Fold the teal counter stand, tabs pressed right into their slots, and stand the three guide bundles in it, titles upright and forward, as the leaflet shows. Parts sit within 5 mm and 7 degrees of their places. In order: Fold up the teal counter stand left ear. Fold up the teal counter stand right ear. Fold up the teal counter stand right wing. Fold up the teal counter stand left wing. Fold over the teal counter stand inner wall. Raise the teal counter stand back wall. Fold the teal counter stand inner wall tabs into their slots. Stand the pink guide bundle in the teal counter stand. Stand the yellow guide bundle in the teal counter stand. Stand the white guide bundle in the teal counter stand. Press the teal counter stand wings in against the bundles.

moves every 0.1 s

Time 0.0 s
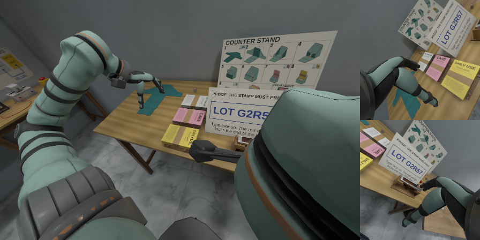C546 R531561271500600500565500576081t513490603i518589604m503590605e585502229 L468559335500600500435500424081t513510603i518411604m503411605e390551302 E541535

R500499498 L500498498
R500496498e498494497 L500495498
R499489498e494482492 L499489498e497486496
R499481497501500499500e491471487 L498481497501500499500e494474493
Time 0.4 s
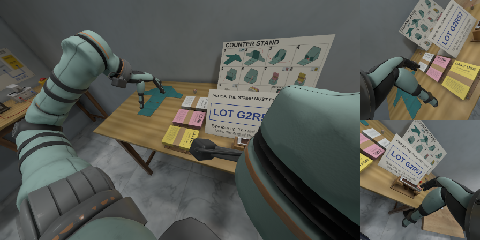C545 R532561272500600500565500576081t513490603i518589604m503590605e584501228 L469559336500600500435500424081t513510603i518411604m503411605e391552302 E541535

R499475496e491467485 L498474496e495468493
R499473497501500500500e492468485 L499472496e497467496
R500475499e493471487 L501474498e498469497
R501480500e495476491 L501479500e498472497
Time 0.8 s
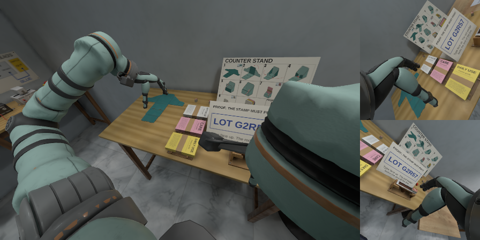C543 R536561277501600501566499575081t513490603i518589604m503590605e585498227 L474559341501600500434501425081t513510603i518411604m503411605e394549306 E541535

R501482499e495478493 L501482500e497475497
R501481499e495477493 L500481499e497475497
R501478499e494475492 L500478498e498472497
R500478498e494476493 L500478498e498472497
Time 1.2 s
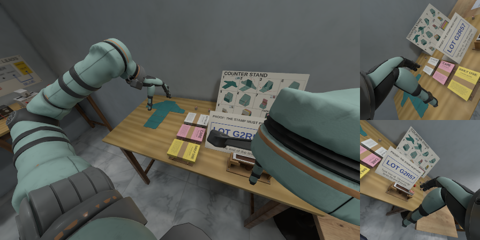C542 R540564281501600501566499575081t513490603i518589604m503590605e586498227 L478561345501600500434501425081t513510603i518411604m503411605e397548309 E541535

R500480499e495477494 L501480499e499473498
R501482500e495478495 L501482499e499474498
R502487500499500501500e495479497 L501486500500500501500e498476497
Re496487499
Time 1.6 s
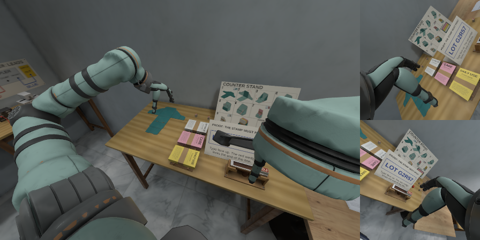C540 R544568286500600500566500575081t513490603i518589604m503590605e587498228 L482565350500600500434500425081t513510603i518411604m503411605e400547312 E541535

L501498499
hold
hold
hold
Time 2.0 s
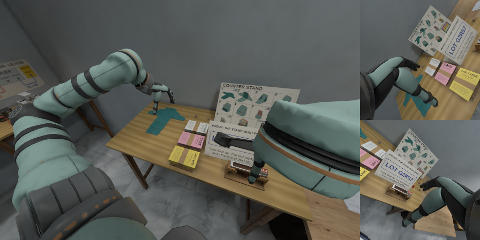C540 R544568286500600500566500575081t513490603i518589604m503590605e587497228 L482566350500600500434500425081t513510603i518411604m503411605e400546312 E541535

hold
B500503501
B501510503
B502518506
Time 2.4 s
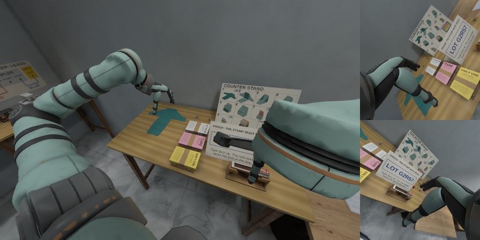C540 R544568286499600500566500575081t513490603i518589604m503590605e585497230 L482565350500600500434500425081t513510603i518411604m503411605e399547313 E541535

B503525510
L496500503 B504533512
B505540514
B506546517
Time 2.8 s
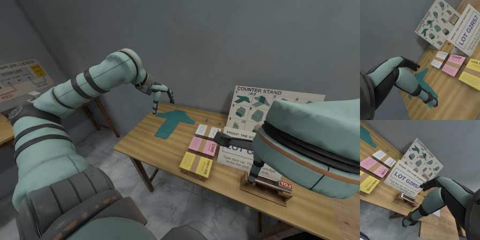C540 R544568286500600500566500575081t513490603i518589604m503590605e588497226 L482566350500600500434500425081t513510603i518411604m503411605e401546311 E541535

B506552519
B506558521
B506562522
B507564523
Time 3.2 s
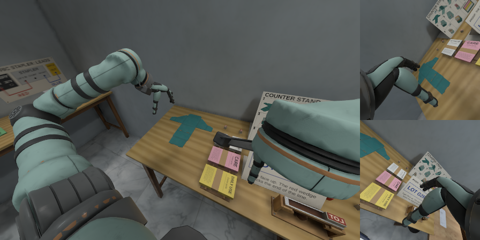C540 R544568286500600500566500575081t513490603i518589604m503590605e588497225 L482566350500600500434500425081t513510603i518411604m503411605e402546310 E541535

B507566524
B507568525
B507569525
B507568525
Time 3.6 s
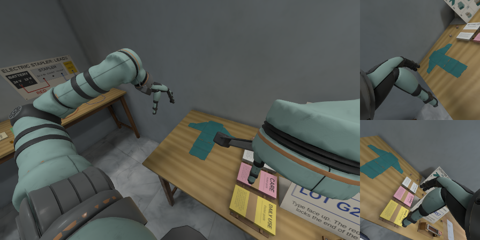C540 R544568286500600500566500575081t513490603i518589604m503590605e589497224 L482566350500600500434500425081t513510603i518411604m503411605e403546310 E541535

B507566524
B507563523
B507559521
B506555520
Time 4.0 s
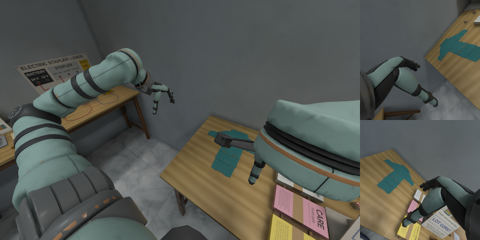C540 R544568285500600500566500575081t513490603i518589604m503590605e587497227 L482566350500600500434500425081t513510603i518411604m503411605e400546311 E541535

B506550518
B505544516
B504537514
B503530511
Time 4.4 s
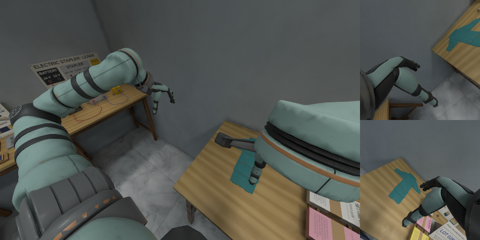C540 R545568285500600500566500575081t513490603i518589604m503590605e589497225 L482566349500600500434500425081t513510603i518411604m503411605e402546310 E541535

B503523508
B502515505
B501507502
hold
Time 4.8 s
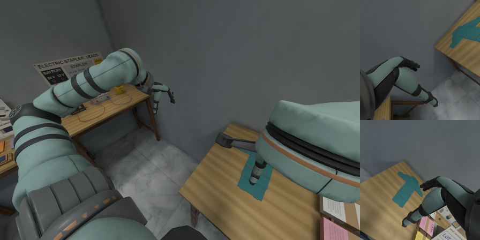C540 R545568285500600500566500575081t513490603i518589604m503590605e588497227 L483566349500600500434500425081t513510603i518411604m503411605e401546311 E541535

hold
hold
hold
hold
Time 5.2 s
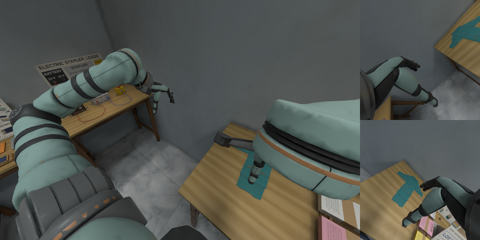C540 R544568286500600500566500575081t513490603i518589604m503590605e586497228 L482566350500600500434500425081t513510603i518411604m503411605e399546312 E541535

E495502
E475510
E443522
E409535
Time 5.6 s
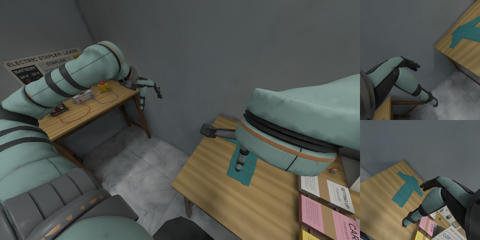C544 R535566291500600500555500583081t513490603i518589604m503590605e585496240 L465564346500600500445500417081t513510603i518411604m503411605e389545297 E533538

E384545
E372550
E376549
E396541
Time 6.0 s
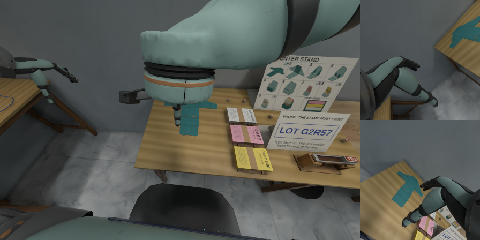C557 R497561302500600500505500600081t513490603i518589604m503590605e566491283 L408559314500600500495500400081t513510603i518411604m503411605e368540233 E503550

E430528
hold
hold
hold
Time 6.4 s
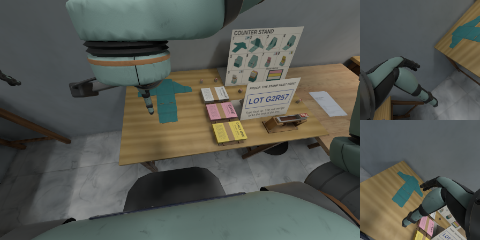C561 R484560301500600500488500599081t513490603i518589604m503590605e555489295 L395557297500600500513500401081t513510603i518411604m503411605e369538210 E492554

hold
hold
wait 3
R501500498497502502500
R500503496492506505500e503504504
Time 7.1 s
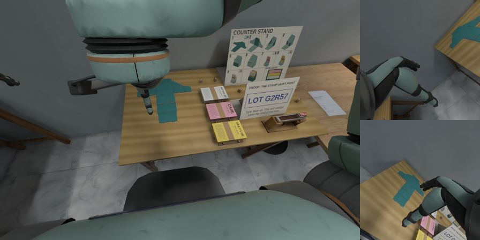C561 R484560300498600496490504599081t513490603i518589604m503590605e556490296 L394557297500600500513500401081t513510603i518411604m503411605e369538210 E492554

R498505494487510509500e505505505
R496505491482515512500e508509508
R494505489477519515500e511512510
R492504488472524517500e513515512
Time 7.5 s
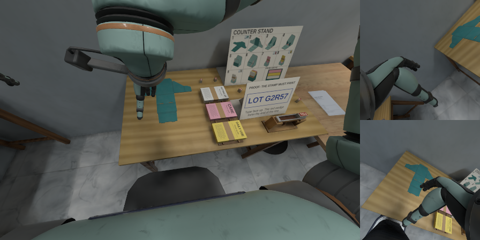C561 R480563296474592471511533594081t513490603i518589604m503590605e559493299 L394557297500600500513500401081t513510603i518411604m503411605e369538210 E492554

R488499489466530519500e516517513
R485494491461536521500e518520513
R482487495456542521500e521522513
R481479504450547521500e521526513
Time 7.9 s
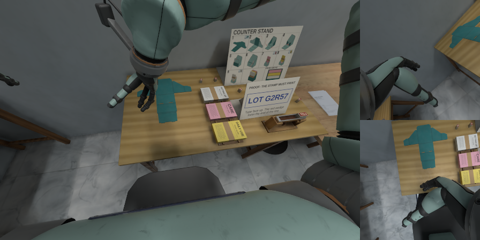C561 R471558292427551455534585541081t513490603i518589604m503590605e566501304 L394557296500600500513500401081t513510603i518411604m503411605e369538210 E492554

R481473516445552520500e525527512
R485469531439555519500e526529510
R490467548434557518500e527532509
R495471563430557519500e525537509
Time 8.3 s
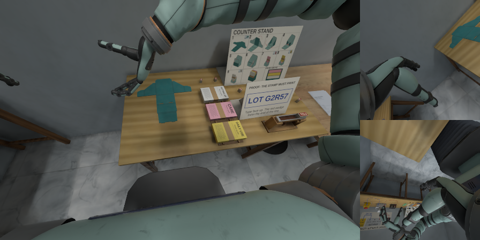C561 R463544311401505510498578437081t513490603i518589604m503590605e577513308 L394557296500600500513500401081t513510603i518411604m503411605e369538209 E492554

R500479575427555521500e520540509
R506494585426554523500e513543509
R514513591426553524500
R526535592427553524500
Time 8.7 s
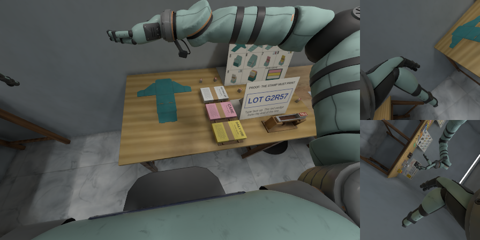C561 R468546351434526570425477438081t513490603i518589604m503590605e583530312 L394557296500600500513500401081t513510603i518411604m503411605e369538209 E492554

R537554584430553522500
R544563567439551518500e502551501
R544561546451547513500e499547499
R542556528461541508500e498541497
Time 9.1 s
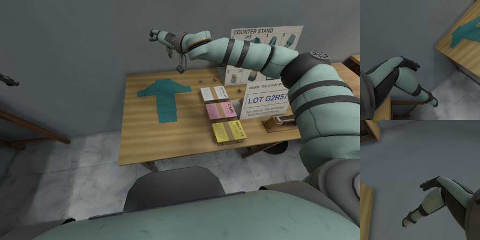C561 R487574377472575560426443537081t513490603i518589604m503590605e584550312 L394557296500600500513500401081t513510603i518411604m503411605e369538209 E492554

R540552516467537504500e496535496
R537550506470533502500e495531496
R536546498473529500500e496528495
R533542492476525499500e496526494
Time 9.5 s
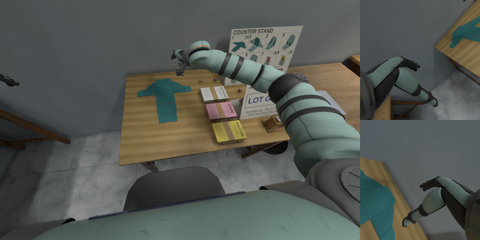C561 R504596378491595530457469585081t513490603i518589604m503590605e584564310 L394557296500600500513500401081t513510603i518411604m503411605e369538209 E492554

R529536489478522498500e496522494
R526531487481518497500e496518495
R521525487485514497500e497515496
R517518488488511497500e497512497
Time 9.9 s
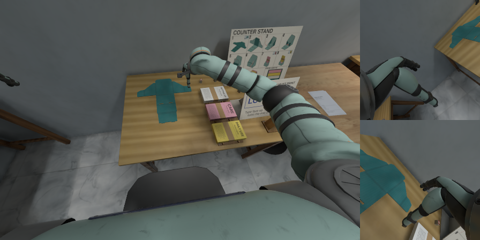C561 R514610372498600505480495598081t513490603i518589604m503590605e583572307 L394557296500600500513500401081t513510603i518411604m503411605e369538209 E492554

R512513491492507497500e497509498
R507507494495504498500e497505499
hold
R502499499
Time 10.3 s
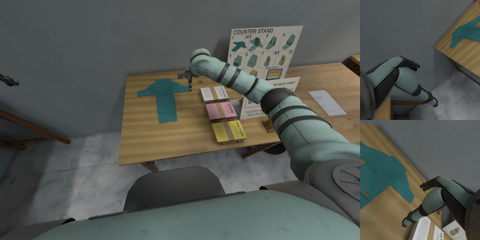C561 R517613370500600498486502599081t513490603i518589604m503590605e583575306 L394557296500600500513500401081t513510603i518411604m503411605e369538209 E492554

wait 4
R501498498
R501497498
hold
hold
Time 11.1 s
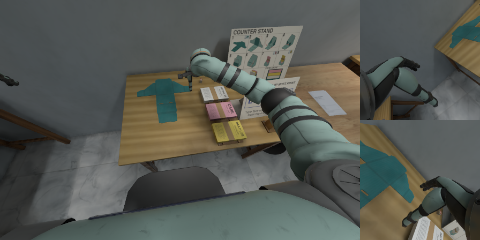C561 R517612370500600498485502599081t513490603i518589604m503590605e583575306 L394557296500600500513500401081t513510603i518411604m503411605e369538209 E492554

R502498499
Le499503503
Le498510507
Le497517510
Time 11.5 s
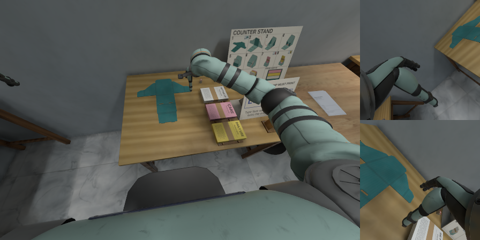C561 R517613370500600498485502599081t513490603i518589604m503590605e583574306 L394558296500600500513500401081t513510603i518411604m503411605e368541211 E492554

Le497520512
Le497517512
R500500500t500504501i500496501m500495500e499501500 L505503504t500496501i500504501m500504500e499513514
R500503504t500510501i500490501m500490500e497501500 L514516517t500490501i500510501m500510500e499501518
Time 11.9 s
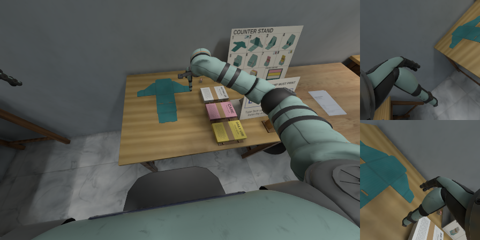C561 R517613370500600498485502599081t513491604i518587605m503587605e583575306 L396559298500600500513500401081t513508604i518413605m503412605e367548216 E492554

R500505507t500507502i500496501m500497500 L521526529t500493502i500504501m500503500e499486521
R500506508t500502500i500499500m500499500 L523530533t500498500i500501500m500501500e500482525
R500506508t500503500i500497500m500496500e495501500 L522530532t500497500i500503500m500503500e501498532
R500506508t500512501i500491501e492502501 L521529532501500499500t500490501i500508501m500505500e502523541
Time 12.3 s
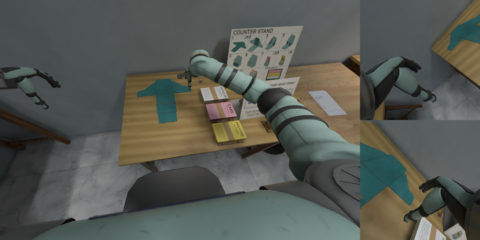C561 R516616374500600498485502599071t513498605i518581606m504582605e580575307 L405573312499600499513499401071t513502605i518419606m504418605e367543227 E492554

R499506508t500499500i500500499m500499500 L523530533t500501500i500500499m500501500e506537546
R499505508t500501500i500499500m500499500 L524530533501500500500t500500499i500499500m500501500e511539546
R500506508t500515500i500490501m500493500 L524530532t500486500i500509501m500506500
R500506508t500500499i500499500m500498500 L524531532t500503499i500501500m500501500
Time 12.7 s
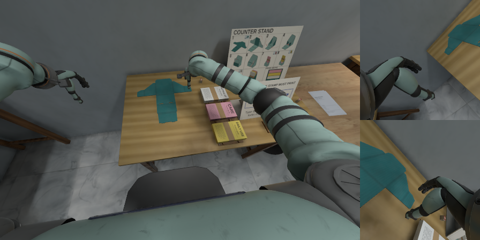C561 R516620378500600498485502599056t513507606i518574606m504577605e577576307 L415587327500600498513498401058t513494605i518424606m504422605e372559246 E492554

R500506507t500510500i500492500m500496500 L524531532t500498500i500501500m500501500
R500506507t500491499i500506499m500502500 L523530532t500507499i500496499
R500506507m500502500 L522530533
R499506507 L523531533
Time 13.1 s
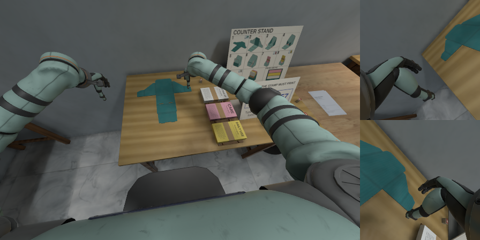C561 R515623382500600498485502599063t513502605i518578606m504578605e574576308 L424600342500600498513499401065t513499605i518422606m504421605e381571260 E492554

R499507506 L523531532501499500500
R500508506 L522531532
R500508505 L522531532
R500508503 L522531532501500500500
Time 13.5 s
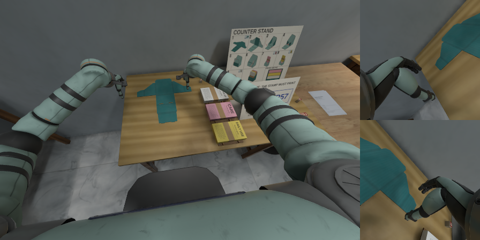C561 R515627384500600498485502599066t513500605i518579606m504579605e570577308 L433613354500600498514498401066t513500605i518422606m504421605e394580271 E492554

R500509502 L522531532
R500510501 L522531532
R500510501 L522531532
R500509501500501500500 L522532532
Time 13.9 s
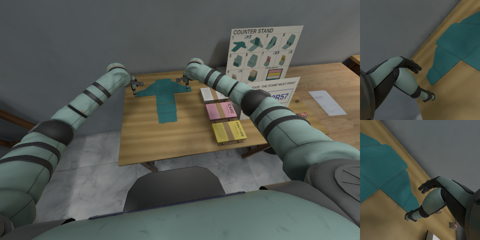C561 R514632386500600498486502599066t513500605i518579606m504579605e567578307 L444628371500600498514498401066t513500605i518422606m504421605e410583281 E492554

R499507501 L518526526
R500503500 L509513513
L502503502
hold
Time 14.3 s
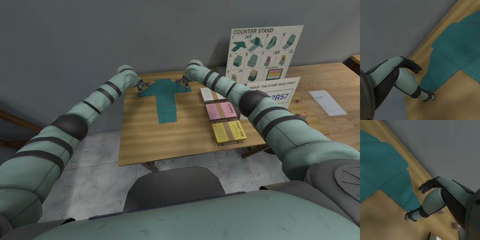C561 R514634386500600498486502599066t513500605i518579606m504579605e566579307 L447634376500600499514499401066t513500605i518422606m504421605e420583286 E492554

hold
hold
hold
hold
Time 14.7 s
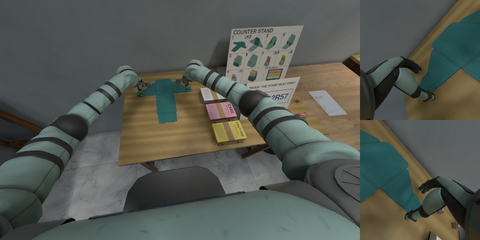C561 R514634386500600498486502599066t513500605i518579606m504579605e566579307 L447634376500600499514499401066t513500605i518422606m504421605e420583286 E492554

hold
R499507498 L500507498
R499516498 L499515498
R499515499 L499515498499500500500
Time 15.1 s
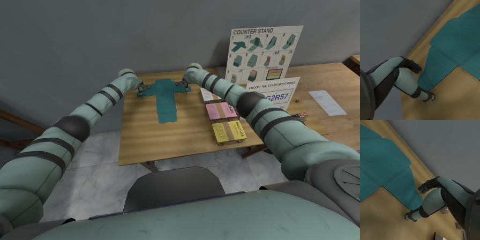C561 R514638386500600498486502599066t513500605i518579606m504579605e564580307 L447638376500600499514499401066t513500605i518422606m504421605e421584285 E492554

R500509499 L499509499
R500505498 L500504499
hold
hold
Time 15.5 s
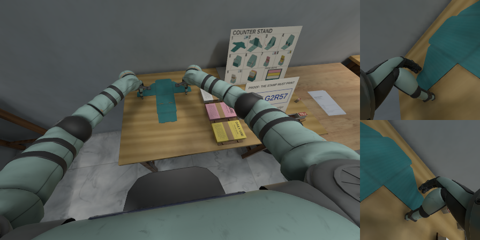C561 R514640387500600500486500599066t513500605i518579605m503579604e562581308 L447640377500600499514499401066t513500605i518422605m503421605e422585287 E492554

Ri500499500
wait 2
R501502495m500500502 L501500495
R501499490 L501498490i500499500
R501499483 L500498484m500503501
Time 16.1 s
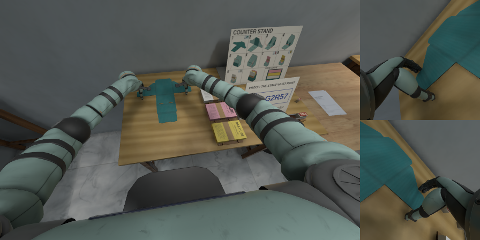C561 R514639385500600500486500599068t513500605i518579605m503583605e565582306 L447639375500600499514499401067t513500605i518421605m503419605e420586285 E492554

R500499476 L499497477
R499499471m501494501e517507494 L498497472m500504501
R498499470m501494500e516506494 L497498471i500501500
R498500470e513507493 L497499471m500500499
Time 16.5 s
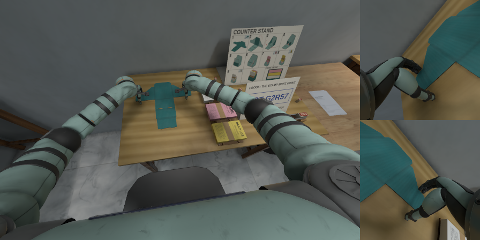C561 R513639374500600499486501599066t513500605i518579605m504579606e573585303 L446639364500600499514499401066t513500605i518421605m503422606e412590277 E492554

R498500471 L498499471m500499500
R498500471 L498498471
R498499471 L498498472m500499500e484504483
R498499471 L497499472
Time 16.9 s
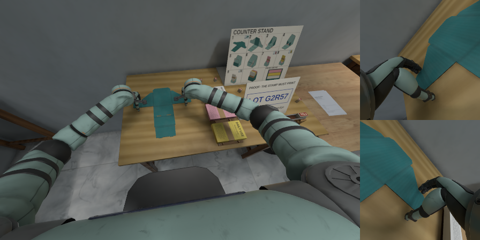C561 R512639362500600499486501599065t513500605i518579605m504577606e579589299 L445639352500600499514499401066t513500605i518422605m503421606e404594269 E492554

R498500472m500500499 L498499473
R498500477m499501500 L499499477
R499499482m499501500 L499499482
R500499486m499501500 L500499486
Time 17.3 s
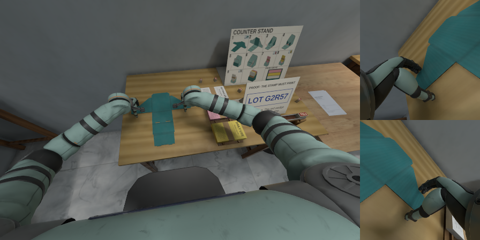C561 R511639353500600499486501599066t513500605i518579605m503578605e582592296 L444639343500600499514499401066t513500605i518421605m503421605e400595262 E492554

R502497489 L501497490
R501487496 L501487497
R500478503 L500478503
R499483503 L500483503
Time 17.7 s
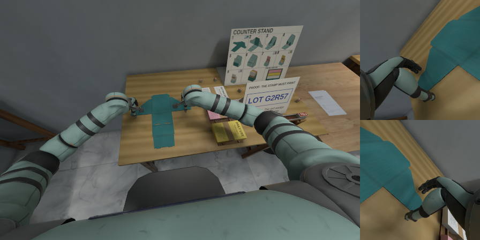C561 R511635351500600498486502599066t513500605i518579605m503578605e583591296 L444634341500600498514498401066t513500605i518422605m503421605e398594262 E492554

Rm501500500
hold
hold
R489498497498493503500t500504500i500495500m500494500 L497498500502500498500t500495500i500505500m500506500
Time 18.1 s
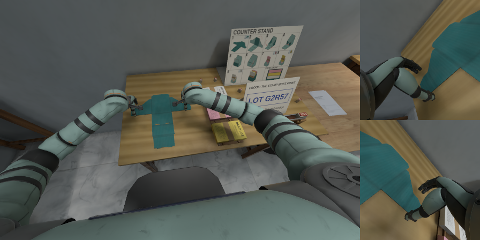C561 R511633351500600498486502599066t513500605i518579605m504578605e582591297 L444633341500600498514498401066t513500605i518422605m503421605e398594263 E492554

R478498495497487506500t500510500i500489500m500489500e495494506 L493498500503500497500i500510500m500510500
R474498495496485507500t500510500i500488500m500488500 L492498501504499497500t500495500i500504500m500505500
R474498495496485507500t500510500i500489500m500488500 L492499501504499497500t500495500i500504500m500505500
R474498494496484507500t500509500i500488500m500488500 L492499501504500497500t500495500i500503500m500503500
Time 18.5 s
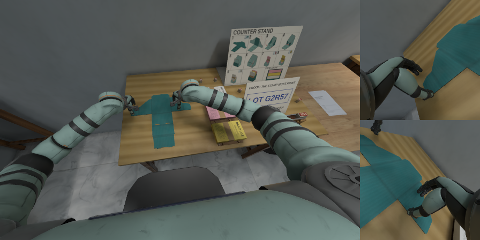C561 R500633349492599492466505594044t513510605i518567605m504566605e580589299 L441633342505600503515502401054t513495605i518428605m504428605e396594259 E492554

R474498494496484507500t500510500i500488500m500488500 L492498501504500498500i500503500
R473498494495485507500t500510500i500487500m500488500 L493498501504500497500t500491500i500506500m500503500
R474498495496485507500t500511500i500489500m500489500 L493498501504500497500t500499500i500501500m500501500
R474498495496485507500t500512500i500494500m500494500 L492498501504500497500
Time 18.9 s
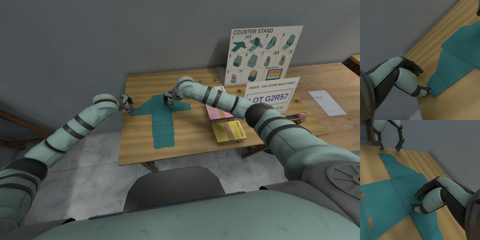C561 R488633347486597482444507582019t513521605i518552606m504552606e574588301 L438633343509599509515508401043t513488605i518433606m504432605e393594256 E492554

R474497495496485507500t500504499i500496499m500498499 L492498501503500497500t500502500i500498500m500499500
R474497494496485507500t501517494i499488495m500493497 L492498501503499497500
R474498494496485507500t500504500i500499500m500499500 L493498501504499497500
R474498495496485507500t501513496i500493498m500496499 L493498500504500497500
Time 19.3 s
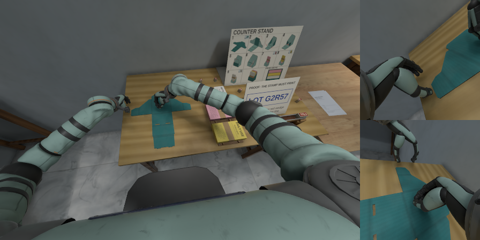C561 R475633344481594471424505565000t513533603i517545604m504546604e565587303 L434632344514598515516513402046t513490605i518432606m504431605e391593253 E492554

R474498495496485507500t503521490i499488494m500494497 L493499500504500497500
R474498495496485506500t500499500i500501500m500501500 L493498501504500497500
R475498495497486506500t500493503i501504502m500504502 L493498501503500498500e495497497
R485498495498491504500t500492503i502504502 L496499500502500499500e497497499
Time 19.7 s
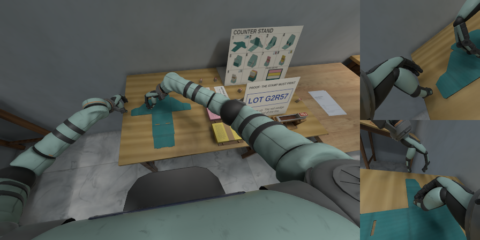C561 R464632342480590461412500547001t513533604i517547605m504547605e551585303 L431632345518596519517517403046t513490605i518432606m504431605e389593250 E492554

Rt500496502i501502501
hold
L502498499
hold
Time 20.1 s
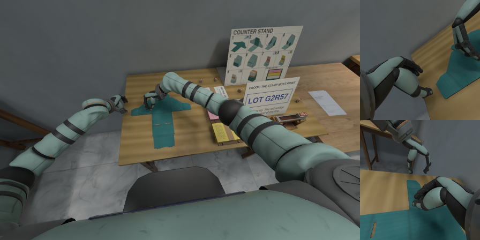C561 R463632342480590461411500546005t512531605i517548605m504548606e549585303 L431632345518596520517517403046t513490605i518432606m504431605e388592250 E492554

hold
L501498499
hold
R501498499
L502498500
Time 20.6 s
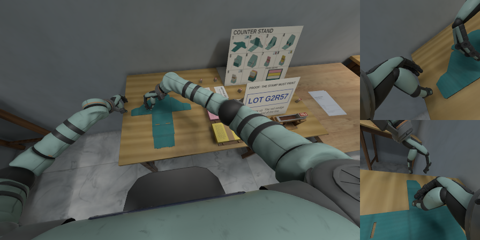C561 R463632342480590461411500546005t512531605i517548605m504548606e549585303 L431632345518596520517517403046t513490605i518432606m504431605e389592250 E492554

hold
L501498499
R501502499 L501502499
R502509500 L503509500
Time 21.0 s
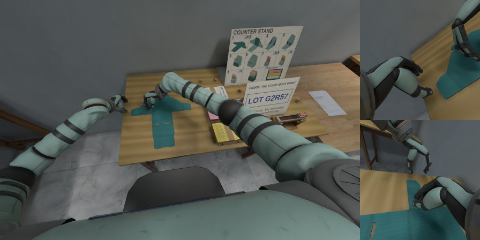C561 R463633342480590461411500546005t512531605i517548605m504548606e549585303 L431632346518596520517517403046t513490605i518432606m504431605e389593250 E492554

R502513500 L504512500
R502511499 L503510500
R501509499 L502507500
R501508499 L501505499
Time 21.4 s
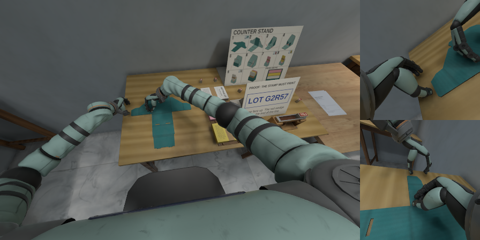C561 R463638342480590461411500546005t512531605i517548605m504548605e547587302 L432638346518596520517517403046t513490605i518432606m504431605e391595250 E492554

R502508498 L501503499
hold
hold
Rm499503503 Lt500502500
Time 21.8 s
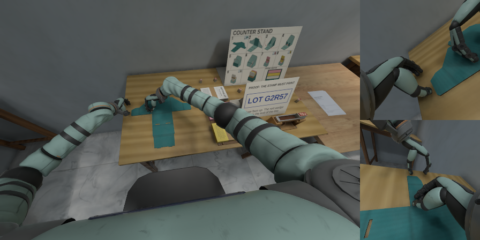C561 R463639344479590462411499546004t512531605i517548605m504546603e545587302 L432639347518596520517517403045t513488604i518432606m504431605e391595251 E492554

Rm499504504 Lt500503500
hold
Rm499505505
R504507499 L501501501
R504509499m499506505 L503499501t499503501
R504510499 L505498501
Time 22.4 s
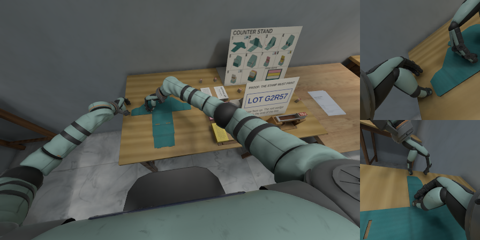C561 R463639344479590462411499546003t513531605i517548605m504545603e545587302 L433638347518596520517517403046t512490605i518432606m504431605e391595252 E492554

Rm498508506 L506498501
L507499501
Rm498510507 L507499501t501501500
Rm498511507 L506499501
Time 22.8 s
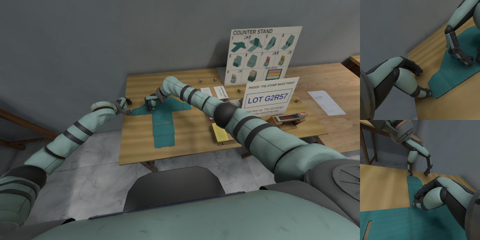C561 R463639344479590462411499546003t513531605i517548605m503545603e545587303 L435638347518596520516517403047t509491605i518432606m504431605e393596252 E492554

Rm498512507 L506499502
Lt505501500
Rm499514508 L504500501t507500500
Lt509499500
Rm499515508 Lt510499500
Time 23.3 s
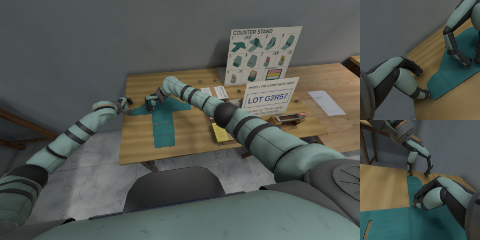C561 R463638344479590462411499546003t513531605i517548605m504545604e545587303 L436638348517596520516517403048t507492604i518432606m504431605e394597253 E492554

Rm498516508 Lt511498500
R504511498m498517508 Lt512498500
Rm498518508 Lt513498500
L504499501t514497500
Rm498519508 L505498501t515497501
Rm498520508 L506496501t516497501
Rm498521508 L506495501t517496501
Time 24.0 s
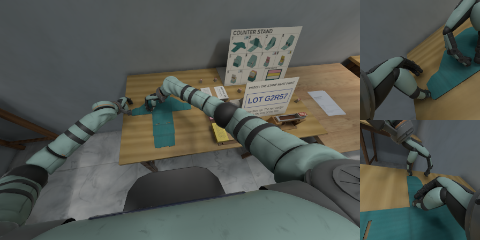C561 R463638344479590462411499546003t513531605i517548605m504545604e546587303 L436638347517597520516517403047t507491604i518432606m504431605e394597253 E492554

Rm497522508 L505494501t518496500
Rm497523508 L505494502t519496500
L506494502500499497500t519496500
Rm497524508 L506493502501499496500t520496499
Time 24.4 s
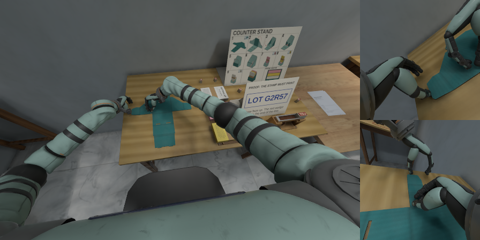C560 R463638344479590462411499546003t513531605i517548605m503545604e546587303 L436636348518596520516517403047t508491604i518432606m504431605e393596254 E492554

Rm498525508 L507493502501499494500t521495499
L507494502501498491500t521495499
Rm498526508 L508495502501498490500t522495499
Rm498526508 L509497502502499490500t522495499
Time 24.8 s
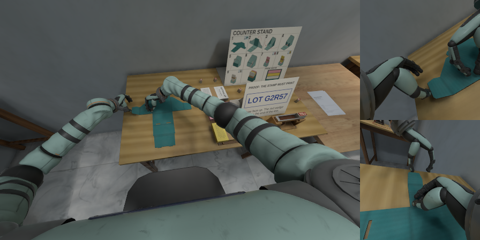C560 R463638344479590462411499546003t513531605i517548605m503545604e546587303 L437633348525594521517516403046t510490604i518432606m504431605e392595253 E492554

Rm498526508 L509499503502499491500t522495499
Rm498527508 L508502503501499493500
L505505503501498498500
L497506503500498505500t506497500
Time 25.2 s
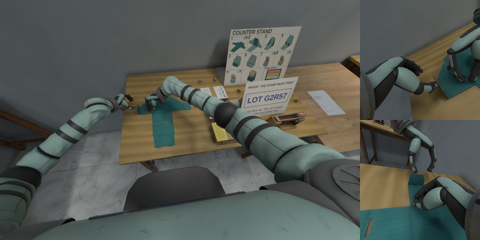C560 R463638344479590462411499546004t513531605i517548605m504547604e545587303 L439631348535591522519516403043t532487603i518432606m504431605e390595252 E492554

L490503501499499510500t500500501
L486502499499500512500t497502501
L486505499500500505500t495503501
L489509500501500494500t491504501
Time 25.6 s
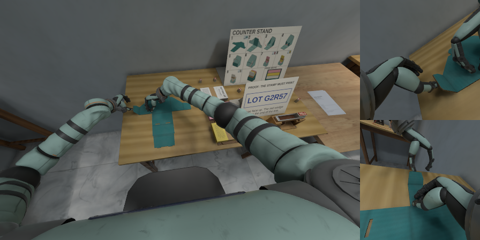C560 R463638344479590462411499546004t513531605i517548605m504547604e545587303 L433633347523595521517517403043t529487604i518432606m504431605e390594251 E492554

Rm497526508 L492510500502500486500t488503501
L493510500502500484500t489502501e493497490
L494508500502499487500t489501500e494496494
Le497499497
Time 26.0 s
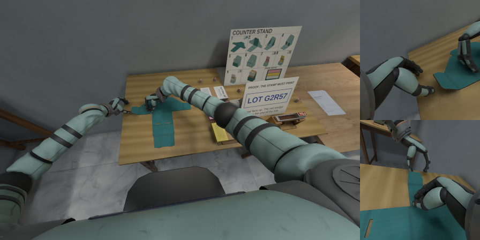C560 R463638344479590462411499546004t513531605i517548605m504547604e545587303 L431637347540589523520516403046t518490605i518432606m504431605e387593248 E492554

Rm497527508 L499501501500500498500
hold
hold
L504501501
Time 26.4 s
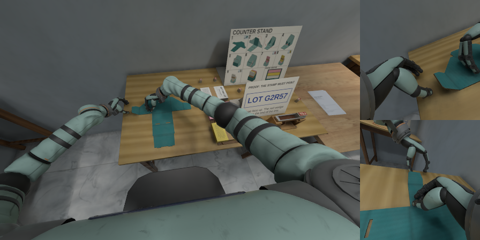C561 R463638344479590462411499546004t513531605i517548605m504547604e545587303 L431637347544587524522516404046t513490605i518432606m504431605e387593247 E492554

Rm497528508 L508501502
L508498502500500499500
L507494502500500497500
L507491502500500495500
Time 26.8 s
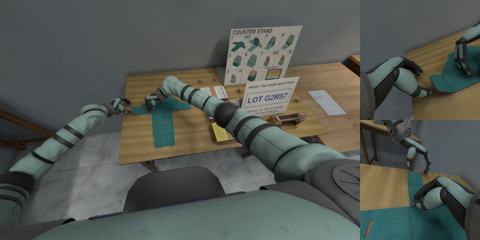C561 R463638344479590462411499546004t513531605i517548605m504547604e545587303 L434636347545586524522515404046t513490605i518432606m504431605e388594248 E492554

L507488502501500493500
L509487503501500492500
Rm496529508 L513488503501500493500
L517492504501500496500
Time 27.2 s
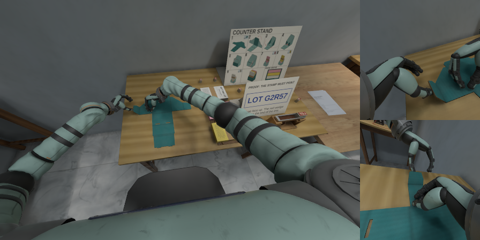C561 R463638344479590462411499546004t513531605i517548605m504547604e545587303 L439631348554580525523514404046t512490605i518432606m504431605e388594248 E492554

L520496504
Rm497529507 L520501504
L519506504t501499500
Rm497530507 L516509503t502500500
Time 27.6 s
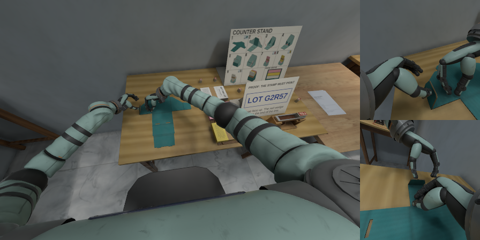C561 R463638344479590462411499546004t513531605i517548605m503547604e545587303 L447631349555580525523515404046t512490605i518432606m504431605e393599251 E492554

L512511503
L508512502t502500500
L505512501
Rm497529508 L503508501
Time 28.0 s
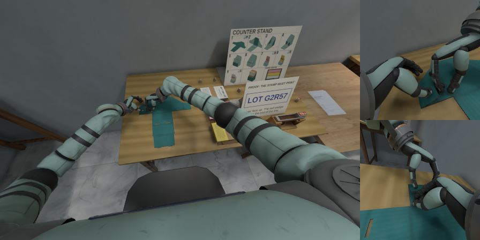C561 R463638344479590462411499546004t513531605i517548605m503547604e545587303 L451636349555580525523515404046t514490605i518432606m504431605e397602251 E492554

L501501501
L498493501
R501510499 L497485501t499500500
R501506499m497528508 L500482502
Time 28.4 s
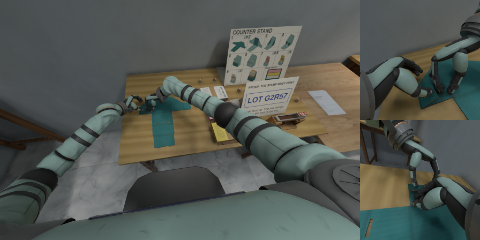C561 R463638344479590462411499546004t513531605i517548605m503547604e545587303 L451633349555580526524515404046t514490605i518432606m504431605e397601251 E492554

R501501499 L504482502
R501494499m498527507 L508482502
R500489498 L510483502
R500491498m499513502 L507489500
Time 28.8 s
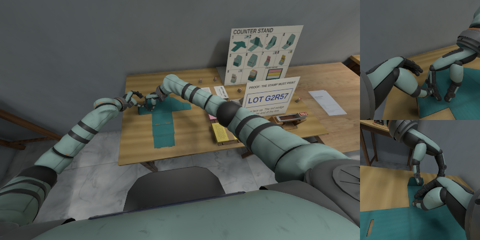C561 R464635343480590461411500546016t513531605i517548605m502571612e548586302 L454626349555580525524514404046t513489604i518432606m504431605e397600252 E492554

Rm501487498
Rm502478496
Rm502479495
Rm501487495
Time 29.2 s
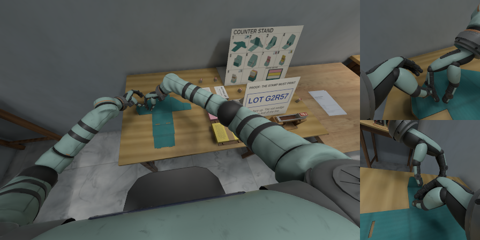C561 R464634343480590461411500546008t513531605i517548605m503554608e548586303 L455625349555580526524515404046t513489604i518432606m504431605e397600252 E492554

hold
hold
R501498498 L501500499
R501498498
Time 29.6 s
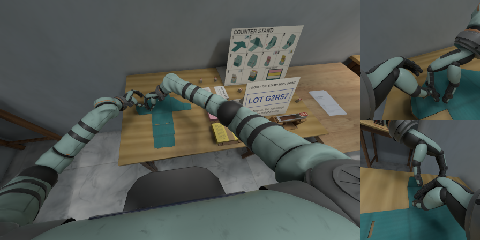C561 R464634342480590461411500546005t513531605i517548605m503549605e548586302 L455625349555580525524514404046t513489604i518432606m504431605e397600252 E492554

hold
hold
R516492503502507500500t500495500i500505500m500504500 L511499499499508501500t500494500i500506500m500506500
R531487506504514499500t500489500i500511500m500510500 L521500498498515503500t500489500i500511500m500511500
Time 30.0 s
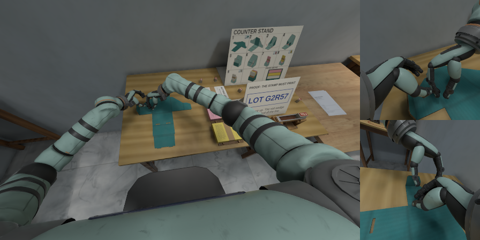C561 R468632344478591465415500552009t513529605i517550605m503550605e553587303 L458625349556580520516514402041t513487605i518434606m504434605e398599254 E492554

R536489507504516499500t500484500i500516500m500515500 L524500497498517504500t500488500i500512500m500512500
R535494507504516499500t500483500i500517500m500517500 L524499497499517504500t500489500i500513500m500513500
R533496507505516498500 L523499497499517504500t500490500i500511500m500512500
R531497507505516498500 L522499497498517504500t500491500i500507500m500506500
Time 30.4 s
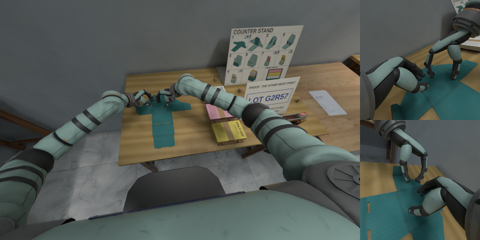C561 R482630347473594478430497572043t512512605i517568606m503568605e571588302 L468626347554584505490512401013t513474605i518449606m504449606e396592262 E492554

R531497508504517498500m500502500 L522500497498517503500t500497500i500505500m500505500
R532497508504517498500 L522500497499517503500i500503499m500502499
R532497508505516498500 L523500498499518504500t500493498i500506498m500504499
R532498508505516498500 L523501499498518504500t500498500i500500499m500501500
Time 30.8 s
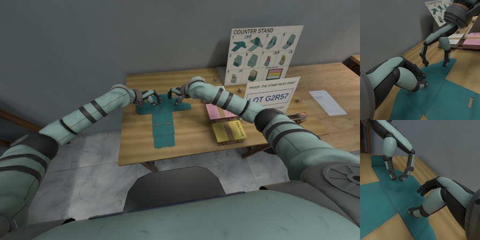C561 R496629352472596491451493587046t512510605i517569605m503569605e583590297 L477627346548587489463509407003t513469604i518454605m504453605e400586271 E492554

R534499508505516498500 L523503500498517504500i500499500
R535501507505516498500 L523504500498517504500m500499500
R536503507504517499500 L523505500499517504500
R537504506504517498500e516506485 L523505501499517503500
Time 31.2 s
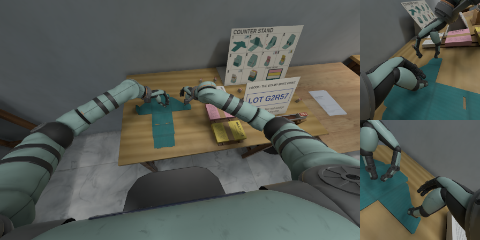C561 R512630356473596505474488596046t512510605i517569605m503569605e591593290 L487630346538589476440504420005t513470605i518452605m504452605e409584280 E492554

R538504506505516497500 L522505501499517503500
R535503506505515498500 L521505501499515504500
R521502503503510499500 L513502500499509503500
L504499499500503501500
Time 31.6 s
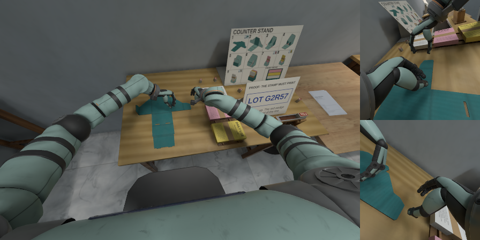C561 R524632358477596514490483598046t512510605i517569605m503569605e596596284 L494632346530590468427500432005t513470605i518452605m504452605e421583286 E492554

R499499499
L498499499
hold
hold
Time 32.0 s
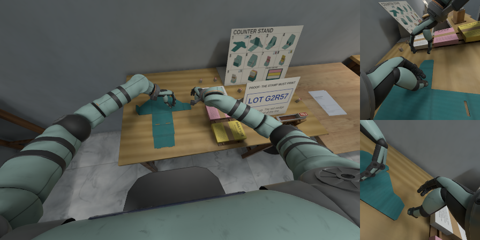C561 R524632358477596514491483598046t512510605i517569605m503569605e596596284 L494632346530590468427500432005t513470605i518452605m504452605e422583286 E492554

hold
R499499499 L499498498
R498499499 L498497498
hold
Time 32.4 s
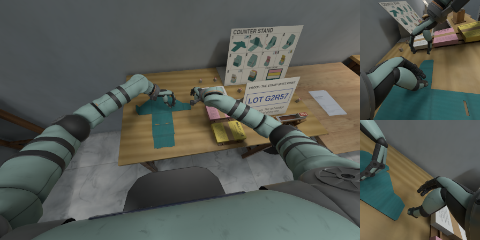C561 R523632358477596514491483598046t512510605i517569605m503569605e596596284 L493632346530590468427500432005t513470605i518452605m504452605e421583286 E492554

hold
hold
R499506499 L500506499
R498514500 L500513500
R498513500 L500513500
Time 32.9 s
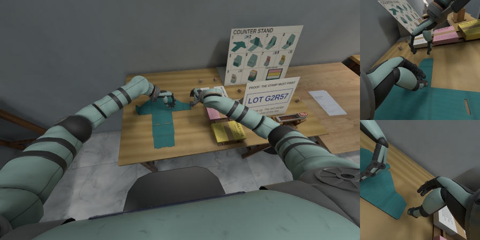C561 R523636359477596514491483598046t512510605i517569605m503569605e595597284 L493635347530590468427500432005t513470605i518452605m504452605e422585286 E492554

R498508499 L500510499
R499505499 L500509499
R500504499 L500508498
hold
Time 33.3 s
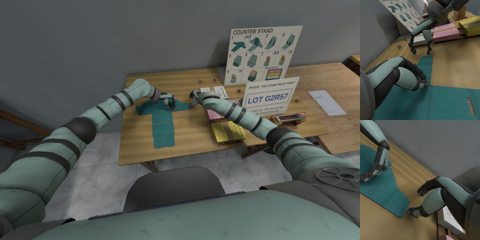C561 R523638359477596514491483598045t513511605i517569605m503569605e594598284 L494638347530590468427501432004t513470605i518452605m504453603e424586286 E492554

R500504500
Rt500497500 Lm499498503
Lm499497504
hold
Lm499495505
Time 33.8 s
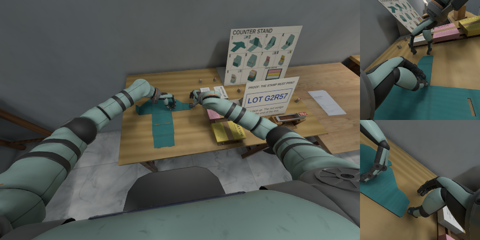C561 R523638359477596514491484598045t513511604i517569605m503569605e593598285 L494638348530590469427501432004t513470605i518452605m503454603e425587287 E492554

R499503500t499497500 L498506498
R497501500t499496500 L498507498m500494505
R496499500 L498509498
R495499500 Lm500492505
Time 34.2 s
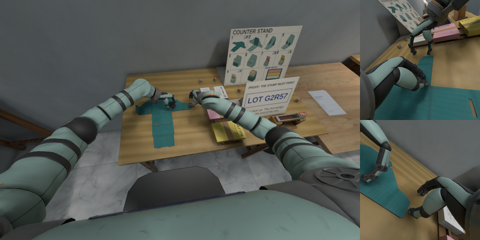C561 R522638359477596514491484598046t511510604i517569605m503569605e593598285 L494638348530590469427501432003t513470605i518452605m504456603e425587286 E492554

R493499499 Lm499490506
R493499498 Lm499489506
R493499499t502498501 Lm499488506
R493499499
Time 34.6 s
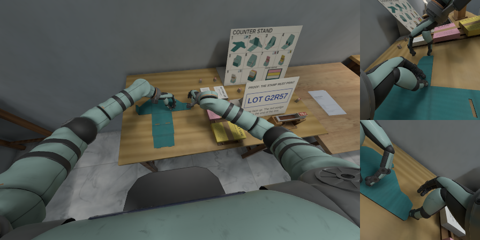C561 R520638359478596514490483598047t508509604i517569605m503569605e591599285 L494638348530590469427501432003t513470605i518452605m504456603e425587287 E492554

R494500499t506498501 Lm498487507
R495500499t508498501 Lm498486507
Rt510498501 Lm498485507
Rt512498501 Lm498484508
Rt513499500 Lm498483508
Rt514499500 Lm498482508
Rt515499500 Lm498481508
Rt516499500 Lm498480508
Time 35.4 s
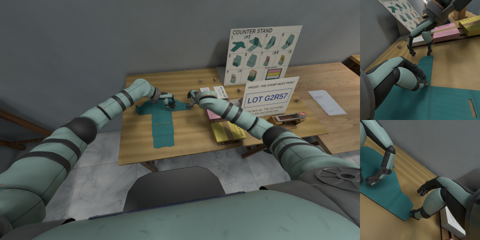C561 R519638359478596514490483598047t507509604i517569605m503569605e590599285 L494638348530590469427501432003t513470605i518452605m503455603e424586287 E492554

R494499499t517500500
R493498499t518500500 Lm498479508
R493496499 Lm498478508
R494495499t519502500 Lm499477508
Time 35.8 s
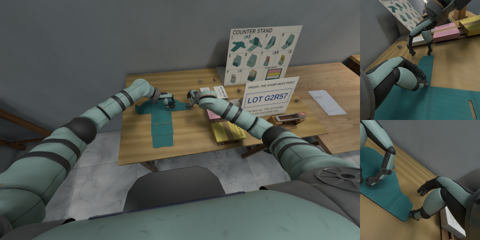C561 R519638359478597514490483598048t507508604i517569605m503569605e590599285 L493638348530590469427501432003t513470605i518452605m503456603e424586287 E492554

R494494499t520503500 Lm499476509
R494493499t521503500 Lm499475509
R493493499499501503500t522504500 Lm498474509
R493493499499501506500t523504500 Lm498473509
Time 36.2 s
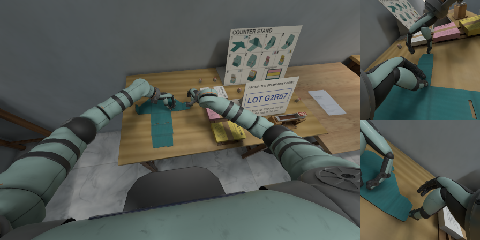C561 R519635359477596514489483598048t508508604i517569605m503569605e591599286 L493638348530590469427501432003t513470605i518452605m504456603e424586287 E492554

R492493499499501508500t524504499 Lm498472508
R492495499499501509500t524505499e502500498 Lm498471508
R491496499499502510500t525505499e502501497
R490497499498502510500 Lm498470508
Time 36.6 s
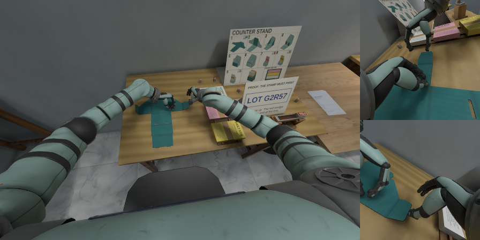C560 R518632359465593512492484598047t511509604i517569605m503569605e593597286 L493639349529590469427501432004t513470605i518452605m503455604e424587287 E492554

R489500499499501508500t524506498
R490503499500502506500 Lm498470508
R496507501501502499500t517505498
R505506503502502492500t503502500 Lm499470507
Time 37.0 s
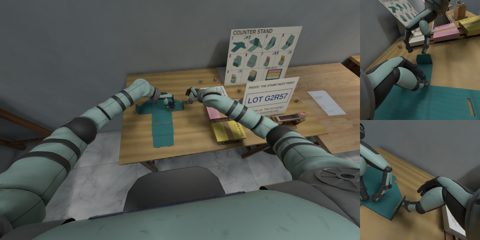C561 R517632359464592512492484598043t534514602i517569605m503569605e594598285 L494638348530590469427501432004t513470605i518452605m504453604e425586287 E492554

R512503503502501489500t496499501
R515503503502500490500t494498501 Lm498470507
R513506502500500500500t491497502
R509509501498500511500t487497502
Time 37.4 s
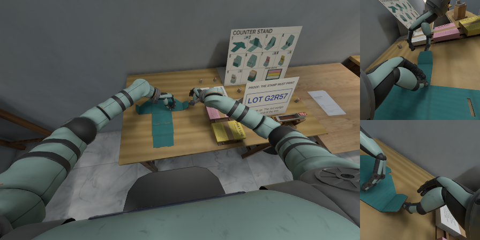C561 R522634360468594513492484598045t527512604i517569605m503569605e596597285 L494638348530590469427501432004t513470605i518452605m504453604e425587287 E492554

R508510502498500516500t486498501
R508509502498501516500t489499500
R505505501499501510500t493499500 Lm497470508
R502502501
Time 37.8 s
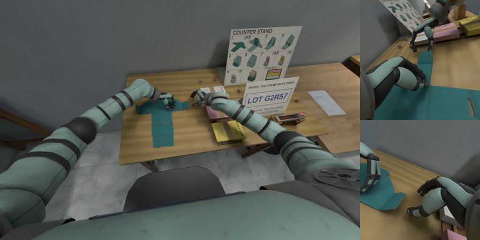C561 R524637360452587512495484599046t514510605i517569605m503569605e599598281 L493638348530590469427501432004t513470605i518452605m504453604e425587287 E492554

R500500501500500501500t498500500
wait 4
R501500501
R501501502 Lm497469508
hold
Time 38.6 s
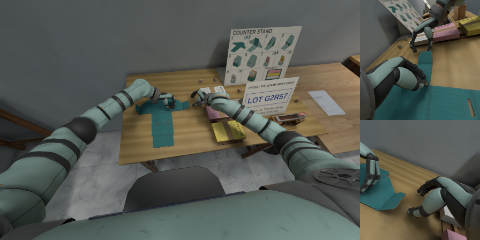C561 R524638360452587512495484599046t513510605i517569605m503569605e599598281 L493638348530590469427501432004t513470605i518452605m503453604e425587287 E492554

Lm497469507
hold
hold
R496500500
R492500500
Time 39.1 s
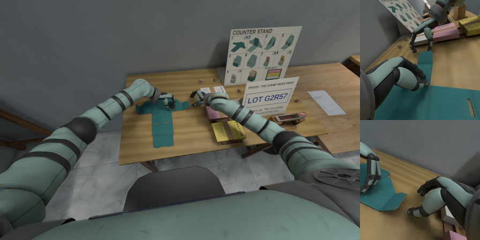C561 R523638360452587511495484599046t513510605i517569605m503569605e599599281 L493638348530590469427501432004t513470605i518452605m503453604e425587287 E492554

R492498500499500501500
R493494500499500503500
R494490500499500505500
R494488499499500507500
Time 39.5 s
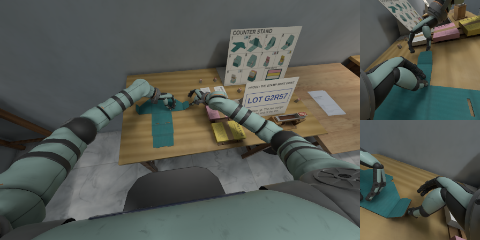C561 R520635360448585511496485599046t513510605i517569605m503569605e597599281 L494638348530590469427501432004t513470605i518452605m503453604e425587287 E492554

R491488499499500508500 Lm498469508
R487489499499500507500
R483491498
R480495498500500502500
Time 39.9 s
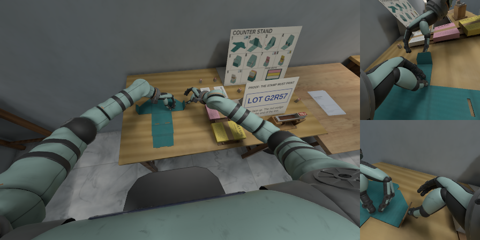C561 R513630359441580510497486599046t512510605i517569605m503569605e595600282 L493638348530590469427501432004t513470605i518452605m504453604e425587287 E492554

R480501498
R481505498e487505503
R485509498t502500500e488505502
R489511499e489506499
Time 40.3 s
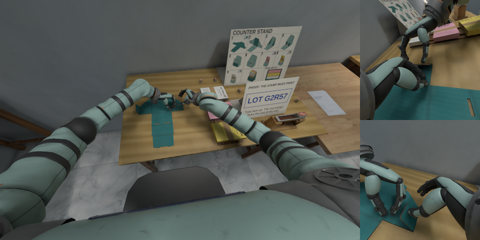C561 R506633358440580510497486599046t512510605i517569605m503569605e589603283 L494638348530590469427501432004t513470605i518452605m504453604e425587287 E492554

R492512499t501499500e490506498
R495511500e493505498
R497507500e496504498
R500502500e499501499
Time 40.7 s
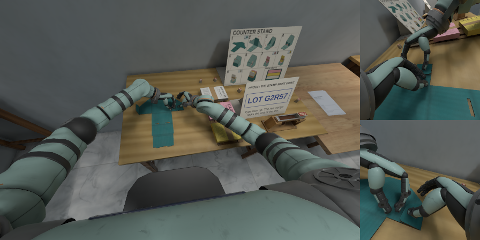C561 R503637358440579510497486599046t513510605i517569605m503569605e586605282 L494638348530590469427501432004t513470605i518452605m504453604e425587287 E492554

R505492501e505497501
R510485502t500499499e510494502
R515484503
R518487504 L501508499
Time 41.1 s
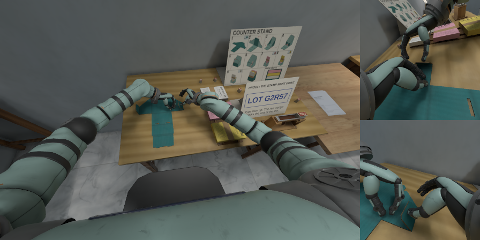C561 R508631358440580510498486599047t513510604i517569605m503569605e590603282 L494638348530590469427501432005t513470605i518452605m504453604e425587287 E492554

R521493504 L501504499m497469508
R522499504t499500501 L501499499m497469507
R519502503500499496500 L502493499m497472506
R515502502501500493500 L501489498m498484502
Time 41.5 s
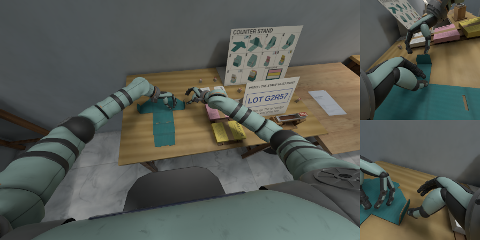C561 R516631359443582510496486599047t513509605i517569605m503569605e597599281 L493636347529590468427500432018t513470605i518452605m501426611e423585286 E492554

R507500500501500495500t500501500 L500490498m499498500
R502498498 L499494497m502520497
Lm502525495
Lm502522495
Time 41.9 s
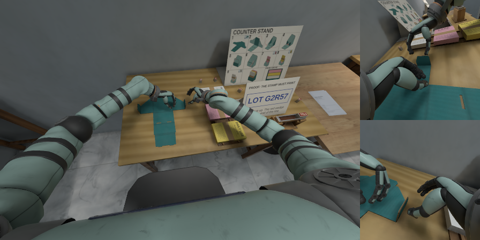C561 R518631359446583510496485599046t513510604i517569605m503569605e598598281 L494634347529590468427500432009t513470605i518452605m503444608e422585286 E492554

Lm501511496
hold
R499499498
hold
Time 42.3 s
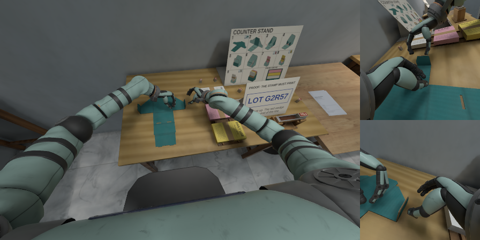C561 R518631358446583510496485599046t513510604i517569605m503569605e598598280 L494634347530590468427500432005t513470605i518452605m503451605e422585286 E492554

R499499498
hold
hold
R500496498503493498500t500503500i500497500m500497500 L498498496499494500500t500503500i500497501m500497500
R501493498506486496500t500505500i500495500m500495500 L496498492499488501500t500509500i500491501m500492500
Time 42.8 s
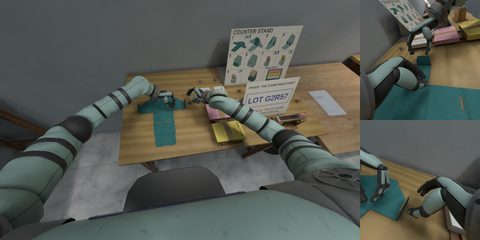C561 R518631358446584509492484598045t513511604i517568605m503568605e599597281 L493634346531590468429499429006t513470605i518452605m503451605e421585285 E492554

R502491498506484496500m500495500 L495498490499487501500t500514500i500486500m500487500e480497494
R502491498506484497500t500504500i500495500m500495500 L496497489499487501500t500517500i500483500m500484500
R501492498506484497500t500504500i500496500m500496500 L496497490499487501500t500514500i500486500m500487500
R501493497507483496500t501509499i500493499m500497499 L496498490499486500500
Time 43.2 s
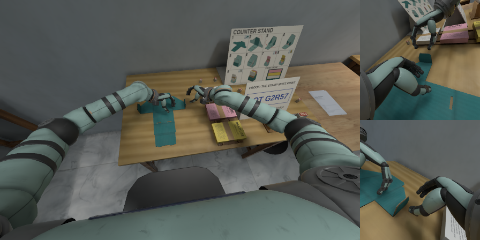C561 R519628357449586505468476591034t513516604i517562605m503562605e604586286 L492633343535590474445497417039t513486605i518435606m503435605e412583283 E492554

R500493496507483496500t500501500i500498500m500499500 L496498490498486500500
R498494496506484497500t500507499i500494499m500497499 L496498490498487501500
R498495496506484496500t499498500i500502500m500500501 L496498490498487501500
R498496497506484496500e494467520 L497498490499486501500
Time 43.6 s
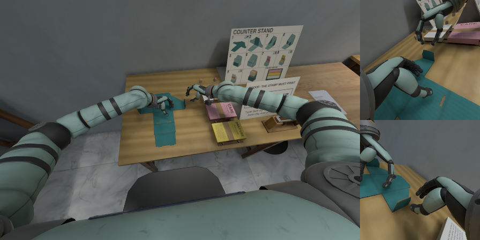C561 R518626356454589502445469577025t513521604i517557605m503560605e606572294 L490633339539590479463495407046t513490605i518431606m503432605e407584279 E492554

R497497497506484496500 L496498490499486501500
R495497496507484496500 L496498490499487501500
R494497494506483496500 L497498490498487501500
R494498494506483496500 L497497490498486501500
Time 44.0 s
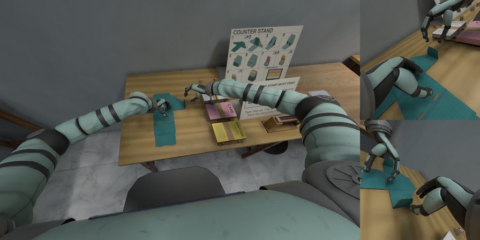C561 R517626355458591500428467561030t512518604i517561605m503561606e604572295 L489633336541590486481493402046t513490605i518431606m503432605e406587275 E492554

R495498495507483497500 L497498490499486501500
R495498496507484497500 L497498490499487501500
R494499496507484496500 L496499491499487501500
R494499496506484496500 L496500491499487501500
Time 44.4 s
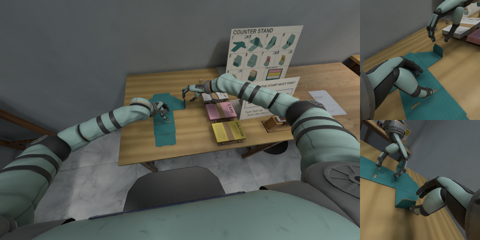C561 R515626354464593500412466535030t512518604i517561605m503561606e600577296 L487632332542591493505490401046t513490605i518431606m503432605e406592272 E492554

R495498496506484496500 L494504491499491501500
R495499495507484496500 L493508491
R496503496506486496500 L495510493500499500500
R496509496504489497500 L497509496
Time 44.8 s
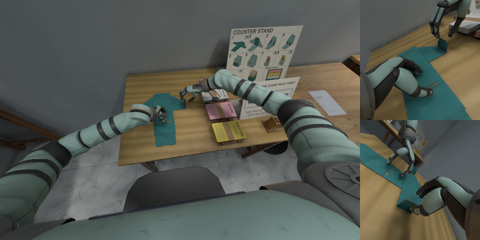C561 R513626352469595501406469512030t512518604i517561605m503561606e595579298 L485635329542591496513490401046t513490605i518431606m503432605e405595268 E492554

R497517497 L498509498
R499522499501499499500 L499508499
R500515499 L500507498
R500505499500500500500 Lm499498502
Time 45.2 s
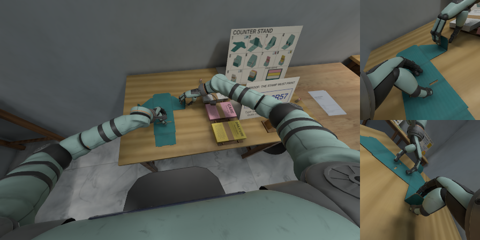C561 R513635352471596501404471505030t512518604i517561605m503561606e592583298 L484638329542591497513491401046t513490605i518431606m505433604e405596268 E492554

hold
Lm498497503
R500498500
hold
R500497500 Lm497496503
hold
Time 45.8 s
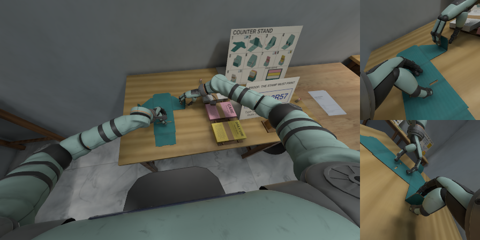C561 R513635352471596501405471505030t512518604i517561605m503561606e591583298 L484638329542591498513492401046t513491605i518431606m505433604e405596268 E492554

R500498500 Lm497495504
R500498500
Lm497494504
Lm497494503
Rt500504500i500496500m500494499 Lm497493503
R499499498
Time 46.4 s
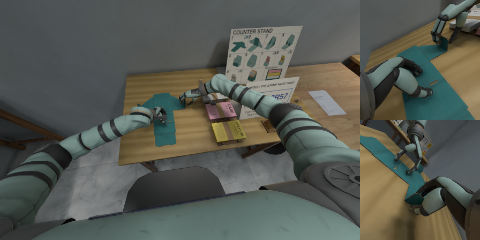C561 R513635353471596501405471505029t512519604i517560605m503560606e591583298 L484637329541591498513492401046t513491605i518431606m504433605e405596268 E492554

Ri500496500m500494499e501497501
Rt500503500i500496500m500495500 Lm497492503
Rt500503500i500496500m500496500
Rt500503500i500496500m500496500
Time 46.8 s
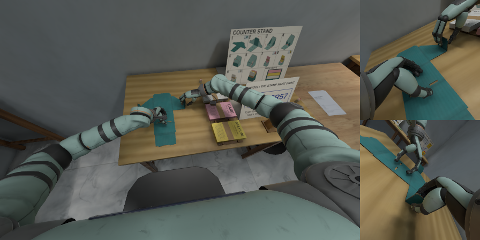C561 R513635352471596501405471505020t513522604i517556605m503553605e592583299 L484637329541591498513492401046t513491605i518431606m504433605e405596268 E492554

Rt500503500i500496500m500495500 Lm496491502
Rt500503500i500496500
Rt500503500i500496500m500495500
Rt500504500i500496500m500495500 Lm497491503
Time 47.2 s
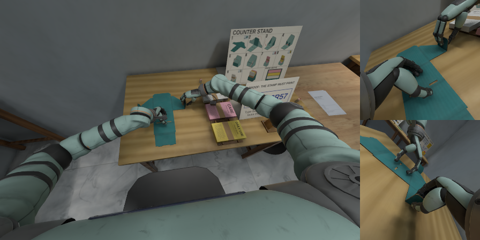C561 R513635352471596501405470505010t513526604i517550605m503548605e592583299 L484637329542591498513492401046t513491605i518431606m503432605e405596268 E492554

Rt500504500i500496500m500495500 Lm497490503
Rt500504500i500495500m500495500
R499497500500500498500t500504500i500495500m500497500
R497493499500500495500t500499500i500495500m500500499
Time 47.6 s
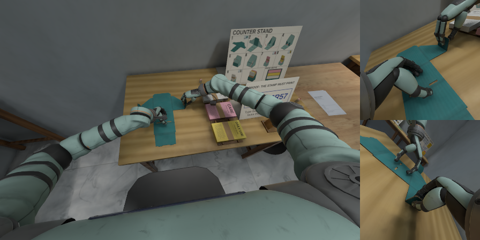C561 R513634352472596501404472504003t513529605i517545605m503544606e592582299 L484637329542591498513492401046t513491605i518431606m503432605e405596268 E492554

R494489499500500491500t500504499i500498499m500498499
R491486499500500488500t501510496i500496497m500495497 Lm497489503
R488484499499500485500t502516494i500493496m501493497 Lm497489502
R485483499499500483500t502516494
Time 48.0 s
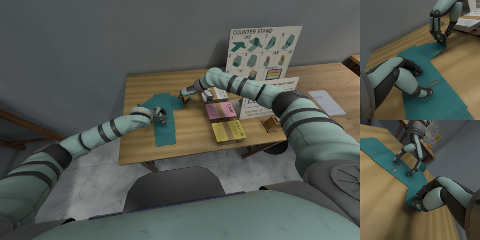C561 R510629352488599501401488505000t513531604i518542604m503544606e589573305 L484637329541591498513492401046t513491605i518431606m503432605e405596268 E492554

R483484498499500483500i499494497 Lm498489502
R481485498499500483500t502514495m500493496
R482487498499500484500 Lm498488503
R483490498500500488500
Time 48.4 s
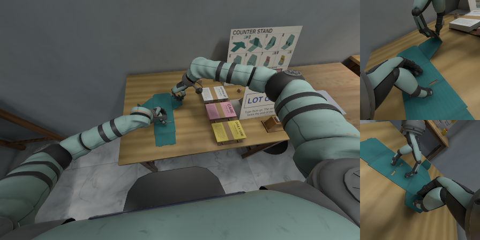C561 R503624351514599499401514505000t512531604i517542604m504544605e578562312 L484638329541591498513492401046t513491605i518431606m504432605e405596268 E492554

R492495499
R504500500500500503500
R513506501500500511500
R518510502500500515500
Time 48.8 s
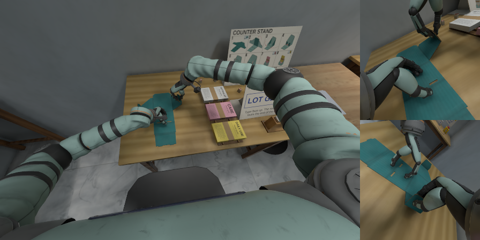C561 R504624351511599499401511505000t512531604i517542604m503544605e580562312 L485638329542591498513492401046t513491605i518431606m504432605e405596268 E492554

R515509502500500513500
R507504501
R501500500500500502500 Lm497487503
R499499500
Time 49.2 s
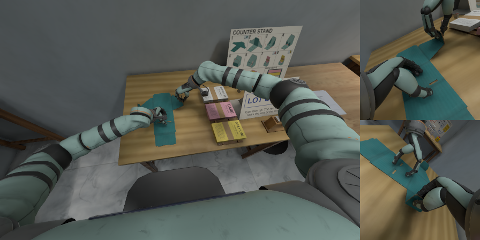C561 R507626351499600500400499504000t512531604i517542604m503544605e586568308 L484637329541591498513492401046t513491605i518431606m504432605e405596268 E492554

hold
hold
R501501500500500501500t501507498i500497499m500496498 Lm496487502
R503502501500500503500t501500500i500499500m500499500
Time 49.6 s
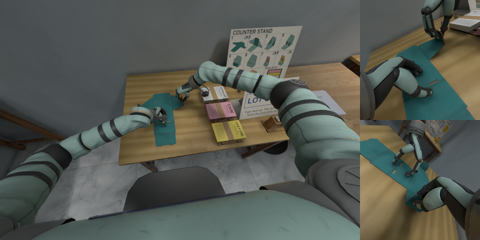C561 R508627351499600500400499504000t512531604i517542604m503544605e586568308 L484637329542591498513492401047t513491605i518431606m504432605e405596268 E492554

R504503501501500505500t500499500i500501500m500501500
R504503501500502505500t500499500i500502500m500502500
R503503501498507506500t500498500i500503500m500503500e508503496
R502501503496513506500t500498500i500503500m500503500
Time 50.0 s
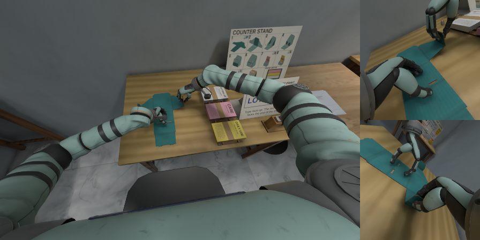C561 R509628352491600499401491509004t512529604i517544604m503546606e589570306 L484637329542591498513492401047t513491605i518431606m503431605e405596268 E492554

R502500504495516506500t500491500i500510501m500512500 Lm497487502
R501499503495516507500t501486500i500516501m500514499
R501500503495516507500t501482500i500521501m500516499
R501500503494517506500t501487500m500514499
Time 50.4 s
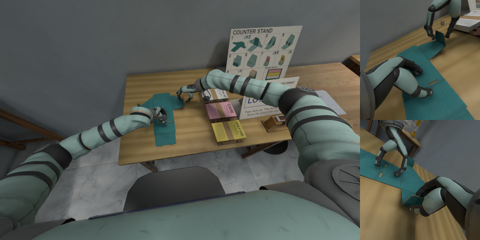C561 R509628353480598496407483533030t513517604i517559605m503560605e593571304 L484637329542591498513492401047t513491605i518431606m503431605e405596268 E492554

R501500503494517506500t500493500i501510500
R501500503495516506500
R501500502495516507500
R502500503495516507500
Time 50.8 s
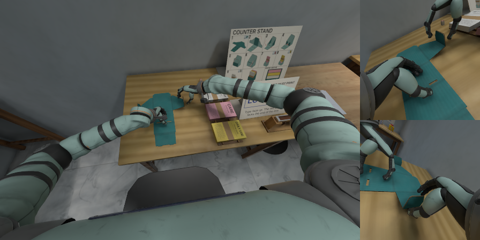C561 R510628355468594494423478560047t513510604i518569605m503569605e597570302 L484637329542591498513492401047t513491605i518431606m503431605e405596268 E492554

R502500503495516506500
R502500502495516506500
R503501502495517506500
R505502503495517506500 Lm498486503
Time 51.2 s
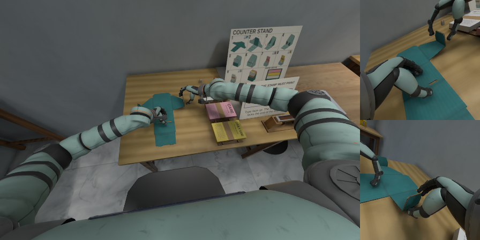C561 R511628356459591495440477576047t513510604i518569605m503569605e599571300 L485637329542591498513492401047t513491605i518431606m503431605e405596268 E492554

R507503503495516507500
R507503502495516507500
R508504502495517506500 Lm497486502
R508505503495517506500
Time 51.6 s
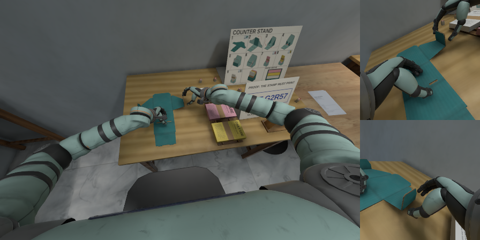C561 R514630357449586500466479592047t513510604i518569605m503569605e602582293 L484637329541591498513492401047t513491605i518431606m504431605e405596268 E492554

R507507503495517506500
R506509501495517507500
R504514500495517507500
R502518500495515506500
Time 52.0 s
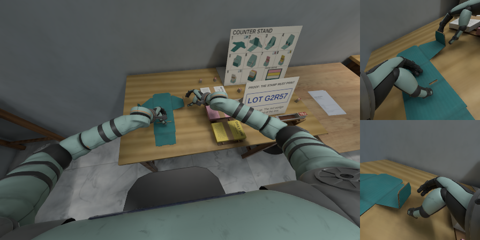C561 R517635358441581507492485598047t513510604i518569605m503569605e600595284 L484637329541591498513492401047t513491605i518431606m504431605e405596268 E492554

R496513499497509503500
R490504498
R488496498501501500500
R489491499
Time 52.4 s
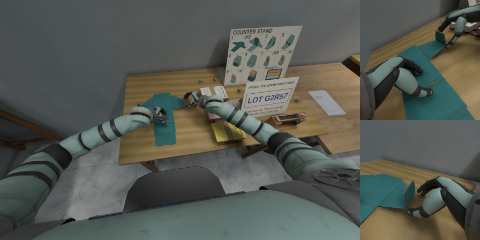C561 R513636357440579510498486599047t513510604i518569605m503569605e595601280 L484637329542591498513492401047t513491605i518431606m504431605e405596268 E492554

R489487500
R488483501
R486481502
R482480502
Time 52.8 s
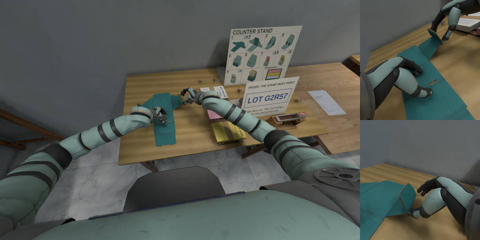C561 R509630358440579510498486599047t512509604i518569605m503569605e592601283 L484637329541591498513492401047t513491605i518431606m504431605e405596268 E492554

R477481501
R473484501t502501500
R470490501
R468497500e474502509
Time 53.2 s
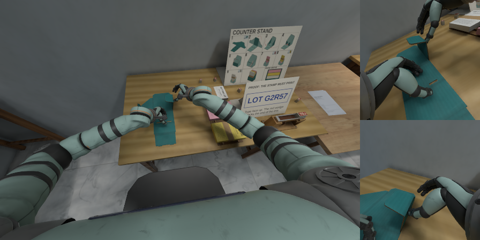C561 R496624358440579510497486599047t512509604i518569605m503569605e584602287 L484637329541591498513492401047t513491605i518431606m504431605e405596268 E492554

R469503498
R472510497t503502500
R477514497t503502501m501500501 Lm496485502
R482516497
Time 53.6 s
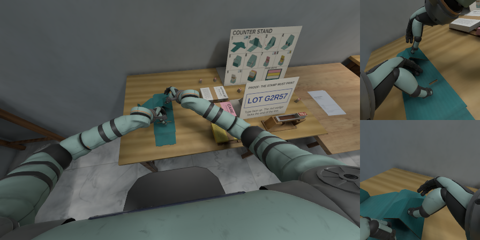C561 R485629357440579510497486599046t513511605i518569605m503569605e573604288 L485637329542591498513492401047t513491605i518431606m504431605e405596268 E492554

R488515498
R493512499
R497506500
Rt500499500
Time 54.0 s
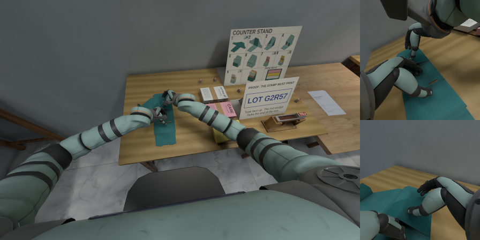C561 R482633357440580510497486599045t514511605i518569605m504569606e570606287 L485637329542591498513492401047t513491605i518431606m503431605e405596269 E492554

Rt499499500
Lm497486502
hold
Rt499498499
R500500500t498498499
R500499500
R504491501
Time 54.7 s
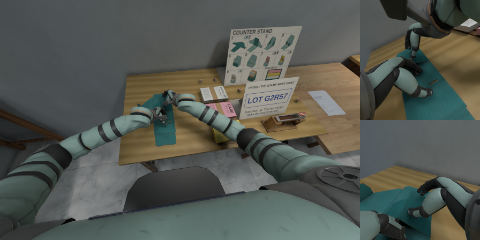C561 R482633357440579510497486599046t513510604i518569605m504569606e570606287 L485637329542591498513492401047t513491605i518431606m503431605e405596268 E492554

R510484502
R516482503t499499500
R519483503
R522486503e522491504
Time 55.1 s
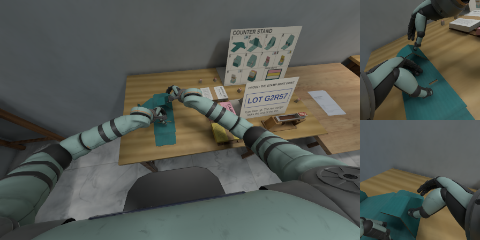C561 R488626358440580510498486599047t512509604i518569605m504569606e576604288 L485637329542591498513492401047t513491605i518431606m503431605e405596268 E492554

R524490503e523491502
R525496502t500501500
R524500500t501501500
R515501500
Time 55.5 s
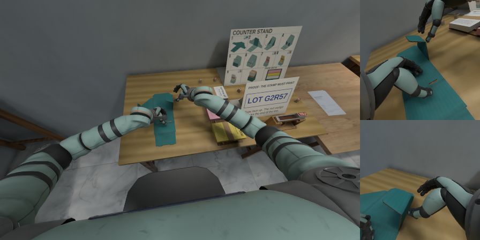C561 R500624358440579510498485599047t512510604i518569605m504569606e585601287 L484638329542591498513492401047t513491605i518431606m503431605e405596268 E492554

hold
hold
hold
R500499500
hold
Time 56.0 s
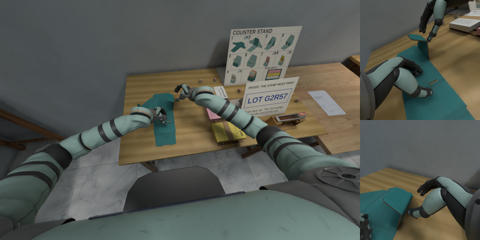C561 R500624358440579510498486599047t513510604i518569605m504569606e586601287 L485638329542591498513492401047t513491605i518431606m503431605e405596268 E492554

R504500497499500499500 L499501500t500495500i500505500m499501502
R511502492498499498500 L499488500m500504501
R513501486497498497500 L494481501500503500500m500505500
R507499480495498495500 L486481501503510501500t500496500i500505500m501507499
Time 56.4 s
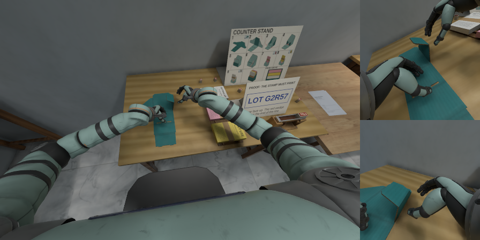C561 R504625354442581507496488599047t513510604i518569605m504569606e591600284 L483633329541591497511491401039t513487605i518436606m503434606e404594268 E492554

R502498475494497493500 L480485501506514502500t500496500m500506499e475478499
R499498474493497493500 L476489501507516502500t500496499i500504499m500503499
R499499476493497493500 L475491503507516502500t501483496i500512497m500506498
R499499477493497493500 L475491504507516501500t500497499i500502499m500502499
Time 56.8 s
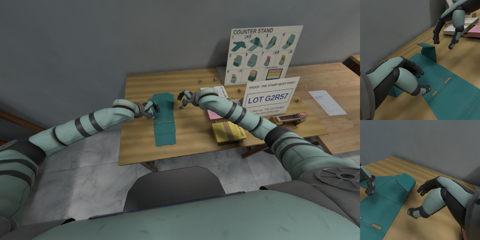C561 R505625343450587497491499600047t513510604i518569605m504569606e593598284 L474628330537593497489501401027t513480604i518442605m503439605e393584267 E492554

R499500477493497493500 L475492504507517501500t499502501i500498501m500500501
R497500478493497493500 L475492503507517502500m500498501
R492501481494497494500 L476492503507516502500i500496501
R484504485 L478493505507516502500
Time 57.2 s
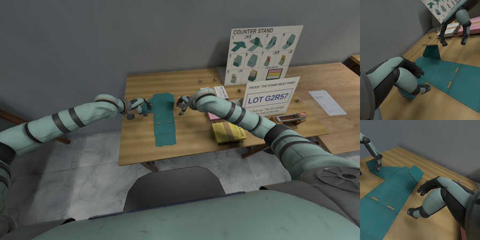C561 R503626334460590487488509599047t513510604i518569605m504569606e591598286 L463625332534594498464511407029t512481605i518440606m503440605e384573264 E492554

R477507489499499499500 L482495506507516502500
R474508493 L487497506507516502500
R475508496e477504505 L490498506508516502500
R477507496500500500500 L492499507508517502500
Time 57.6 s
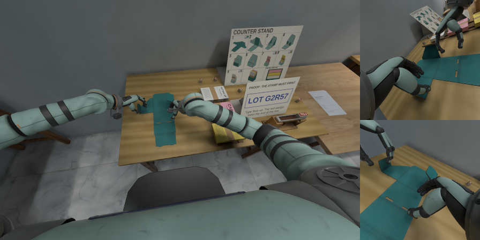C561 R493630331461591485487510599047t513510604i518569605m504569606e582601288 L456624335532595501443520420030t512482605i518439606m503439605e382565265 E492554

R480507496 L492499508508517502500
R483506496 L493499507508517502500
R486505497 L494500507507516502500
R489506497 L493500507507516502500
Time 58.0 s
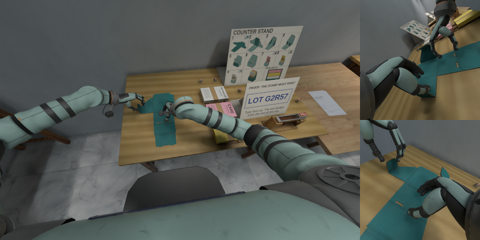C561 R485633330461591485487511599047t513510604i518569605m504569606e575603288 L453625339530595504425526440030t512482605i518439606m503439605e384570265 E492554

R491507498 L493500507508517502500
R494506499 L493500507508516503500
R497505498 L494502507507515502500
R500506499 L495506506506513502500
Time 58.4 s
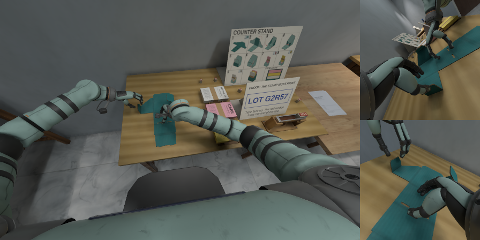C561 R481636329461591485487511599047t513510604i518569605m504569606e572604287 L449626343528596507412529463030t512482605i518439606m503439605e389576267 E492554

R501506499 L497514504504509502500
R501506499 L499522501502504501500
R501507498m499501500 L500520499
Rm498501501 L500509500
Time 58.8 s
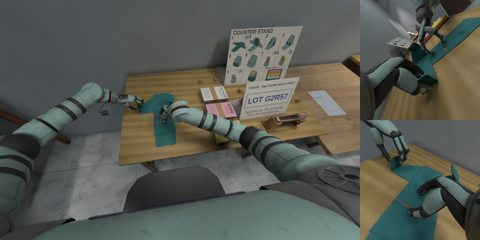C561 R481638330460591486487509599046t513510604i518569605m505568604e572604287 L448634344528596509409529472030t512482605i518439606m503439605e393581269 E492554

hold
Rm498501502 L501499500
R501505498m498502503
Rm497502503
hold
Rm497503503 L501498500
R501506498m497503503 L501498501
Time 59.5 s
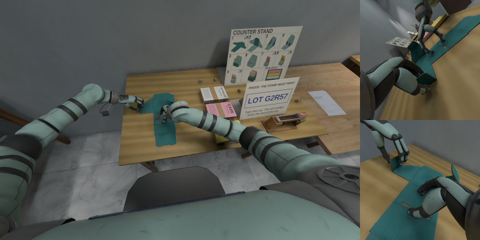C561 R481638330460591487487508599046t513510604i518569605m504568604e572604287 L448635345528596509409529471030t512482605i518439606m503439605e393582270 E492554

hold
Rm496504503 L501499500
Rm496504503
Rm496504503 Lt500495500i500504500m500503500
Rm497505504 L501498497t500493500i500506500m500505500e497497500
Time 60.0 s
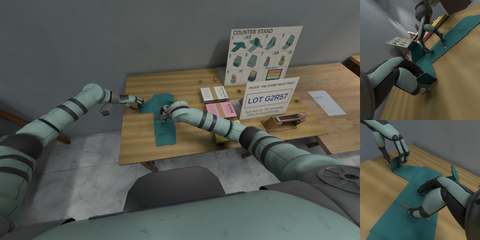C561 R481638330460591487487508599046t513510604i518569605m503567604e572604288 L448635345528596509409529471027t512480605i518441606m503441605e394582270 E492554

Rm497505504 L502498495500499500500t500493500i500506500m500505500
Lt500494500i500506500m500505500
Rm497506503 L500499499t500494500i500506500m500505500
Lt500494500i500506500m500505500
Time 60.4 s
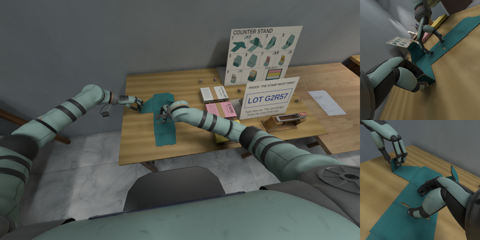C561 R481637330460591487487508599046t513510604i518569605m503567606e572604288 L448634344528596509409529471014t513474605i518447606m503446605e392581269 E492554

Lt500494500i500507500m500505500
Rm497507502 Lt500494500i500507500m500505500
Lt500494500i500507500m500505500
Lt500494499i500506499m500505500
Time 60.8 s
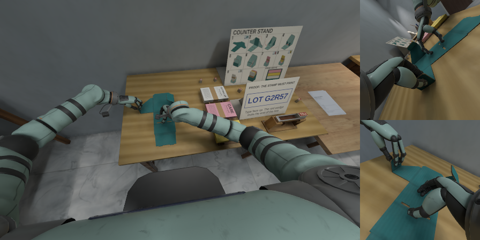C561 R481637330460591487487508599046t513510604i518569605m503568605e572604288 L448634344528596509409529471001t513467605i518455606m503452606e392581269 E492554

Rm497507502 Lt500497499i500503499m500501500
L501499500t501491496i499506497m500502498
Rm497508502 Lt502485494i499509496m500504497
L503495500499500503500t502481492i499512495m500505497
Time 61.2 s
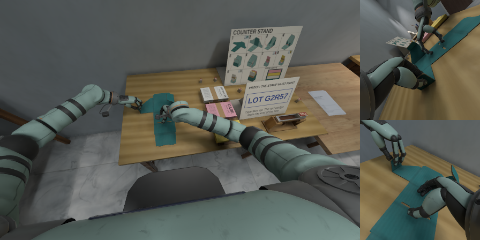C561 R481637330460591487487508599046t513510604i518569605m503568605e572604288 L448634344527596509409529471000t512466605i518456605m503453605e392581269 E492554

Rm497508503 L505491501498500507500
L509487502496500510500
L511484502495500513500m501505498
Rm497509503 L514483502495500515500
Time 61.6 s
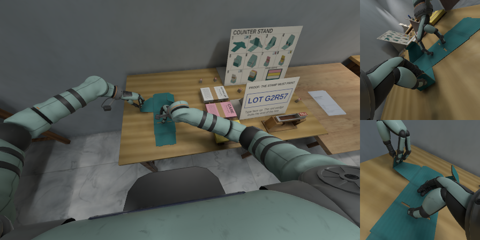C561 R481637330460591487487508599046t513510604i518569605m503568605e572604288 L451629344511599503405511469000t512466605i520457606m503453605e392573274 E492554

L517483502495501516500
L519484503495501516500
L520486503495500516500
L518489503495500513500
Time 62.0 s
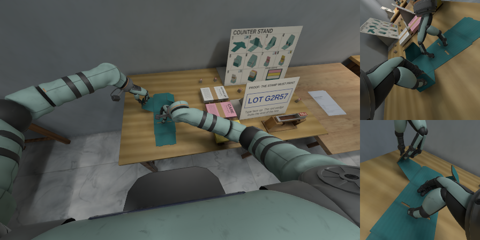C561 R481637330460591487487508599046t513510604i518569605m503568605e572604288 L457624345489599497405489470000t512466605i520457606m504453605e398562284 E492554

Rm497510503 L515493502497500509500t504482493
L504499500499500501500
L492504498502500493500
L485509497504500487500
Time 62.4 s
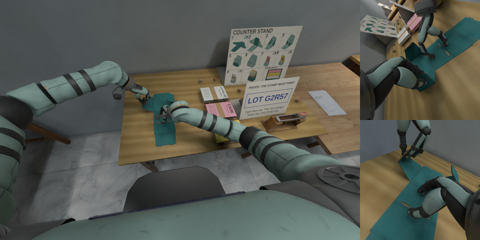C561 R481637330460591487487508599046t513510604i518569605m503568605e572604288 L457623345488599497406488469000t512466605i520457606m504453605e399560285 E492554

L485511497504501485500
Rm497510503 L490507498503500490500
L497503499501500496500
Rm498511503 Le500499500
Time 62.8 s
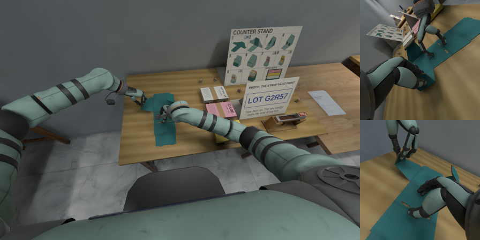C561 R481637330460591487487508599046t513510604i518569605m503568605e572604288 L454626345500600500405500470000t512466605i520457606m504453605e394566280 E492554

Lt504483493i496512495
L501499500
L501499500500500499500t504487495i498509496m500504498
L499501500501500498500t502495499i502504499m500501500
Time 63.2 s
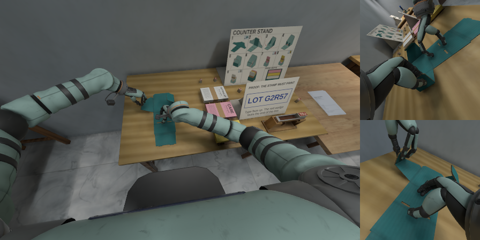C561 R481637330460591487487508599046t513510604i518569605m504568605e572604288 L453626345501600501405501470000t512466605i517456606m504453605e394566280 E492554

L497502500501500497500t501500500i504500500m500499500
L496503500501500495500t501501500i502499500m500498500
L496504500501499495500t501501500i501498500m500498500
Rm497512502 L497503500500493494500t501502500i501497500m500497500
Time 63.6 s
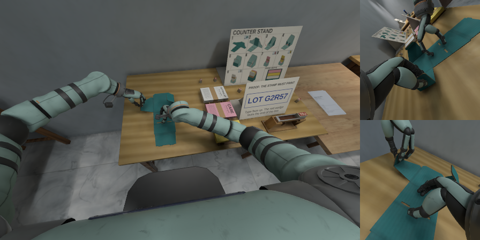C561 R481637330460591487487508599046t513510604i518569605m504568605e572604288 L452628345507600502406508468003t512468605i520455606m504451605e393569277 E492554

L498500502498487493500t500506500i501492500m500495500
L498499503497484492500t500512499i499488499m500489500
L498499503497483492500t500515499i499484499m500485500
L498500503497484492500t500517500i499483500m500483500
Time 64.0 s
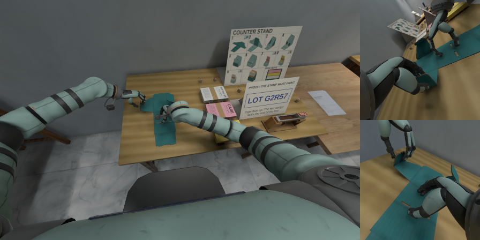C561 R481637330460591487487508599046t513510604i518569605m504569605e572605288 L451628346519598501417516446028t512480604i520441605m504439605e390570274 E492554

L498500503497484492500i498487500m500489500
L498500502497483493500m500495500
Rm496512502 L498500502497483493500
L498500502497484492500e494496495
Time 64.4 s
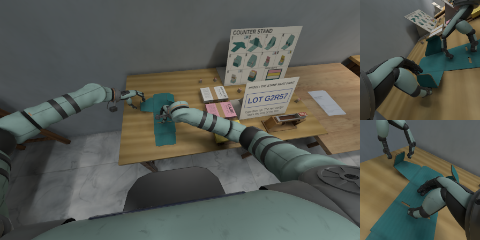C561 R481637330460591487487508599046t513510604i518569605m504569605e572605288 L451628347528596502433521428046t512489605i518431605m504431605e387570270 E492554

L498500502497484492500
Rm496512503 L498500502497484492500
L497501502496484493500
L496502501496484493500
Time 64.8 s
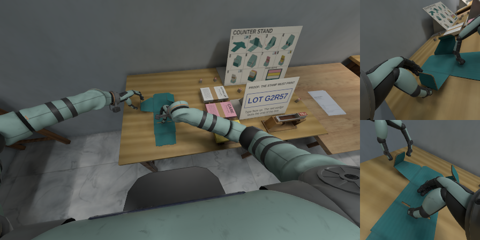C561 R481637330460591487487508599046t513510604i518569605m503569605e572604288 L449628348539592505459523412046t512490605i518431605m504431605e385567269 E492554

Rm497512503 L494502501497484493500
L494503501497484492500
L493503500497484492500
L492503500497483493500
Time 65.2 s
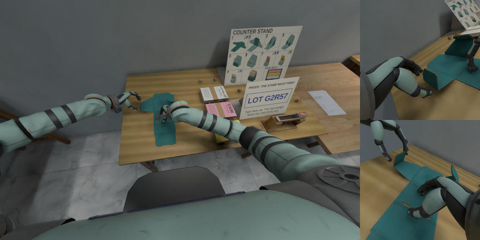C561 R481637330460591487487508599046t513510604i518569605m503569605e572604288 L446630348548587512484522404046t512490605i518431605m504431605e383570265 E492554

L491504500497483493500
L492506500497483492500
L494509501497483492500
L496515500497483493500
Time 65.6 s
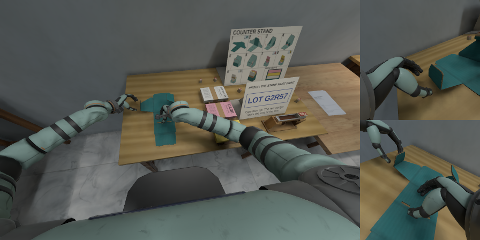C561 R481637330460591487487508599046t513510604i518569605m503569605e572604288 L443633348554582520511517402046t512490605i518431605m504431605e385584256 E492554

L498519499497484493500
L504513500498490496500
L510504501
L512497502
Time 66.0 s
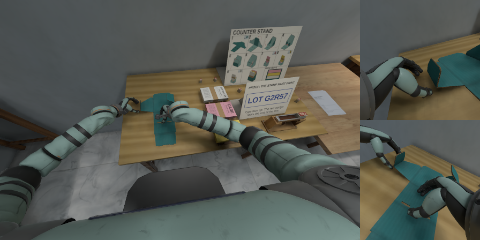C561 R481637330460591487487508599046t513510604i518569605m503569605e572604288 L445637348555580525523514404046t512490605i518431605m504431605e390595252 E492554

L511492502
L510487503
L511483504
L514480505
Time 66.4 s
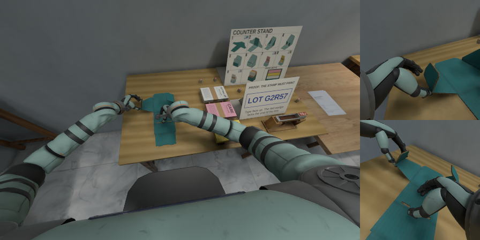C561 R481637331460591487487508599046t513510604i518569605m503569605e572604288 L450631350555580525523514404047t512490605i518431605m504431605e392595253 E492554

L517479507t501500499
Rm498513502 L522481508
L526484509t502499499
L530490509
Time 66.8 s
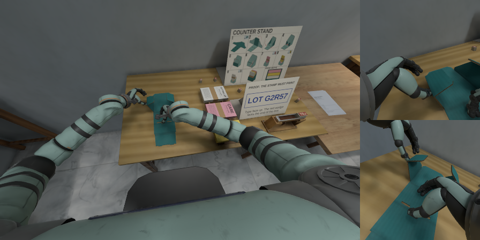C561 R481637330460591487487508599046t513510604i518569605m504569605e572604288 L458625353555580525523514404047t511491604i518431605m504431605e396596259 E492554

L531496509t503499500
Rm497513502 L530504506t503499501
L528510505
L523514503t502499501e519509505
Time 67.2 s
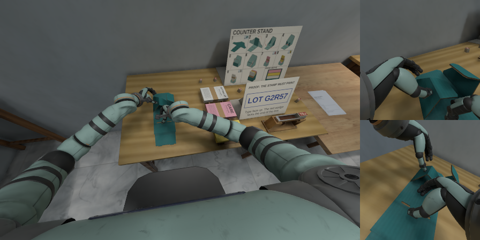C561 R481637330460591487487508599046t513510604i518569605m504569605e572604288 L472627356555580525523514404047t513490605i518431605m504431605e406600264 E492554

L518516502e515508502
L512515502e512507500
L507512501e508505499
L504507500
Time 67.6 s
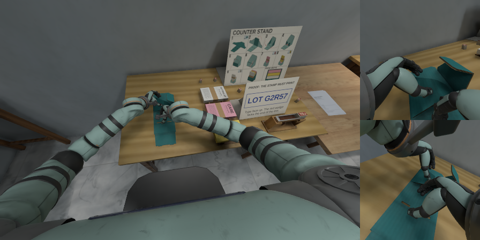C561 R481637330460591487487508599047t513510604i518569605m504569605e572605288 L477633356555580525523514404046t514489605i518431605m504431605e411603265 E492554

hold
Lt500500499
hold
Lt499501500
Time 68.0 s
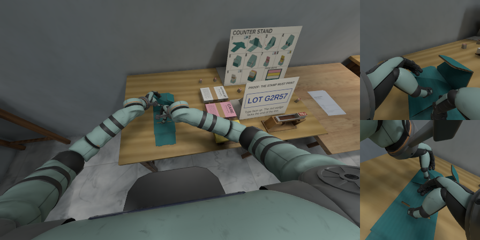C561 R481637330460591487487508599047t513510604i518569605m504569605e571605288 L477633356555580525523514404046t514489604i518431605m504431605e412603265 E492554

Rm496512502 Lt499501500
Lt498501500
L499498500
Rm496512503 L495491500
L490484499
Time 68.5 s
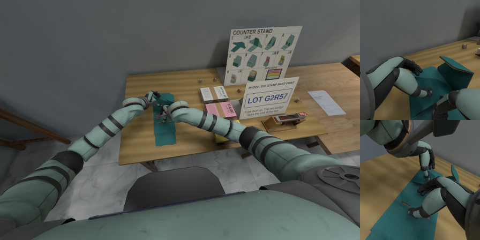C561 R481637330460591487487508599046t513510604i518569605m503569605e571605288 L476632356555580525523514404046t513490604i518431605m504431605e411603265 E492554

L485481498t499501500
L481482498
L478486497
L477491496
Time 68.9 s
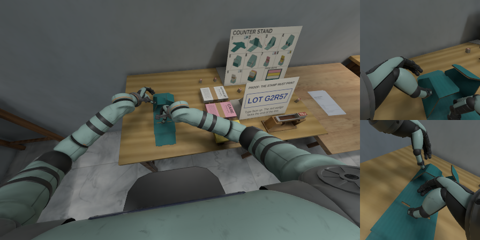C561 R481637330460591487487508599046t513510604i518569605m503569605e572604288 L469625355555580525523514404047t512490604i518431605m504431605e403599263 E492554

L476496495t501500500
L477500495
L486501496
hold
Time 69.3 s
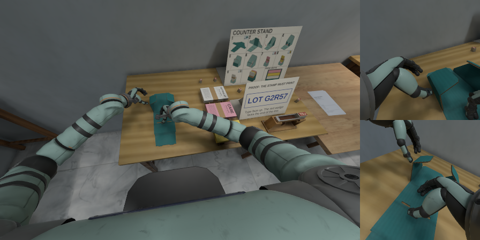C561 R481637330460591487487508599046t513510604i518569605m503569605e572604288 L459624353555580525523514404047t513490604i518431605m504431605e397596259 E492554

hold
hold
hold
hold
L500500501
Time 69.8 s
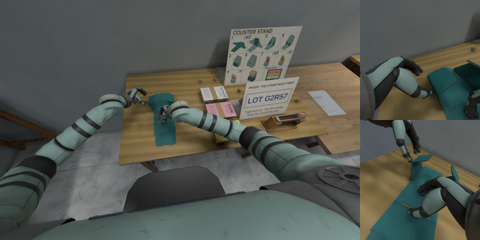C561 R481637330460591487487508599046t513510604i518569605m503569605e572604288 L459624353555580525523514404047t513490604i518431605m504431605e397596259 E492554

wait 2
Rm497513502
hold
R501505499t500503500i500497500m499503502 L499499499t500497500i500503500m500503500
R501494498t500505500i500495500m500497501 L492499491500502500500t500491500i500508500m500509500
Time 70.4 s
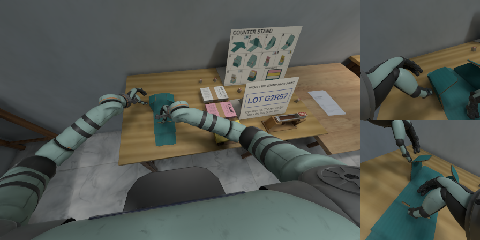C561 R481637330461591487487509599045t513511604i518568605m503569606e572604288 L458624352555580525523514404044t513489604i518432605m504432605e397596259 E492554

R502483496498499499500t500505500i500495500m500495500 L487500481500504501500t500488500i500512500m500512500e480490485
R503480491502495499500t500504500i500495500m500494499 L493499474500507501500t500489500i500512500m500512500
R504485485505490499500t500504500i500496500m500493499 L502499471499510502500t500490500i500512500m500513500
R505492481507486498500t500504500i500498500m500498499 L507499471499512502500t500491500i500510500m500506500
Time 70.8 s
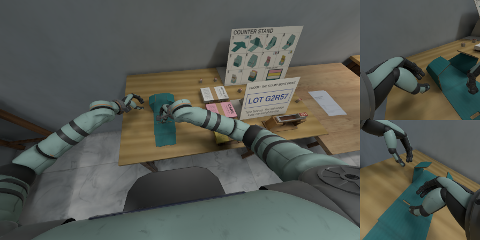C561 R483631325464592487477505597034t513516604i518562605m503563605e574603288 L456625341555581518511514402017t513477604i518447606m504447606e389592252 E492554

R507497480508484498500t501516497i499490498m500494498e517494502 L508500473499513503500t500492500i500505500m500506500
R507500481508484498500t499500500i500499500m500499500e518493502 L508500474498513503500t500497500i500504500
R506500481508484498500t501512497i500491498m500494499 L509501475498513502500t500497500m500503500
R506500480508483497500t499494501i500504501m500501501 L511501479499513502500t500492497i500508498m500504498
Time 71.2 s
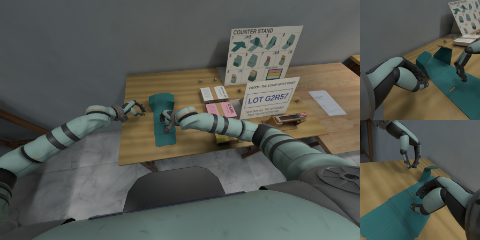C561 R485631318469595491457495590023t513523603i518557604m503560605e582601288 L458625330554584507494513401008t513472604i518451606m504451606e383585250 E492554

R506500480509483497500 L512501483499512503500t500499500i500501500m500501500
R506500481509484498500 L513502487498512503500t500499500
R505500481508484498500t500496501 L514502491498513502500
R503500481508483498500 L515502495499513502500t500501501
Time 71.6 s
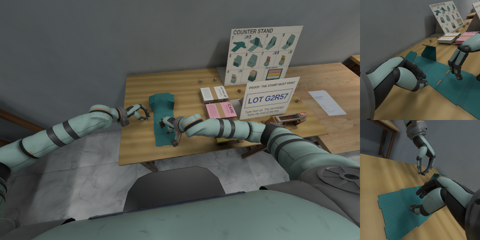C561 R487631309475597498433485573030t512518604i517560605m503561605e587599288 L464627324551586495473510404004t513469604i518453605m504452606e382581254 E492554

R502499482508483498500 L515502496499512503500
R500499483509484497500 L516503496499512503500
R499500484509484497500 L517503496499512503500
R499500485508484498500 L516502497499512503500
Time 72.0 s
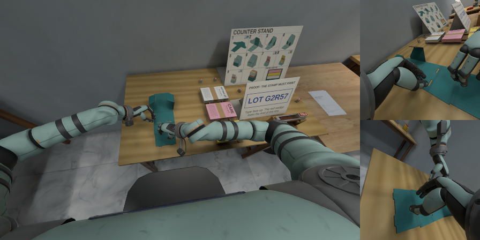C561 R487632302479598505417479551030t513518604i517560605m503561605e590596289 L471629323545588485456507411005t513470605i518452606m504452606e385578261 E492554

R498499486508484498500 L516502497499512502500
R498499485508483498500 L516503496498512502500
R497499485508483497500 L517503496498512503500
R497499485509484497500e496488512 L517502496499512503500
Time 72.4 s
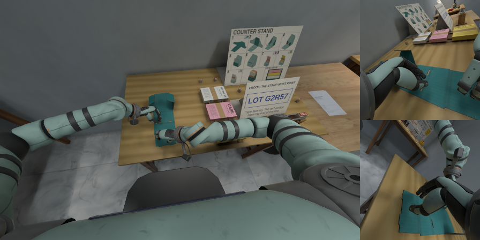C561 R486632297480597512407478529030t513518604i517560605m503561605e590592292 L477630321539589476442504419005t513470605i518452606m504452606e390576269 E492554

R497499485509484498500 L517502496499512503500
R497499485508484498500 L516503497499512503500
R497500486507485498500 L515502497499511502500
R498500491505490498500 L510501497500507501500
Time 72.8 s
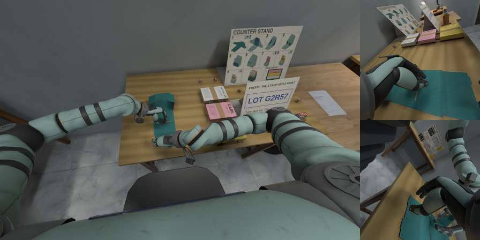C561 R484632291480596521402479502030t513518604i517560605m503561605e588588297 L484632320530590468427500431005t513470605i518452606m504452606e396577275 E492554

hold
hold
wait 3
L500498499
L500498498
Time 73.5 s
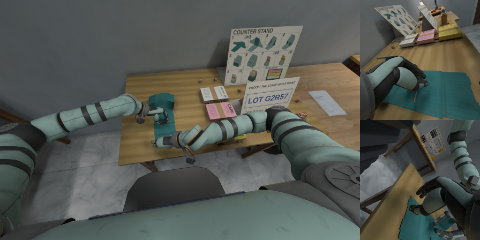C561 R484632290480596521402480500030t513518604i517560605m503561605e587587298 L484632319530590468427500432005t513470605i518452606m504452606e397577275 E492554

R500499498
hold
hold
R500506499 L500506499
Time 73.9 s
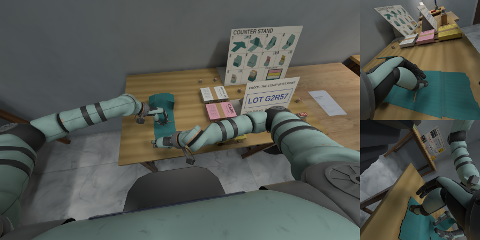C561 R484632290480596521402480500030t513518604i517560605m503561605e587587297 L484632319530590468427500432005t513470605i518452606m504452606e396577275 E492554

R500513500 L500514500500501500500
R500513500500501500500 L500514500
R500508499 L501510499
R501505498 L500508499
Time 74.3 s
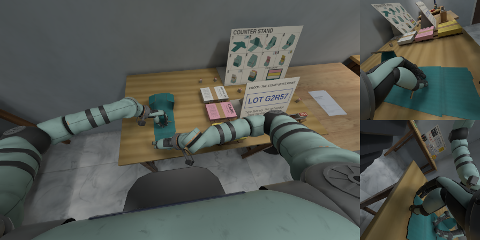C561 R484638290480596521402480501030t513518604i517560605m503561605e587590295 L484638320530590468426501433005t513470605i518452606m504453605e398581275 E492554

R501504499 L500509498
R500503500 L499509498m499498501
hold
Lm499496504
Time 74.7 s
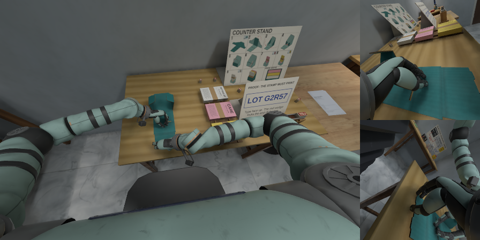C561 R484639291480596521402480501029t512519604i517560605m503561605e586591296 L484639321530590468426501433004t513470605i518452606m504454602e398582276 E492554

hold
Rt501498501 Lm499495505
hold
R499502501499500501500t502498501 L497508497m499493506
R498501503496500500500t502497501 L497510497m498493506
R498500505494500499500 L497511498m498492507
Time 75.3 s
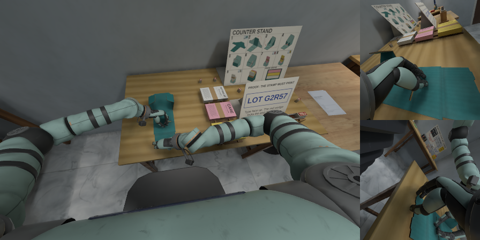C561 R484638291481596519402480502029t513519605i517560605m503561605e586590297 L485639321530590469426502433003t513470605i518452606m504455602e398582276 E492554

R498500505495500500500 L497512497m498491507
R499500506 L496512497m498489508
R499500506t499498500 Lm498488508
R498501506 Lm498487509
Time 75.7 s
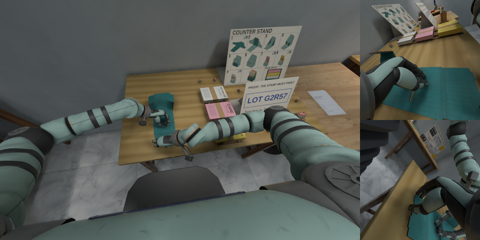C561 R484638293481597514402480502030t515518605i517560605m503561605e586587299 L485639321530590469426502433003t513470605i518452606m504456602e398582276 E492554

R498501506 Lm498486509
R498501506t497498500 Lm498485509
R499500505 Lm498483509
R499501505t495499499 Lm498483508
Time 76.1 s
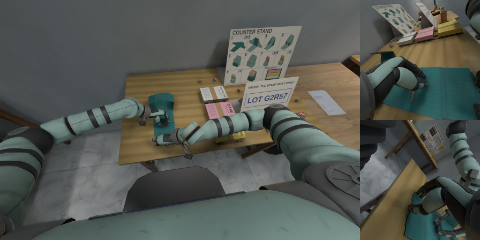C561 R483638295481597514402480503031t517517605i517560605m503561605e585586300 L485638321530590469426502433003t513470605i518452606m504456603e398582276 E492554

Rt494499499 Lm498482508
Rt492499499 Lm498481508
Rt491500500 Lm498480508
hold
Rt490501500 Lm498480508
Rt489501500 Lm498479508
Rt489501499
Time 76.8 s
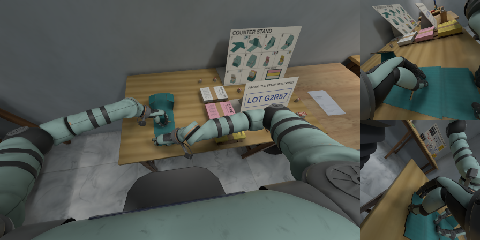C560 R483638295481597514402480503032t516517605i517560605m503561605e585586300 L484638321530590469426502433004t513470605i518452606m504454604e398582276 E492554

R499499504501499500500t488502499
R499498505502499500500t488502499 Lm498479508
R500496505504500500500t487502499
R500495505505500500500t486503499 Lm497478508
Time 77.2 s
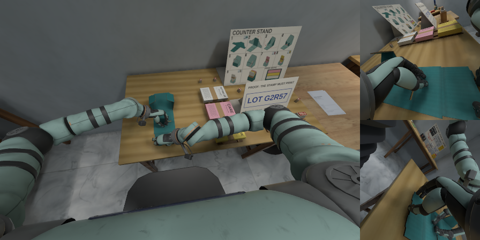C560 R483637295481597517402480502031t516517605i517560605m503561605e586587300 L484638321530590469426502433004t513470605i518452606m504454604e398582276 E492554

R500494505505499501500
R499494505505499501500t485503498
R499494506505500500500t484503498 Lm497478508
R499493507506500501500t484504497
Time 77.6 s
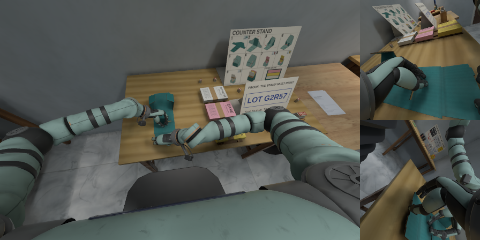C560 R483634295480595523402479501031t516517605i517560605m503561605e586588299 L484638322530590469426502433004t513470605i518452606m504453604e398582277 E492554

R499493507507499501500t483504497
R499494508507499501500 Lm497477508
R499494509507499501500t483504497
R499494511508499501500
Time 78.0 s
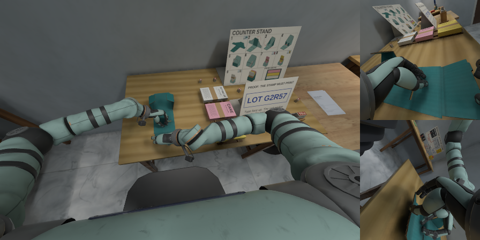C560 R483631296478592532403478499030t513518604i517560605m503561605e587589299 L484638322530590470426502433005t513470605i518452606m503453604e398582277 E492554

R498494512509500501500t484504498
R498495513509500501500
R498499512
Rt493501499
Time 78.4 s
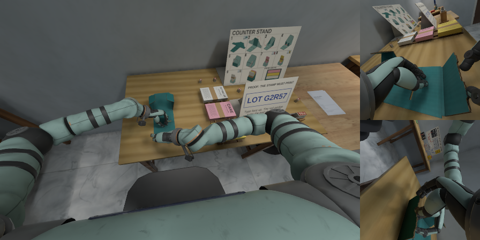C560 R483628299478589540403477497027t499522602i517560605m503561605e587589298 L484638322530590470426502433004t513470605i518452606m503453604e398582277 E492554

R499504502497499500500t500499501 Lm498477508
R500506495493499499500t504498502e500496503
R501509490490499499500t507498502e499497503 Lm498476508
R501512488490499499500t508498502
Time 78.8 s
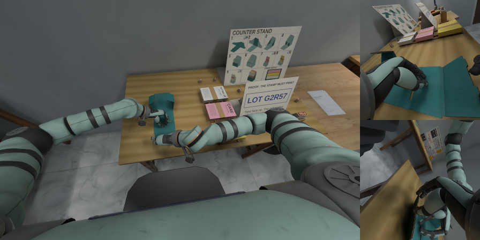C560 R484631294479593531402478499028t504520604i517560605m503561605e587588298 L484638321530590469426502433004t513470605i518452606m504453604e398581276 E492554

R501512491497500500500t506498501
R501510494507500501500t507498501 Lm497476508
R501509494511500502500
R500509495511500502500t504499500 Lm497475508
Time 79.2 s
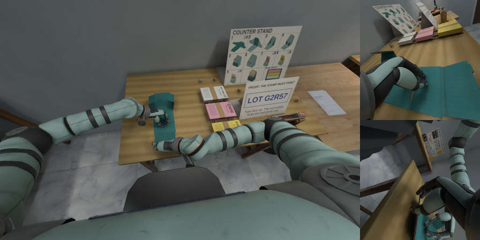C561 R484635291477589540403477497030t511518605i517560605m503561605e588595293 L484638321530590469426502433004t513470605i518452606m504453604e398581276 E492554

R500505498508500501500
hold
R500500501 Lm496475508
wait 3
R500500502
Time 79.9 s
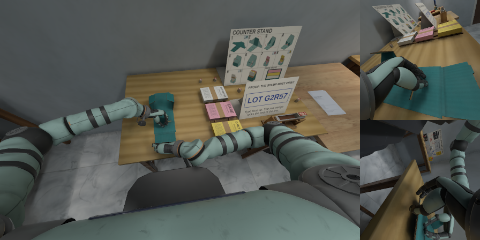C561 R484636291477587544403477495030t512518605i517560605m503561605e588598290 L484638321530590469426502433004t513470605i518452606m503453604e398581276 E492554

R499501503
R499501503 Lm496474508
hold
Lm497474508
hold
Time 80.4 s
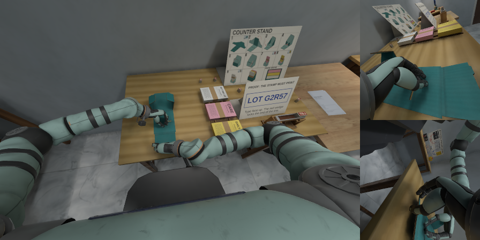C561 R484637291477587544403476495030t512518605i517560605m503561605e588598290 L484638321530590469426502433004t513470605i518452606m503453604e398581276 E492554

R500500504
R499502508499500500500m501500500
R499501511
R499496510501500500500
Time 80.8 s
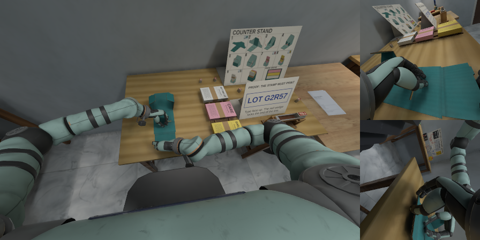C561 R484637294477587544403476495030t512518605i518560605m504561605e588596291 L484638321530590469426502433004t513470605i518452606m504453604e398581276 E492554

R499491509504500500500 Lm497473508
R498488510507500501500m499500500
R498486513508500501500
R498485516507501501500
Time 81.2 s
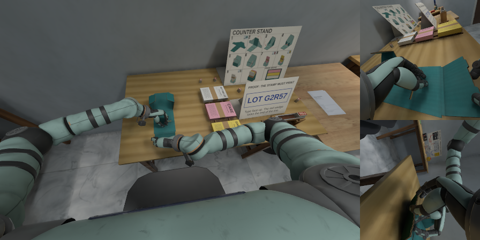C560 R483631298475582552403476492031t513518605i518560605m503561605e588595293 L484638321530590469426502433005t513470605i518452606m503452604e398581276 E492554

R498486519505501500500
R497489522503500500500e497486513
R497493524t500501500
R497497525t499501500i500501501
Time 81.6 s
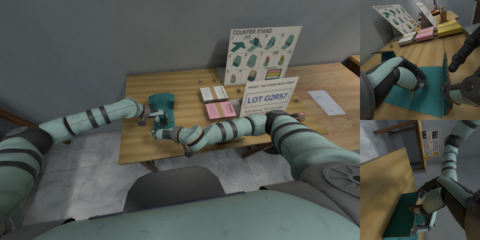C560 R482627306475580555403476492030t514518605i517561605m503561605e587590297 L484638321530590469426502433005t513470605i518452606m504453604e398581276 E492554

R497502524
R497506522t497500500
R498506518i500499499
R499504510 Lm497474508
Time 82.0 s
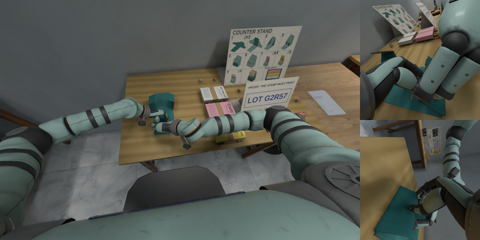C561 R481629314475580555403476492030t514518605i517561605m503561605e586587299 L484638321530590469426502433004t513470605i518452606m504453604e398581276 E492554

R500499501
R501492492t497500500
R502486487
R501482490 Lm496474508
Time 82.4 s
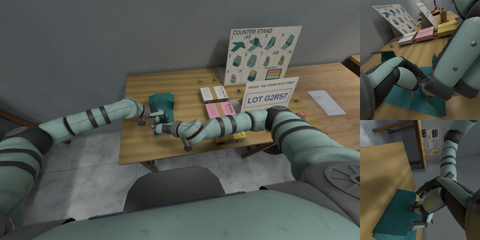C561 R482624309475580555403476492030t512518605i517560605m503561605e587587299 L484638321530590469426502433004t513469605i518452606m504453604e398581276 E492554

R500484496
R500491500
Rt501500500
hold
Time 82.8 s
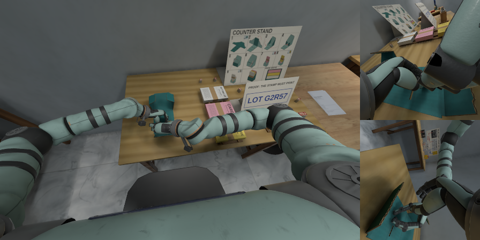C561 R482621309475580555403476492030t511518605i517560605m503561605e587586300 L484638321530590469426502433004t513469605i518452606m503453604e398581276 E492554

hold
hold
L499500499t500504500i500495500m497470507
L499487499498499502500t500510500i500490500m497462504
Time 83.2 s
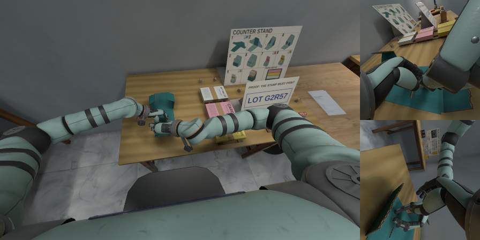C561 R482621308475580555403476492030t512518605i517560605m503561605e587585299 L484636320530590469426501433013t513471605i518450605m502440609e398580276 E492554

L498475503499496502500t500515500i500485500m497459499
R500499499499500500500 L496465506499493503500m501488496
R500501500493500499500 L493459507499489506500m503513497
R500503504486500499500 L491460511499485508500m503522498
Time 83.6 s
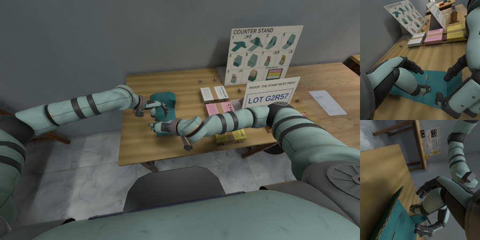C561 R482622308476584549403476494030t512518605i517560605m503561605e587584299 L481622323527592471436495423041t513484605i518437606m503423607e394570277 E492554

R500504507483500499500e498476514 L491469520499483508500m501517499
R500505508483500499500 L494479528499484508500m500509499
R500506508483499498500 L496487534500484508500
R500506508482499498500 L497492536500483508500
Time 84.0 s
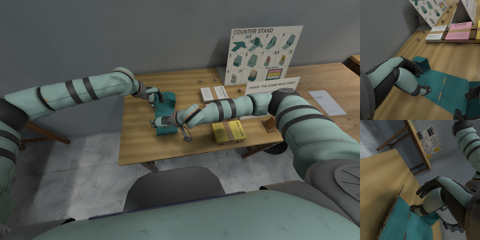C561 R482625311478594525403477499030t512518605i517560605m503561605e586574305 L479614336523595477459488410036t513485605i518437606m503436606e397560283 E492554

R500504507482500499500 L498494536500483509500
R499505506483500499500 L498494537500484509500
R499509505487500499500 L498496538500484508500
R500514504491500499500 L497500540500483508500
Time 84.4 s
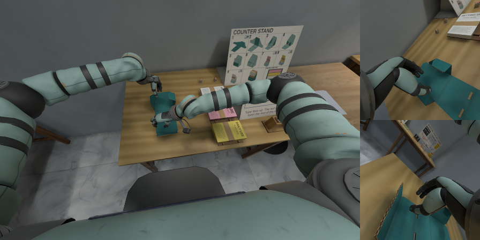C561 R481629314479598503402479504030t512518605i517560605m503561605e581564310 L477613354516597480484483403036t513485605i518437606m503437605e408556291 E492554

R500518502 L497504542501483509500
R500519499 L498508542501484509500
R501516498500500500500 L500516538501486508500
R501511498 L503525530501488507500
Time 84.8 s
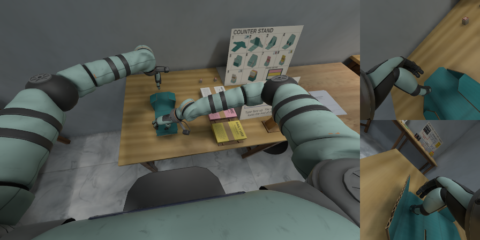C561 R481637314479598501402479505030t512518605i517560605m503561605e579566310 L477618371509598482508482402036t513485605i518437606m503437605e426556297 E492554

R500508498 L506537517
R500507498t501499500 L508544505
R499507498 L505531499
L501512499501500500500
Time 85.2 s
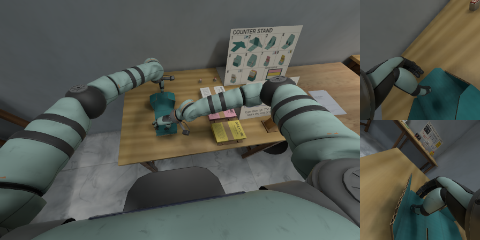C561 R481638314479598501402479505028t511520604i517560605m503561605e578567311 L479632375507598483512482402036t513485605i518437606m503437605e439565298 E492554

Rt502497501
Rt502497501
Rt502497501
R499507498t502496501
hold
Rt503495502 L498499499
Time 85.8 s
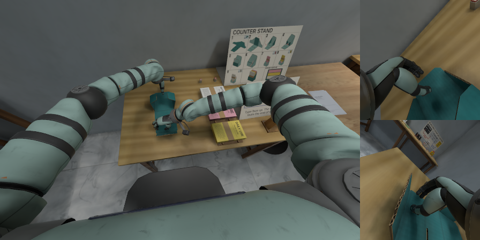C561 R481638314480598501402480505028t512520603i517560605m503561605e577567311 L479633375507598484512483402036t513485605i518437606m503437605e440566298 E492554

hold
hold
Rt504494502
hold
L500503500500499500500
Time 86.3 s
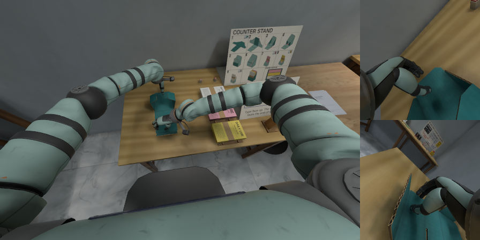C561 R481638314480598501402480505028t512520604i517560605m503561605e577567311 L479633375507598484513483402036t513485605i518437606m503437605e440566298 E492554

Rt504493501 L503511502500498500500
L503514502
L502511500
Rt504493501 L500507499
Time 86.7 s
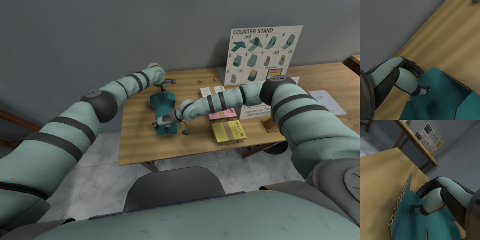C561 R481638314480598501402480505029t512520604i517560605m503561605e577567311 L480638376508598483514482403036t513485605i518437606m503437605e447568297 E492554

R499507498t504492501
hold
Rt505492501 L499500498500499500500
Rt505492502 Lm501499500
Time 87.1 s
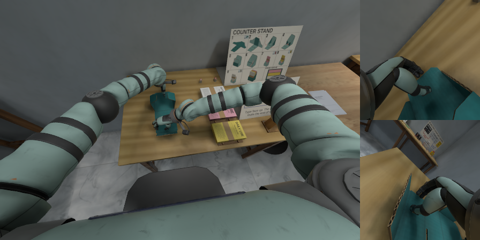C561 R481638315480598501402480505029t512519604i517560605m503561605e577567311 L480639376508598484515483403035t513485605i518437605m503437605e448569297 E492554

Li500499500
Rt505492502
L499499497
Rt505491501 L499498495m500499501
L499498493
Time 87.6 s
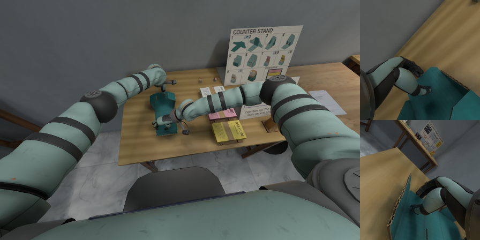C561 R481638315480598501402480505029t512519605i517560605m503561605e577567311 L480638375507598484515483403036t513485605i518436605m504436605e446569297 E492554

L499498493e492496501
Rt505490501 L500499493e494497501
L500500493i500501500
L500500494m499505499
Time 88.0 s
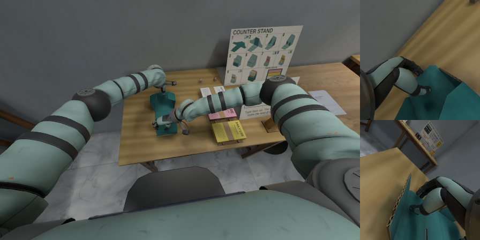C561 R481638314480598501402480505029t513519604i517560605m503561605e577567311 L480638373507599485515484402040t513485605i518434606m504431606e442567297 E492554

L500501495m499507499
L500501495i500505499m499509498
Lm499510499
Rt504490501 Li500506499m500510498
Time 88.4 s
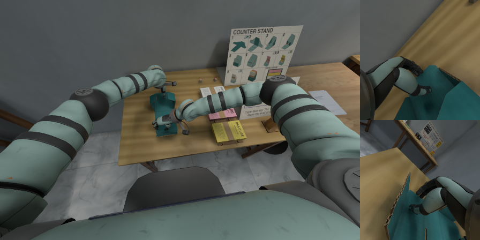C561 R481638314480598501402480505030t515518604i517560605m503561605e578567310 L481638373507599485515484402040t513485605i518434605m503431606e441567297 E492554

Rt503490501 Lm500511498
Rt502490501 Li500506499m500511498
Rt501490501 Li500506499m500512498
Rt500490501 Lm500512498
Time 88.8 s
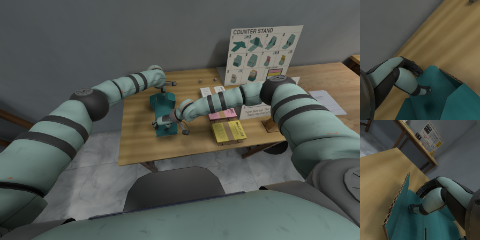C561 R481638314480598501402480505030t516518604i517560605m503561605e578567310 L481638372507599485515484402038t513485605i518436605m503433605e441567297 E492554

Rt499490501 Li500506500m500512498
Rt498490501 Lm500512498
Rt497490501 L500499496m500513498
L500497495m500513497
Rt496490501 L501495495
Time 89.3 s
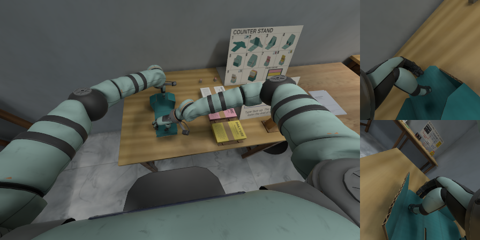C561 R481638314480598501402480505030t516518604i517560605m503561605e578567310 L480637372507599484515483402036t513485605i518440605m503433607e440567297 E492554

Rt495490501 L501492496i500501500m500515496
L501488496i500497500m501515495
Rt494490501 L501485496i500496500m501516495
L501482494m501517494
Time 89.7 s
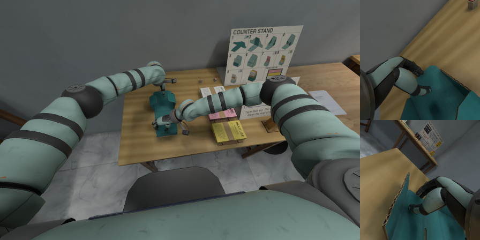C561 R481638314480598501402480505030t516518605i517560605m503561605e578567310 L481633372507599485515484402037t513485605i518438605m503433606e438565298 E492554

Rt493490500 L502479492
L502477489m500518494
Rt492491500 L502475487
L503475484m500519494e486483501
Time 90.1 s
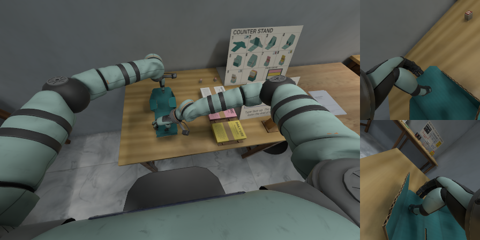C561 R481638314480598500402480505031t515518604i517560605m503561605e578567310 L481622368507599485515484402037t513485605i518437605m503434605e432559298 E492554

Rt491491501 L503477481
Rt491492501 L503483484
Rt491492501 L502493490i500498501m500519495
Rt491492500 L500506500i500496501
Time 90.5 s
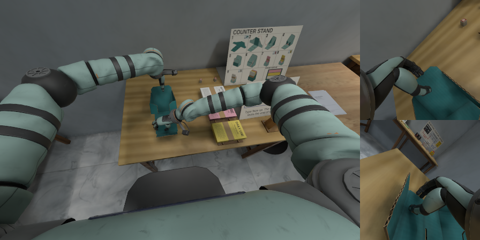C561 R481637314480598500402480505030t514518605i517560605m503561605e578567311 L482615365507599486515485402034t513485605i518440605m503436605e427553299 E492554

Rt491492500 L499517509
Rt490492500 L498522514i500494501
L498522514i501493501m501517495
L496518512499500500500m501515495
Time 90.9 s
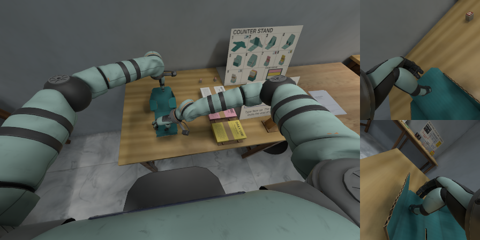C561 R481637314480598500402480505030t514518604i517560605m503561605e578567311 L481623371507598484514483403034t513485605i518435606m503442604e433558299 E492554

L495515509498500501500i500500499
Rt489493500 L495510506498500501500i500502500m500508498
Lm500504499
Li500501500m500501500
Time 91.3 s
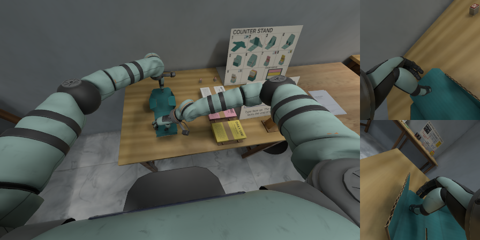C561 R481637314480598500402480505030t514518604i517560605m503561605e578567311 L479626374506598482514482403031t513485605i518436606m504447603e438561299 E492554

Rt489492500 L498500499m500499501
Lm500498501
Rt489492500 L499498498m500496501
L500494495m499495501
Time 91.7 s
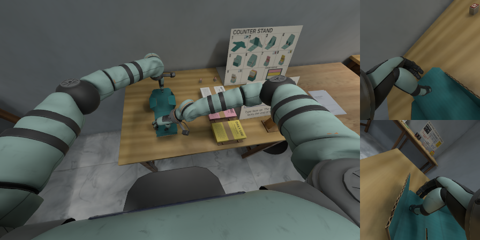C561 R481637314480598500402480505030t513518604i517560605m503561605e578567311 L479626373506598482515482403033t513485605i518436605m504443604e437561299 E492554

L500492496m499494501
L500493500m500494501
L499496503
L499500503
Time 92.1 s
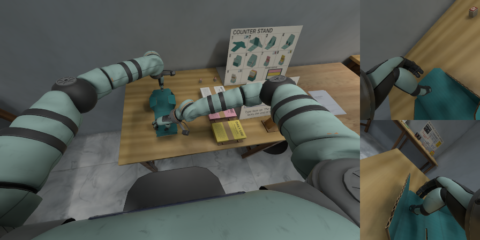C561 R481637314480598500402480505030t513518605i517560605m503561605e578567311 L479624373506598482515481403036t513485605i518436605m503437605e436560300 E492554

L499502502
hold
Rt489493499
hold
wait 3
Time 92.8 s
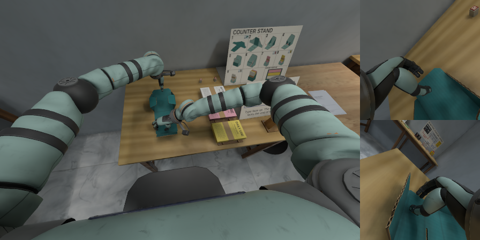C561 R481638314480598500402480505030t513518604i517560605m503561605e578567311 L479624373506598482515481403036t513485605i518436605m504437605e437560300 E492554

L500499501
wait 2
Rt489494500 L500500500
hold
L499501500
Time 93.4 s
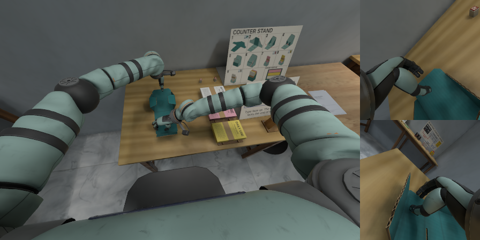C561 R481638314480598500402480505030t513518604i517560605m503561605e578567311 L479624374506598482515481403036t513485605i518436605m504437605e437560300 E492554

L498508501499499500500
L498516503498499500500
L498519503
Rt489494500 L499518502
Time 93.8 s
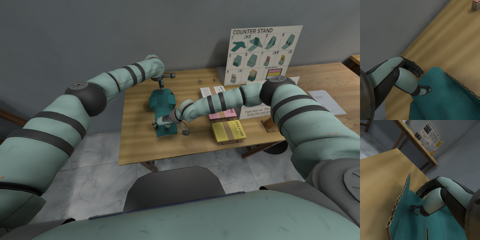C561 R481638314480598500402480505030t513518604i517560605m503561605e578567311 L479630374506598480515479403036t513485605i518436605m504437605e442564299 E492554

L500512498
Rt488495500 L500506493
L500501490
L500496489500499499500
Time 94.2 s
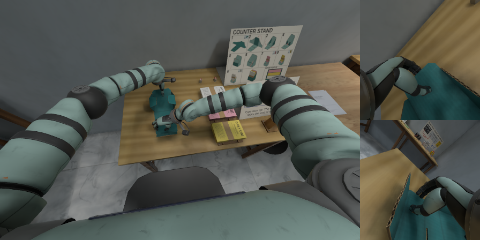C561 R481638314480598501402480505029t511519604i517560605m503561605e578567311 L479634372506598481515480403036t513485605i518436605m504437605e440565298 E492554

L501486488501499497500e478489501
Rt492494500 L501475488502499494500i500501500
Rt493493500 L500471485504498490500
Rt493493501 L500470481506498487500i500502500
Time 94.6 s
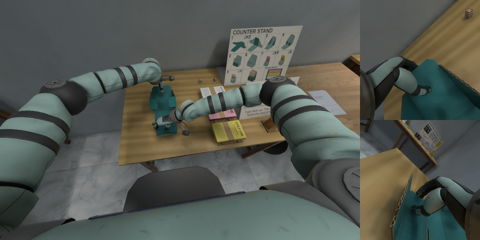C561 R481638314480598501402480505029t510519604i517560605m503561605e578567311 L480625367515598485516483403037t513485605i518435605m504437605e426560298 E492554

Rt494493501 L500472477506498485500
Rt495493501 L500476476506498485500
L500486484503499491500
Rt496493501 L500495495i499502500
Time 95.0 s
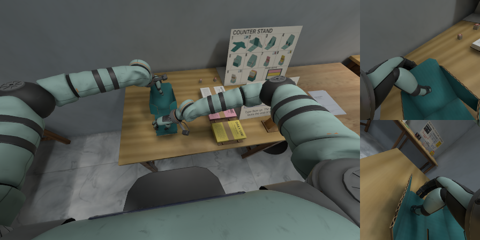C561 R481638314480598501402480505029t510519604i517560605m503561605e578567311 L481615358533594495516489402036t513485605i518436605m504437605e412558293 E492554

Rt497493501 L500499500499500499500
hold
Rt497492501 L500499498501500499500t500497500i500501500m500502500
Rt497492501 L500493489503499494500t500494500i501500500m500504500
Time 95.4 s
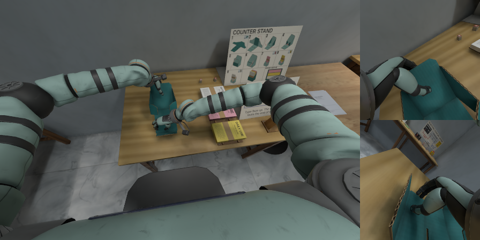C561 R481638314480598501402480505029t511519604i517560605m503561605e578567311 L481615358534594494516488402035t513485605i517437605m504437605e411558293 E492554

Rt498491501 L500488479506499488500m500504500
L500488475507499485500t500495500m500504500
L501491475507499485500t500495500m500504500
Rt499491500 L501494477507499486500t500495500m499500500
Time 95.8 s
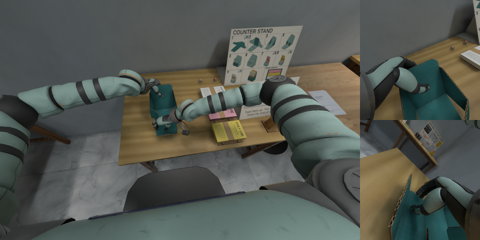C561 R481638314480598501402480505029t511519604i517560605m503561605e578567311 L482610349552585504516495401028t513478605i518437605m504440605e400562285 E492554

L501496480506500488500t500495500
Rt500491501 L502497485504500491500t500496500m500499500
L501498490503500494500t500495500
Lt500495500e497502496
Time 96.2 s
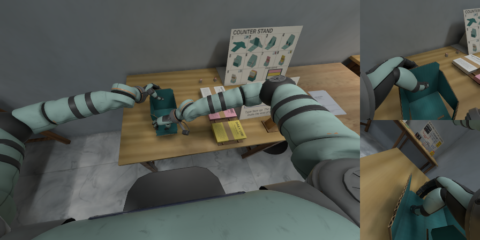C561 R481638314480598501402480505030t511518604i517560605m503561605e578567311 L483609342562578510516499401024t513474605i518437605m503438606e394569278 E492554

Rt500491501 L501500499t500495500
Rt501491501 L501500500t500495500
Lt500495500
Lt499495500
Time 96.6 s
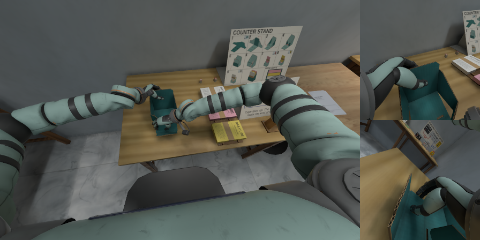C561 R481638314480598501402480505030t512518604i517560605m503561605e578567311 L483609342563577510516500401017t513467605i518437605m503438606e394568278 E492554

Lt500497499i499502500m500502500
Lt501489495i499509499m500505499
Rt502492501 Lt503480489i499516496m500509497
Lt504475485i499520494m500511496
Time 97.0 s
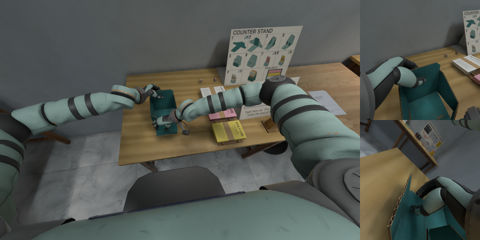C561 R481638314480598501402480505030t512518604i517560605m503561605e578567311 L483609342563577510516500401001t514457601i517443605m503442605e394568278 E492554

Rt502492502 Lt503482489
Lt502483490i500515495m500508498
hold
L499498499i500516494
Rt502491501 L500493499t502482489m501509497
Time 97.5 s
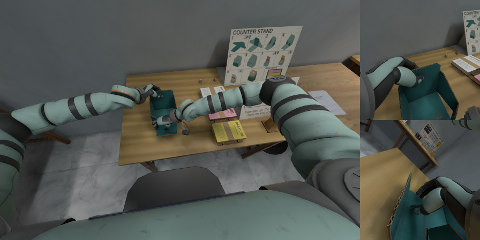C561 R481638315480598501402480505029t512519605i517560605m503561605e578567311 L483609342563577510516500401000t514454600i518445604m503444605e394568278 E492554

L500487500
L500483500
L500483500
L500489499
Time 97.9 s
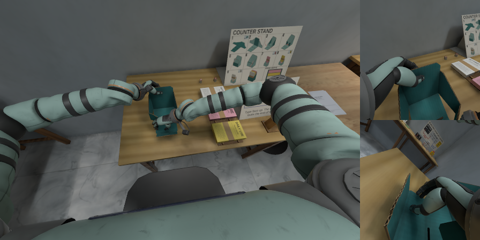C561 R481638315480598501402480505029t512519604i517560605m503561605e578567311 L483603342563577510516500401000t514454600i517445604m504445604e393565279 E492554

Rt502490501
hold
Rt503490501
L500498500
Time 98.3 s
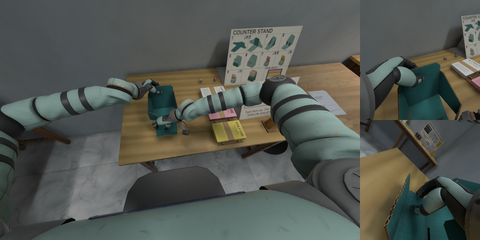C561 R481638315480598501402480505030t512519604i517560605m503561605e578567311 L483602342563577510516500401000t514454600i517445604m504445604e393564279 E492554

hold
hold
hold
L500506500
L500514500
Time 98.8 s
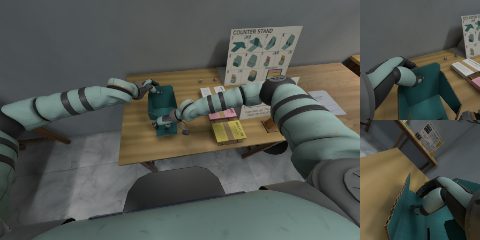C561 R481638315480598501402480505030t513519604i517560605m503561605e578567311 L483603342563577510516500401000t514454600i517445604m504445605e393565279 E492554

L500517499
L500517499
L500515499
L500512499500500500500
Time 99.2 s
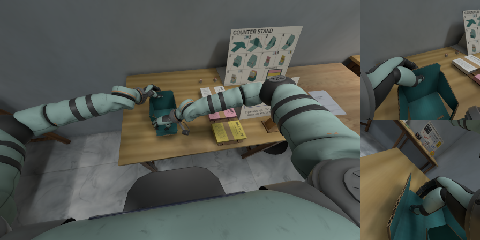C561 R481638315480598501402480505030t513518604i517560605m503561605e578567311 L483611342564577510516500401000t514454600i517445604m504444605e394570278 E492554

L500507499
hold
hold
Rt503491502
L500500499
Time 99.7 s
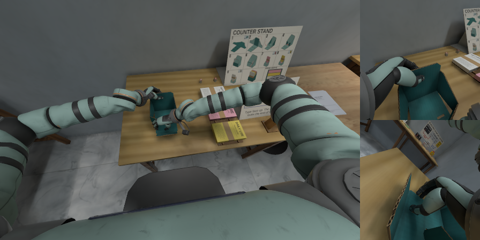C561 R481638315480598501402480505030t513519604i517560605m503561605e578567311 L483612342563577511516500401000t514454600i517445604m504444605e395572277 E492554

L500502499
L500504498
Rt503490501 L500505498
L500504498
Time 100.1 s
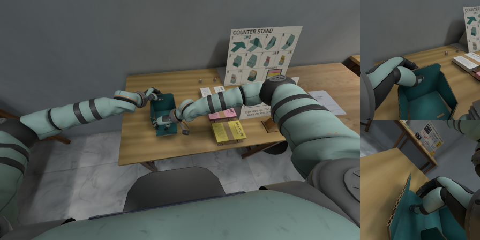C561 R481638315480598501402480505029t513519605i517560605m503561605e578567311 L483614342563577511516500401000t514454600i517445604m504444605e395573277 E492554

L500503498
L500502499
Rt503489501 L500502499
L500503499
L500504499
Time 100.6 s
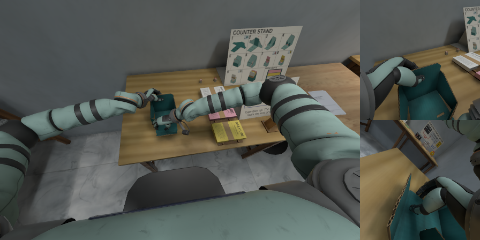C561 R481638315480598501402480505029t512519605i517560605m503561605e577567311 L483615341563577511516501401000t514454600i517445604m504444605e395574277 E492554

L500504499
L500505500
Rt504489500
hold
hold
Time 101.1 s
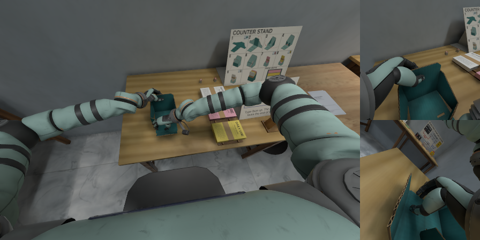C561 R481638315480598501402480505030t512518604i517560605m503561605e577567311 L483615342564576511516501401000t515454600i517445604m504444605e395574277 E492554

hold
hold
R503485498t505489502
R505462497500499501500
R506448498500498501500t500500501
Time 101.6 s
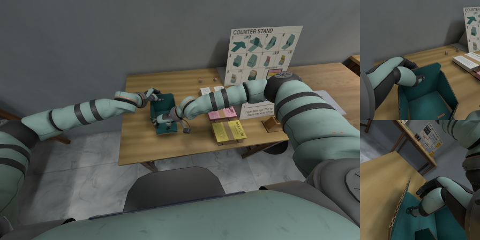C561 R482630314479598501402479504040t516509605i517560605m503561605e580562311 L483615342564576511516501401000t515454600i517445604m504444604e395574276 E492554

R509450497t497508499
R510468492500505501500t496509499
R509486487500512501500t497507499
R509495486501517502500
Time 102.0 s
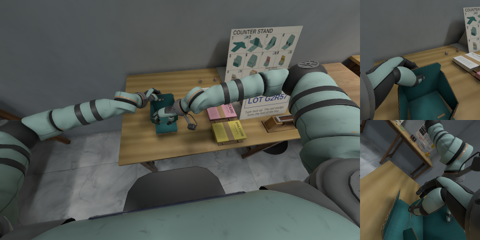C561 R486617312479598502403479509033t513516605i517560605m503561605e588557310 L483615342564576511516501401000t515454600i517445604m504444604e395574276 E492554

R508498485501518502500
R508499484501518502500
R508499484502518502500
R508500484502518502500
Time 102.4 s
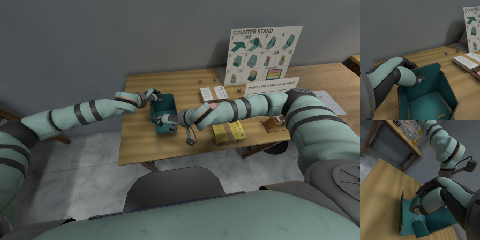C561 R489616305478597511410475537031t512518604i517560605m503561605e593574302 L483615342564576511516501401000t515454600i517445604m504444604e395574276 E492554

R508500483502518502500 Lm499510496
R508500483502519501500e495532484
R508500484502519501500e491532484
R507501484501518501500
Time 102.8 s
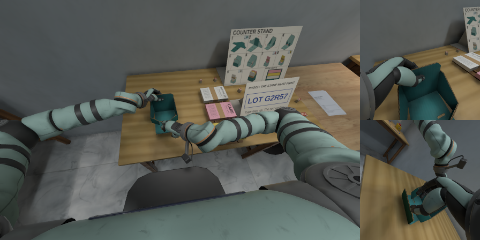C561 R493616298479596519425472560030t512518604i517560605m503561605e592588295 L483615342564576511516501401000t515454600i517445604m503444604e395574276 E492554

R506502484501518501500
R506504485502518501500
R505508487502518501500
R501517490502518501500
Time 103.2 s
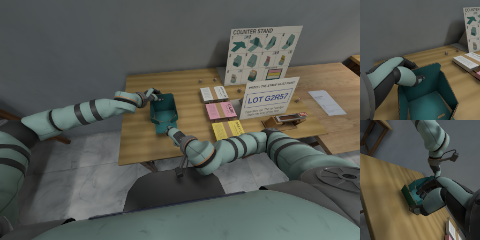C561 R496618293483595526445469578030t512518604i517560605m503561605e586604282 L483615342564576511516501401000t515454600i517445604m503444604e395574276 E492554

R498527493502518501500e486526470
R497532496502518501500e486520473
R497530497501516501500
R498518497501510501500
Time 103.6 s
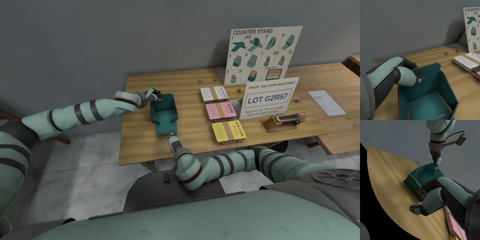C561 R495629291488594531466466588030t512518604i517560605m503561605e580614270 L483615342564576511516501401000t515454600i517445604m503444604e395574277 E492554

hold
R500500500 Lt500483489
hold
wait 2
R500499499
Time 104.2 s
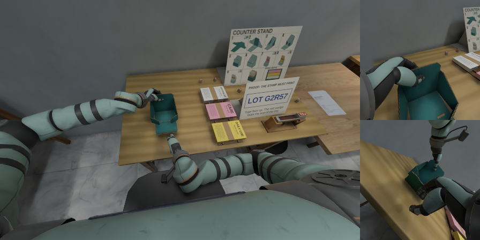C561 R495633291489594533471465589030t512518604i517560605m503561605e579615268 L483615342564576511516501401000t515454600i517445604m503444604e395574277 E492554

R500498498
hold
hold
hold
R478500498503507501500
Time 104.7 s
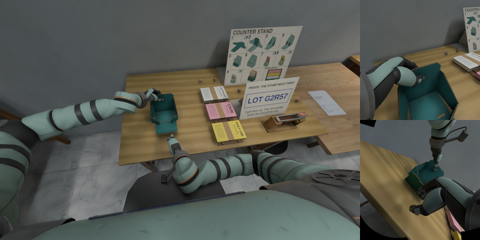C561 R495632291489594533471465589030t512518604i517560605m503561605e579615268 L483615342564576511516501401000t515454600i517445604m503444604e395574277 E492554

R455500495506514501500e438519475
R446498493508517501500e427513472
R447498496508516501500e430502480
R455498510509514501500e441490502
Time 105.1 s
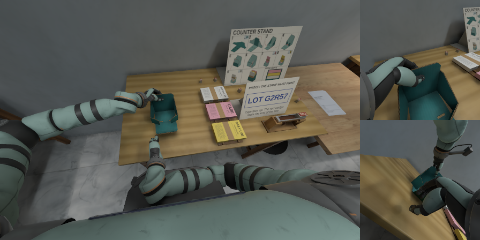C561 R475633290497590544492456589030t512518604i517560605m503561605e551620258 L483615342564576511516501401000t514454600i517445604m503444604e395574277 E492554

R465500526510512501500e454482521
R475501538509510501500e465478532 L501505499
R481502544508508501500e473475536
R488501543506505501500e481475535
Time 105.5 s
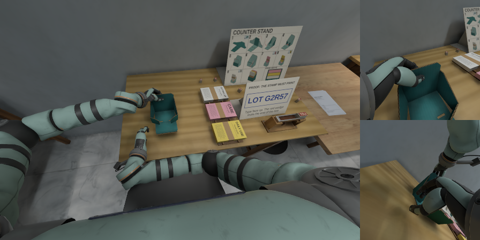C561 R463633305505583556506444583030t512518604i517560605m503561605e533611269 L483615342564576511516501401000t514454600i517445604m503444604e395574277 E492554

R494500538504502501500e489476533
R499500532e495479530
R502499527500500500500e499483525
R507498517e506491517
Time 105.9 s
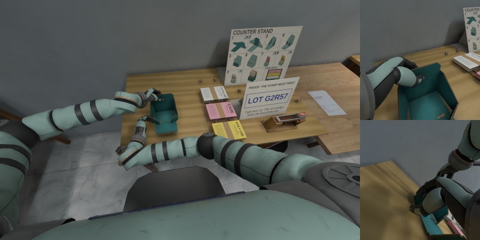C561 R461634320506581559508441580030t512518604i517560605m503561605e530602281 L483615342564576511516501401000t514454600i517445604m503444604e395574277 E492554

R513499508
R516499504
R515499503 Lt499483490
R510499501
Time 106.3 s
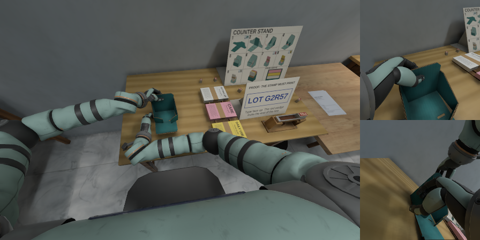C561 R466634322506581558508441581030t512518604i517560605m503561605e536603284 L483615342564576511516501401000t514454600i517445604m503444604e395574277 E492554

hold
R496499498
R490499496m501500500
R487498492
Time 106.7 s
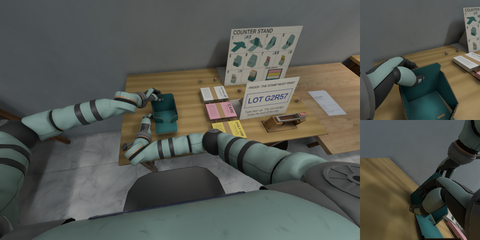C561 R466634322506581558508441581030t512518604i517560605m503561605e535603283 L483615342564576511516501401000t514454601i517445604m503444604e395574276 E492554

R487498488
R493499491
Rm499500500
hold
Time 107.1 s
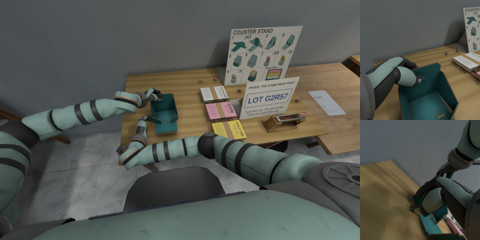C561 R462634318506581559508441580030t512518604i517560605m504561605e532603281 L483615342564576511516501401000t514454601i517445604m503444604e395574277 E492554

hold
hold
R500498477e499507488
R501496453498500500500e500517474
R509495446495497500500e510521473
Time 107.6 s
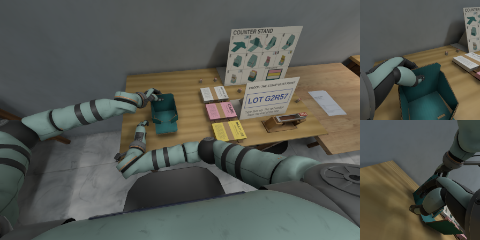C561 R462633308506582557508442581030t512518604i517560605m503561605e532607275 L483615342564576511516501401000t514454601i517445604m503444604e395574276 E492554

R518495449492493501500e523521479 L501504498
R529496459490490500500e536519488
R539498471490488499500e547517494
R549500489492488499500e558508508
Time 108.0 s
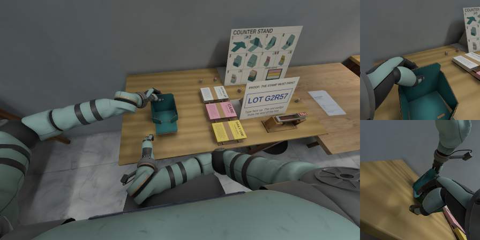C561 R473632290498589546496454589030t512518604i517560605m503561605e546615269 L483615342564576511516501401000t514454601i517445604m503444604e395574277 E492554

R553503505493488499500e563494525
R546506518495490499500e557480537 L501505499
R535508525498492499500e544472538
R519506527504497500500e524476529
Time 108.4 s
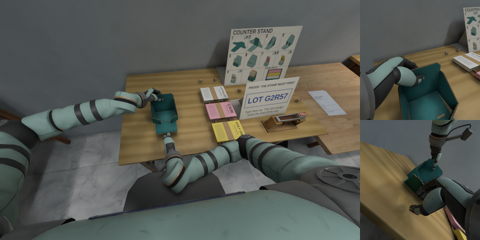C561 R492635296491592539481460590030t512518604i517560605m503561605e570608283 L483615342564576511516501401000t514454601i517445604m503444604e395574277 E492554

R504503525509501502500
R498501521513504503500
R498500517516506503500m501500500
R499499514517504503500
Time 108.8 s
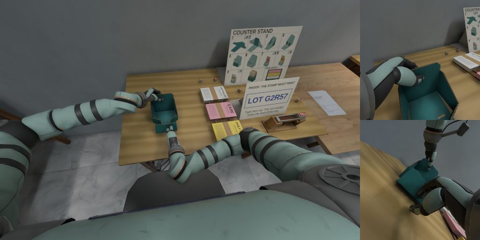C561 R493636306491583556487444582029t512518604i517560605m503559605e570606286 L483615342564576511516501401000t514454600i517444604m503444604e395574276 E492554

R499499511516501502500m500502501
R499499511513500502500i500504501m500503501e494497506
R499499511510500502500e494496507
R499499508505500501500i500505502m500504502
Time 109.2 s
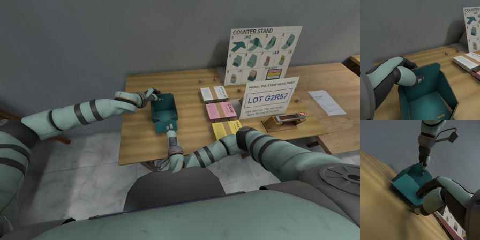C561 R492635311489569571490428568028t512518604i517559605m504559605e568605288 L483615342564576511516501401000t514454600i517444604m503444604e395574277 E492554

Ri501505501
R500500501500500500500m500503501
Ri500501500
Ri500498500m500503501
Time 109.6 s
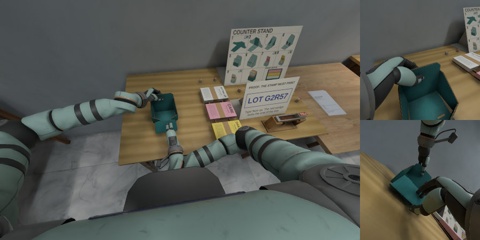C561 R492635311489568573490427567031t512518604i518563606m504560605e568605288 L483615342564576511516501401000t514454600i517444604m503444604e395574277 E492554

hold
R500501502
R500502504m499503501
R500501506501500500500
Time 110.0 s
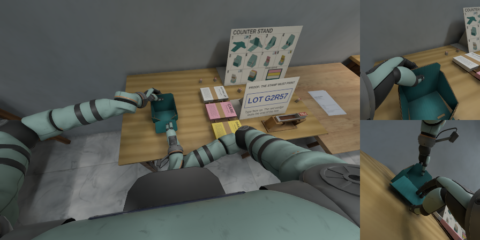C561 R492636312489568573490427567030t512518604i518561606m504560605e567605288 L483615342564576511516501401000t514454600i517444604m503444604e395574277 E492554

R500500506502500500500
R500499505503500501500
R500497504505500501500
R500494504506500501500t501503500m500503501
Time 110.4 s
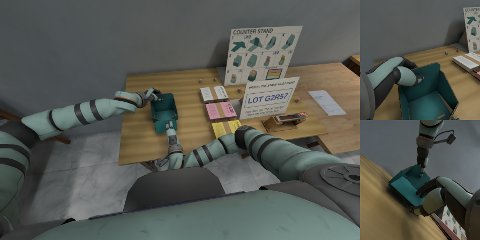C561 R492635314488563576491423563033t512516605i518560606m503561605e567605288 L483615342564576511516501401000t514454600i517444604m503444604e395574277 E492554

R500491503506500501500 Lt498484489m501510496
R500489503507500501500t501504500e501501498
R499489504507500501500e501501497
R500493503t501505499m501500500
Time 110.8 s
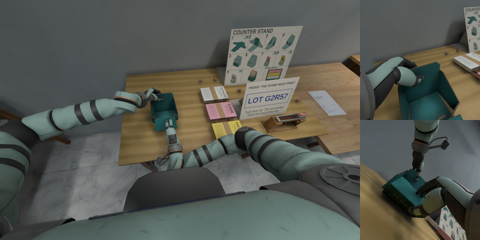C561 R491631315487555583492416554035t513515605i518561606m503563606e567605287 L483615342563576511516501401000t514453599i517443604m504443604e395574276 E492554

R500496501t500506499m501499500 L501504496t498486491i500518494
Rt500507499
Rt500508499m500498500
R500498501501500500500 L501505497
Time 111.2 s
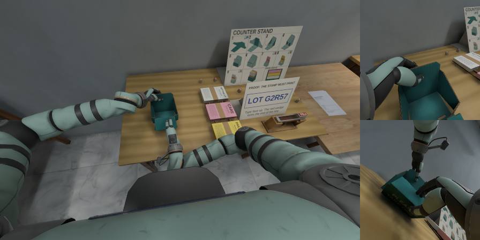C561 R491630315487555583492416554035t513515605i518561606m504563606e567605287 L483615342563576511516501401000t514453599i518443604m504443604e395574276 E492554

R500495503503500501500t500509499m500497500
R499492506506500501500m500497499
R499491510507500501500t500509499m500497499 Lt502483489m500510497
R498491513506500501500m500497499
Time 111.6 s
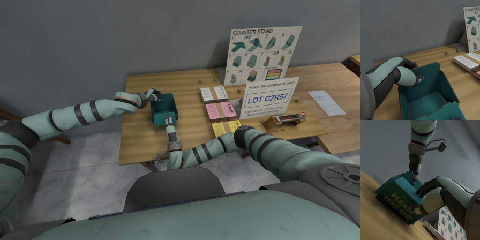C561 R491628319487548587493412547029t513520604i518561606m504561605e567604289 L483615342564576511516501401000t515453600i519444604m504444604e395574277 E492554

R498492515501500501500
R498492515495500500500t501504499m500498499
R499494515490500498500t501502499e501488513
R499495515486500497500t501501500m500501500e502486514 L502505499
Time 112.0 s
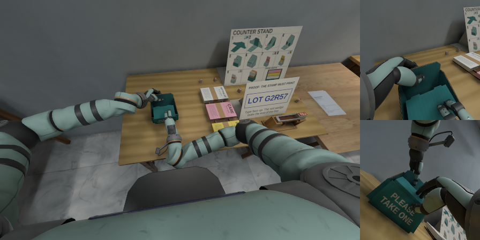C561 R490625324487553584492415553025t513523604i518561606m504559605e567600293 L483615342564576511516501401000t515453600i519444604m504444604e395574276 E492554

R498497513483500497500t501499500e503488512
R499499511482500498500t500498501e503489510
R499500508482500498500t500498500e503490509
R499501506482500497500t500498500e502491507
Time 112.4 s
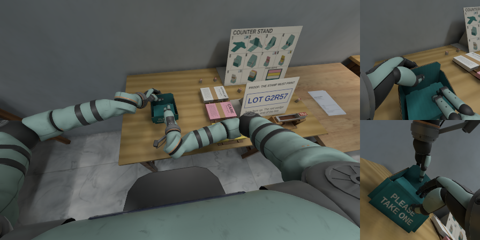C561 R489625328490574567489433573027t513521604i518561606m504561605e569595297 L483615342564576512516501401000t515453600i519444604m504444604e395574277 E492554

R500504506482500497500t501498500e502492507
R500505506482500497500t501498501e502492507
R500507505482500497500e501492506
R500507504482500497500e500492506
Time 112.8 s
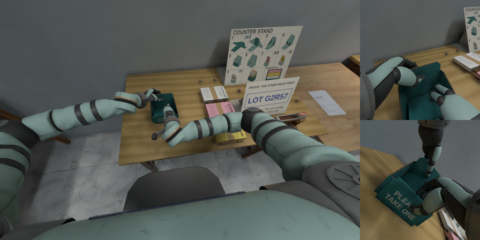C561 R489629330494591541486459590032t513517605i518561606m504561605e569592300 L483615342564576512516501401000t515453600i519444604m504444604e395574276 E492554

R501508504482500497500e499492506
R501509504482500497500t500501500e499492506
R500508504483500497500i499499499e498492505
R500507503485500498500e498493505
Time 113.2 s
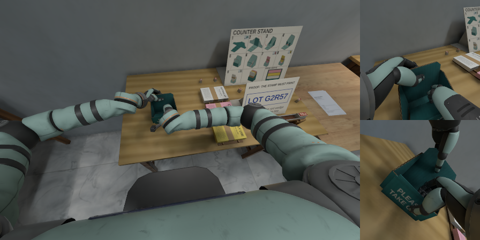C561 R489633331498599516485484598033t513516605i518561605m504561605e569589302 L483615342564576512516501401000t515453600i519444604m504444604e395574276 E492554

R500504501490500499500t500503499
Rm499499501
hold
Rt500504499m500499500
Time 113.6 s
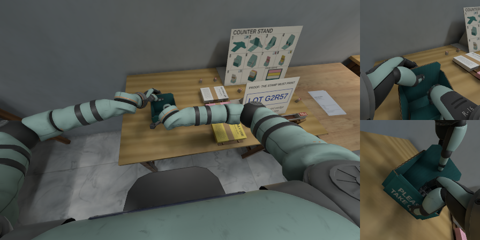C561 R489633330498599510485490598032t513516604i517561605m503561606e568588303 L483615342564576512516501401000t516453600i519444604m504444604e395574276 E492554

Rt500512498i500495499m501497498 Lt499482489i498517495
R501500500t502525493i500486497m501492497
R501501499t504537485i500478492m500488495
Rt504538483i500478492m500488496
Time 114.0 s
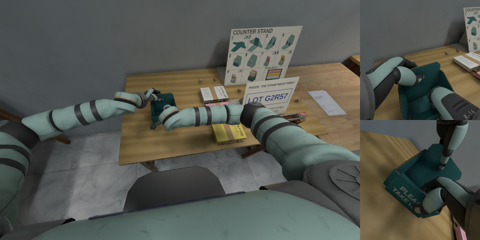C561 R489634330498600510485490598017t513524603i518552603m504553602e568588303 L483615342564576512516502401000t515453600i518443605m504443605e395574277 E492554

R501500501t505537482i499481492m500491497
R501500501i499482493m500492498 L501505499
R500500501
R500500501
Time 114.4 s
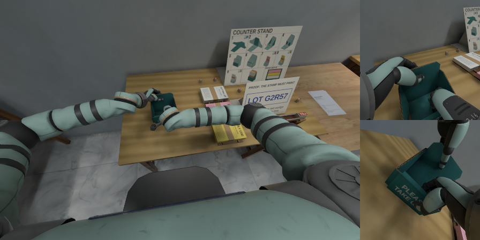C561 R489634329498600510485490598008t512529602i520549603m503550603e568588303 L482615342563576512516502401000t515453600i518443605m504443605e395574277 E492554

R500500500
Rt505530484m501494497
R499501500i496484492m501493497
hold
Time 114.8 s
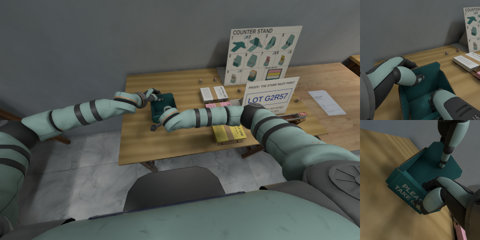C561 R489635329498599510485490598006t513531602i521549603m504550603e568589302 L482615342563576512516502401000t515453600i518443605m504443605e395574277 E492554

R499502499
hold
R499502499t505526486i496483491
hold
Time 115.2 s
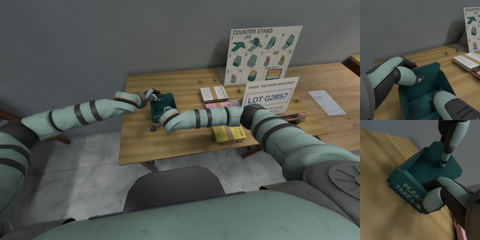C561 R489635328498599510485490598005t513532601i521549603m504550603e568589302 L482615342563576512516502401000t515453600i518443605m504443605e395574277 E492554

Lt499483488i499517494
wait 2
R499502500t506525487i495482491m500492496 Lt499491495i500509498m500505499
R499503500 Lt500500501i501500500m500500501
R499504500 Lt500501500i500499500m500499500
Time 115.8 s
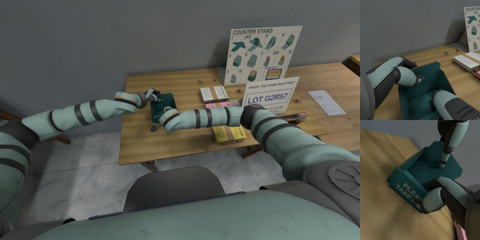C561 R489635328498599510485490598004t513532601i520548603m504550603e569589302 L482616342563577511516501401000t514454601i518442605m504442605e395574277 E492554

Lt500501500i500498500m500498500
Lt500502499i499498500m500498499
L500497500t500503500i500498500m500498500
R499504500 L498489499t499515502i500494500m500494500
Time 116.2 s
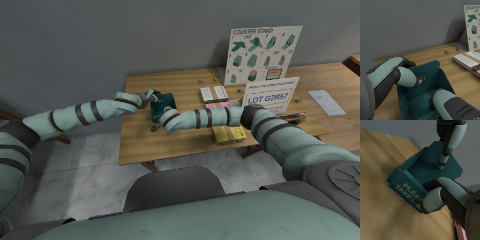C561 R489635328498599510485490598004t513532601i520548603m504550602e569589302 L483616341563577510516500401005t514457600i518439605m503440605e395574276 E492554

L495480499t499520503
L494475499t499519503i500497500m500497500
L495475500t499513502i500501500m500501500
L495475500t499507501i500503500m500504500
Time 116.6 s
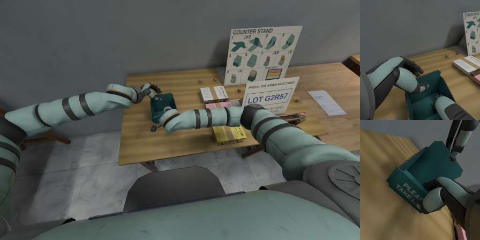C561 R489635328498599510485490598004t513532601i520548603m504550602e569589302 L481607341563577511516500401027t513476604i518435605m503436605e392568277 E492554

L495477499t500504501i500504500m500505500
L496486499i500505500m500505500
Lm500503500
L500498500t500501500
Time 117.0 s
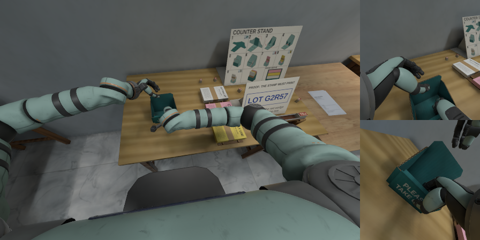C561 R489635328498599510485490598004t513532601i520548603m504550602e569589302 L479601341563577510516500401026t513480604i518441605m504441605e390564277 E492554

Rt507524488i497482490m500492496
hold
hold
L497499497503507503500t500495500i500505500m500505500e496491498
L494499493505514506500t500489500i500510500m500510500
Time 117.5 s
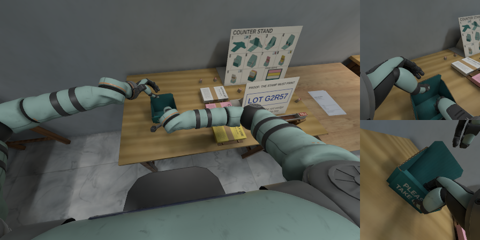C561 R489635328498599510485490598004t513532601i518548603m504549602e568589302 L478601340562578508509503400022t513478604i518444605m504444605e390562276 E492554

L493499491506516506500t500491498i500505499m500503499
L493499491506517506500t499500500i500501500m500501500
L493498492506517507500t500498500i500503500m500504500
Ri499483491m500491495 L494498492506516507500t501493498i500506499m500503499
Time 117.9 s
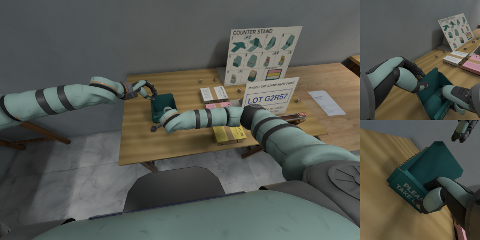C561 R489636328498599510485490598004t513532601i518548603m504549602e569589302 L475601336555584501483513402012t513473604i518449605m504449605e386556274 E492554

L494498492506516506500t503477491i499515494m500508497
L494499492506517506500t500499500i500502500m500502500
L494499491506517507500t500496499i500503499m500502500
L495499491505516507500t500505502i500499501m500498501
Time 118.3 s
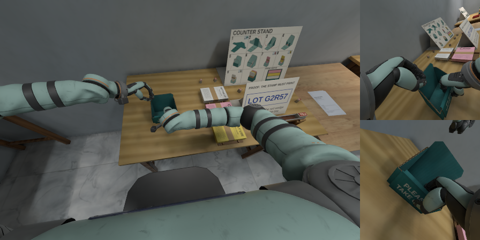C561 R489636328498599510485490598004t513532601i516548603m503549602e569589302 L472601333547588498461519410000t513465602i518454604m503452604e384547273 E492554

L497501492505516507500t500506502i500497501m500498501
L498502493506517507500t501493497i500504498m500503499
L499504493506517507500t499503502i500498501m500500501
L500506493506516507500t500492498i500504499m500502499
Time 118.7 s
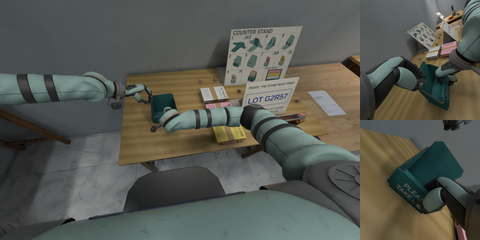C561 R489636328498599510485490598004t513532601i516548603m503549602e569589302 L470603329536593495436521426000t513465603i518454604m503453604e386537275 E492554

L502507493506517507500t501491497i499506498m500502499
L503509493506517507500t500504501i500498501m500499501
L504511494506517506500
Rt506523488i501484492m501491495 L505512495506517506500
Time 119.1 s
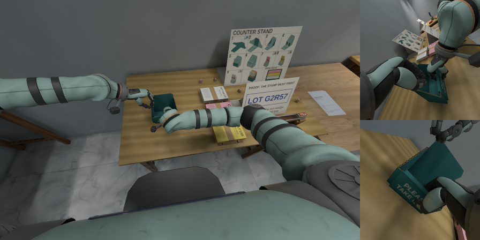C561 R489636328498599510485490598004t513532601i516548603m503549602e569589302 L471608327526597496418520447002t513467604i517453605m503452605e386543276 E492554

L505512496507516507500
L506514496507516507500
Ri503485493 L509523498506516507500
L511529500506515506500e515520513
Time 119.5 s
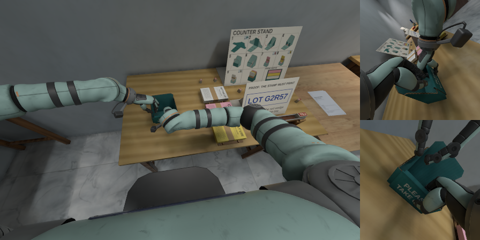C561 R489636328498599510485490598004t513532601i515548602m503549602e569589302 L474617326515599501406515470005t513469604i518452605m503452605e390550279 E492554

L507519501504510504500
hold
L500500499
L500499499
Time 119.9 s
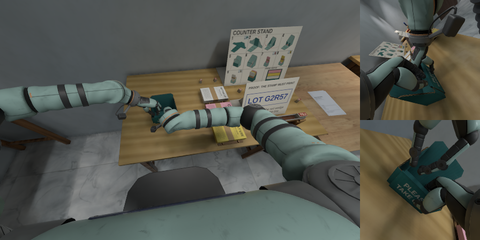C561 R489636328498599510485490598004t513532601i515548603m503549602e569589302 L475620326513599502404513477005t513469604i518452605m503452605e392553281 E492554

hold
hold
Rt505523489i501484492 L501498500
hold
Ri500483491
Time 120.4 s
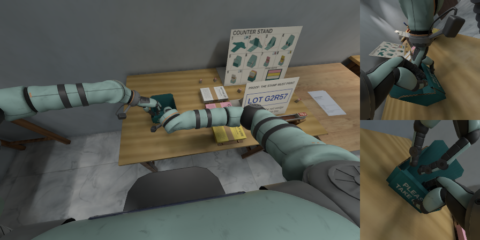C561 R489636328498599510485490598004t515532602i523547603m504549601e569589302 L475620326513599502404513476005t513469604i518452605m503452605e392553281 E492554

Ri494482490
hold
Ri499483491 L501499499
L501503500500499500500
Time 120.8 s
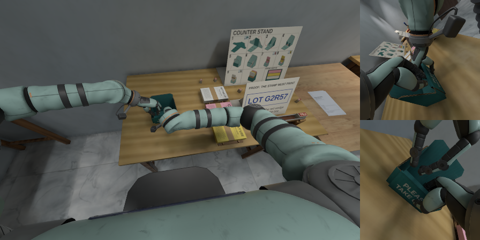C561 R489636328498599510485490598004t513532601i518548603m503549601e569589302 L475620326513599503404514476005t513469604i518452605m503452605e393553281 E492554

L499510501500498500500
L498513501500498500500
L499510500
L500509499
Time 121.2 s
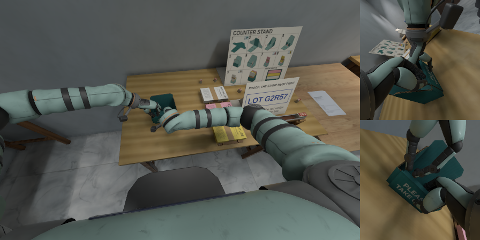C561 R489636328498599510485490598004t513533601i518548603m503549602e569589302 L474624327513599503404514474003t513467603i518452605m503452605e393555281 E492554

L501511500
Rt505522490m501490495 L502512500t499503502
Lt499504502
Lt498505502
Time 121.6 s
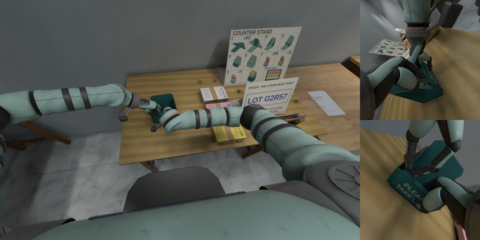C560 R489636329498599510485490598004t513533601i518549603m504550602e569589303 L474624327513599503404513474001t513466603i518452605m503452605e393556282 E492554

Lt498506502
Lt498507503
Lt498507503
Lt498508503
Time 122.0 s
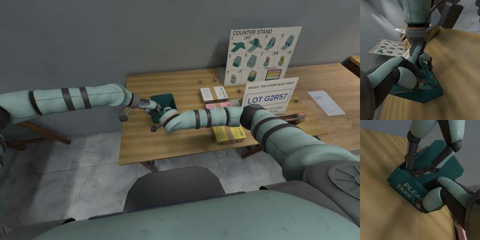C560 R489636329498599510485490598004t513533602i518549603m504550602e569589303 L474624327513599503404513474002t513466604i518452605m503452605e393556282 E492554

Rt504517493i499484492m500491495 L502513500t498509502
Rt504514495i499486493m500492495 L502515500
Rt504511496i499487494m500492496 L502516499t498510502
Rt503510496i499488494m500493496
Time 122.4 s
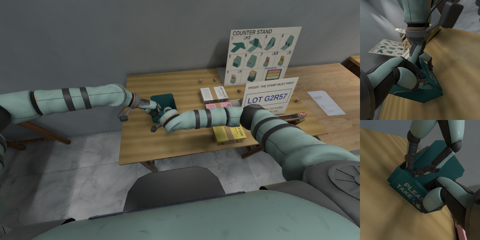C560 R489636329498599510485490598005t514532602i517549603m505550602e569589303 L474624327513599503404513474002t513466604i518452605m503452605e393556282 E492554

Ri499489495m500494497 Lt498511502
Rt503514496i499486495m500491497 Lt498512502
Rt503514496i500487495 Lt498513503
Ri501488496
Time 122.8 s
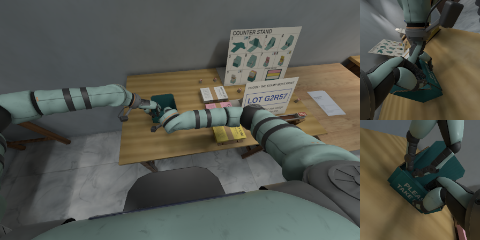C560 R489636329498599510485490598005t513531603i516548603m505548602e569590303 L474624327513599503404513474002t513466603i518452605m503452605e393556282 E492554

Lt498514503
Lt498515503
Ri499488494m499493496
Lt499515503
Lt499516503
R500500501 L500514499
Lt499517504
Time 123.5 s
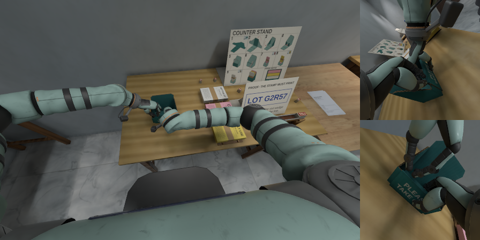C560 R489636329498599510485490598005t514530603i518547603m504548602e568589303 L474624327513599503404513474003t513467603i518452605m503452605e393556282 E492554

hold
Lt498518504
hold
Lt498519503
Lt498520503
hold
Rt501511496i499492496m500495497 Lt498520503
Rt500503499i500498499m500498499 Lt498520503
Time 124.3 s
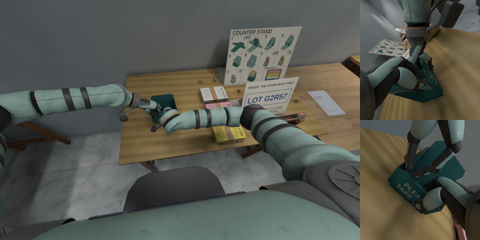C560 R489636329498599510485490598005t514530603i518548603m504548602e568589303 L474624327513599503404513474003t513467604i518452605m503452605e393556282 E492554

R500500501t500499500i500501500m500501500 Lt498521503
Rt500498500i500501500m500501500
Rt500498500i500502500m500502500
Rt500498500i500502500m500502500
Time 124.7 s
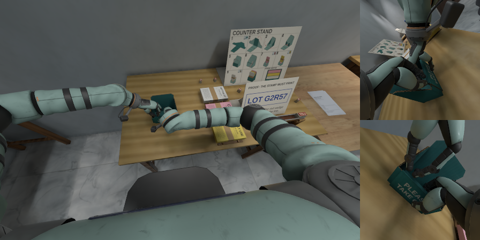C560 R489636329498599510485490598010t513528604i518550604m504550602e568590302 L474624327513599503404513474003t513468604i518452605m503452605e393556282 E492554

Rt500492500i500507501m500507501
Rt500491501i500508502m500508502
Ri500508501m500507502 Lt499521503
Rm500505502 Lt499522503
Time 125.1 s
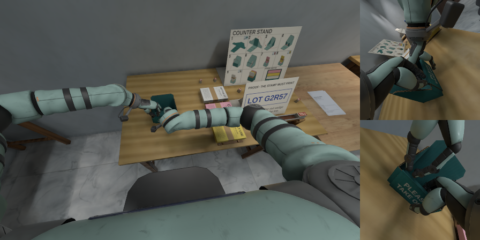C560 R489636329498599510485490598026t513520604i518558605m504558604e568590302 L474624327513599503404513474003t513468604i518452605m503452605e393556282 E492554

Rt499498500i500503500
hold
Lt498522502
hold
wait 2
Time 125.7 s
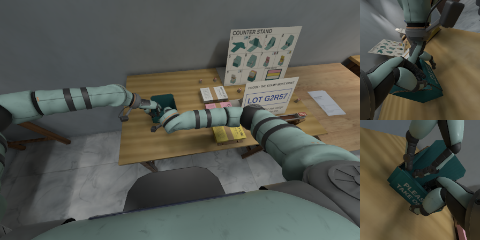C561 R489636329498599510485490598029t513518604i518560605m504560605e568590302 L474625327513599503404513474004t513469603i518452605m503452605e393556282 E492554

R500499500
hold
Lt498520504
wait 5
R500500501
hold
Lt498520503
hold
hold
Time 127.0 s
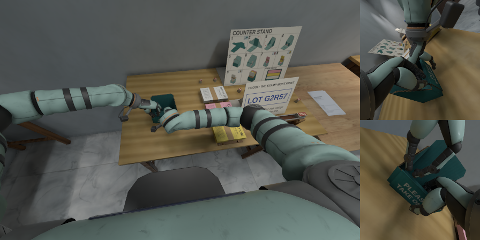C560 R489636329498599510485490598029t513518604i518560605m504560605e568590302 L474624327513599503404513474004t513468604i518452605m503452605e393556282 E492554

R500492501 L499509498
R500480501 L499503498
R500472499 L495495495501499500500
R501470496e501492505 L488489490503498500500t499514501
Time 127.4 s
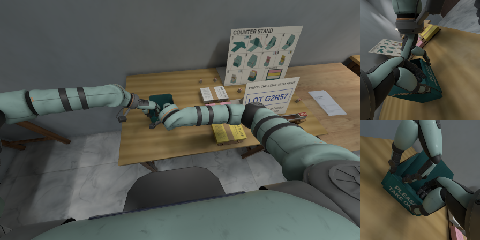C561 R490628328498599510485490598029t513518604i518560605m504560605e569588302 L473623325513599504405513473020t511485607i518452605m503452605e392555279 E492554

R511473487e509494502 L481480484506497500500t501494499
R524480473e520501495 L476478479507496501500t501485498
R537485476e533501492 L475479477507496501500t501485498
R547488491e545491493 L475479477507496501500t501490498
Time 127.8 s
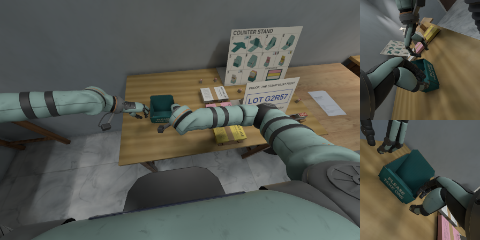C561 R499620320498599511485489598029t513518604i518560605m504560605e578587301 L463615319512598514406515469010t512475605i518452605m503452605e382545269 E492554

R552490503e551483492 L474480478507496501500
R552491506e553478488 L474481479507496501500
R538493504e539481489 L481486484505497501500t500499500
R517496500 L492493492
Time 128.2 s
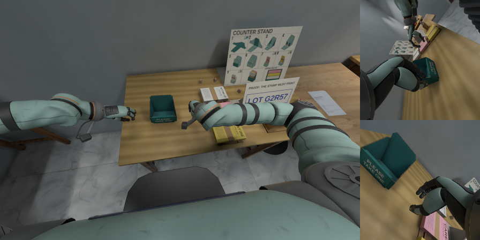C561 R519616322498599510485489598029t513518604i518560605m504560605e598579297 L452607311509596525408518466005t513470604i518452605m503452605e373538254 E492554

hold
hold
hold
R501499499
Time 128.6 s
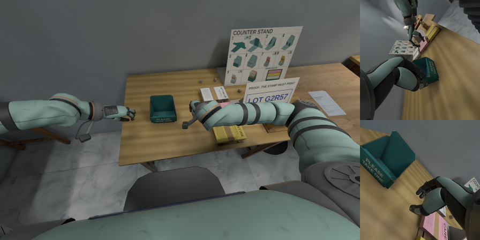C561 R520616322498599510485490598029t513518604i518560605m504560605e599579296 L452607310509597524408517466005t513470604i518452605m503452605e373538253 E492554

hold
R502498497 L501499498
L501499498
R501499499
hold
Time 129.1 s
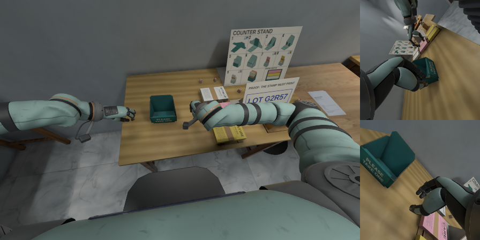C561 R520616322498599510485490598029t513518604i518560605m504560605e599579296 L452607310509597524408517466005t513470604i518452605m503452605e373538253 E492554

hold
Ri500501500
Rt500495501i500507500m500503500
Rt500480501i500523498m500516500
Rt499466496i500537492m500533495
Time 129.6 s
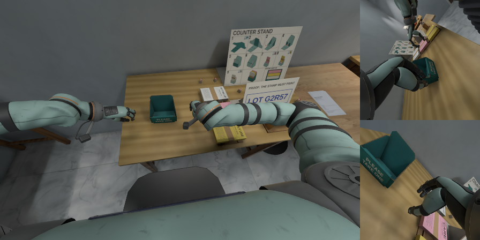C561 R520616322498599510485490598051t512508606i518574605m504568606e599579296 L452607310509597524408517466005t513470604i518452605m503452605e373538253 E492554

Rt500460488i500537489m500539491
Rt499468485i500529486m500533488 L501499499
Rt500481488i500516490
Rt501492493i500508494m500512492
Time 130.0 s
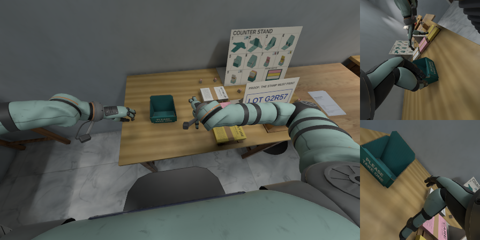C561 R520616322498599510485490598081t512471592i518608591m504606594e599579296 L452607310509597524408517466005t513470604i518452605m503452605e373538253 E492554

Rt501496496
R503499500500500501500t501500500i500498502m500497502 Lt500502500i500497500m500497500
R518499507498500505500t500504503i500495504m500495504 L500499500500501500500t500508500i500492500m500492500
R535498514496500510500 L499499501500502500500t500513500i500487500m500487500
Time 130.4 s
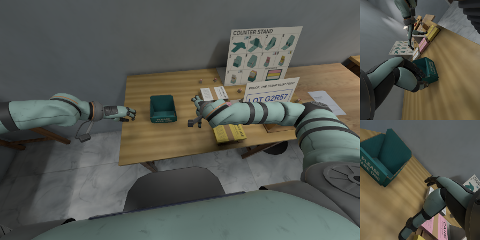C561 R525616324493599508486491599081t513471592i518607593m504606595e604577294 L452607311510597524407518467013t513474604i518448605m503447605e374538253 E492554

R545498517495500513500t500504503i500495504m500496503 L499498501500502500500t500517500i500483500m500484500
R547498518495499513500 L499498501500503500500t500519500i500482500m500482500
R546499519495499513500t500502501 L498499501500503500500t500519500i500482500m500482500
R544501519495500514500t500502502 L497499501500503500500
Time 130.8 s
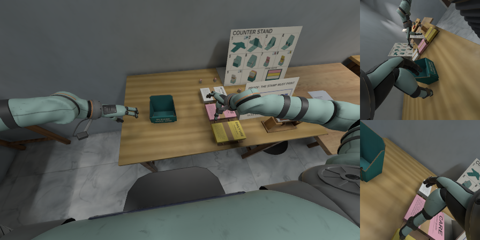C561 R544616332474597500486496599081t513475594i518603596m504603597e623562279 L450607312511597524406518470056t512495605i518426606m503426606e373537254 E492554

R542508518495500512500t500501500i500498501 L496499502
R540515517496500510500t500509505i499491504m500495502 L496499502500502500500
R538521516497500509500t500501500i500499500m500501500 L497499501500503500500
R535522515498500508500t500508504i500495502m500497501 L498499501500503500500
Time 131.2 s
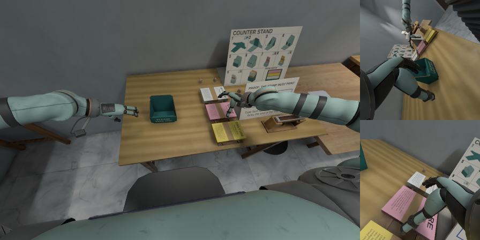C561 R561624339460592494486500599081t513479597i518598598m504601598e629554270 L449607313512597523405518474065t512500605i518422605m503422605e373538253 E492554

R523515509t500495497i500505498m500503499
R508504503500500501500t500499499i500500501m500499500
Rt500508504i500494503m500496501
Rt500498500i500502499m500501500
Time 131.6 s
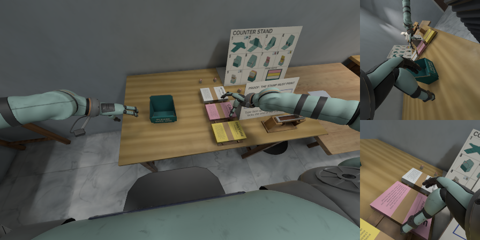C561 R565626341458590494486500599081t513482599i518596599m504599598e629553270 L449607313512597523405518475065t512500605i518422605m503422605e373539253 E492554

hold
Rt500493496m500504499
L500499500
R498498499 L499499500
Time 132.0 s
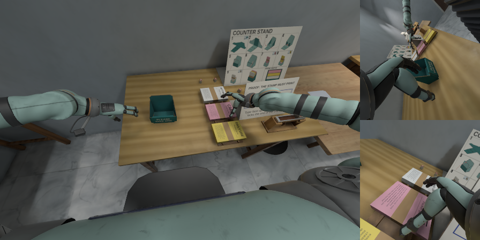C561 R565626341458591494486500599081t513476596i518602596m504603597e629553270 L449607313512597523405518475065t512500605i518422605m503422605e373539253 E492554

hold
L499499499
hold
hold
R500508499
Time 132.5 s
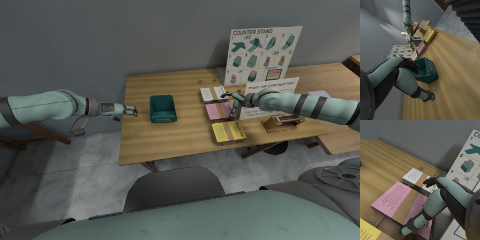C561 R565626341458591494486500599081t513476596i518602596m504603597e629553271 L449608313512597523405518475065t512500605i518422605m503422605e373539253 E492554

R500517499
R500518499e497511504
R500515499
R499513499
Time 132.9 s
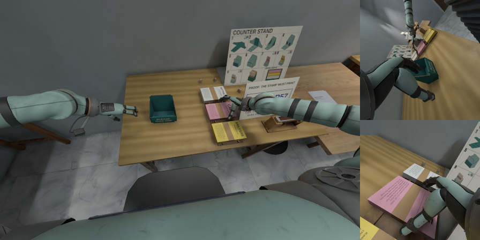C561 R565633341458590494486500599081t513476596i518602596m504603597e628558272 L449607313512597523405517475065t512500605i518422605m503422605e373539253 E492554

R500512499
R500507499
hold
hold
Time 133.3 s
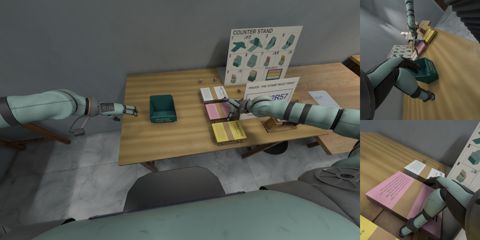C561 R565637341458591494486500599081t513476596i518602596m504603597e627561272 L449607313512597523405518475065t512500605i518422605m503422605e373539253 E492554

hold
Rt500505503i500494504m500494504
Rt500511506i500488507m500488507
Rt500512507i500487508m500487508
Rt500502501i500490505m500488504
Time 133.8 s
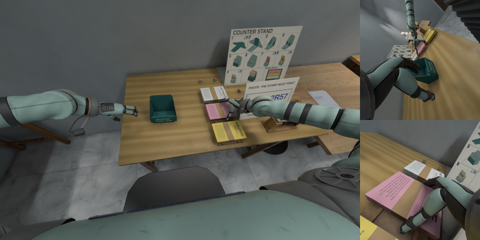C561 R565637341458591494486500599081t513480599i518597601m504594604e627561272 L449607313512597523405518475065t512500605i518422605m503422605e373539253 E492554

Rt500502500i500494502m500498500
Rt500504500i499493502
Rt500506502i499496501m500502499
Rm500500499
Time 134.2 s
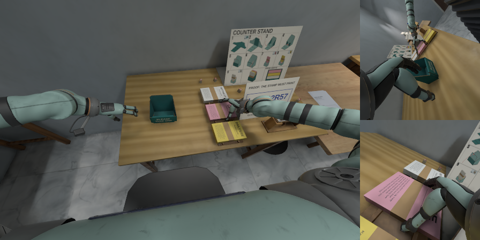C561 R565637341458591494486500599081t513482599i518594601m504594603e628561272 L449607313512597523405518475065t512500605i518422605m503422605e373539253 E492554

Ri499495502m500498500
Rt500507503i499491504m500494502
Ri499490504
Rt500509503i499489504
hold
Rt500511503i499488504m500494501
Ri499487504
Rt499512503i499486504m500493501
Rt499512504i499485505
Rt499514504i499484505m500492502
hold
Rt500517505i499483505
Rt500518504i499482505m500491501
hold
Rt500520505i498481505m500490501
Rt500521504i498480505
hold
Rt500523505i499479505m500489501
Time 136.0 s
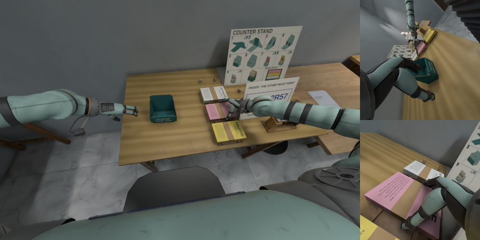C561 R565637341458591494486500599081t514485601i518594602m503593604e628561272 L449607313512597523405518475065t512500605i518422605m503422605e373539253 E492554

Rt499524505i499477506m500488502
hold
R499496499t499526505i499476506m501487502
R499488499t499528505
R499481499501499499500i498474505m501486501
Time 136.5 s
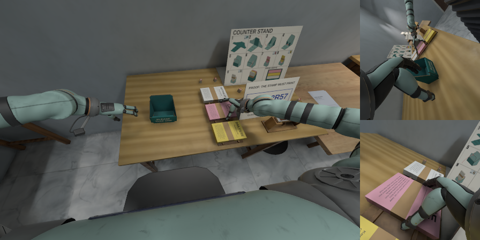C561 R565635341458591494486500599081t513484601i519594602m503593604e628559272 L449607313512597523405517475065t512500605i518422605m503422605e373539253 E492554

R498478497502498498500t500529504i498473505
R497477495505496496500t500530504m501485501
R495479494509492494500t501532504i498472505
R493480493511489492500i498471506m501483502
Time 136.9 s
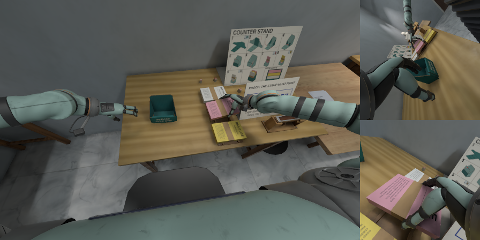C561 R564626340464593499479493597081t513486601i519595601m503594604e630554270 L449607313512597523405518475065t512500605i518422605m503422605e373539253 E492554

R493481493512489491500t500532504i498469506m501482502
R494482493512489491500
R493482492512489491500t500534503i498467505m501481501
R493482492512489491500
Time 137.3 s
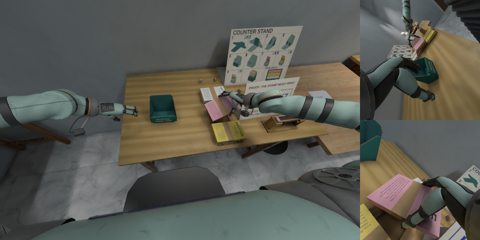C561 R562620338476597509463482591081t514485601i518595601m503594604e631551267 L449607313512597523405518475065t512500605i518422605m503422605e373539253 E492554

R493482492512489491500t500536503i498466505m501480501
R492483492512490491500
R491485492512490491500
R490486492511489491500
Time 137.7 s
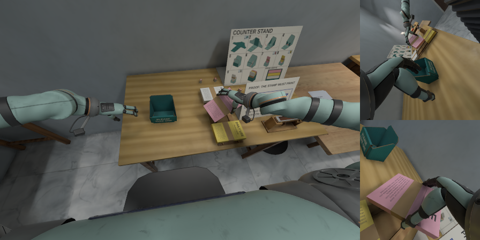C561 R558612335488596526444472578081t514485601i518594601m503593604e632549265 L449607313512597523405518475065t512500605i518422605m503422605e373539253 E492554

R489487492511489491500
R486488491512489491500
R483490490512489491500t498536503m502481502
R480492489512489491500
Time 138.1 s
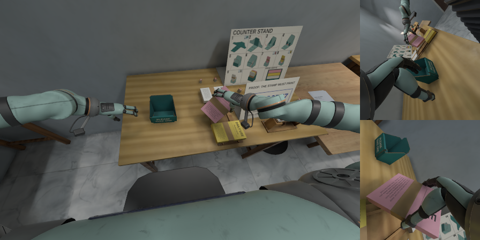C561 R552608332496591541428469562081t514485601i518594602m503593604e631550266 L449607313512597523405518475065t512500605i518422605m503422605e373539253 E492554

R478494488512489491500
R477495488512489491500
R476496489512490491500
R476496489512490491500
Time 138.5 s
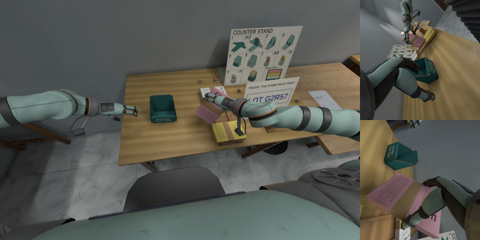C561 R543606329501582557415471543081t513485601i519594602m504594604e629558269 L449607313512597523405517475065t512500605i518422605m503422605e373539253 E492554

R477496489512489491500
R477497488511489491500
R475497487511489491500e487543500
R474496488512488491500e477586472
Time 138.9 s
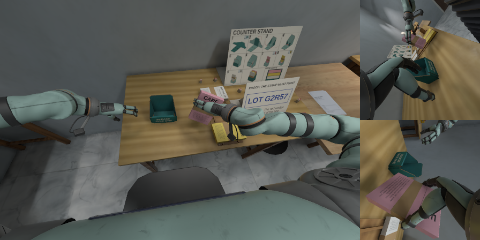C561 R532605324501570571405478524081t513485601i519594602m504594604e625570272 L449607313512597523405518475065t512500605i518422605m503422605e373539253 E492554

R477496489512489491500t498535503i498466505e458609448
R481497490513490491500e439601440
R480497489513490491500e435573450
R478497489513490491500e444546466
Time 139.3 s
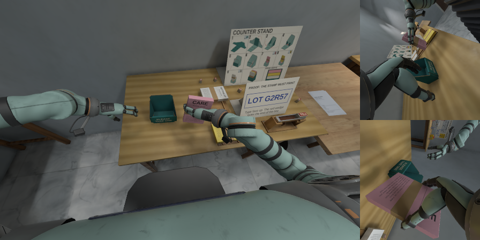C561 R522604321497557582401489504081t513485601i519594602m504594604e602610251 L449607313512597523405518475065t512500605i518422605m503422605e373539253 E492554

R476497490513490490500e460525481
R482497492510492492500e480510493
R492497495505496497500e494502499
Rt499534503i497465505m501480501e500501501
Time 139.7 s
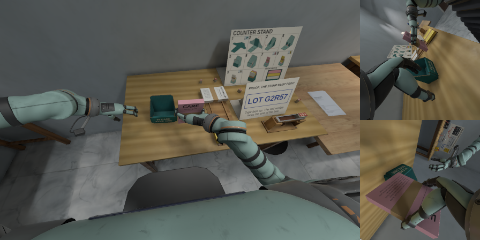C561 R515603318493546589400500492081t513485601i519594602m504594604e592617246 L449608313512597523405518475065t512500605i518422605m503422605e373539253 E492554

hold
hold
hold
R478496501501500500500
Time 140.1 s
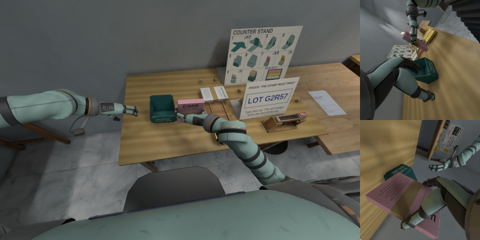C561 R515603318493546589400500492081t514485601i518594602m504593604e592617246 L449607313512597523405518475065t512500605i518422605m503422605e373539253 E492554

R455492503502500500500
R446490503503501500500e441512516
R447491503503501500500e449505518
R456491505503500500500e469497529
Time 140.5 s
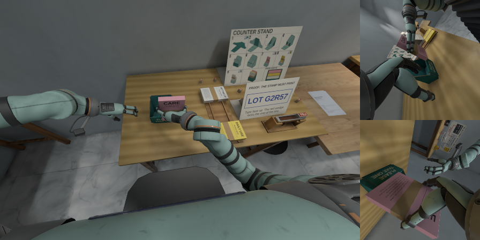C561 R494600320494542590400500494081t514485601i518594601m504593604e570621254 L449608313512597523405518475065t512500605i518422605m503422605e373539253 E492554

R468492509e485491536
R482494516502500501500t498533504i498464505m501480502e497488536
R492496521502500501500e503489529
R498501518502499501500e505493517
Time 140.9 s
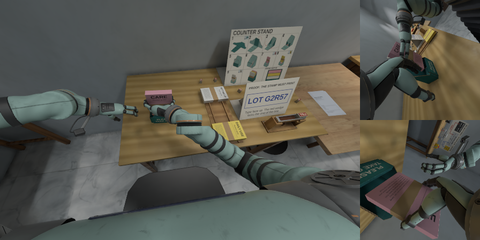C561 R484598327494539592400500494081t514485601i518594602m504593604e566617268 L449608313512597523405518475065t512500605i518422605m503422605e373539253 E492554

R500506512502499500500
R501510505503500500500
R501513502
R501514501503500501500
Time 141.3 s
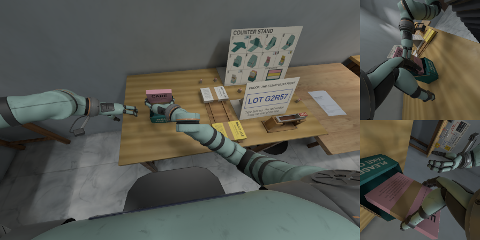C561 R483603331494537593400500494081t514484601i518593602m504592604e569617268 L449607313512597523405518475065t512500605i518422605m503422605e373539253 E492554

R501513501
R501508500501500500500
hold
hold
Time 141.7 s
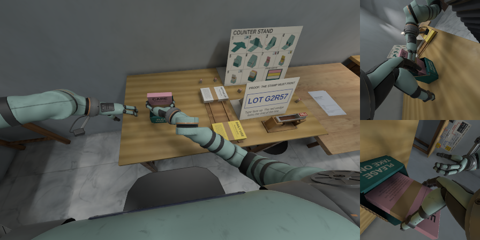C561 R483607331494534594400500494081t514484601i518593602m504592604e571617266 L449607313512597523405518475065t512500605i518422605m503422605e373539253 E492554

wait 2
R502498499
R503498499
R503497499t498533504m500481501
hold
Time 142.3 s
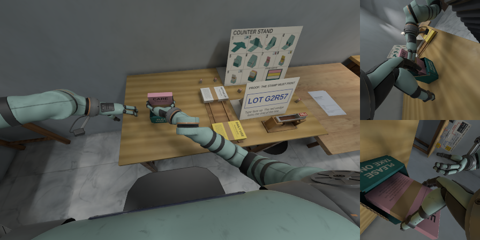C561 R484607331494534594400500494081t514484601i518593602m504592604e571617266 L449607313512597523405518475065t512500605i518422605m503422605e373539253 E492554

R501498499
hold
R501500499501500500500 L503500499
R501506499506500501500 L514508500
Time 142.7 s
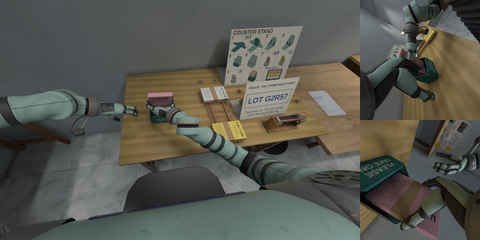C561 R484607332494534594400500494081t514484601i518593602m504592604e571617266 L449608313512597523405518475065t512500605i518422605m503422605e373539253 E492554

R501512499511500501500 L524516501e511506525
R502515499513500501500 L526514502e513504527
R502516498513500501500 L525507502
R501515498512500501500 L523501502
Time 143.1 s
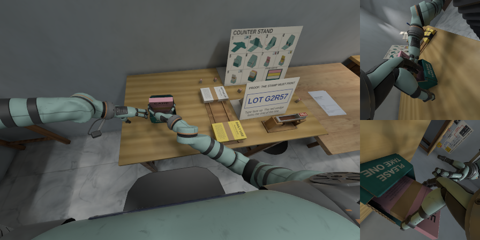C561 R484613332494517598400500494081t514484601i518593602m504592604e573619258 L459614314512597523405517475065t513500605i518422605m503422605e378541263 E492554

R500512498510500501500 L522498502
R499509497507499501500 L522497502m499494500
R499506496504500500500t496533504m501482501 L521498502m499490500
R498506496503500500500 L517497504i500495500m499484501
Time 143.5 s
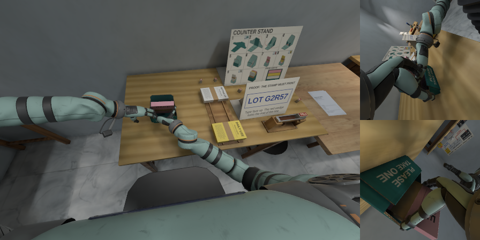C561 R485618332493506600400500493081t514484601i518593602m504592605e573621252 L468613315512597523405518475055t512500605i518431606m504434604e381545269 E492554

R497504495503500501500t501540504i499469505m500483501 L511497506i500489499m499482501
R498501496 L505499504i500486499m500493500
Li500496499m500501500
Li500501500m500504500
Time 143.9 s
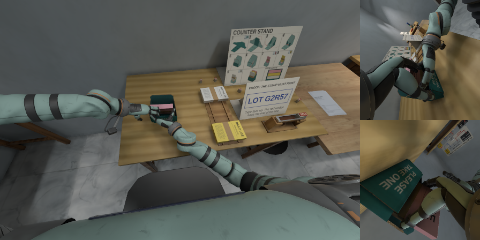C561 R483620331493503600400499493081t515484601i518594602m504592604e570622249 L470613317512597523405518475068t513500605i518420605m503418605e383546271 E492554

hold
Lm500502500
hold
L502498499
Rt498540503
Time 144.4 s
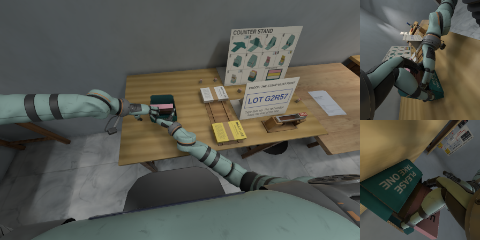C561 R484620331493503600400499493081t515484601i518594602m504592604e570622249 L470613317512597523405518475066t512500605i518422605m503421605e383546271 E492554

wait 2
Rt499519504i499484504m500491501
Rt500499500i500499500m500499500
Rt500498499i500499500m500500499
Rt500498499i499500500m500500499
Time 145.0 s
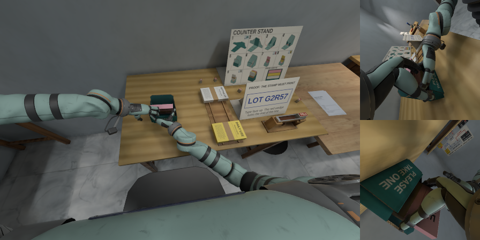C561 R484620331493503600400499493081t516482600i519596600m504595603e570622249 L470613317512597523405518475066t512500605i518422605m503421605e383546271 E492554

Rt500499499i500501500m500501499
Rt499498498i500502499m500502499
Rt498494495i499507495m500509494
Rt497493495i499508493
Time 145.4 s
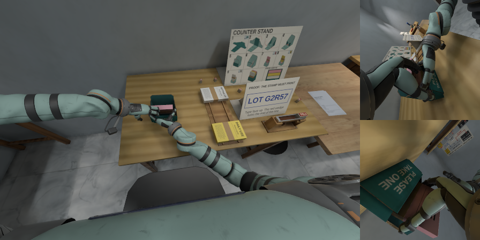C561 R484620331493503600400499493081t515479598i519599599m504598601e570622249 L470613317512597523405518475066t512500605i518422605m503422605e383546271 E492554

Rt496496497i499505496m500506496
Rt499499499i500501499
Rt500501500i500498501
hold
hold
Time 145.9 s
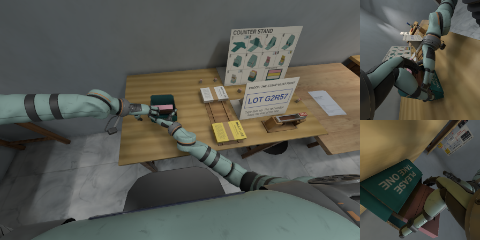C561 R484620331493503600400499493081t513476595i518602596m504604597e570622249 L470613317512597523405518475065t512500605i518422605m503422605e383546271 E492554

R502498495 L500495508
R502498490 L500491517
R502498489 L500491520
R502498488 L499492520m500501500
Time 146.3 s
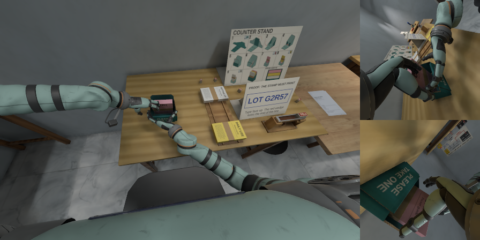C561 R484620328493503600400499493081t513476595i518602596m504604597e571622247 L470610324512597523405517475065t512500605i518422605m503422605e385543274 E492554

R502496484 L499494519
R502493481 L499495516
R502492479 L499496512m500499500
R502492480 L500498508m500499500
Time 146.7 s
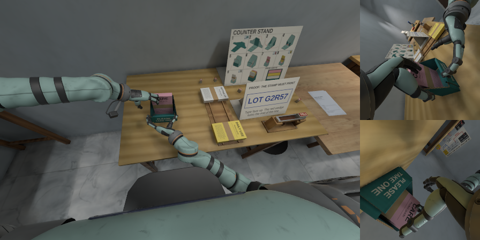C561 R485617320493504600400499493081t513476595i518602596m504604597e572623241 L469609330512597523405518475065t512500605i518422605m503422605e388542276 E492554

R501495488 L500498504
R501498496
hold
L501499499
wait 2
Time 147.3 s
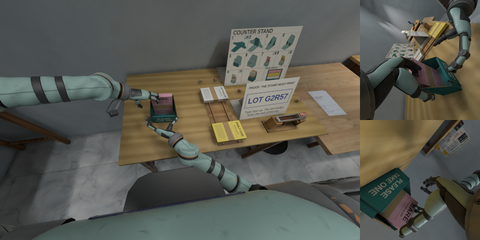C561 R485617318493503600400499493081t513476595i518602596m504604597e573623238 L469609331512597523405518475066t512500605i518422605m503422605e388543277 E492554

hold
R500499499
hold
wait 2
R515496499495503504500 L498499497
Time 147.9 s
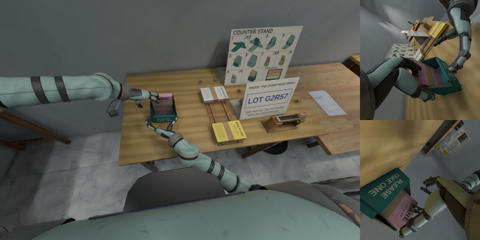C561 R485617318493503600400499493081t513476595i518602596m504604597e573623238 L469609331512597523405518475066t512500605i518422605m503422605e388543277 E492554

R529495500489507509500 L496499495
R533495501487508511500 L495498493
R533495501487508510500 L495498494
R533495502487508510500 L495498495
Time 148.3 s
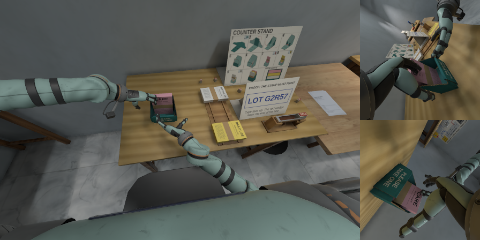C561 R496616318501519598401486503081t513476595i518602596m504604597e578622232 L467609330512597523405518475066t512500605i518422605m503422605e386543274 E492554

R534495502487509511500 L495499494
R533495502487509511500 L495499494
R532495503487508510500 L495498494
R527495503488508510500 L495498493
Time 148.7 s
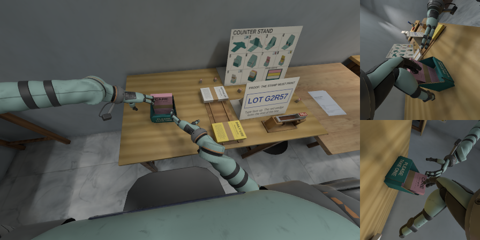C561 R513615319508542591407472522081t513476595i518602596m504604597e583620228 L464609327512597523405518475066t512500605i518422605m503422605e384542272 E492554

R522496503488509510500 L495498493
R519497503487509510500 L495498494
R519497503487508510500 L495498494
R519497503487508510500 L495498494
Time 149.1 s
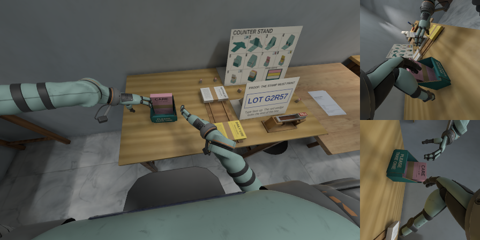C561 R522615321511560579415464539081t513476595i518602596m504604597e582620226 L462609325512597523405518475066t512500605i518422605m503422605e382542269 E492554

R519497503487508510500 L496498494
R520497504487508510500 L496498494e498496496
R520497504487509511500 L495498493
R519497503487509511500 L495498493
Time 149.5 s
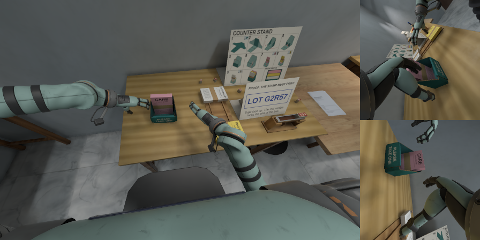C561 R530615322509576564428460557081t513476595i518602596m504604597e580621227 L459609323512597523405518475066t512500605i518422605m503422605e380541267 E492554

R519498503487508510500 L495498493
R519499503487508510500 L495498494
R519499502487508510500 L495498494
R519499500487508510500 L496498494
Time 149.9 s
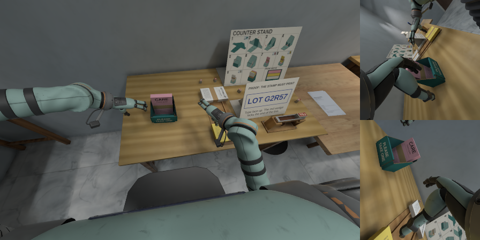C561 R538615323502588547442463572081t513476595i518602596m504604597e579622230 L457609320512597523405518475066t512500605i518422605m503422605e378540264 E492554

R519501499487508510500 L496498494
R521502497487508510500 L495498493
R524503496487508510500 L495498493
R525505494487508510500 L496498494
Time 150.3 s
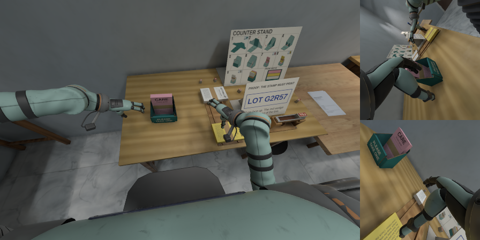C561 R547617322492595529456470585081t513476595i518602596m504604597e580621231 L454608318512597523405518475066t512500605i518422605m503422605e376540260 E492554

R525507491487508510500 L496498494
R525508489487508510500 L495498494
R525509488487508510500 L495498493
R525509488487508510500e511497492 L495498493
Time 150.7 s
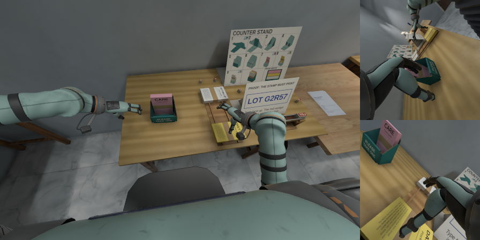C561 R557621317479597512471482594081t513476595i518602596m504604597e586619228 L452608316512597523405518475066t512500605i518422605m503422605e375540257 E492554

R525510487487508510500 L495498494
R524510487487508510500 L495498494
R522509488487508509500 L496498494
R514505492492505506500
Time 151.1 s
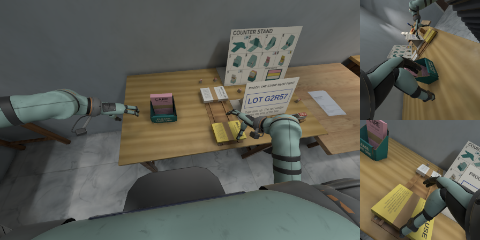C561 R567625311464593496485498599081t513476595i518602596m504604597e591617224 L450607313512597523405518475066t512500605i518422605m503422605e373539254 E492554

R505501497
L500499499
hold
hold
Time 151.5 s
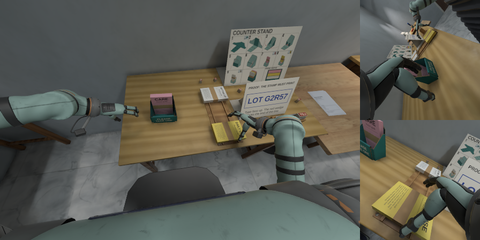C561 R568626310462593495486500599081t513476595i518602596m504604597e592616223 L449608313512597523405518475066t512500605i518422605m503422605e373539254 E492554

hold
R500508499
R500517499
R500518499e486505495
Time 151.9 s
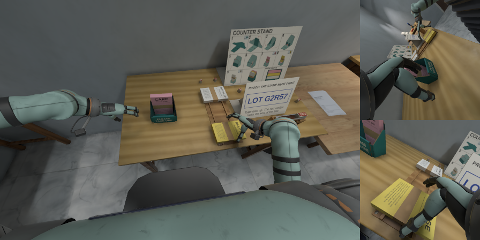C561 R568631310462593495486500599081t513476595i518602596m504604597e590617222 L449608313512597523405518475066t512500605i518422605m503422605e373539254 E492554

R500515499e487504496
R500513499e490503497
R501512499e492502497
R501507499
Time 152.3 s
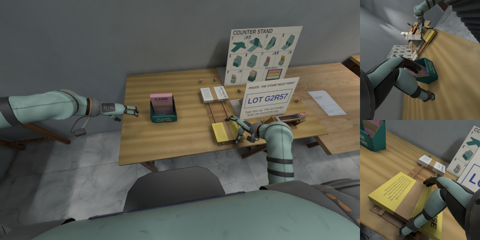C561 R568637310462593495486500599081t513476595i518602596m504604597e585618220 L449607313512597523405518475066t512500605i518422605m503422605e373539254 E492554

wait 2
R500499499
Rt500502501i500499501m500496502
Rt500507505i500493505m500490506
Rt500511507i500489507m500487507
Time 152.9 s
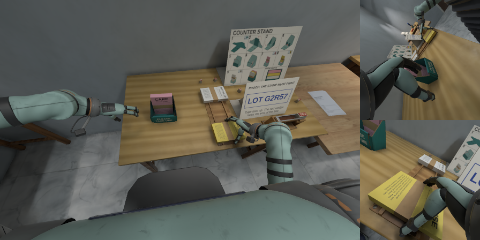C561 R568637310463593495486500599081t513478597i518601597m504600600e585618220 L449608313512597523405518475066t512500605i518422605m503422605e373539254 E492554

Rt500510506i500488507m500487506
Rt500503502i500494504m500495502
Rt500509502i499491502m500496500
Rt501525505i499481504m500491500
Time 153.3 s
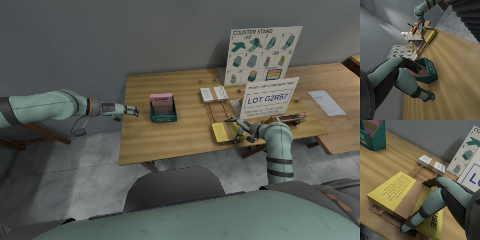C561 R568637310462593495486500599081t513481600i518596601m504594604e585618220 L449608313512597523405518475066t512500605i518422605m503422605e373539254 E492554

Rt502538506i499473505m500486501
Rt502536505m500485501
Rt501538504i499472505m500482502
hold
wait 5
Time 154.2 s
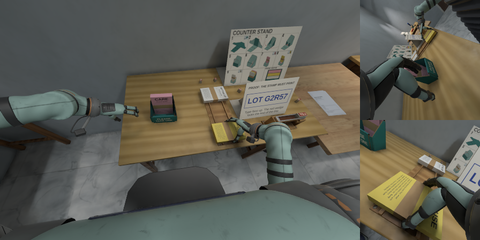C561 R568637310462593495486499599081t514486601i518594601m504593603e585618220 L449608313512597523405518475066t512500605i518422605m503422605e373539254 E492554

R500491500
R499483500
R498479501502498498500
R495478502504496497500
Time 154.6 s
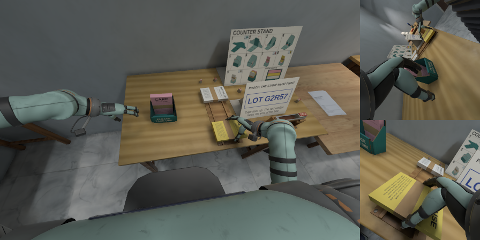C561 R567632310464593495485499599081t514486602i518595601m503594603e588618221 L449608313512597523405518475066t512500605i518422605m503422605e373539254 E492554

R490480505507494495500t499536502m501480502e501502510
R485482507510491492500e495504511
R483483508512489491500
R483483509512489491500
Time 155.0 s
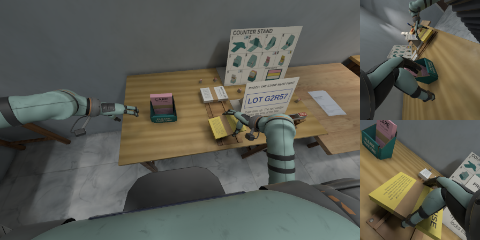C561 R562624314474597504472488595081t514487602i518595601m504594603e588618226 L449607313512597523405518475066t512500605i518422605m503422605e373539254 E492554

R484484509512490491500
R484484508512490491500t498535502m501479502
R483484508512489491500
R483484508512489491500
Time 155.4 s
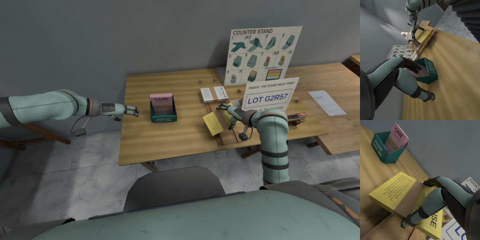C561 R556619318485597517457478588081t514487602i518595601m504595603e587619231 L449608313512597523405518475066t512500605i518422605m503422605e373539254 E492554

R483485507512489491500e494502512
R482486506512489491500t497534502i499469505m500478502e494502511
R482488504512489491500e496502508
R482489502512489491500
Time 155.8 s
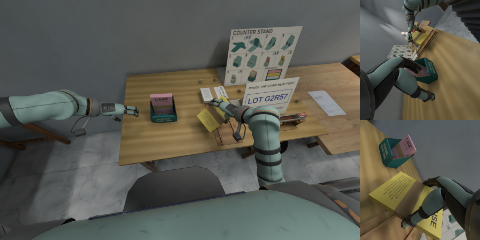C561 R548613322496594533439471574081t514487602i518595601m504595603e585620236 L449608313512597523405518475066t512500605i518422605m503422605e373539254 E492554

R482491501512490492500
R482493499512490492500
R481494497512489491500
R481495496512489491500
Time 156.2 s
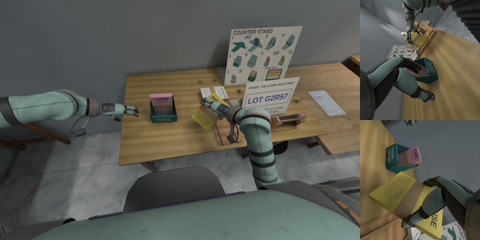C561 R539610323502586551423469555081t513487602i518595601m504595603e584620237 L449607313512597523405518475066t512500605i518422605m503422605e373539254 E492554

R481496496512489491500
R481496496512489491500
R481496496512489491500
R481497495511490491500
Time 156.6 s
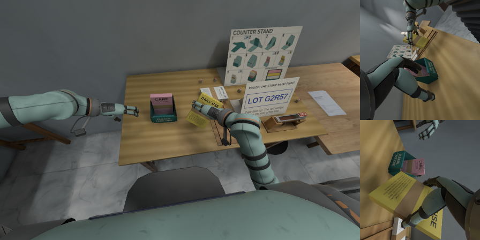C561 R531608323504575566411473536081t513487602i518595601m504595603e585620237 L449607313512597523405518475066t512500605i518422605m503422605e373539254 E492554

R481497495511490491500
R481497496512489491500e502499504
R481497496512489491500t497533503i499468506m501478502
R481496495512489492500
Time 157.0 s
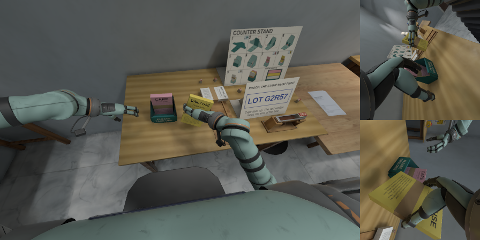C561 R522607322503561579403482518081t513487602i518595601m504595603e585620238 L449608313512597523405518475066t512500605i518422605m503422605e373539254 E492554

R481497495512489491500
R481497496511489491500
R481497497511489491500
R483497496511490492500
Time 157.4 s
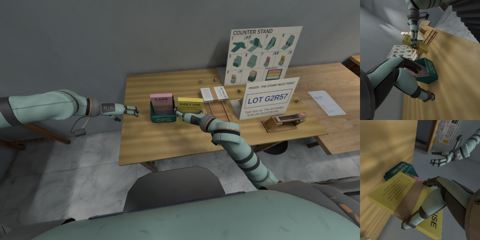C561 R513606321497546589400495499081t512486601i519594601m505594604e587619243 L449608313512597523405518475066t512500605i518422605m503422605e373539254 E492554

R490497497507493495500
Rt499534503m499479502
hold
hold
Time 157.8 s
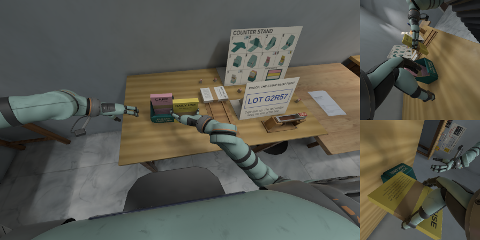C561 R510606320493541591400500493081t512486601i519594601m504594604e589618245 L449608313512597523405518475066t512500605i518422605m503422605e373539254 E492554

R480494500502500501500
R459490501503501501500t500533503e452513508
R451488501503501501500e447511510
R454488501503500501500e462503520
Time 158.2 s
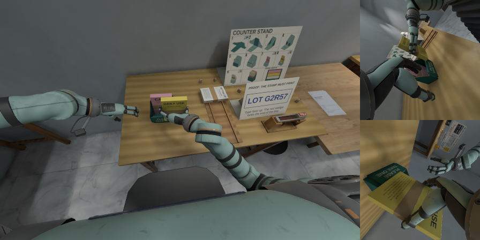C561 R496603321494538592400499494081t513486602i519595601m504594604e573622249 L449608313512597523405518475066t512500605i518422605m503422605e373539254 E492554

R464489505503500501500e479497529
R477491512503500501500e490493532
R489493518e500491532
R496496520501499501500e504491527
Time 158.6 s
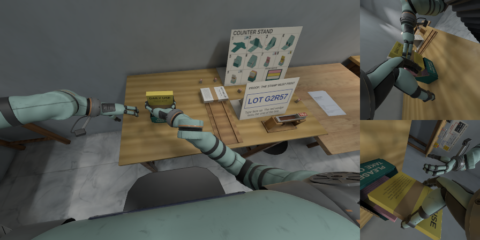C561 R485600325494534594400499494081t514486602i519595601m504594604e567619261 L450608313512597523405518475066t512500605i518422605m503422605e374539254 E492554

R500502515501500501500e505495515
R501508508e505498504
R500510503501500500500e505500499
R500512500e505501496
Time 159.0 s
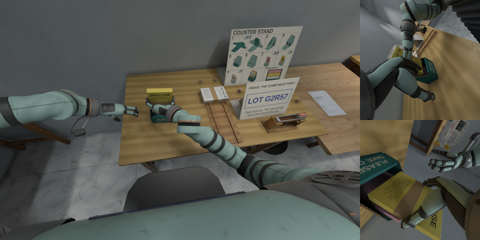C561 R484603331494533594400498494081t514486602i519595601m504594604e569618264 L449608313512597523405518475066t512500605i518422605m503422605e374539253 E492554

R501513500e504501496
R502512501e504501496
R502506500
R501501499
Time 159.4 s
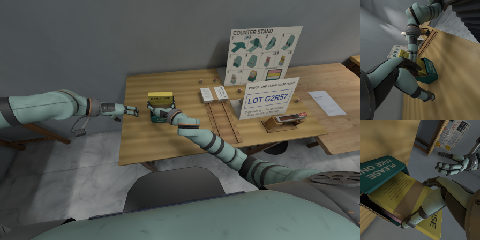C561 R484609332494533594400498494081t514486602i519595601m504594604e570619263 L449608313512597523405518475066t512500605i518422605m503422605e373539254 E492554

hold
hold
R501507499504500501500 L516504504
R501516499509500501500t498532503i498467505m501478502 L531510509500501500500
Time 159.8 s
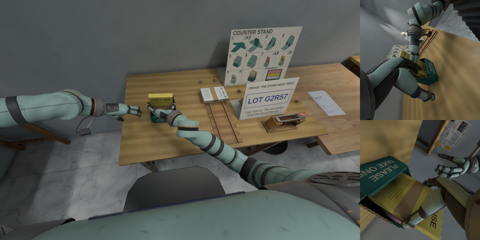C561 R484611332494529596400498494081t514486602i518595601m504594604e571619262 L454609314512597523405518475066t512500605i518422605m503422605e375539257 E492554

R502519499510500501500 L533507508e517503533
R502517498508500501500 L530501505e515500526
R501513497506500500500 L528499502
R499508496504499500500 L525498501501500500500
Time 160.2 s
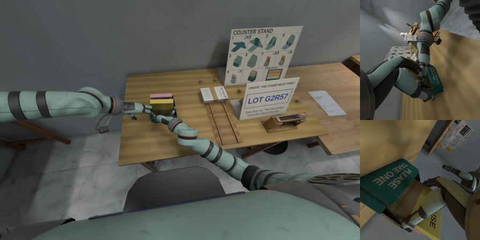C561 R484618332494518598400498494081t514486602i518595601m505594604e572621254 L466611316512597523405518476063t512500605i518426605m504423605e381541268 E492554

R499506496502499500500 L519499503i500496500
R500506498501500500500 L513498505i500496500
R501503500 L507498503i500499500
hold
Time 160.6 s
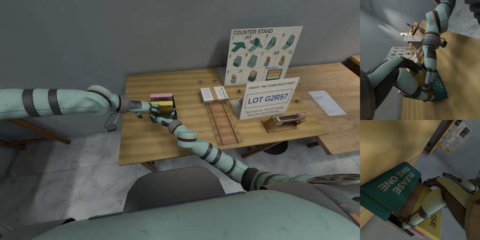C561 R484621331493517598400498493081t513486602i518595601m505594604e572621252 L471611318512597523405518476066t512500605i518422605m504422605e384543272 E492554

hold
R501499499
Rt500523504i499476505m500483502
Rt499508502i500492503m500494501
Rt500499500i500501500m500501500
Rt500499499i500501499m500501499
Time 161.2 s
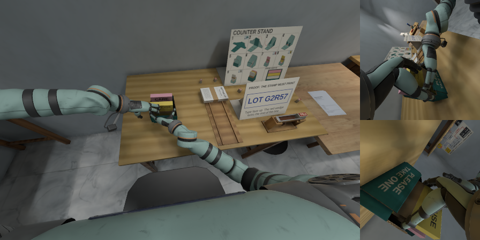C561 R484621331493517598400498493081t513485601i519597600m505595604e572621253 L471611318512597523405518476066t512500605i518422605m504422605e384543272 E492554

Rt500498499i499500499m500501499
Rt500499499i500501499m500501499
Rt500496497i499505496m500506495
Rt500492494i499508494m499509493
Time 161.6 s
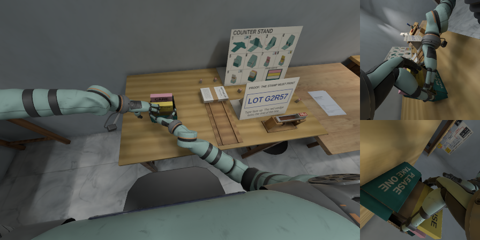C561 R484621331493517598400498493081t513481599i518600597m505599601e572621252 L471611318512597523405518476066t512500605i518422605m504422605e384543272 E492554

Rt500494496m499506495
Rt499497498i500502499m499502498
Rt500500499i500498502
hold
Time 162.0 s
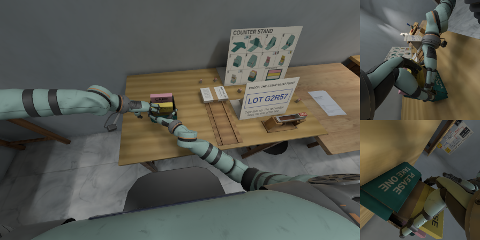C561 R484621331493517598400498493081t513476595i518603595m504603597e572621252 L471611318512597523405518476066t512500605i518422605m504422605e384543272 E492554

hold
R501498494t500501500 L500497507
R502498487 L499495515
R502497482 L500495515
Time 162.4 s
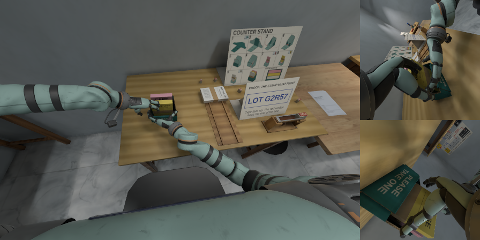C561 R484620328493517598400498493081t513476595i517602596m504603597e572622250 L470610323512597523405518476066t512500605i518422605m504422605e385542274 E492554

R502495480 L500496512
R502492476 L500497509
R502491475 L500498507
R502494483
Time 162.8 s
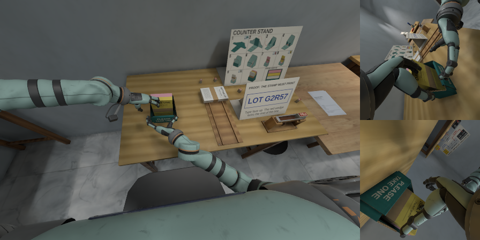C561 R485618318493517598400498493081t513476595i517602596m504603597e573623243 L470609327512597523405518476066t512500605i518422605m504422605e387541276 E492554

hold
L501498500
hold
R503498500500501501500 Lt500498500i500503500m500503500
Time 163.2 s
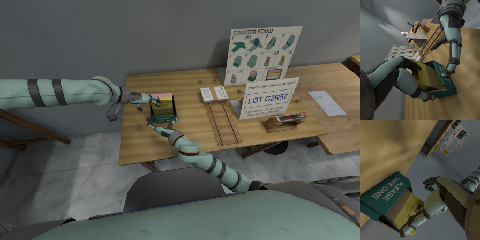C561 R485618318493517598400498493081t513476595i517602596m504603597e573623241 L470609327512597523405518476066t512500605i518422605m504422605e387541276 E492554

R516495500496505504500 L498499497t500492500i500508500m500508500
R531493500491509507500 L495499495t500488500i500512500m500512500
R538493501489511509500 L495498493t500489500i500512500m500512500
R539492502489512509500 L495498493t500489500i500512500m500512500
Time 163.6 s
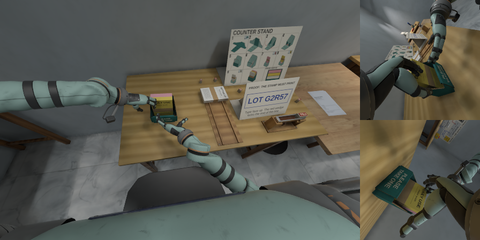C561 R498616319503530595401487507081t513477595i517602596m504603597e576622235 L468609325512596523405518476042t513489605i518434605m504434605e385541274 E492554

R538492503489513509500 L495499494t500490500i500512500m500512500
R537493504489512509500 L494499495t500490500i500512500m500512500
R532494508489512509500 L494498495t500490500i500512500m500513500
R526495511489512508500 L494498495t500489500i500506500m500506500
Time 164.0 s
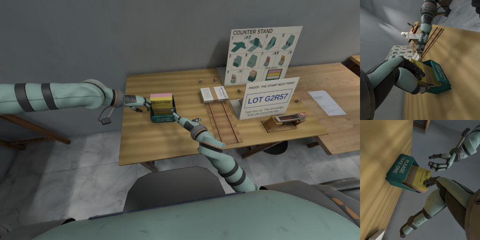C561 R512614321513544589406478525081t513477595i517602596m504603597e578622229 L465609324512596523405518476020t513479605i518447606m504446606e383541271 E492554

R521496512488512509500e491502506 L494498494t500492500i500504500m500503500
R517496513488512509500e495502516 L494498494t501490497i499508497m500504498
R515497515489512509500e497501522 L494498495t500498500i500502500m500502500
R514497517489512508500e496501525 L495499495t501492497i500505498m500503498
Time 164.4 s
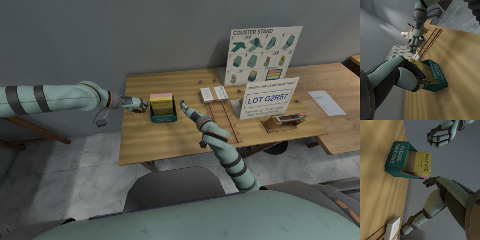C561 R521614327521563574417472548081t513477595i517602596m504603597e576622234 L462609321512596523405518476004t513469604i518454605m504452605e381540268 E492554

R514497518489512508500e493501524 L495498495t502482492i499511495m500506497
R514497518489512509500e494500525 L494498495t499500500i499500500m500501500
R514497517489512509500e498498527 L494498494t501493497i500505498m500503499
R514497517489511509500e501496529 L494498495t501500500i501502500m500499501
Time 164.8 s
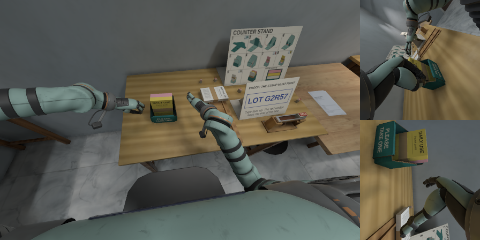C561 R527614335523578558431471566081t513477595i517602596m504603597e574622245 L459608319512596523405518476000t513464602i517456604m504455604e379540265 E492554

R515497518489511509500e498495528 L495498495t500505502i501497501m500497501
R515497518488512509500e497495527 L495498495
R514498518488512508500e496494525 L494497495
R514499518489511508500e492495522 L494498494m500499501
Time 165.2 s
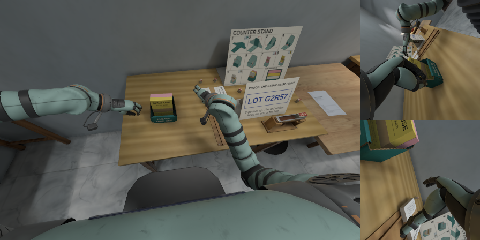C561 R533614343521590539448476582081t513477595i517602596m504603597e573620257 L456608318512596523405518476004t512469604i518452605m504452605e377540262 E492554

R515500517489511509500e496494522 L494498494
R516501518489511509500e498493522 L494498495
R524505526490511508500e499491523 L495498495
R531510534490511508500e502490524 L495498495
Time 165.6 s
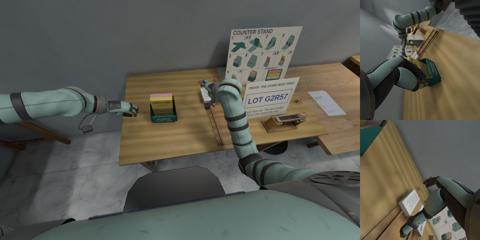C561 R542617353513597520465485593081t513477595i517602596m504603597e572617266 L453608316512596523405518476005t512469604i518452605m504452605e376539259 E492554

R535513537490511508500 L494498495
R536515537490511508500 L494498495
R536517537490511508500 L494498495
R534516534491510507500 L495498495
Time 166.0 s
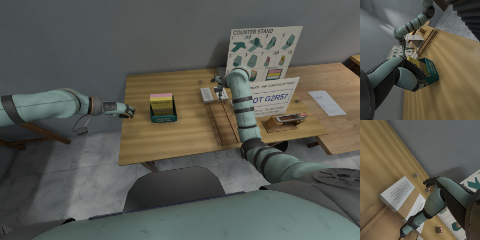C561 R557624368502600502482498598081t513477595i517602596m504603597e574611277 L450608314512597523405518476005t512469604i518452605m504452605e374539255 E492554

R521509520495506505500 L497498496
R508502506
hold
hold
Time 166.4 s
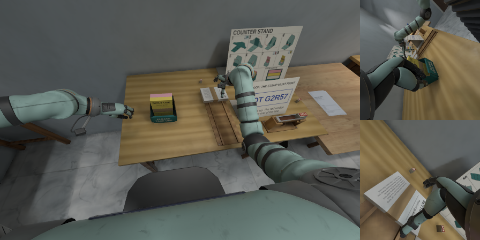C561 R560626372499600500485500599081t513477595i517602596m504603597e576608281 L450607313512597523405518476005t512469604i518452605m504452605e373539254 E492554

R500508499
R500517500
R500518499
R500515499
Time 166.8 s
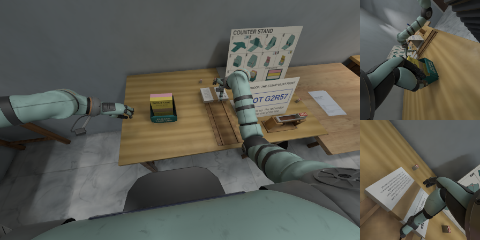C561 R560633372500600500486500599081t513477595i517602596m504603597e576609280 L450607313512597523405518476005t512469604i518452605m504452605e373539254 E492554

R500513499
R501512499
R501506499
R500501499
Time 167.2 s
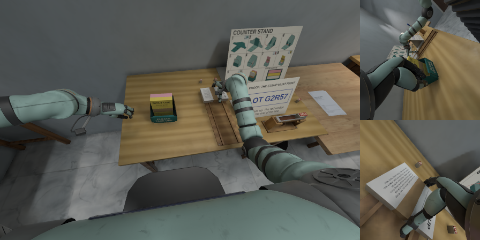C561 R560637372500600500485500599081t513477595i517602596m504603597e576610279 L450607313512597523405518476005t512469604i518452605m504452605e373539254 E492554

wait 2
Rt500498499i500496502m500497502
Rt500503503i500491506m500491506
Rt500508506i500488508m500488508
Rt500509506i500488507m500487506
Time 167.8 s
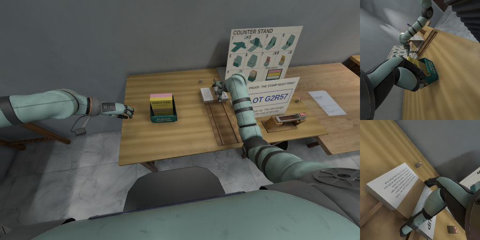C561 R560637372500600500485500599081t513478597i517598600m504596602e576610279 L450607313512597523405518476005t512469604i518452605m504452605e373539254 E492554

Rt500503502i500500499m500487503
R501500498t500502500i500490504m500497500
Rt500503500i500490504m500500499
Rt500505501i500489504
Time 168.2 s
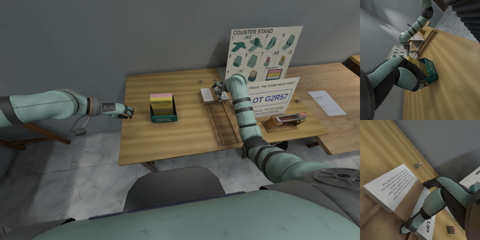C561 R560637372499600501485499599081t513479598i517596601m504591604e576610278 L450608313512597523405518476005t512469604i518452605m504452605e374539254 E492554

Rt499503501i500491503
hold
hold
hold
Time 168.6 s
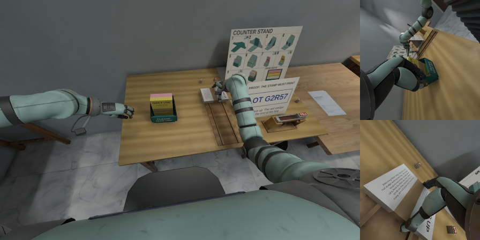C561 R560637372499600501485499599081t513481598i518596601m504591604e576610278 L450608313512597523405518476005t512469604i518452605m504452605e374539254 E492554

Rm500498501
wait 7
Rt498501500m500499500
hold
hold
Rt498501501i500496502
R501500499t500501500i500501500m500500501
Rt500499499m500501499
Rt500499499i500502499m500502499
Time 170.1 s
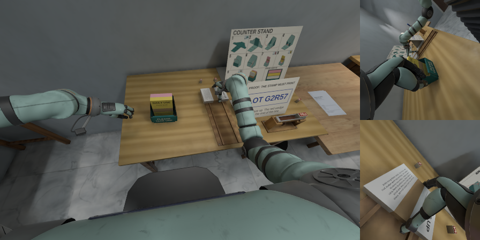C561 R560637372499600501486499599081t513480598i518597601m504592604e576610278 L450607313512597523405518476005t512469604i518452605m504452605e374539254 E492554

Rt499498499i500502499m500503498
Rt498497498i500503498m500503498
Rt497493495i500509492m500509494
Rt498494495i500508492
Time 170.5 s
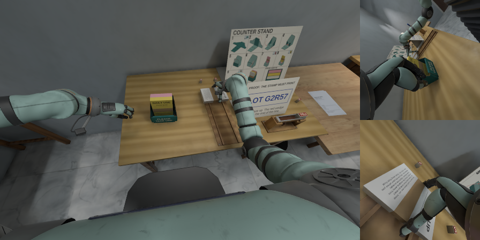C561 R560637372500600500485500599081t512476595i518601599m504596601e576610279 L450607313512597523405518476005t512469604i518452605m504452605e374539254 E492554

Rt501496496i500504495m500507496
Rt502503502i500491506m500497503
Rt501510507i500489508m500490507
Rt501511508i500488508m500488507
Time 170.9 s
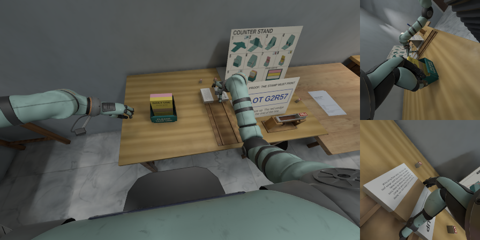C561 R560637372500600500485500599081t513475595i518599599m504598601e576610279 L450607313512597523405518476005t512469604i518452605m504452605e373539254 E492554

Ri500487506m500487504
Rt500497498i500498501m500487502
Rt500502499i500493502m500498500
Rt500504501i500495502m500501500
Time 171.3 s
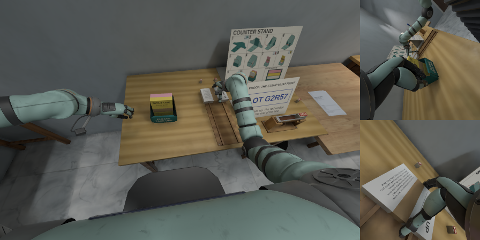C561 R560637372500600500485500599081t513476596i518593602m503589605e576610279 L450607313512597523405518476005t512469604i518452605m504452605e374539254 E492554

Rt499510504i500493503m500500501
Rt499508504m500496502
Rt499507503i500491503
Rt499507503i500489504m500494501
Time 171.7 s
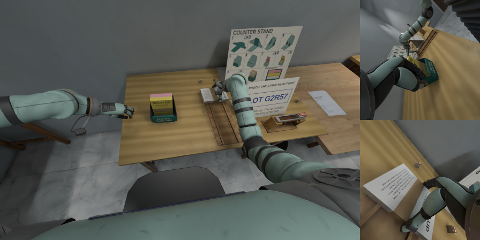C561 R560637372499600500485499599081t513481598i518594602m503591605e576610279 L450607313512596523405518476005t512469604i518452605m504452605e373539254 E492554

hold
Rt500508503i500488504m500494501
Rt500509503
Rt500510504i499486505m500493501
Rt500511504m500492501
Rt500512504i499485505
hold
Rt500511503i500486504m500494500
hold
Rt500512504i500484505m500493501
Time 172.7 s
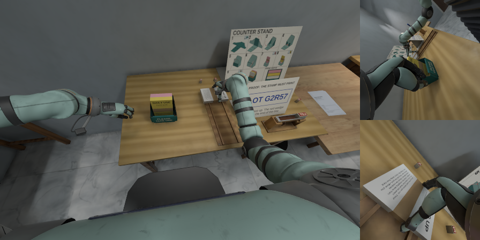C561 R560636372499600501485499599081t513481599i518595602m503590605e576610279 L450607314512596523405518476005t512469604i518452605m504452605e374539255 E492554

Rt499513504i499482505m500492501
hold
Rt499515504i499482505
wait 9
R501501499t500508503i500491503m500496500
R501500499t500499500i500501500m500500501
Rt500499499m500501499
Rt500499499i500502499m500502499
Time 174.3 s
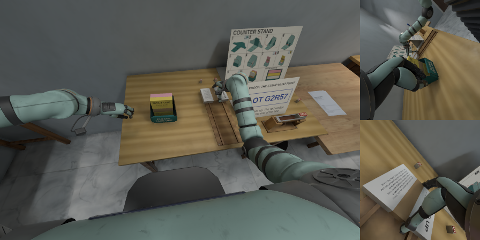C561 R560636372499600501485499599081t513479599i518595602m503591605e576610278 L450607313512597523405518476005t512469604i518452605m504452605e374539254 E492554

Rt498499499i500502499
Rt498498498i500503498m500503498
Rt500493495i500510492m500510493
Rt500493494i500511491m500510493
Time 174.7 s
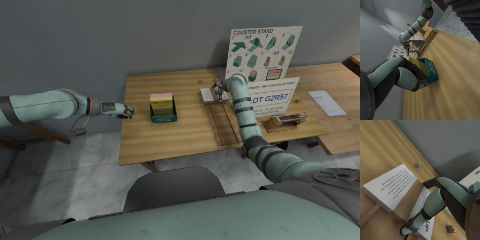C561 R560636372500600500485500599081t512478597i518597601m503593604e576610279 L450607313512597523405518476005t512469604i518452605m504452605e374539254 E492554

Rt501496496i500508492
Rt500504502i500492504m500496503
Rt500511507i500488508m500489507
Rt500511508m500488507
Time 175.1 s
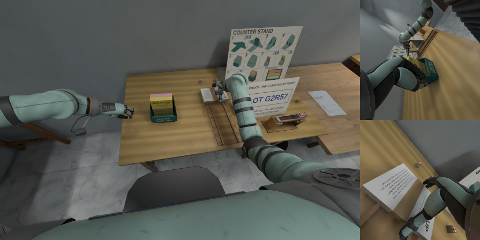C561 R560636372500600500485500599081t513476595i518599598m503597601e576610278 L450607313512597523405518476005t512469604i518452605m504452605e373539254 E492554

Ri500489506m500488504
Rt500496498i500488505m500499500
Rt501507502i500492503m500495501
Rt501524507i500484503m500490501
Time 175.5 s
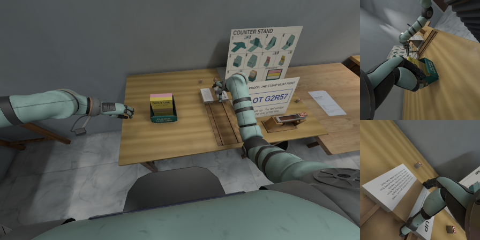C561 R560636372500600500485500599081t513477597i518591603m503591604e576610279 L450607313512597523405518476005t512469604i518452605m504452605e374539254 E492554

Rt502540509i499478503m500485501
R500500499t502537508
Rt502541506i499475504m500482501
hold
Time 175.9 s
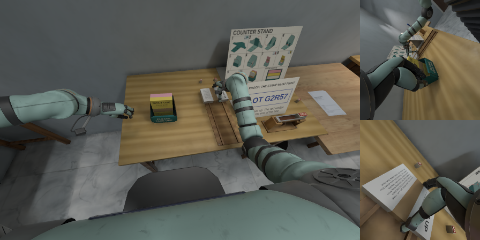C561 R560636372500600500485500599081t513481599i517589603m503589604e576609279 L450607313512597523405518476005t512469604i518452605m504452605e374539254 E492554

hold
Rt501540505
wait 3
R500493500m501480501
R500485499
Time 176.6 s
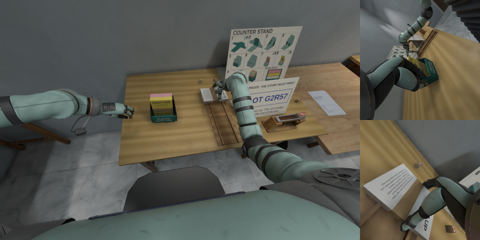C561 R560635372500600499485501599081t513483601i517591603m503591605e576609280 L450607314512597523405518476005t512469604i518452605m504452605e373539254 E492554

R499480495503499498500
R498481489505497496500t502537501i500469501m500474497
R495482481508494495500t502536495i500470494m500480496
R492482474511491492500t499486499i501509498m499505500
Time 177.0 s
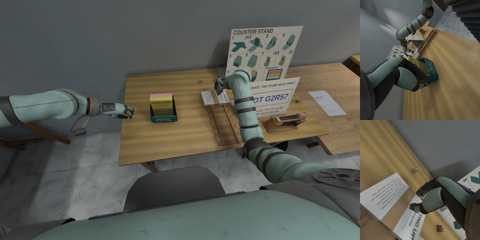C561 R559627368505600506480495598022t514525604i517556605m504563603e577611276 L450607313512597523405518476005t512469604i518452605m504452605e374539254 E492554

R491484472511490491500i501518500m500512502
R494490482507493495500
R498496493
hold
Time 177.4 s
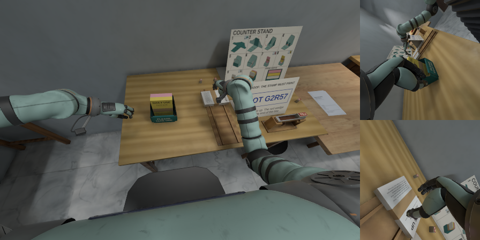C561 R556623361512598518470486594057t513505604i518574605m504574605e579614269 L450607314512596523405518476005t512469604i518452605m504452605e373539254 E492554

R501499500 L501499500
hold
hold
R501500500499501502500t500497500i500503500m500503500
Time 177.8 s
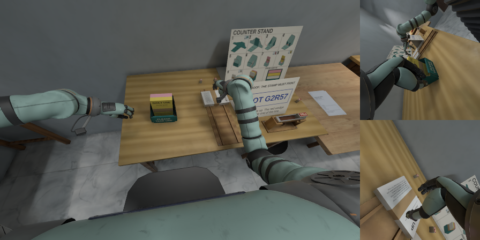C561 R556623361512598518470487594058t513504604i518574605m504575605e579614269 L450608313512597523405518476005t512469604i518452605m504452605e374539254 E492554

R502502501497502503500t500492500i500509500m500509500
R503502502497503504500t500487499i500511500m500514500
R502503502497503504500t500484496i500516496m500517497
R502503502497502504500t500483493i500517492m500518493
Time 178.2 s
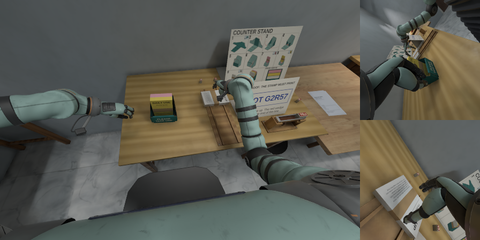C561 R557624362507599513474489596081t513492603i518586605m504588605e578614270 L450607313512597523405518476005t512469604i518452605m504452605e374539254 E492554

R503502501497502504500t500484492i500516491m500515492
R503502501497503504500t498489494
R502502502497503504500t500494497
R502503502497502503500
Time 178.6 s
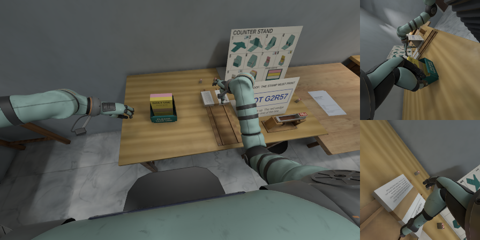C561 R558626363501600508479493597081t512477596i518602596m504602597e578613271 L450607313512597523405518476005t512469604i518452605m504452605e374539254 E492554

R503503502497502503500
R503502502497503504500
R503502501497503504500
R502502501497502504500
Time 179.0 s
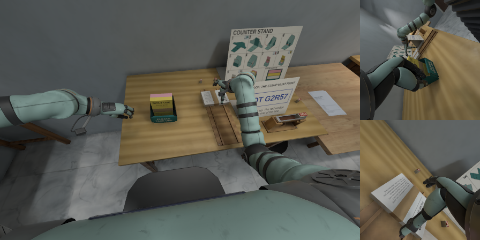C561 R558628363496600503483496598081t513476596i518602596m504603597e577613273 L450607313512597523405518476005t512469604i518452605m504452605e374539254 E492554

R502502502497502504500
R503502502498503504500
R503503501498503503500
R502501500498501502500
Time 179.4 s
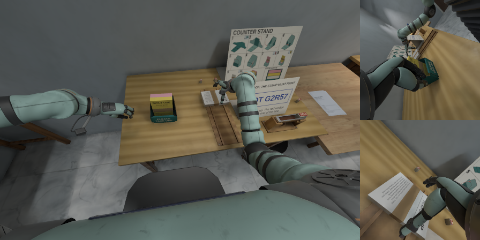C561 R559629364490600499486499599081t513476596i518602596m504603597e577612274 L450607313512597523405518476005t512469604i518452605m504452605e374539254 E492554

hold
hold
hold
R500507500
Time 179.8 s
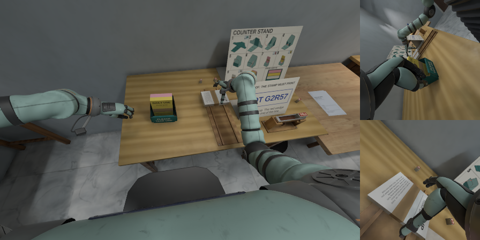C561 R559630365489599498486500599081t513476596i518602596m504603597e577612274 L450607313512597523405518476005t512469604i518452605m504452605e374539254 E492554

R500516500
R501517499
R501514499
R500508499
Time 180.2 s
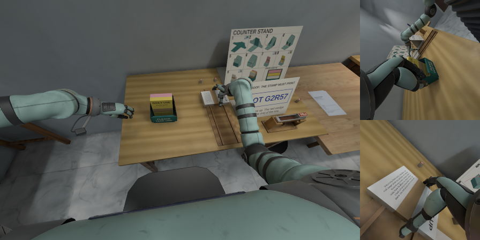C561 R559637365489599498486500599081t513476596i518602596m504603597e577613273 L450607313512597523405518476005t512469604i518452605m504452605e373539254 E492554

hold
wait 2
Rt500505503i500495504m500494504
Rt500511506i500489507m500489507
Rt500512506i500488507m500488507
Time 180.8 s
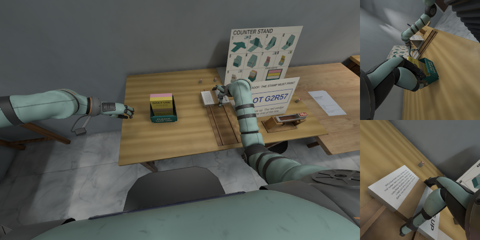C561 R559638365489599498486500599081t512479598i518599599m504598600e577613272 L450607313512597523405518476005t512469604i518452605m504452605e374539254 E492554

Rt500504503i500492504m500488505
Rt501503500i499492503m500497500
Rt501504500i499492503
Rt500506501m500500499
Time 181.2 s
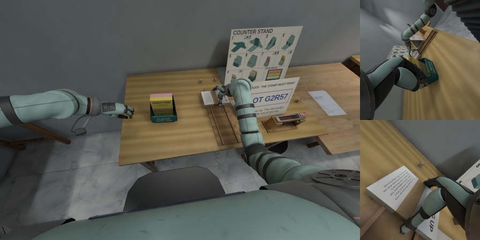C561 R559637365489599499486500599081t513481599i518595601m504593603e577613272 L450608313512597523405518476005t512469604i518452605m504452605e374539254 E492554

Rt499505501m500499500
Rt499504502i500493503m500498501
hold
Rt499505502i500491504m500496501
Rt499507502i500490504
R501500499
Rt499508502i500487504m500495501
hold
Rt499509503i499486505m500494501
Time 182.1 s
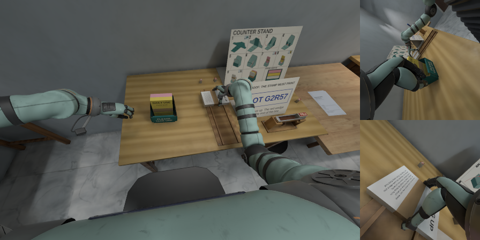C561 R559637365489599499486499599081t513485600i518596601m504593603e577613272 L450608314512597523405518476005t512469604i518452605m504452605e374539254 E492554

hold
Rt499511503i499486504m500493501
Rt499513504i499485505
Rt499514504i499484505
Rt499515504m500492501
Rt500517504i500483505
hold
Rt500519504i499482505m500491501
hold
Rt499520504i499480505m500490501
Rt499521504m500489501
Rt499522504i499479505
R500496499t500523505m500488502
R500488499t500525505i499478506
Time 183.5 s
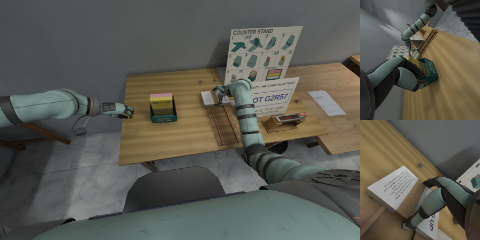C561 R559637365489599499486500599081t513485600i518594601m504593603e577613272 L450608314512597523405518476005t512469604i518452605m504452605e374539254 E492554

R500480498501500499500
R499477494503498498500t500528505i499477505m500487501
R496478487505495495500
R493480480508492493500t501530505i499475505
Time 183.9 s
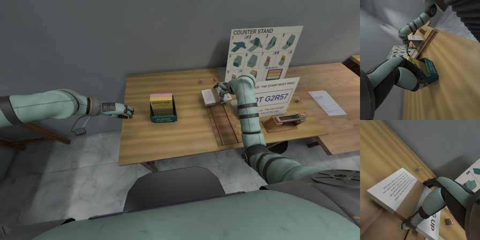C561 R558629362493600503483496598081t512485601i519594602m503593603e577614271 L450607313512597523405518476005t512469604i518452605m504452605e373539254 E492554

R492482476511490491500
R492483474512489491500t501532504i499474505m501485501
R491483474512488491500t500533504
R491484474511489491500t500534504i498473505m501484502
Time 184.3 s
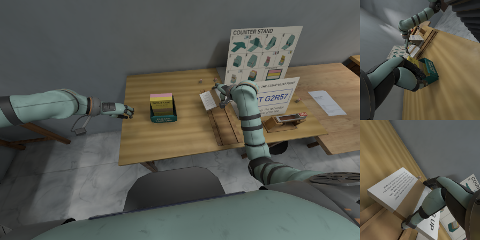C561 R555622353504598518468484594081t513485601i519594601m503593603e581617261 L450607313512597523405518476005t512469604i518452605m504452605e373539254 E492554

R491484475511489491500t500535504i498471506m501483502
R492484475512489490500
R491484475512489491500
R490485475511489491500
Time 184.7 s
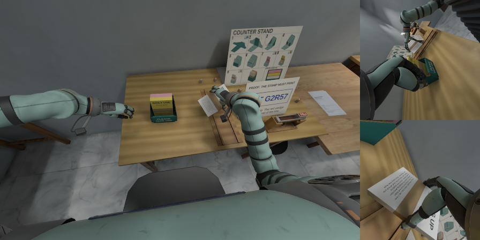C561 R551615342515591539448473581081t513485601i519595601m504594603e586618251 L450607313512597523405518476005t512469604i518452605m504452605e374539254 E492554

R489487477511489491500
R487489479512489491500
R485491482512489491500
R484493485511489491500
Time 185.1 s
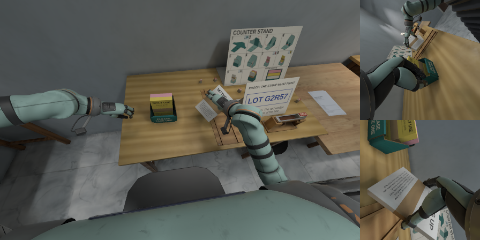C561 R545610334519580557432469566081t513485601i519595601m504594603e591618243 L450607314512597523405518476005t512469604i518452605m504452605e373539254 E492554

R484495487511489490500
R483496489512489491500t499534504
R481496489512489491500
R481497489512489491500
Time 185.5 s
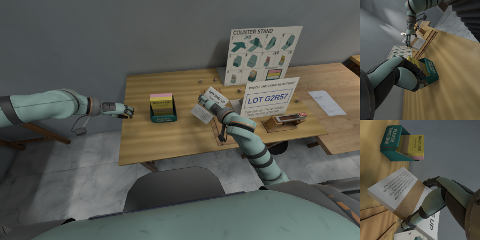C561 R537608330520565573418470548081t513485601i519595601m504594603e594616240 L450608314512597523405518476005t512469604i518452605m504452605e373539254 E492554

R481497490511489491500
R480497490511489491500
R480497490512489491500
R481498490512489491500
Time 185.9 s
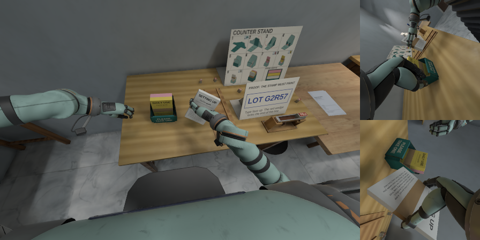C561 R528607326515549586407476529081t513485601i519595601m504593603e597615239 L450608314512597523405518476005t512469604i518452605m504452605e374539254 E492554

R481498491512489491500
R481497491512489491500
R482498490511489490500
R482497490511489490500
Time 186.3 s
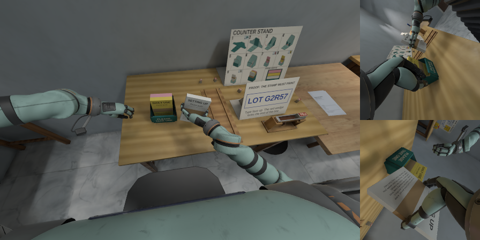C561 R520606323506531595401487510081t513485601i519595601m504593603e599614242 L450608314512597523405518476005t512469604i518452605m504452605e374539254 E492554

R481497491512489491500t498534504m501482502
R481497491512489491500
R486498493509491493500
hold
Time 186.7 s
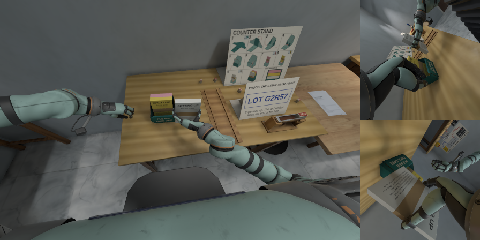C561 R511605319494515599400500494081t513485601i519595601m504593603e601612247 L450608314512597523405518476005t512469604i518452605m504452605e374539254 E492554

R499498499
hold
hold
R480494500501500500500
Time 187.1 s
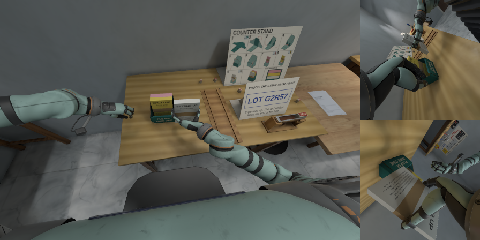C561 R511605319493514599400500493081t513485601i519595601m504593603e601612247 L450608314512597523405518476005t512469604i518452605m504452605e374539254 E492554

R458491502502500500500
R451490503503500500500
R454490503503499500500
R464491506502499500500
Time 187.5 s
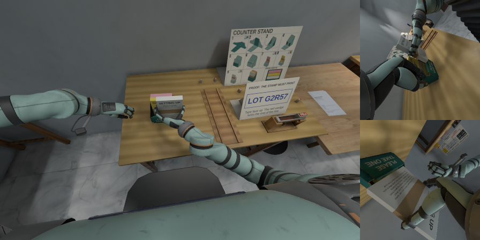C561 R494602321493511599400501493081t513485601i519595601m504593603e582619254 L450608314512597523405518476005t512469604i518452605m504452605e374539254 E492554

R475492510502499501500
R487494516
R495496520501500500500
R499502515
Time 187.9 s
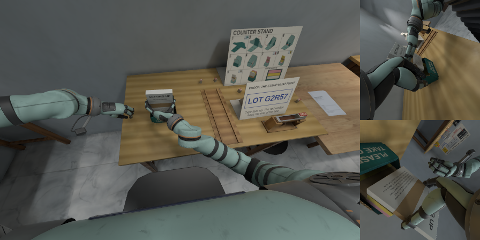C561 R484600328493508599400501493081t513485601i519595601m504593603e574618262 L450608314512597523405518476005t512469604i518452605m504452605e374539254 E492554

R501508507
R501512502t498533504m500482502
R501512500499500500500
R501512499i499470505
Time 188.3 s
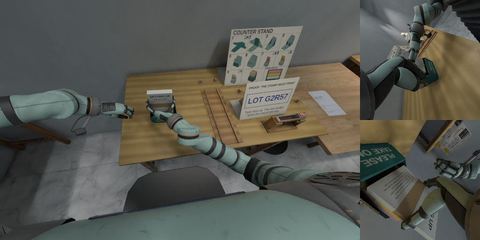C561 R484605331493508599400501493081t513485601i519595601m505593604e574619261 L450607314512597523405518476005t512469604i518452605m504452605e374539254 E492554

R501512500
R501507500
R501501499
hold
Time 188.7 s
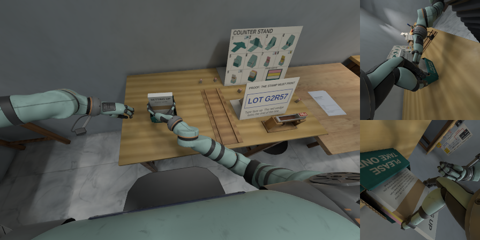C561 R484609331493509599400501493081t513485601i519594601m505593604e574619259 L450608314512597523405518476005t512469604i518452605m504452605e374539254 E492554

hold
R501506500499500500500
R501515500498500500500
R501517500497500500500
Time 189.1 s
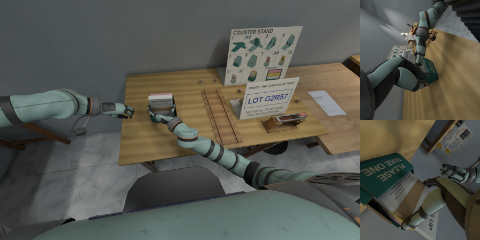C561 R484613331493511599400501493081t513485601i519594601m505593604e574620258 L450608314512597523405518476005t512469604i518452605m504452605e374539254 E492554

R501516500
R501512500
R501509500
R501507500
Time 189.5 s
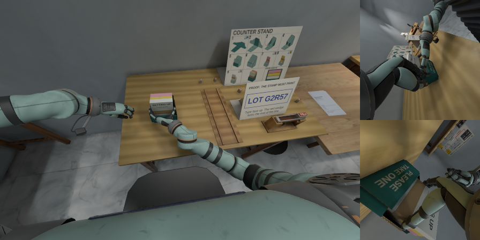C561 R484619331493512599400501493081t512485601i519594601m505593604e574620255 L450608314512597523405518476005t512469604i518452605m504452605e374539254 E492554

R501506499499499500500t500532504m499481501
R501503499
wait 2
Rt503527505i499478505m500486502
Rt499508503i499493503m500495501
Rt499500500i500501500m500501500
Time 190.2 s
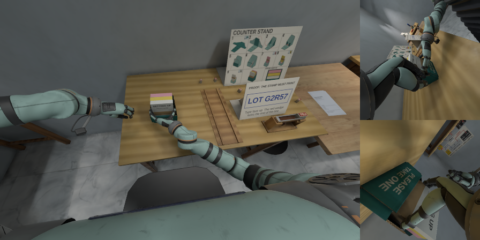C561 R484621331493513599400501492081t514484601i519594601m504593604e574620255 L450608314512597523405518476005t512469604i518452605m504452605e374539254 E492554

Rt499500499i500501499m500501499
Rt499500499i500501499m500502498
Rt499499499i500501499m500502498
R501499499t499496497i500505496m500506495
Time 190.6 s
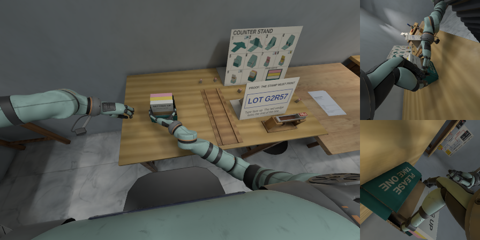C561 R484621331492513599400501492081t513481599i519597599m504596602e574620255 L450608314512597523405518476005t512469604i518452605m504452605e374539254 E492554

Rt499492495i499509494m500508495
Rt498494496i499507495
Rt500497498i499502499m499503498
Ri499498501
Rt501501500
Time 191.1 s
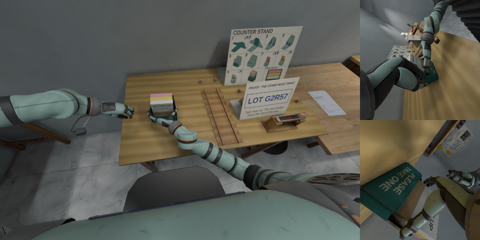C561 R484621331492513599400501492081t512475595i518603596m503603597e574620255 L450608314512597523405518476005t512469604i518452605m504452605e374539254 E492554

hold
hold
R502497487 L502506504499501497500
R504495475 L504513508498503494500
R511494471498499500500 L504515509498504493500
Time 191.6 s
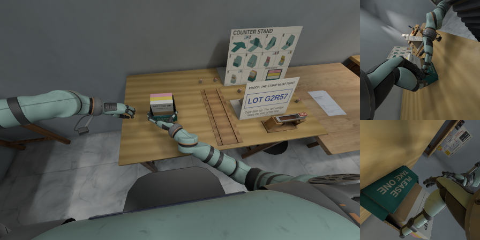C561 R484620327492513599400501492081t513476595i518602596m503603597e575621251 L450610315515596522405520477005t512469604i518452605m504452605e374544256 E492554

R519494473495496499500 L504515510498503492500
R529498487490493498500 L505516510498503492500
R537504503487490497500 L505516510498503493500
R541507510486489496500 L504516511498503493500
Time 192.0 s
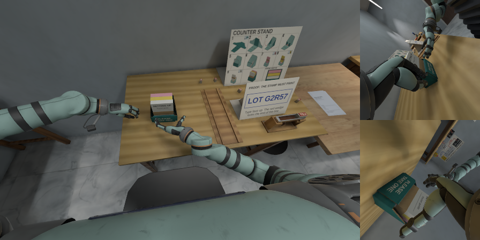C561 R496620320483527595402502482081t513476595i518602596m503603597e593615256 L452618320529594516407532482005t512469604i518452605m504452605e376557258 E492554

R542507511485489496500 L504516511498503493500
R541506511485489496500 L504516509498503493500e512532505
R540506512485490496500 L503515509498503493500e514534504
R537509517487491497500 L503515509498503493500e516533505
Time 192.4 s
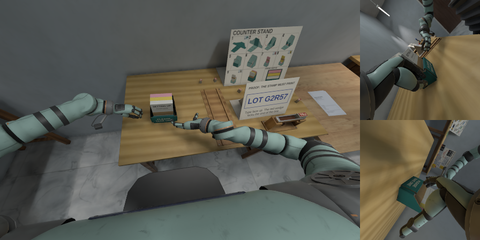C561 R512625323471548583406502466081t513476595i518602596m503603597e614591271 L454626325540591511410542485005t512469604i518452605m504452605e381571260 E492554

R531512523489493498500 L506515508498503494500e517530506
R518514534493496498500 L512513506499502496500e517526506
R503514538 L517510504e515520505
R493508524 L516505502e512514504
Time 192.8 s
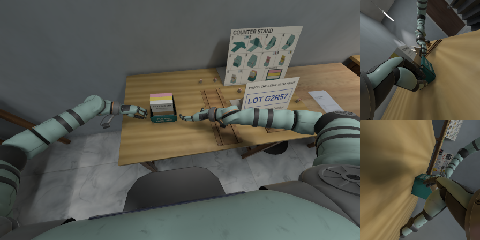C561 R520632336466556575409500459081t513476595i518602596m503603597e614574285 L459632327547588507413547487005t512469604i518452605m504452605e388582262 E492554

R490502507 L513500500500500500500e508509503
R489498498 L511498499
R491498497 L510498499
R493498498 L508498499
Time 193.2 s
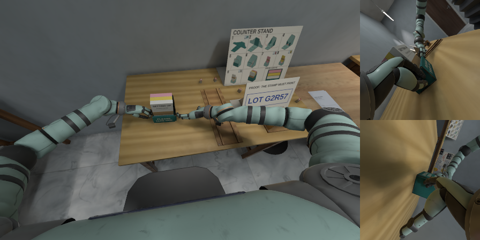C561 R516633338467557575409500459081t513476595i518602596m504602597e611576288 L464632328547588507413547487004t512469604i518452605m504453605e390585263 E492554

R495498499 L506499499
Rm500502500 L504499499
Lm500497500
R499499500m499504499
Lm499495501
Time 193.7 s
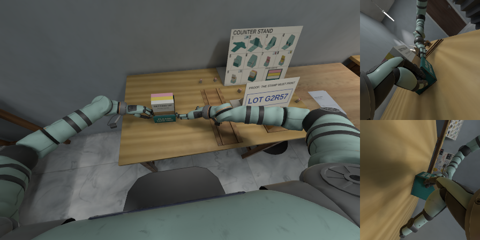C561 R514632338466557575409500459081t513476595i518602596m504600598e611576288 L465632328547588507413548487003t512469604i518452605m504455604e391585263 E492554

Rm499505498
Lm499494502
Rm499506498 Lm500493502
R501498499m499507497 L500498500m500493502
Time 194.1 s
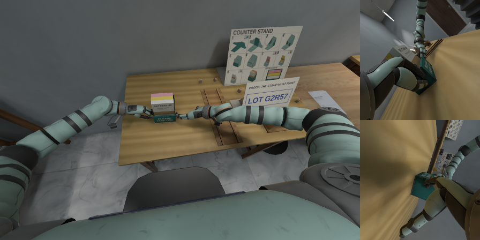C561 R514632338466557575409500459081t513476595i518602596m504600598e611576288 L465632328547588507413548487004t512469604i518452605m503454604e391585263 E492554

R514495497 L488494499m500493502
R526490493 L474488497
R529483486m499500500 L470481496m500501500e487491489
R525478481m500497501 L472474496m500504499e488490490
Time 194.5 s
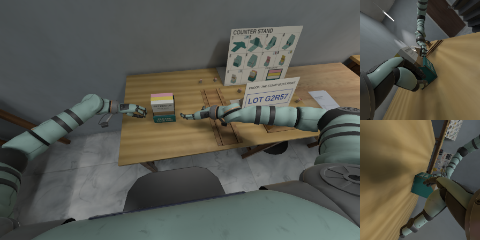C561 R523629335467557575409500459081t513476595i518602596m503607596e617570283 L456628327547588507413547487007t513469604i518452605m503448606e386582259 E492554

R523476479 L473471497e488488491
R521477481 L476474498e491492492
R513485488 L486484498e496497495
L495494499e499500499
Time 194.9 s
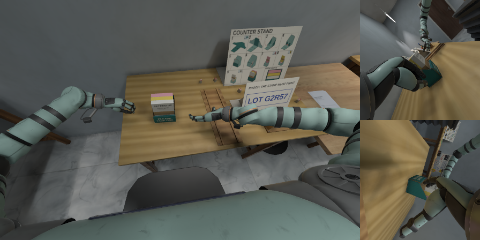C561 R531620328467557575409500460081t513476595i518602596m503604596e625561276 L446618327546588507413547487005t513469604i518452605m503451605e382579256 E492554

hold
hold
hold
hold
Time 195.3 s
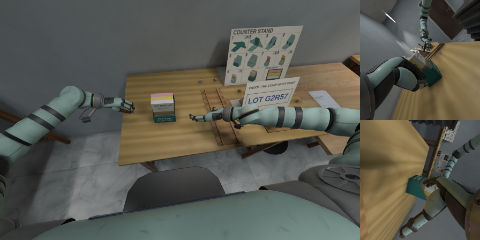C561 R531620327467557575409500459081t513476595i518602596m503604597e625561276 L446618327547588507413547487005t513469604i518452605m503452605e382579255 E492554

L497496496t500506500i500493500m500494500
L494494494t500512500i500488500m500488500
L492493493t500517500i500483500m500484500
L492493492t500519500i500482500m500483500e497500492
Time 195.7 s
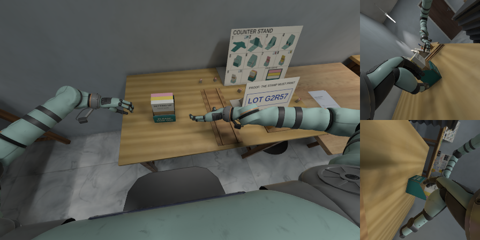C561 R531620328467557575409500459081t513476595i518602596m503604597e625561276 L444616325546588507413547487025t513479604i518442605m503441605e380577254 E492554

L492493492t500516500i500485500m500485500e498502492
L492493493t500510500e497501493
L492493493e496499494
L492493493
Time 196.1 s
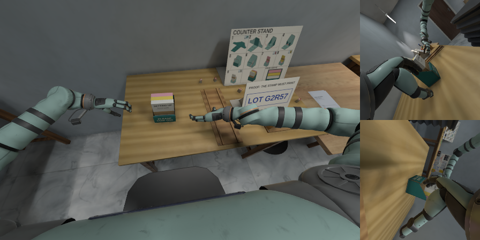C561 R531620328467557575409500459081t513476595i518602596m503604597e625561276 L441614323546588507413547487053t512494605i518428605m503428605e378577250 E492554

L492493493
L492493492
L493493492
L493493493e498500494
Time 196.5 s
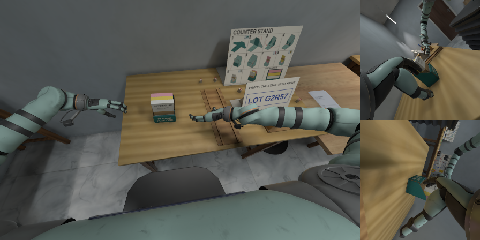C561 R531620328467557575409500459081t513476595i518602596m503604597e625561276 L437611319547588507413547487055t512495604i518427605m503427605e376575246 E492554

hold
hold
L500499499
hold
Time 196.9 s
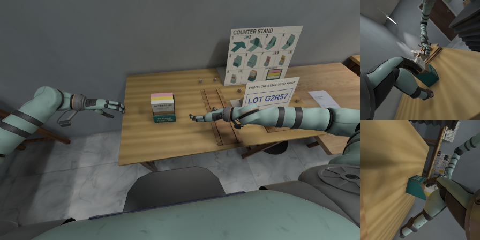C561 R531620328467557575409500459081t513476595i518602596m503604597e625561276 L436610318547588507413547487055t512495604i518427605m503427605e376575245 E492554

hold
hold
hold
hold
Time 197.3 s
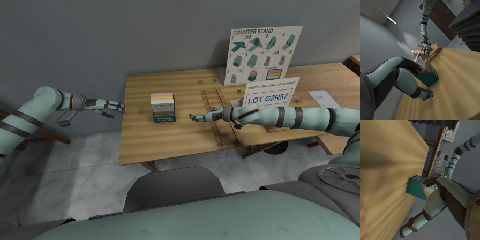C561 R531620328467557575409500459081t513476595i518602596m503604597e625561276 L436610318547588507413547487055t512495604i518427605m503427605e376575245 E492554

hold
hold
hold
hold
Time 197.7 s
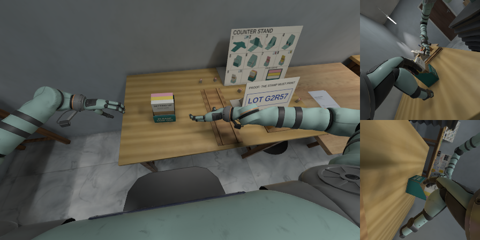C561 R531620328467557575409500459081t513476595i518602596m503604597e625561276 L436610318547588507413547487055t512495604i518427605m503427605e376575245 E492554

done
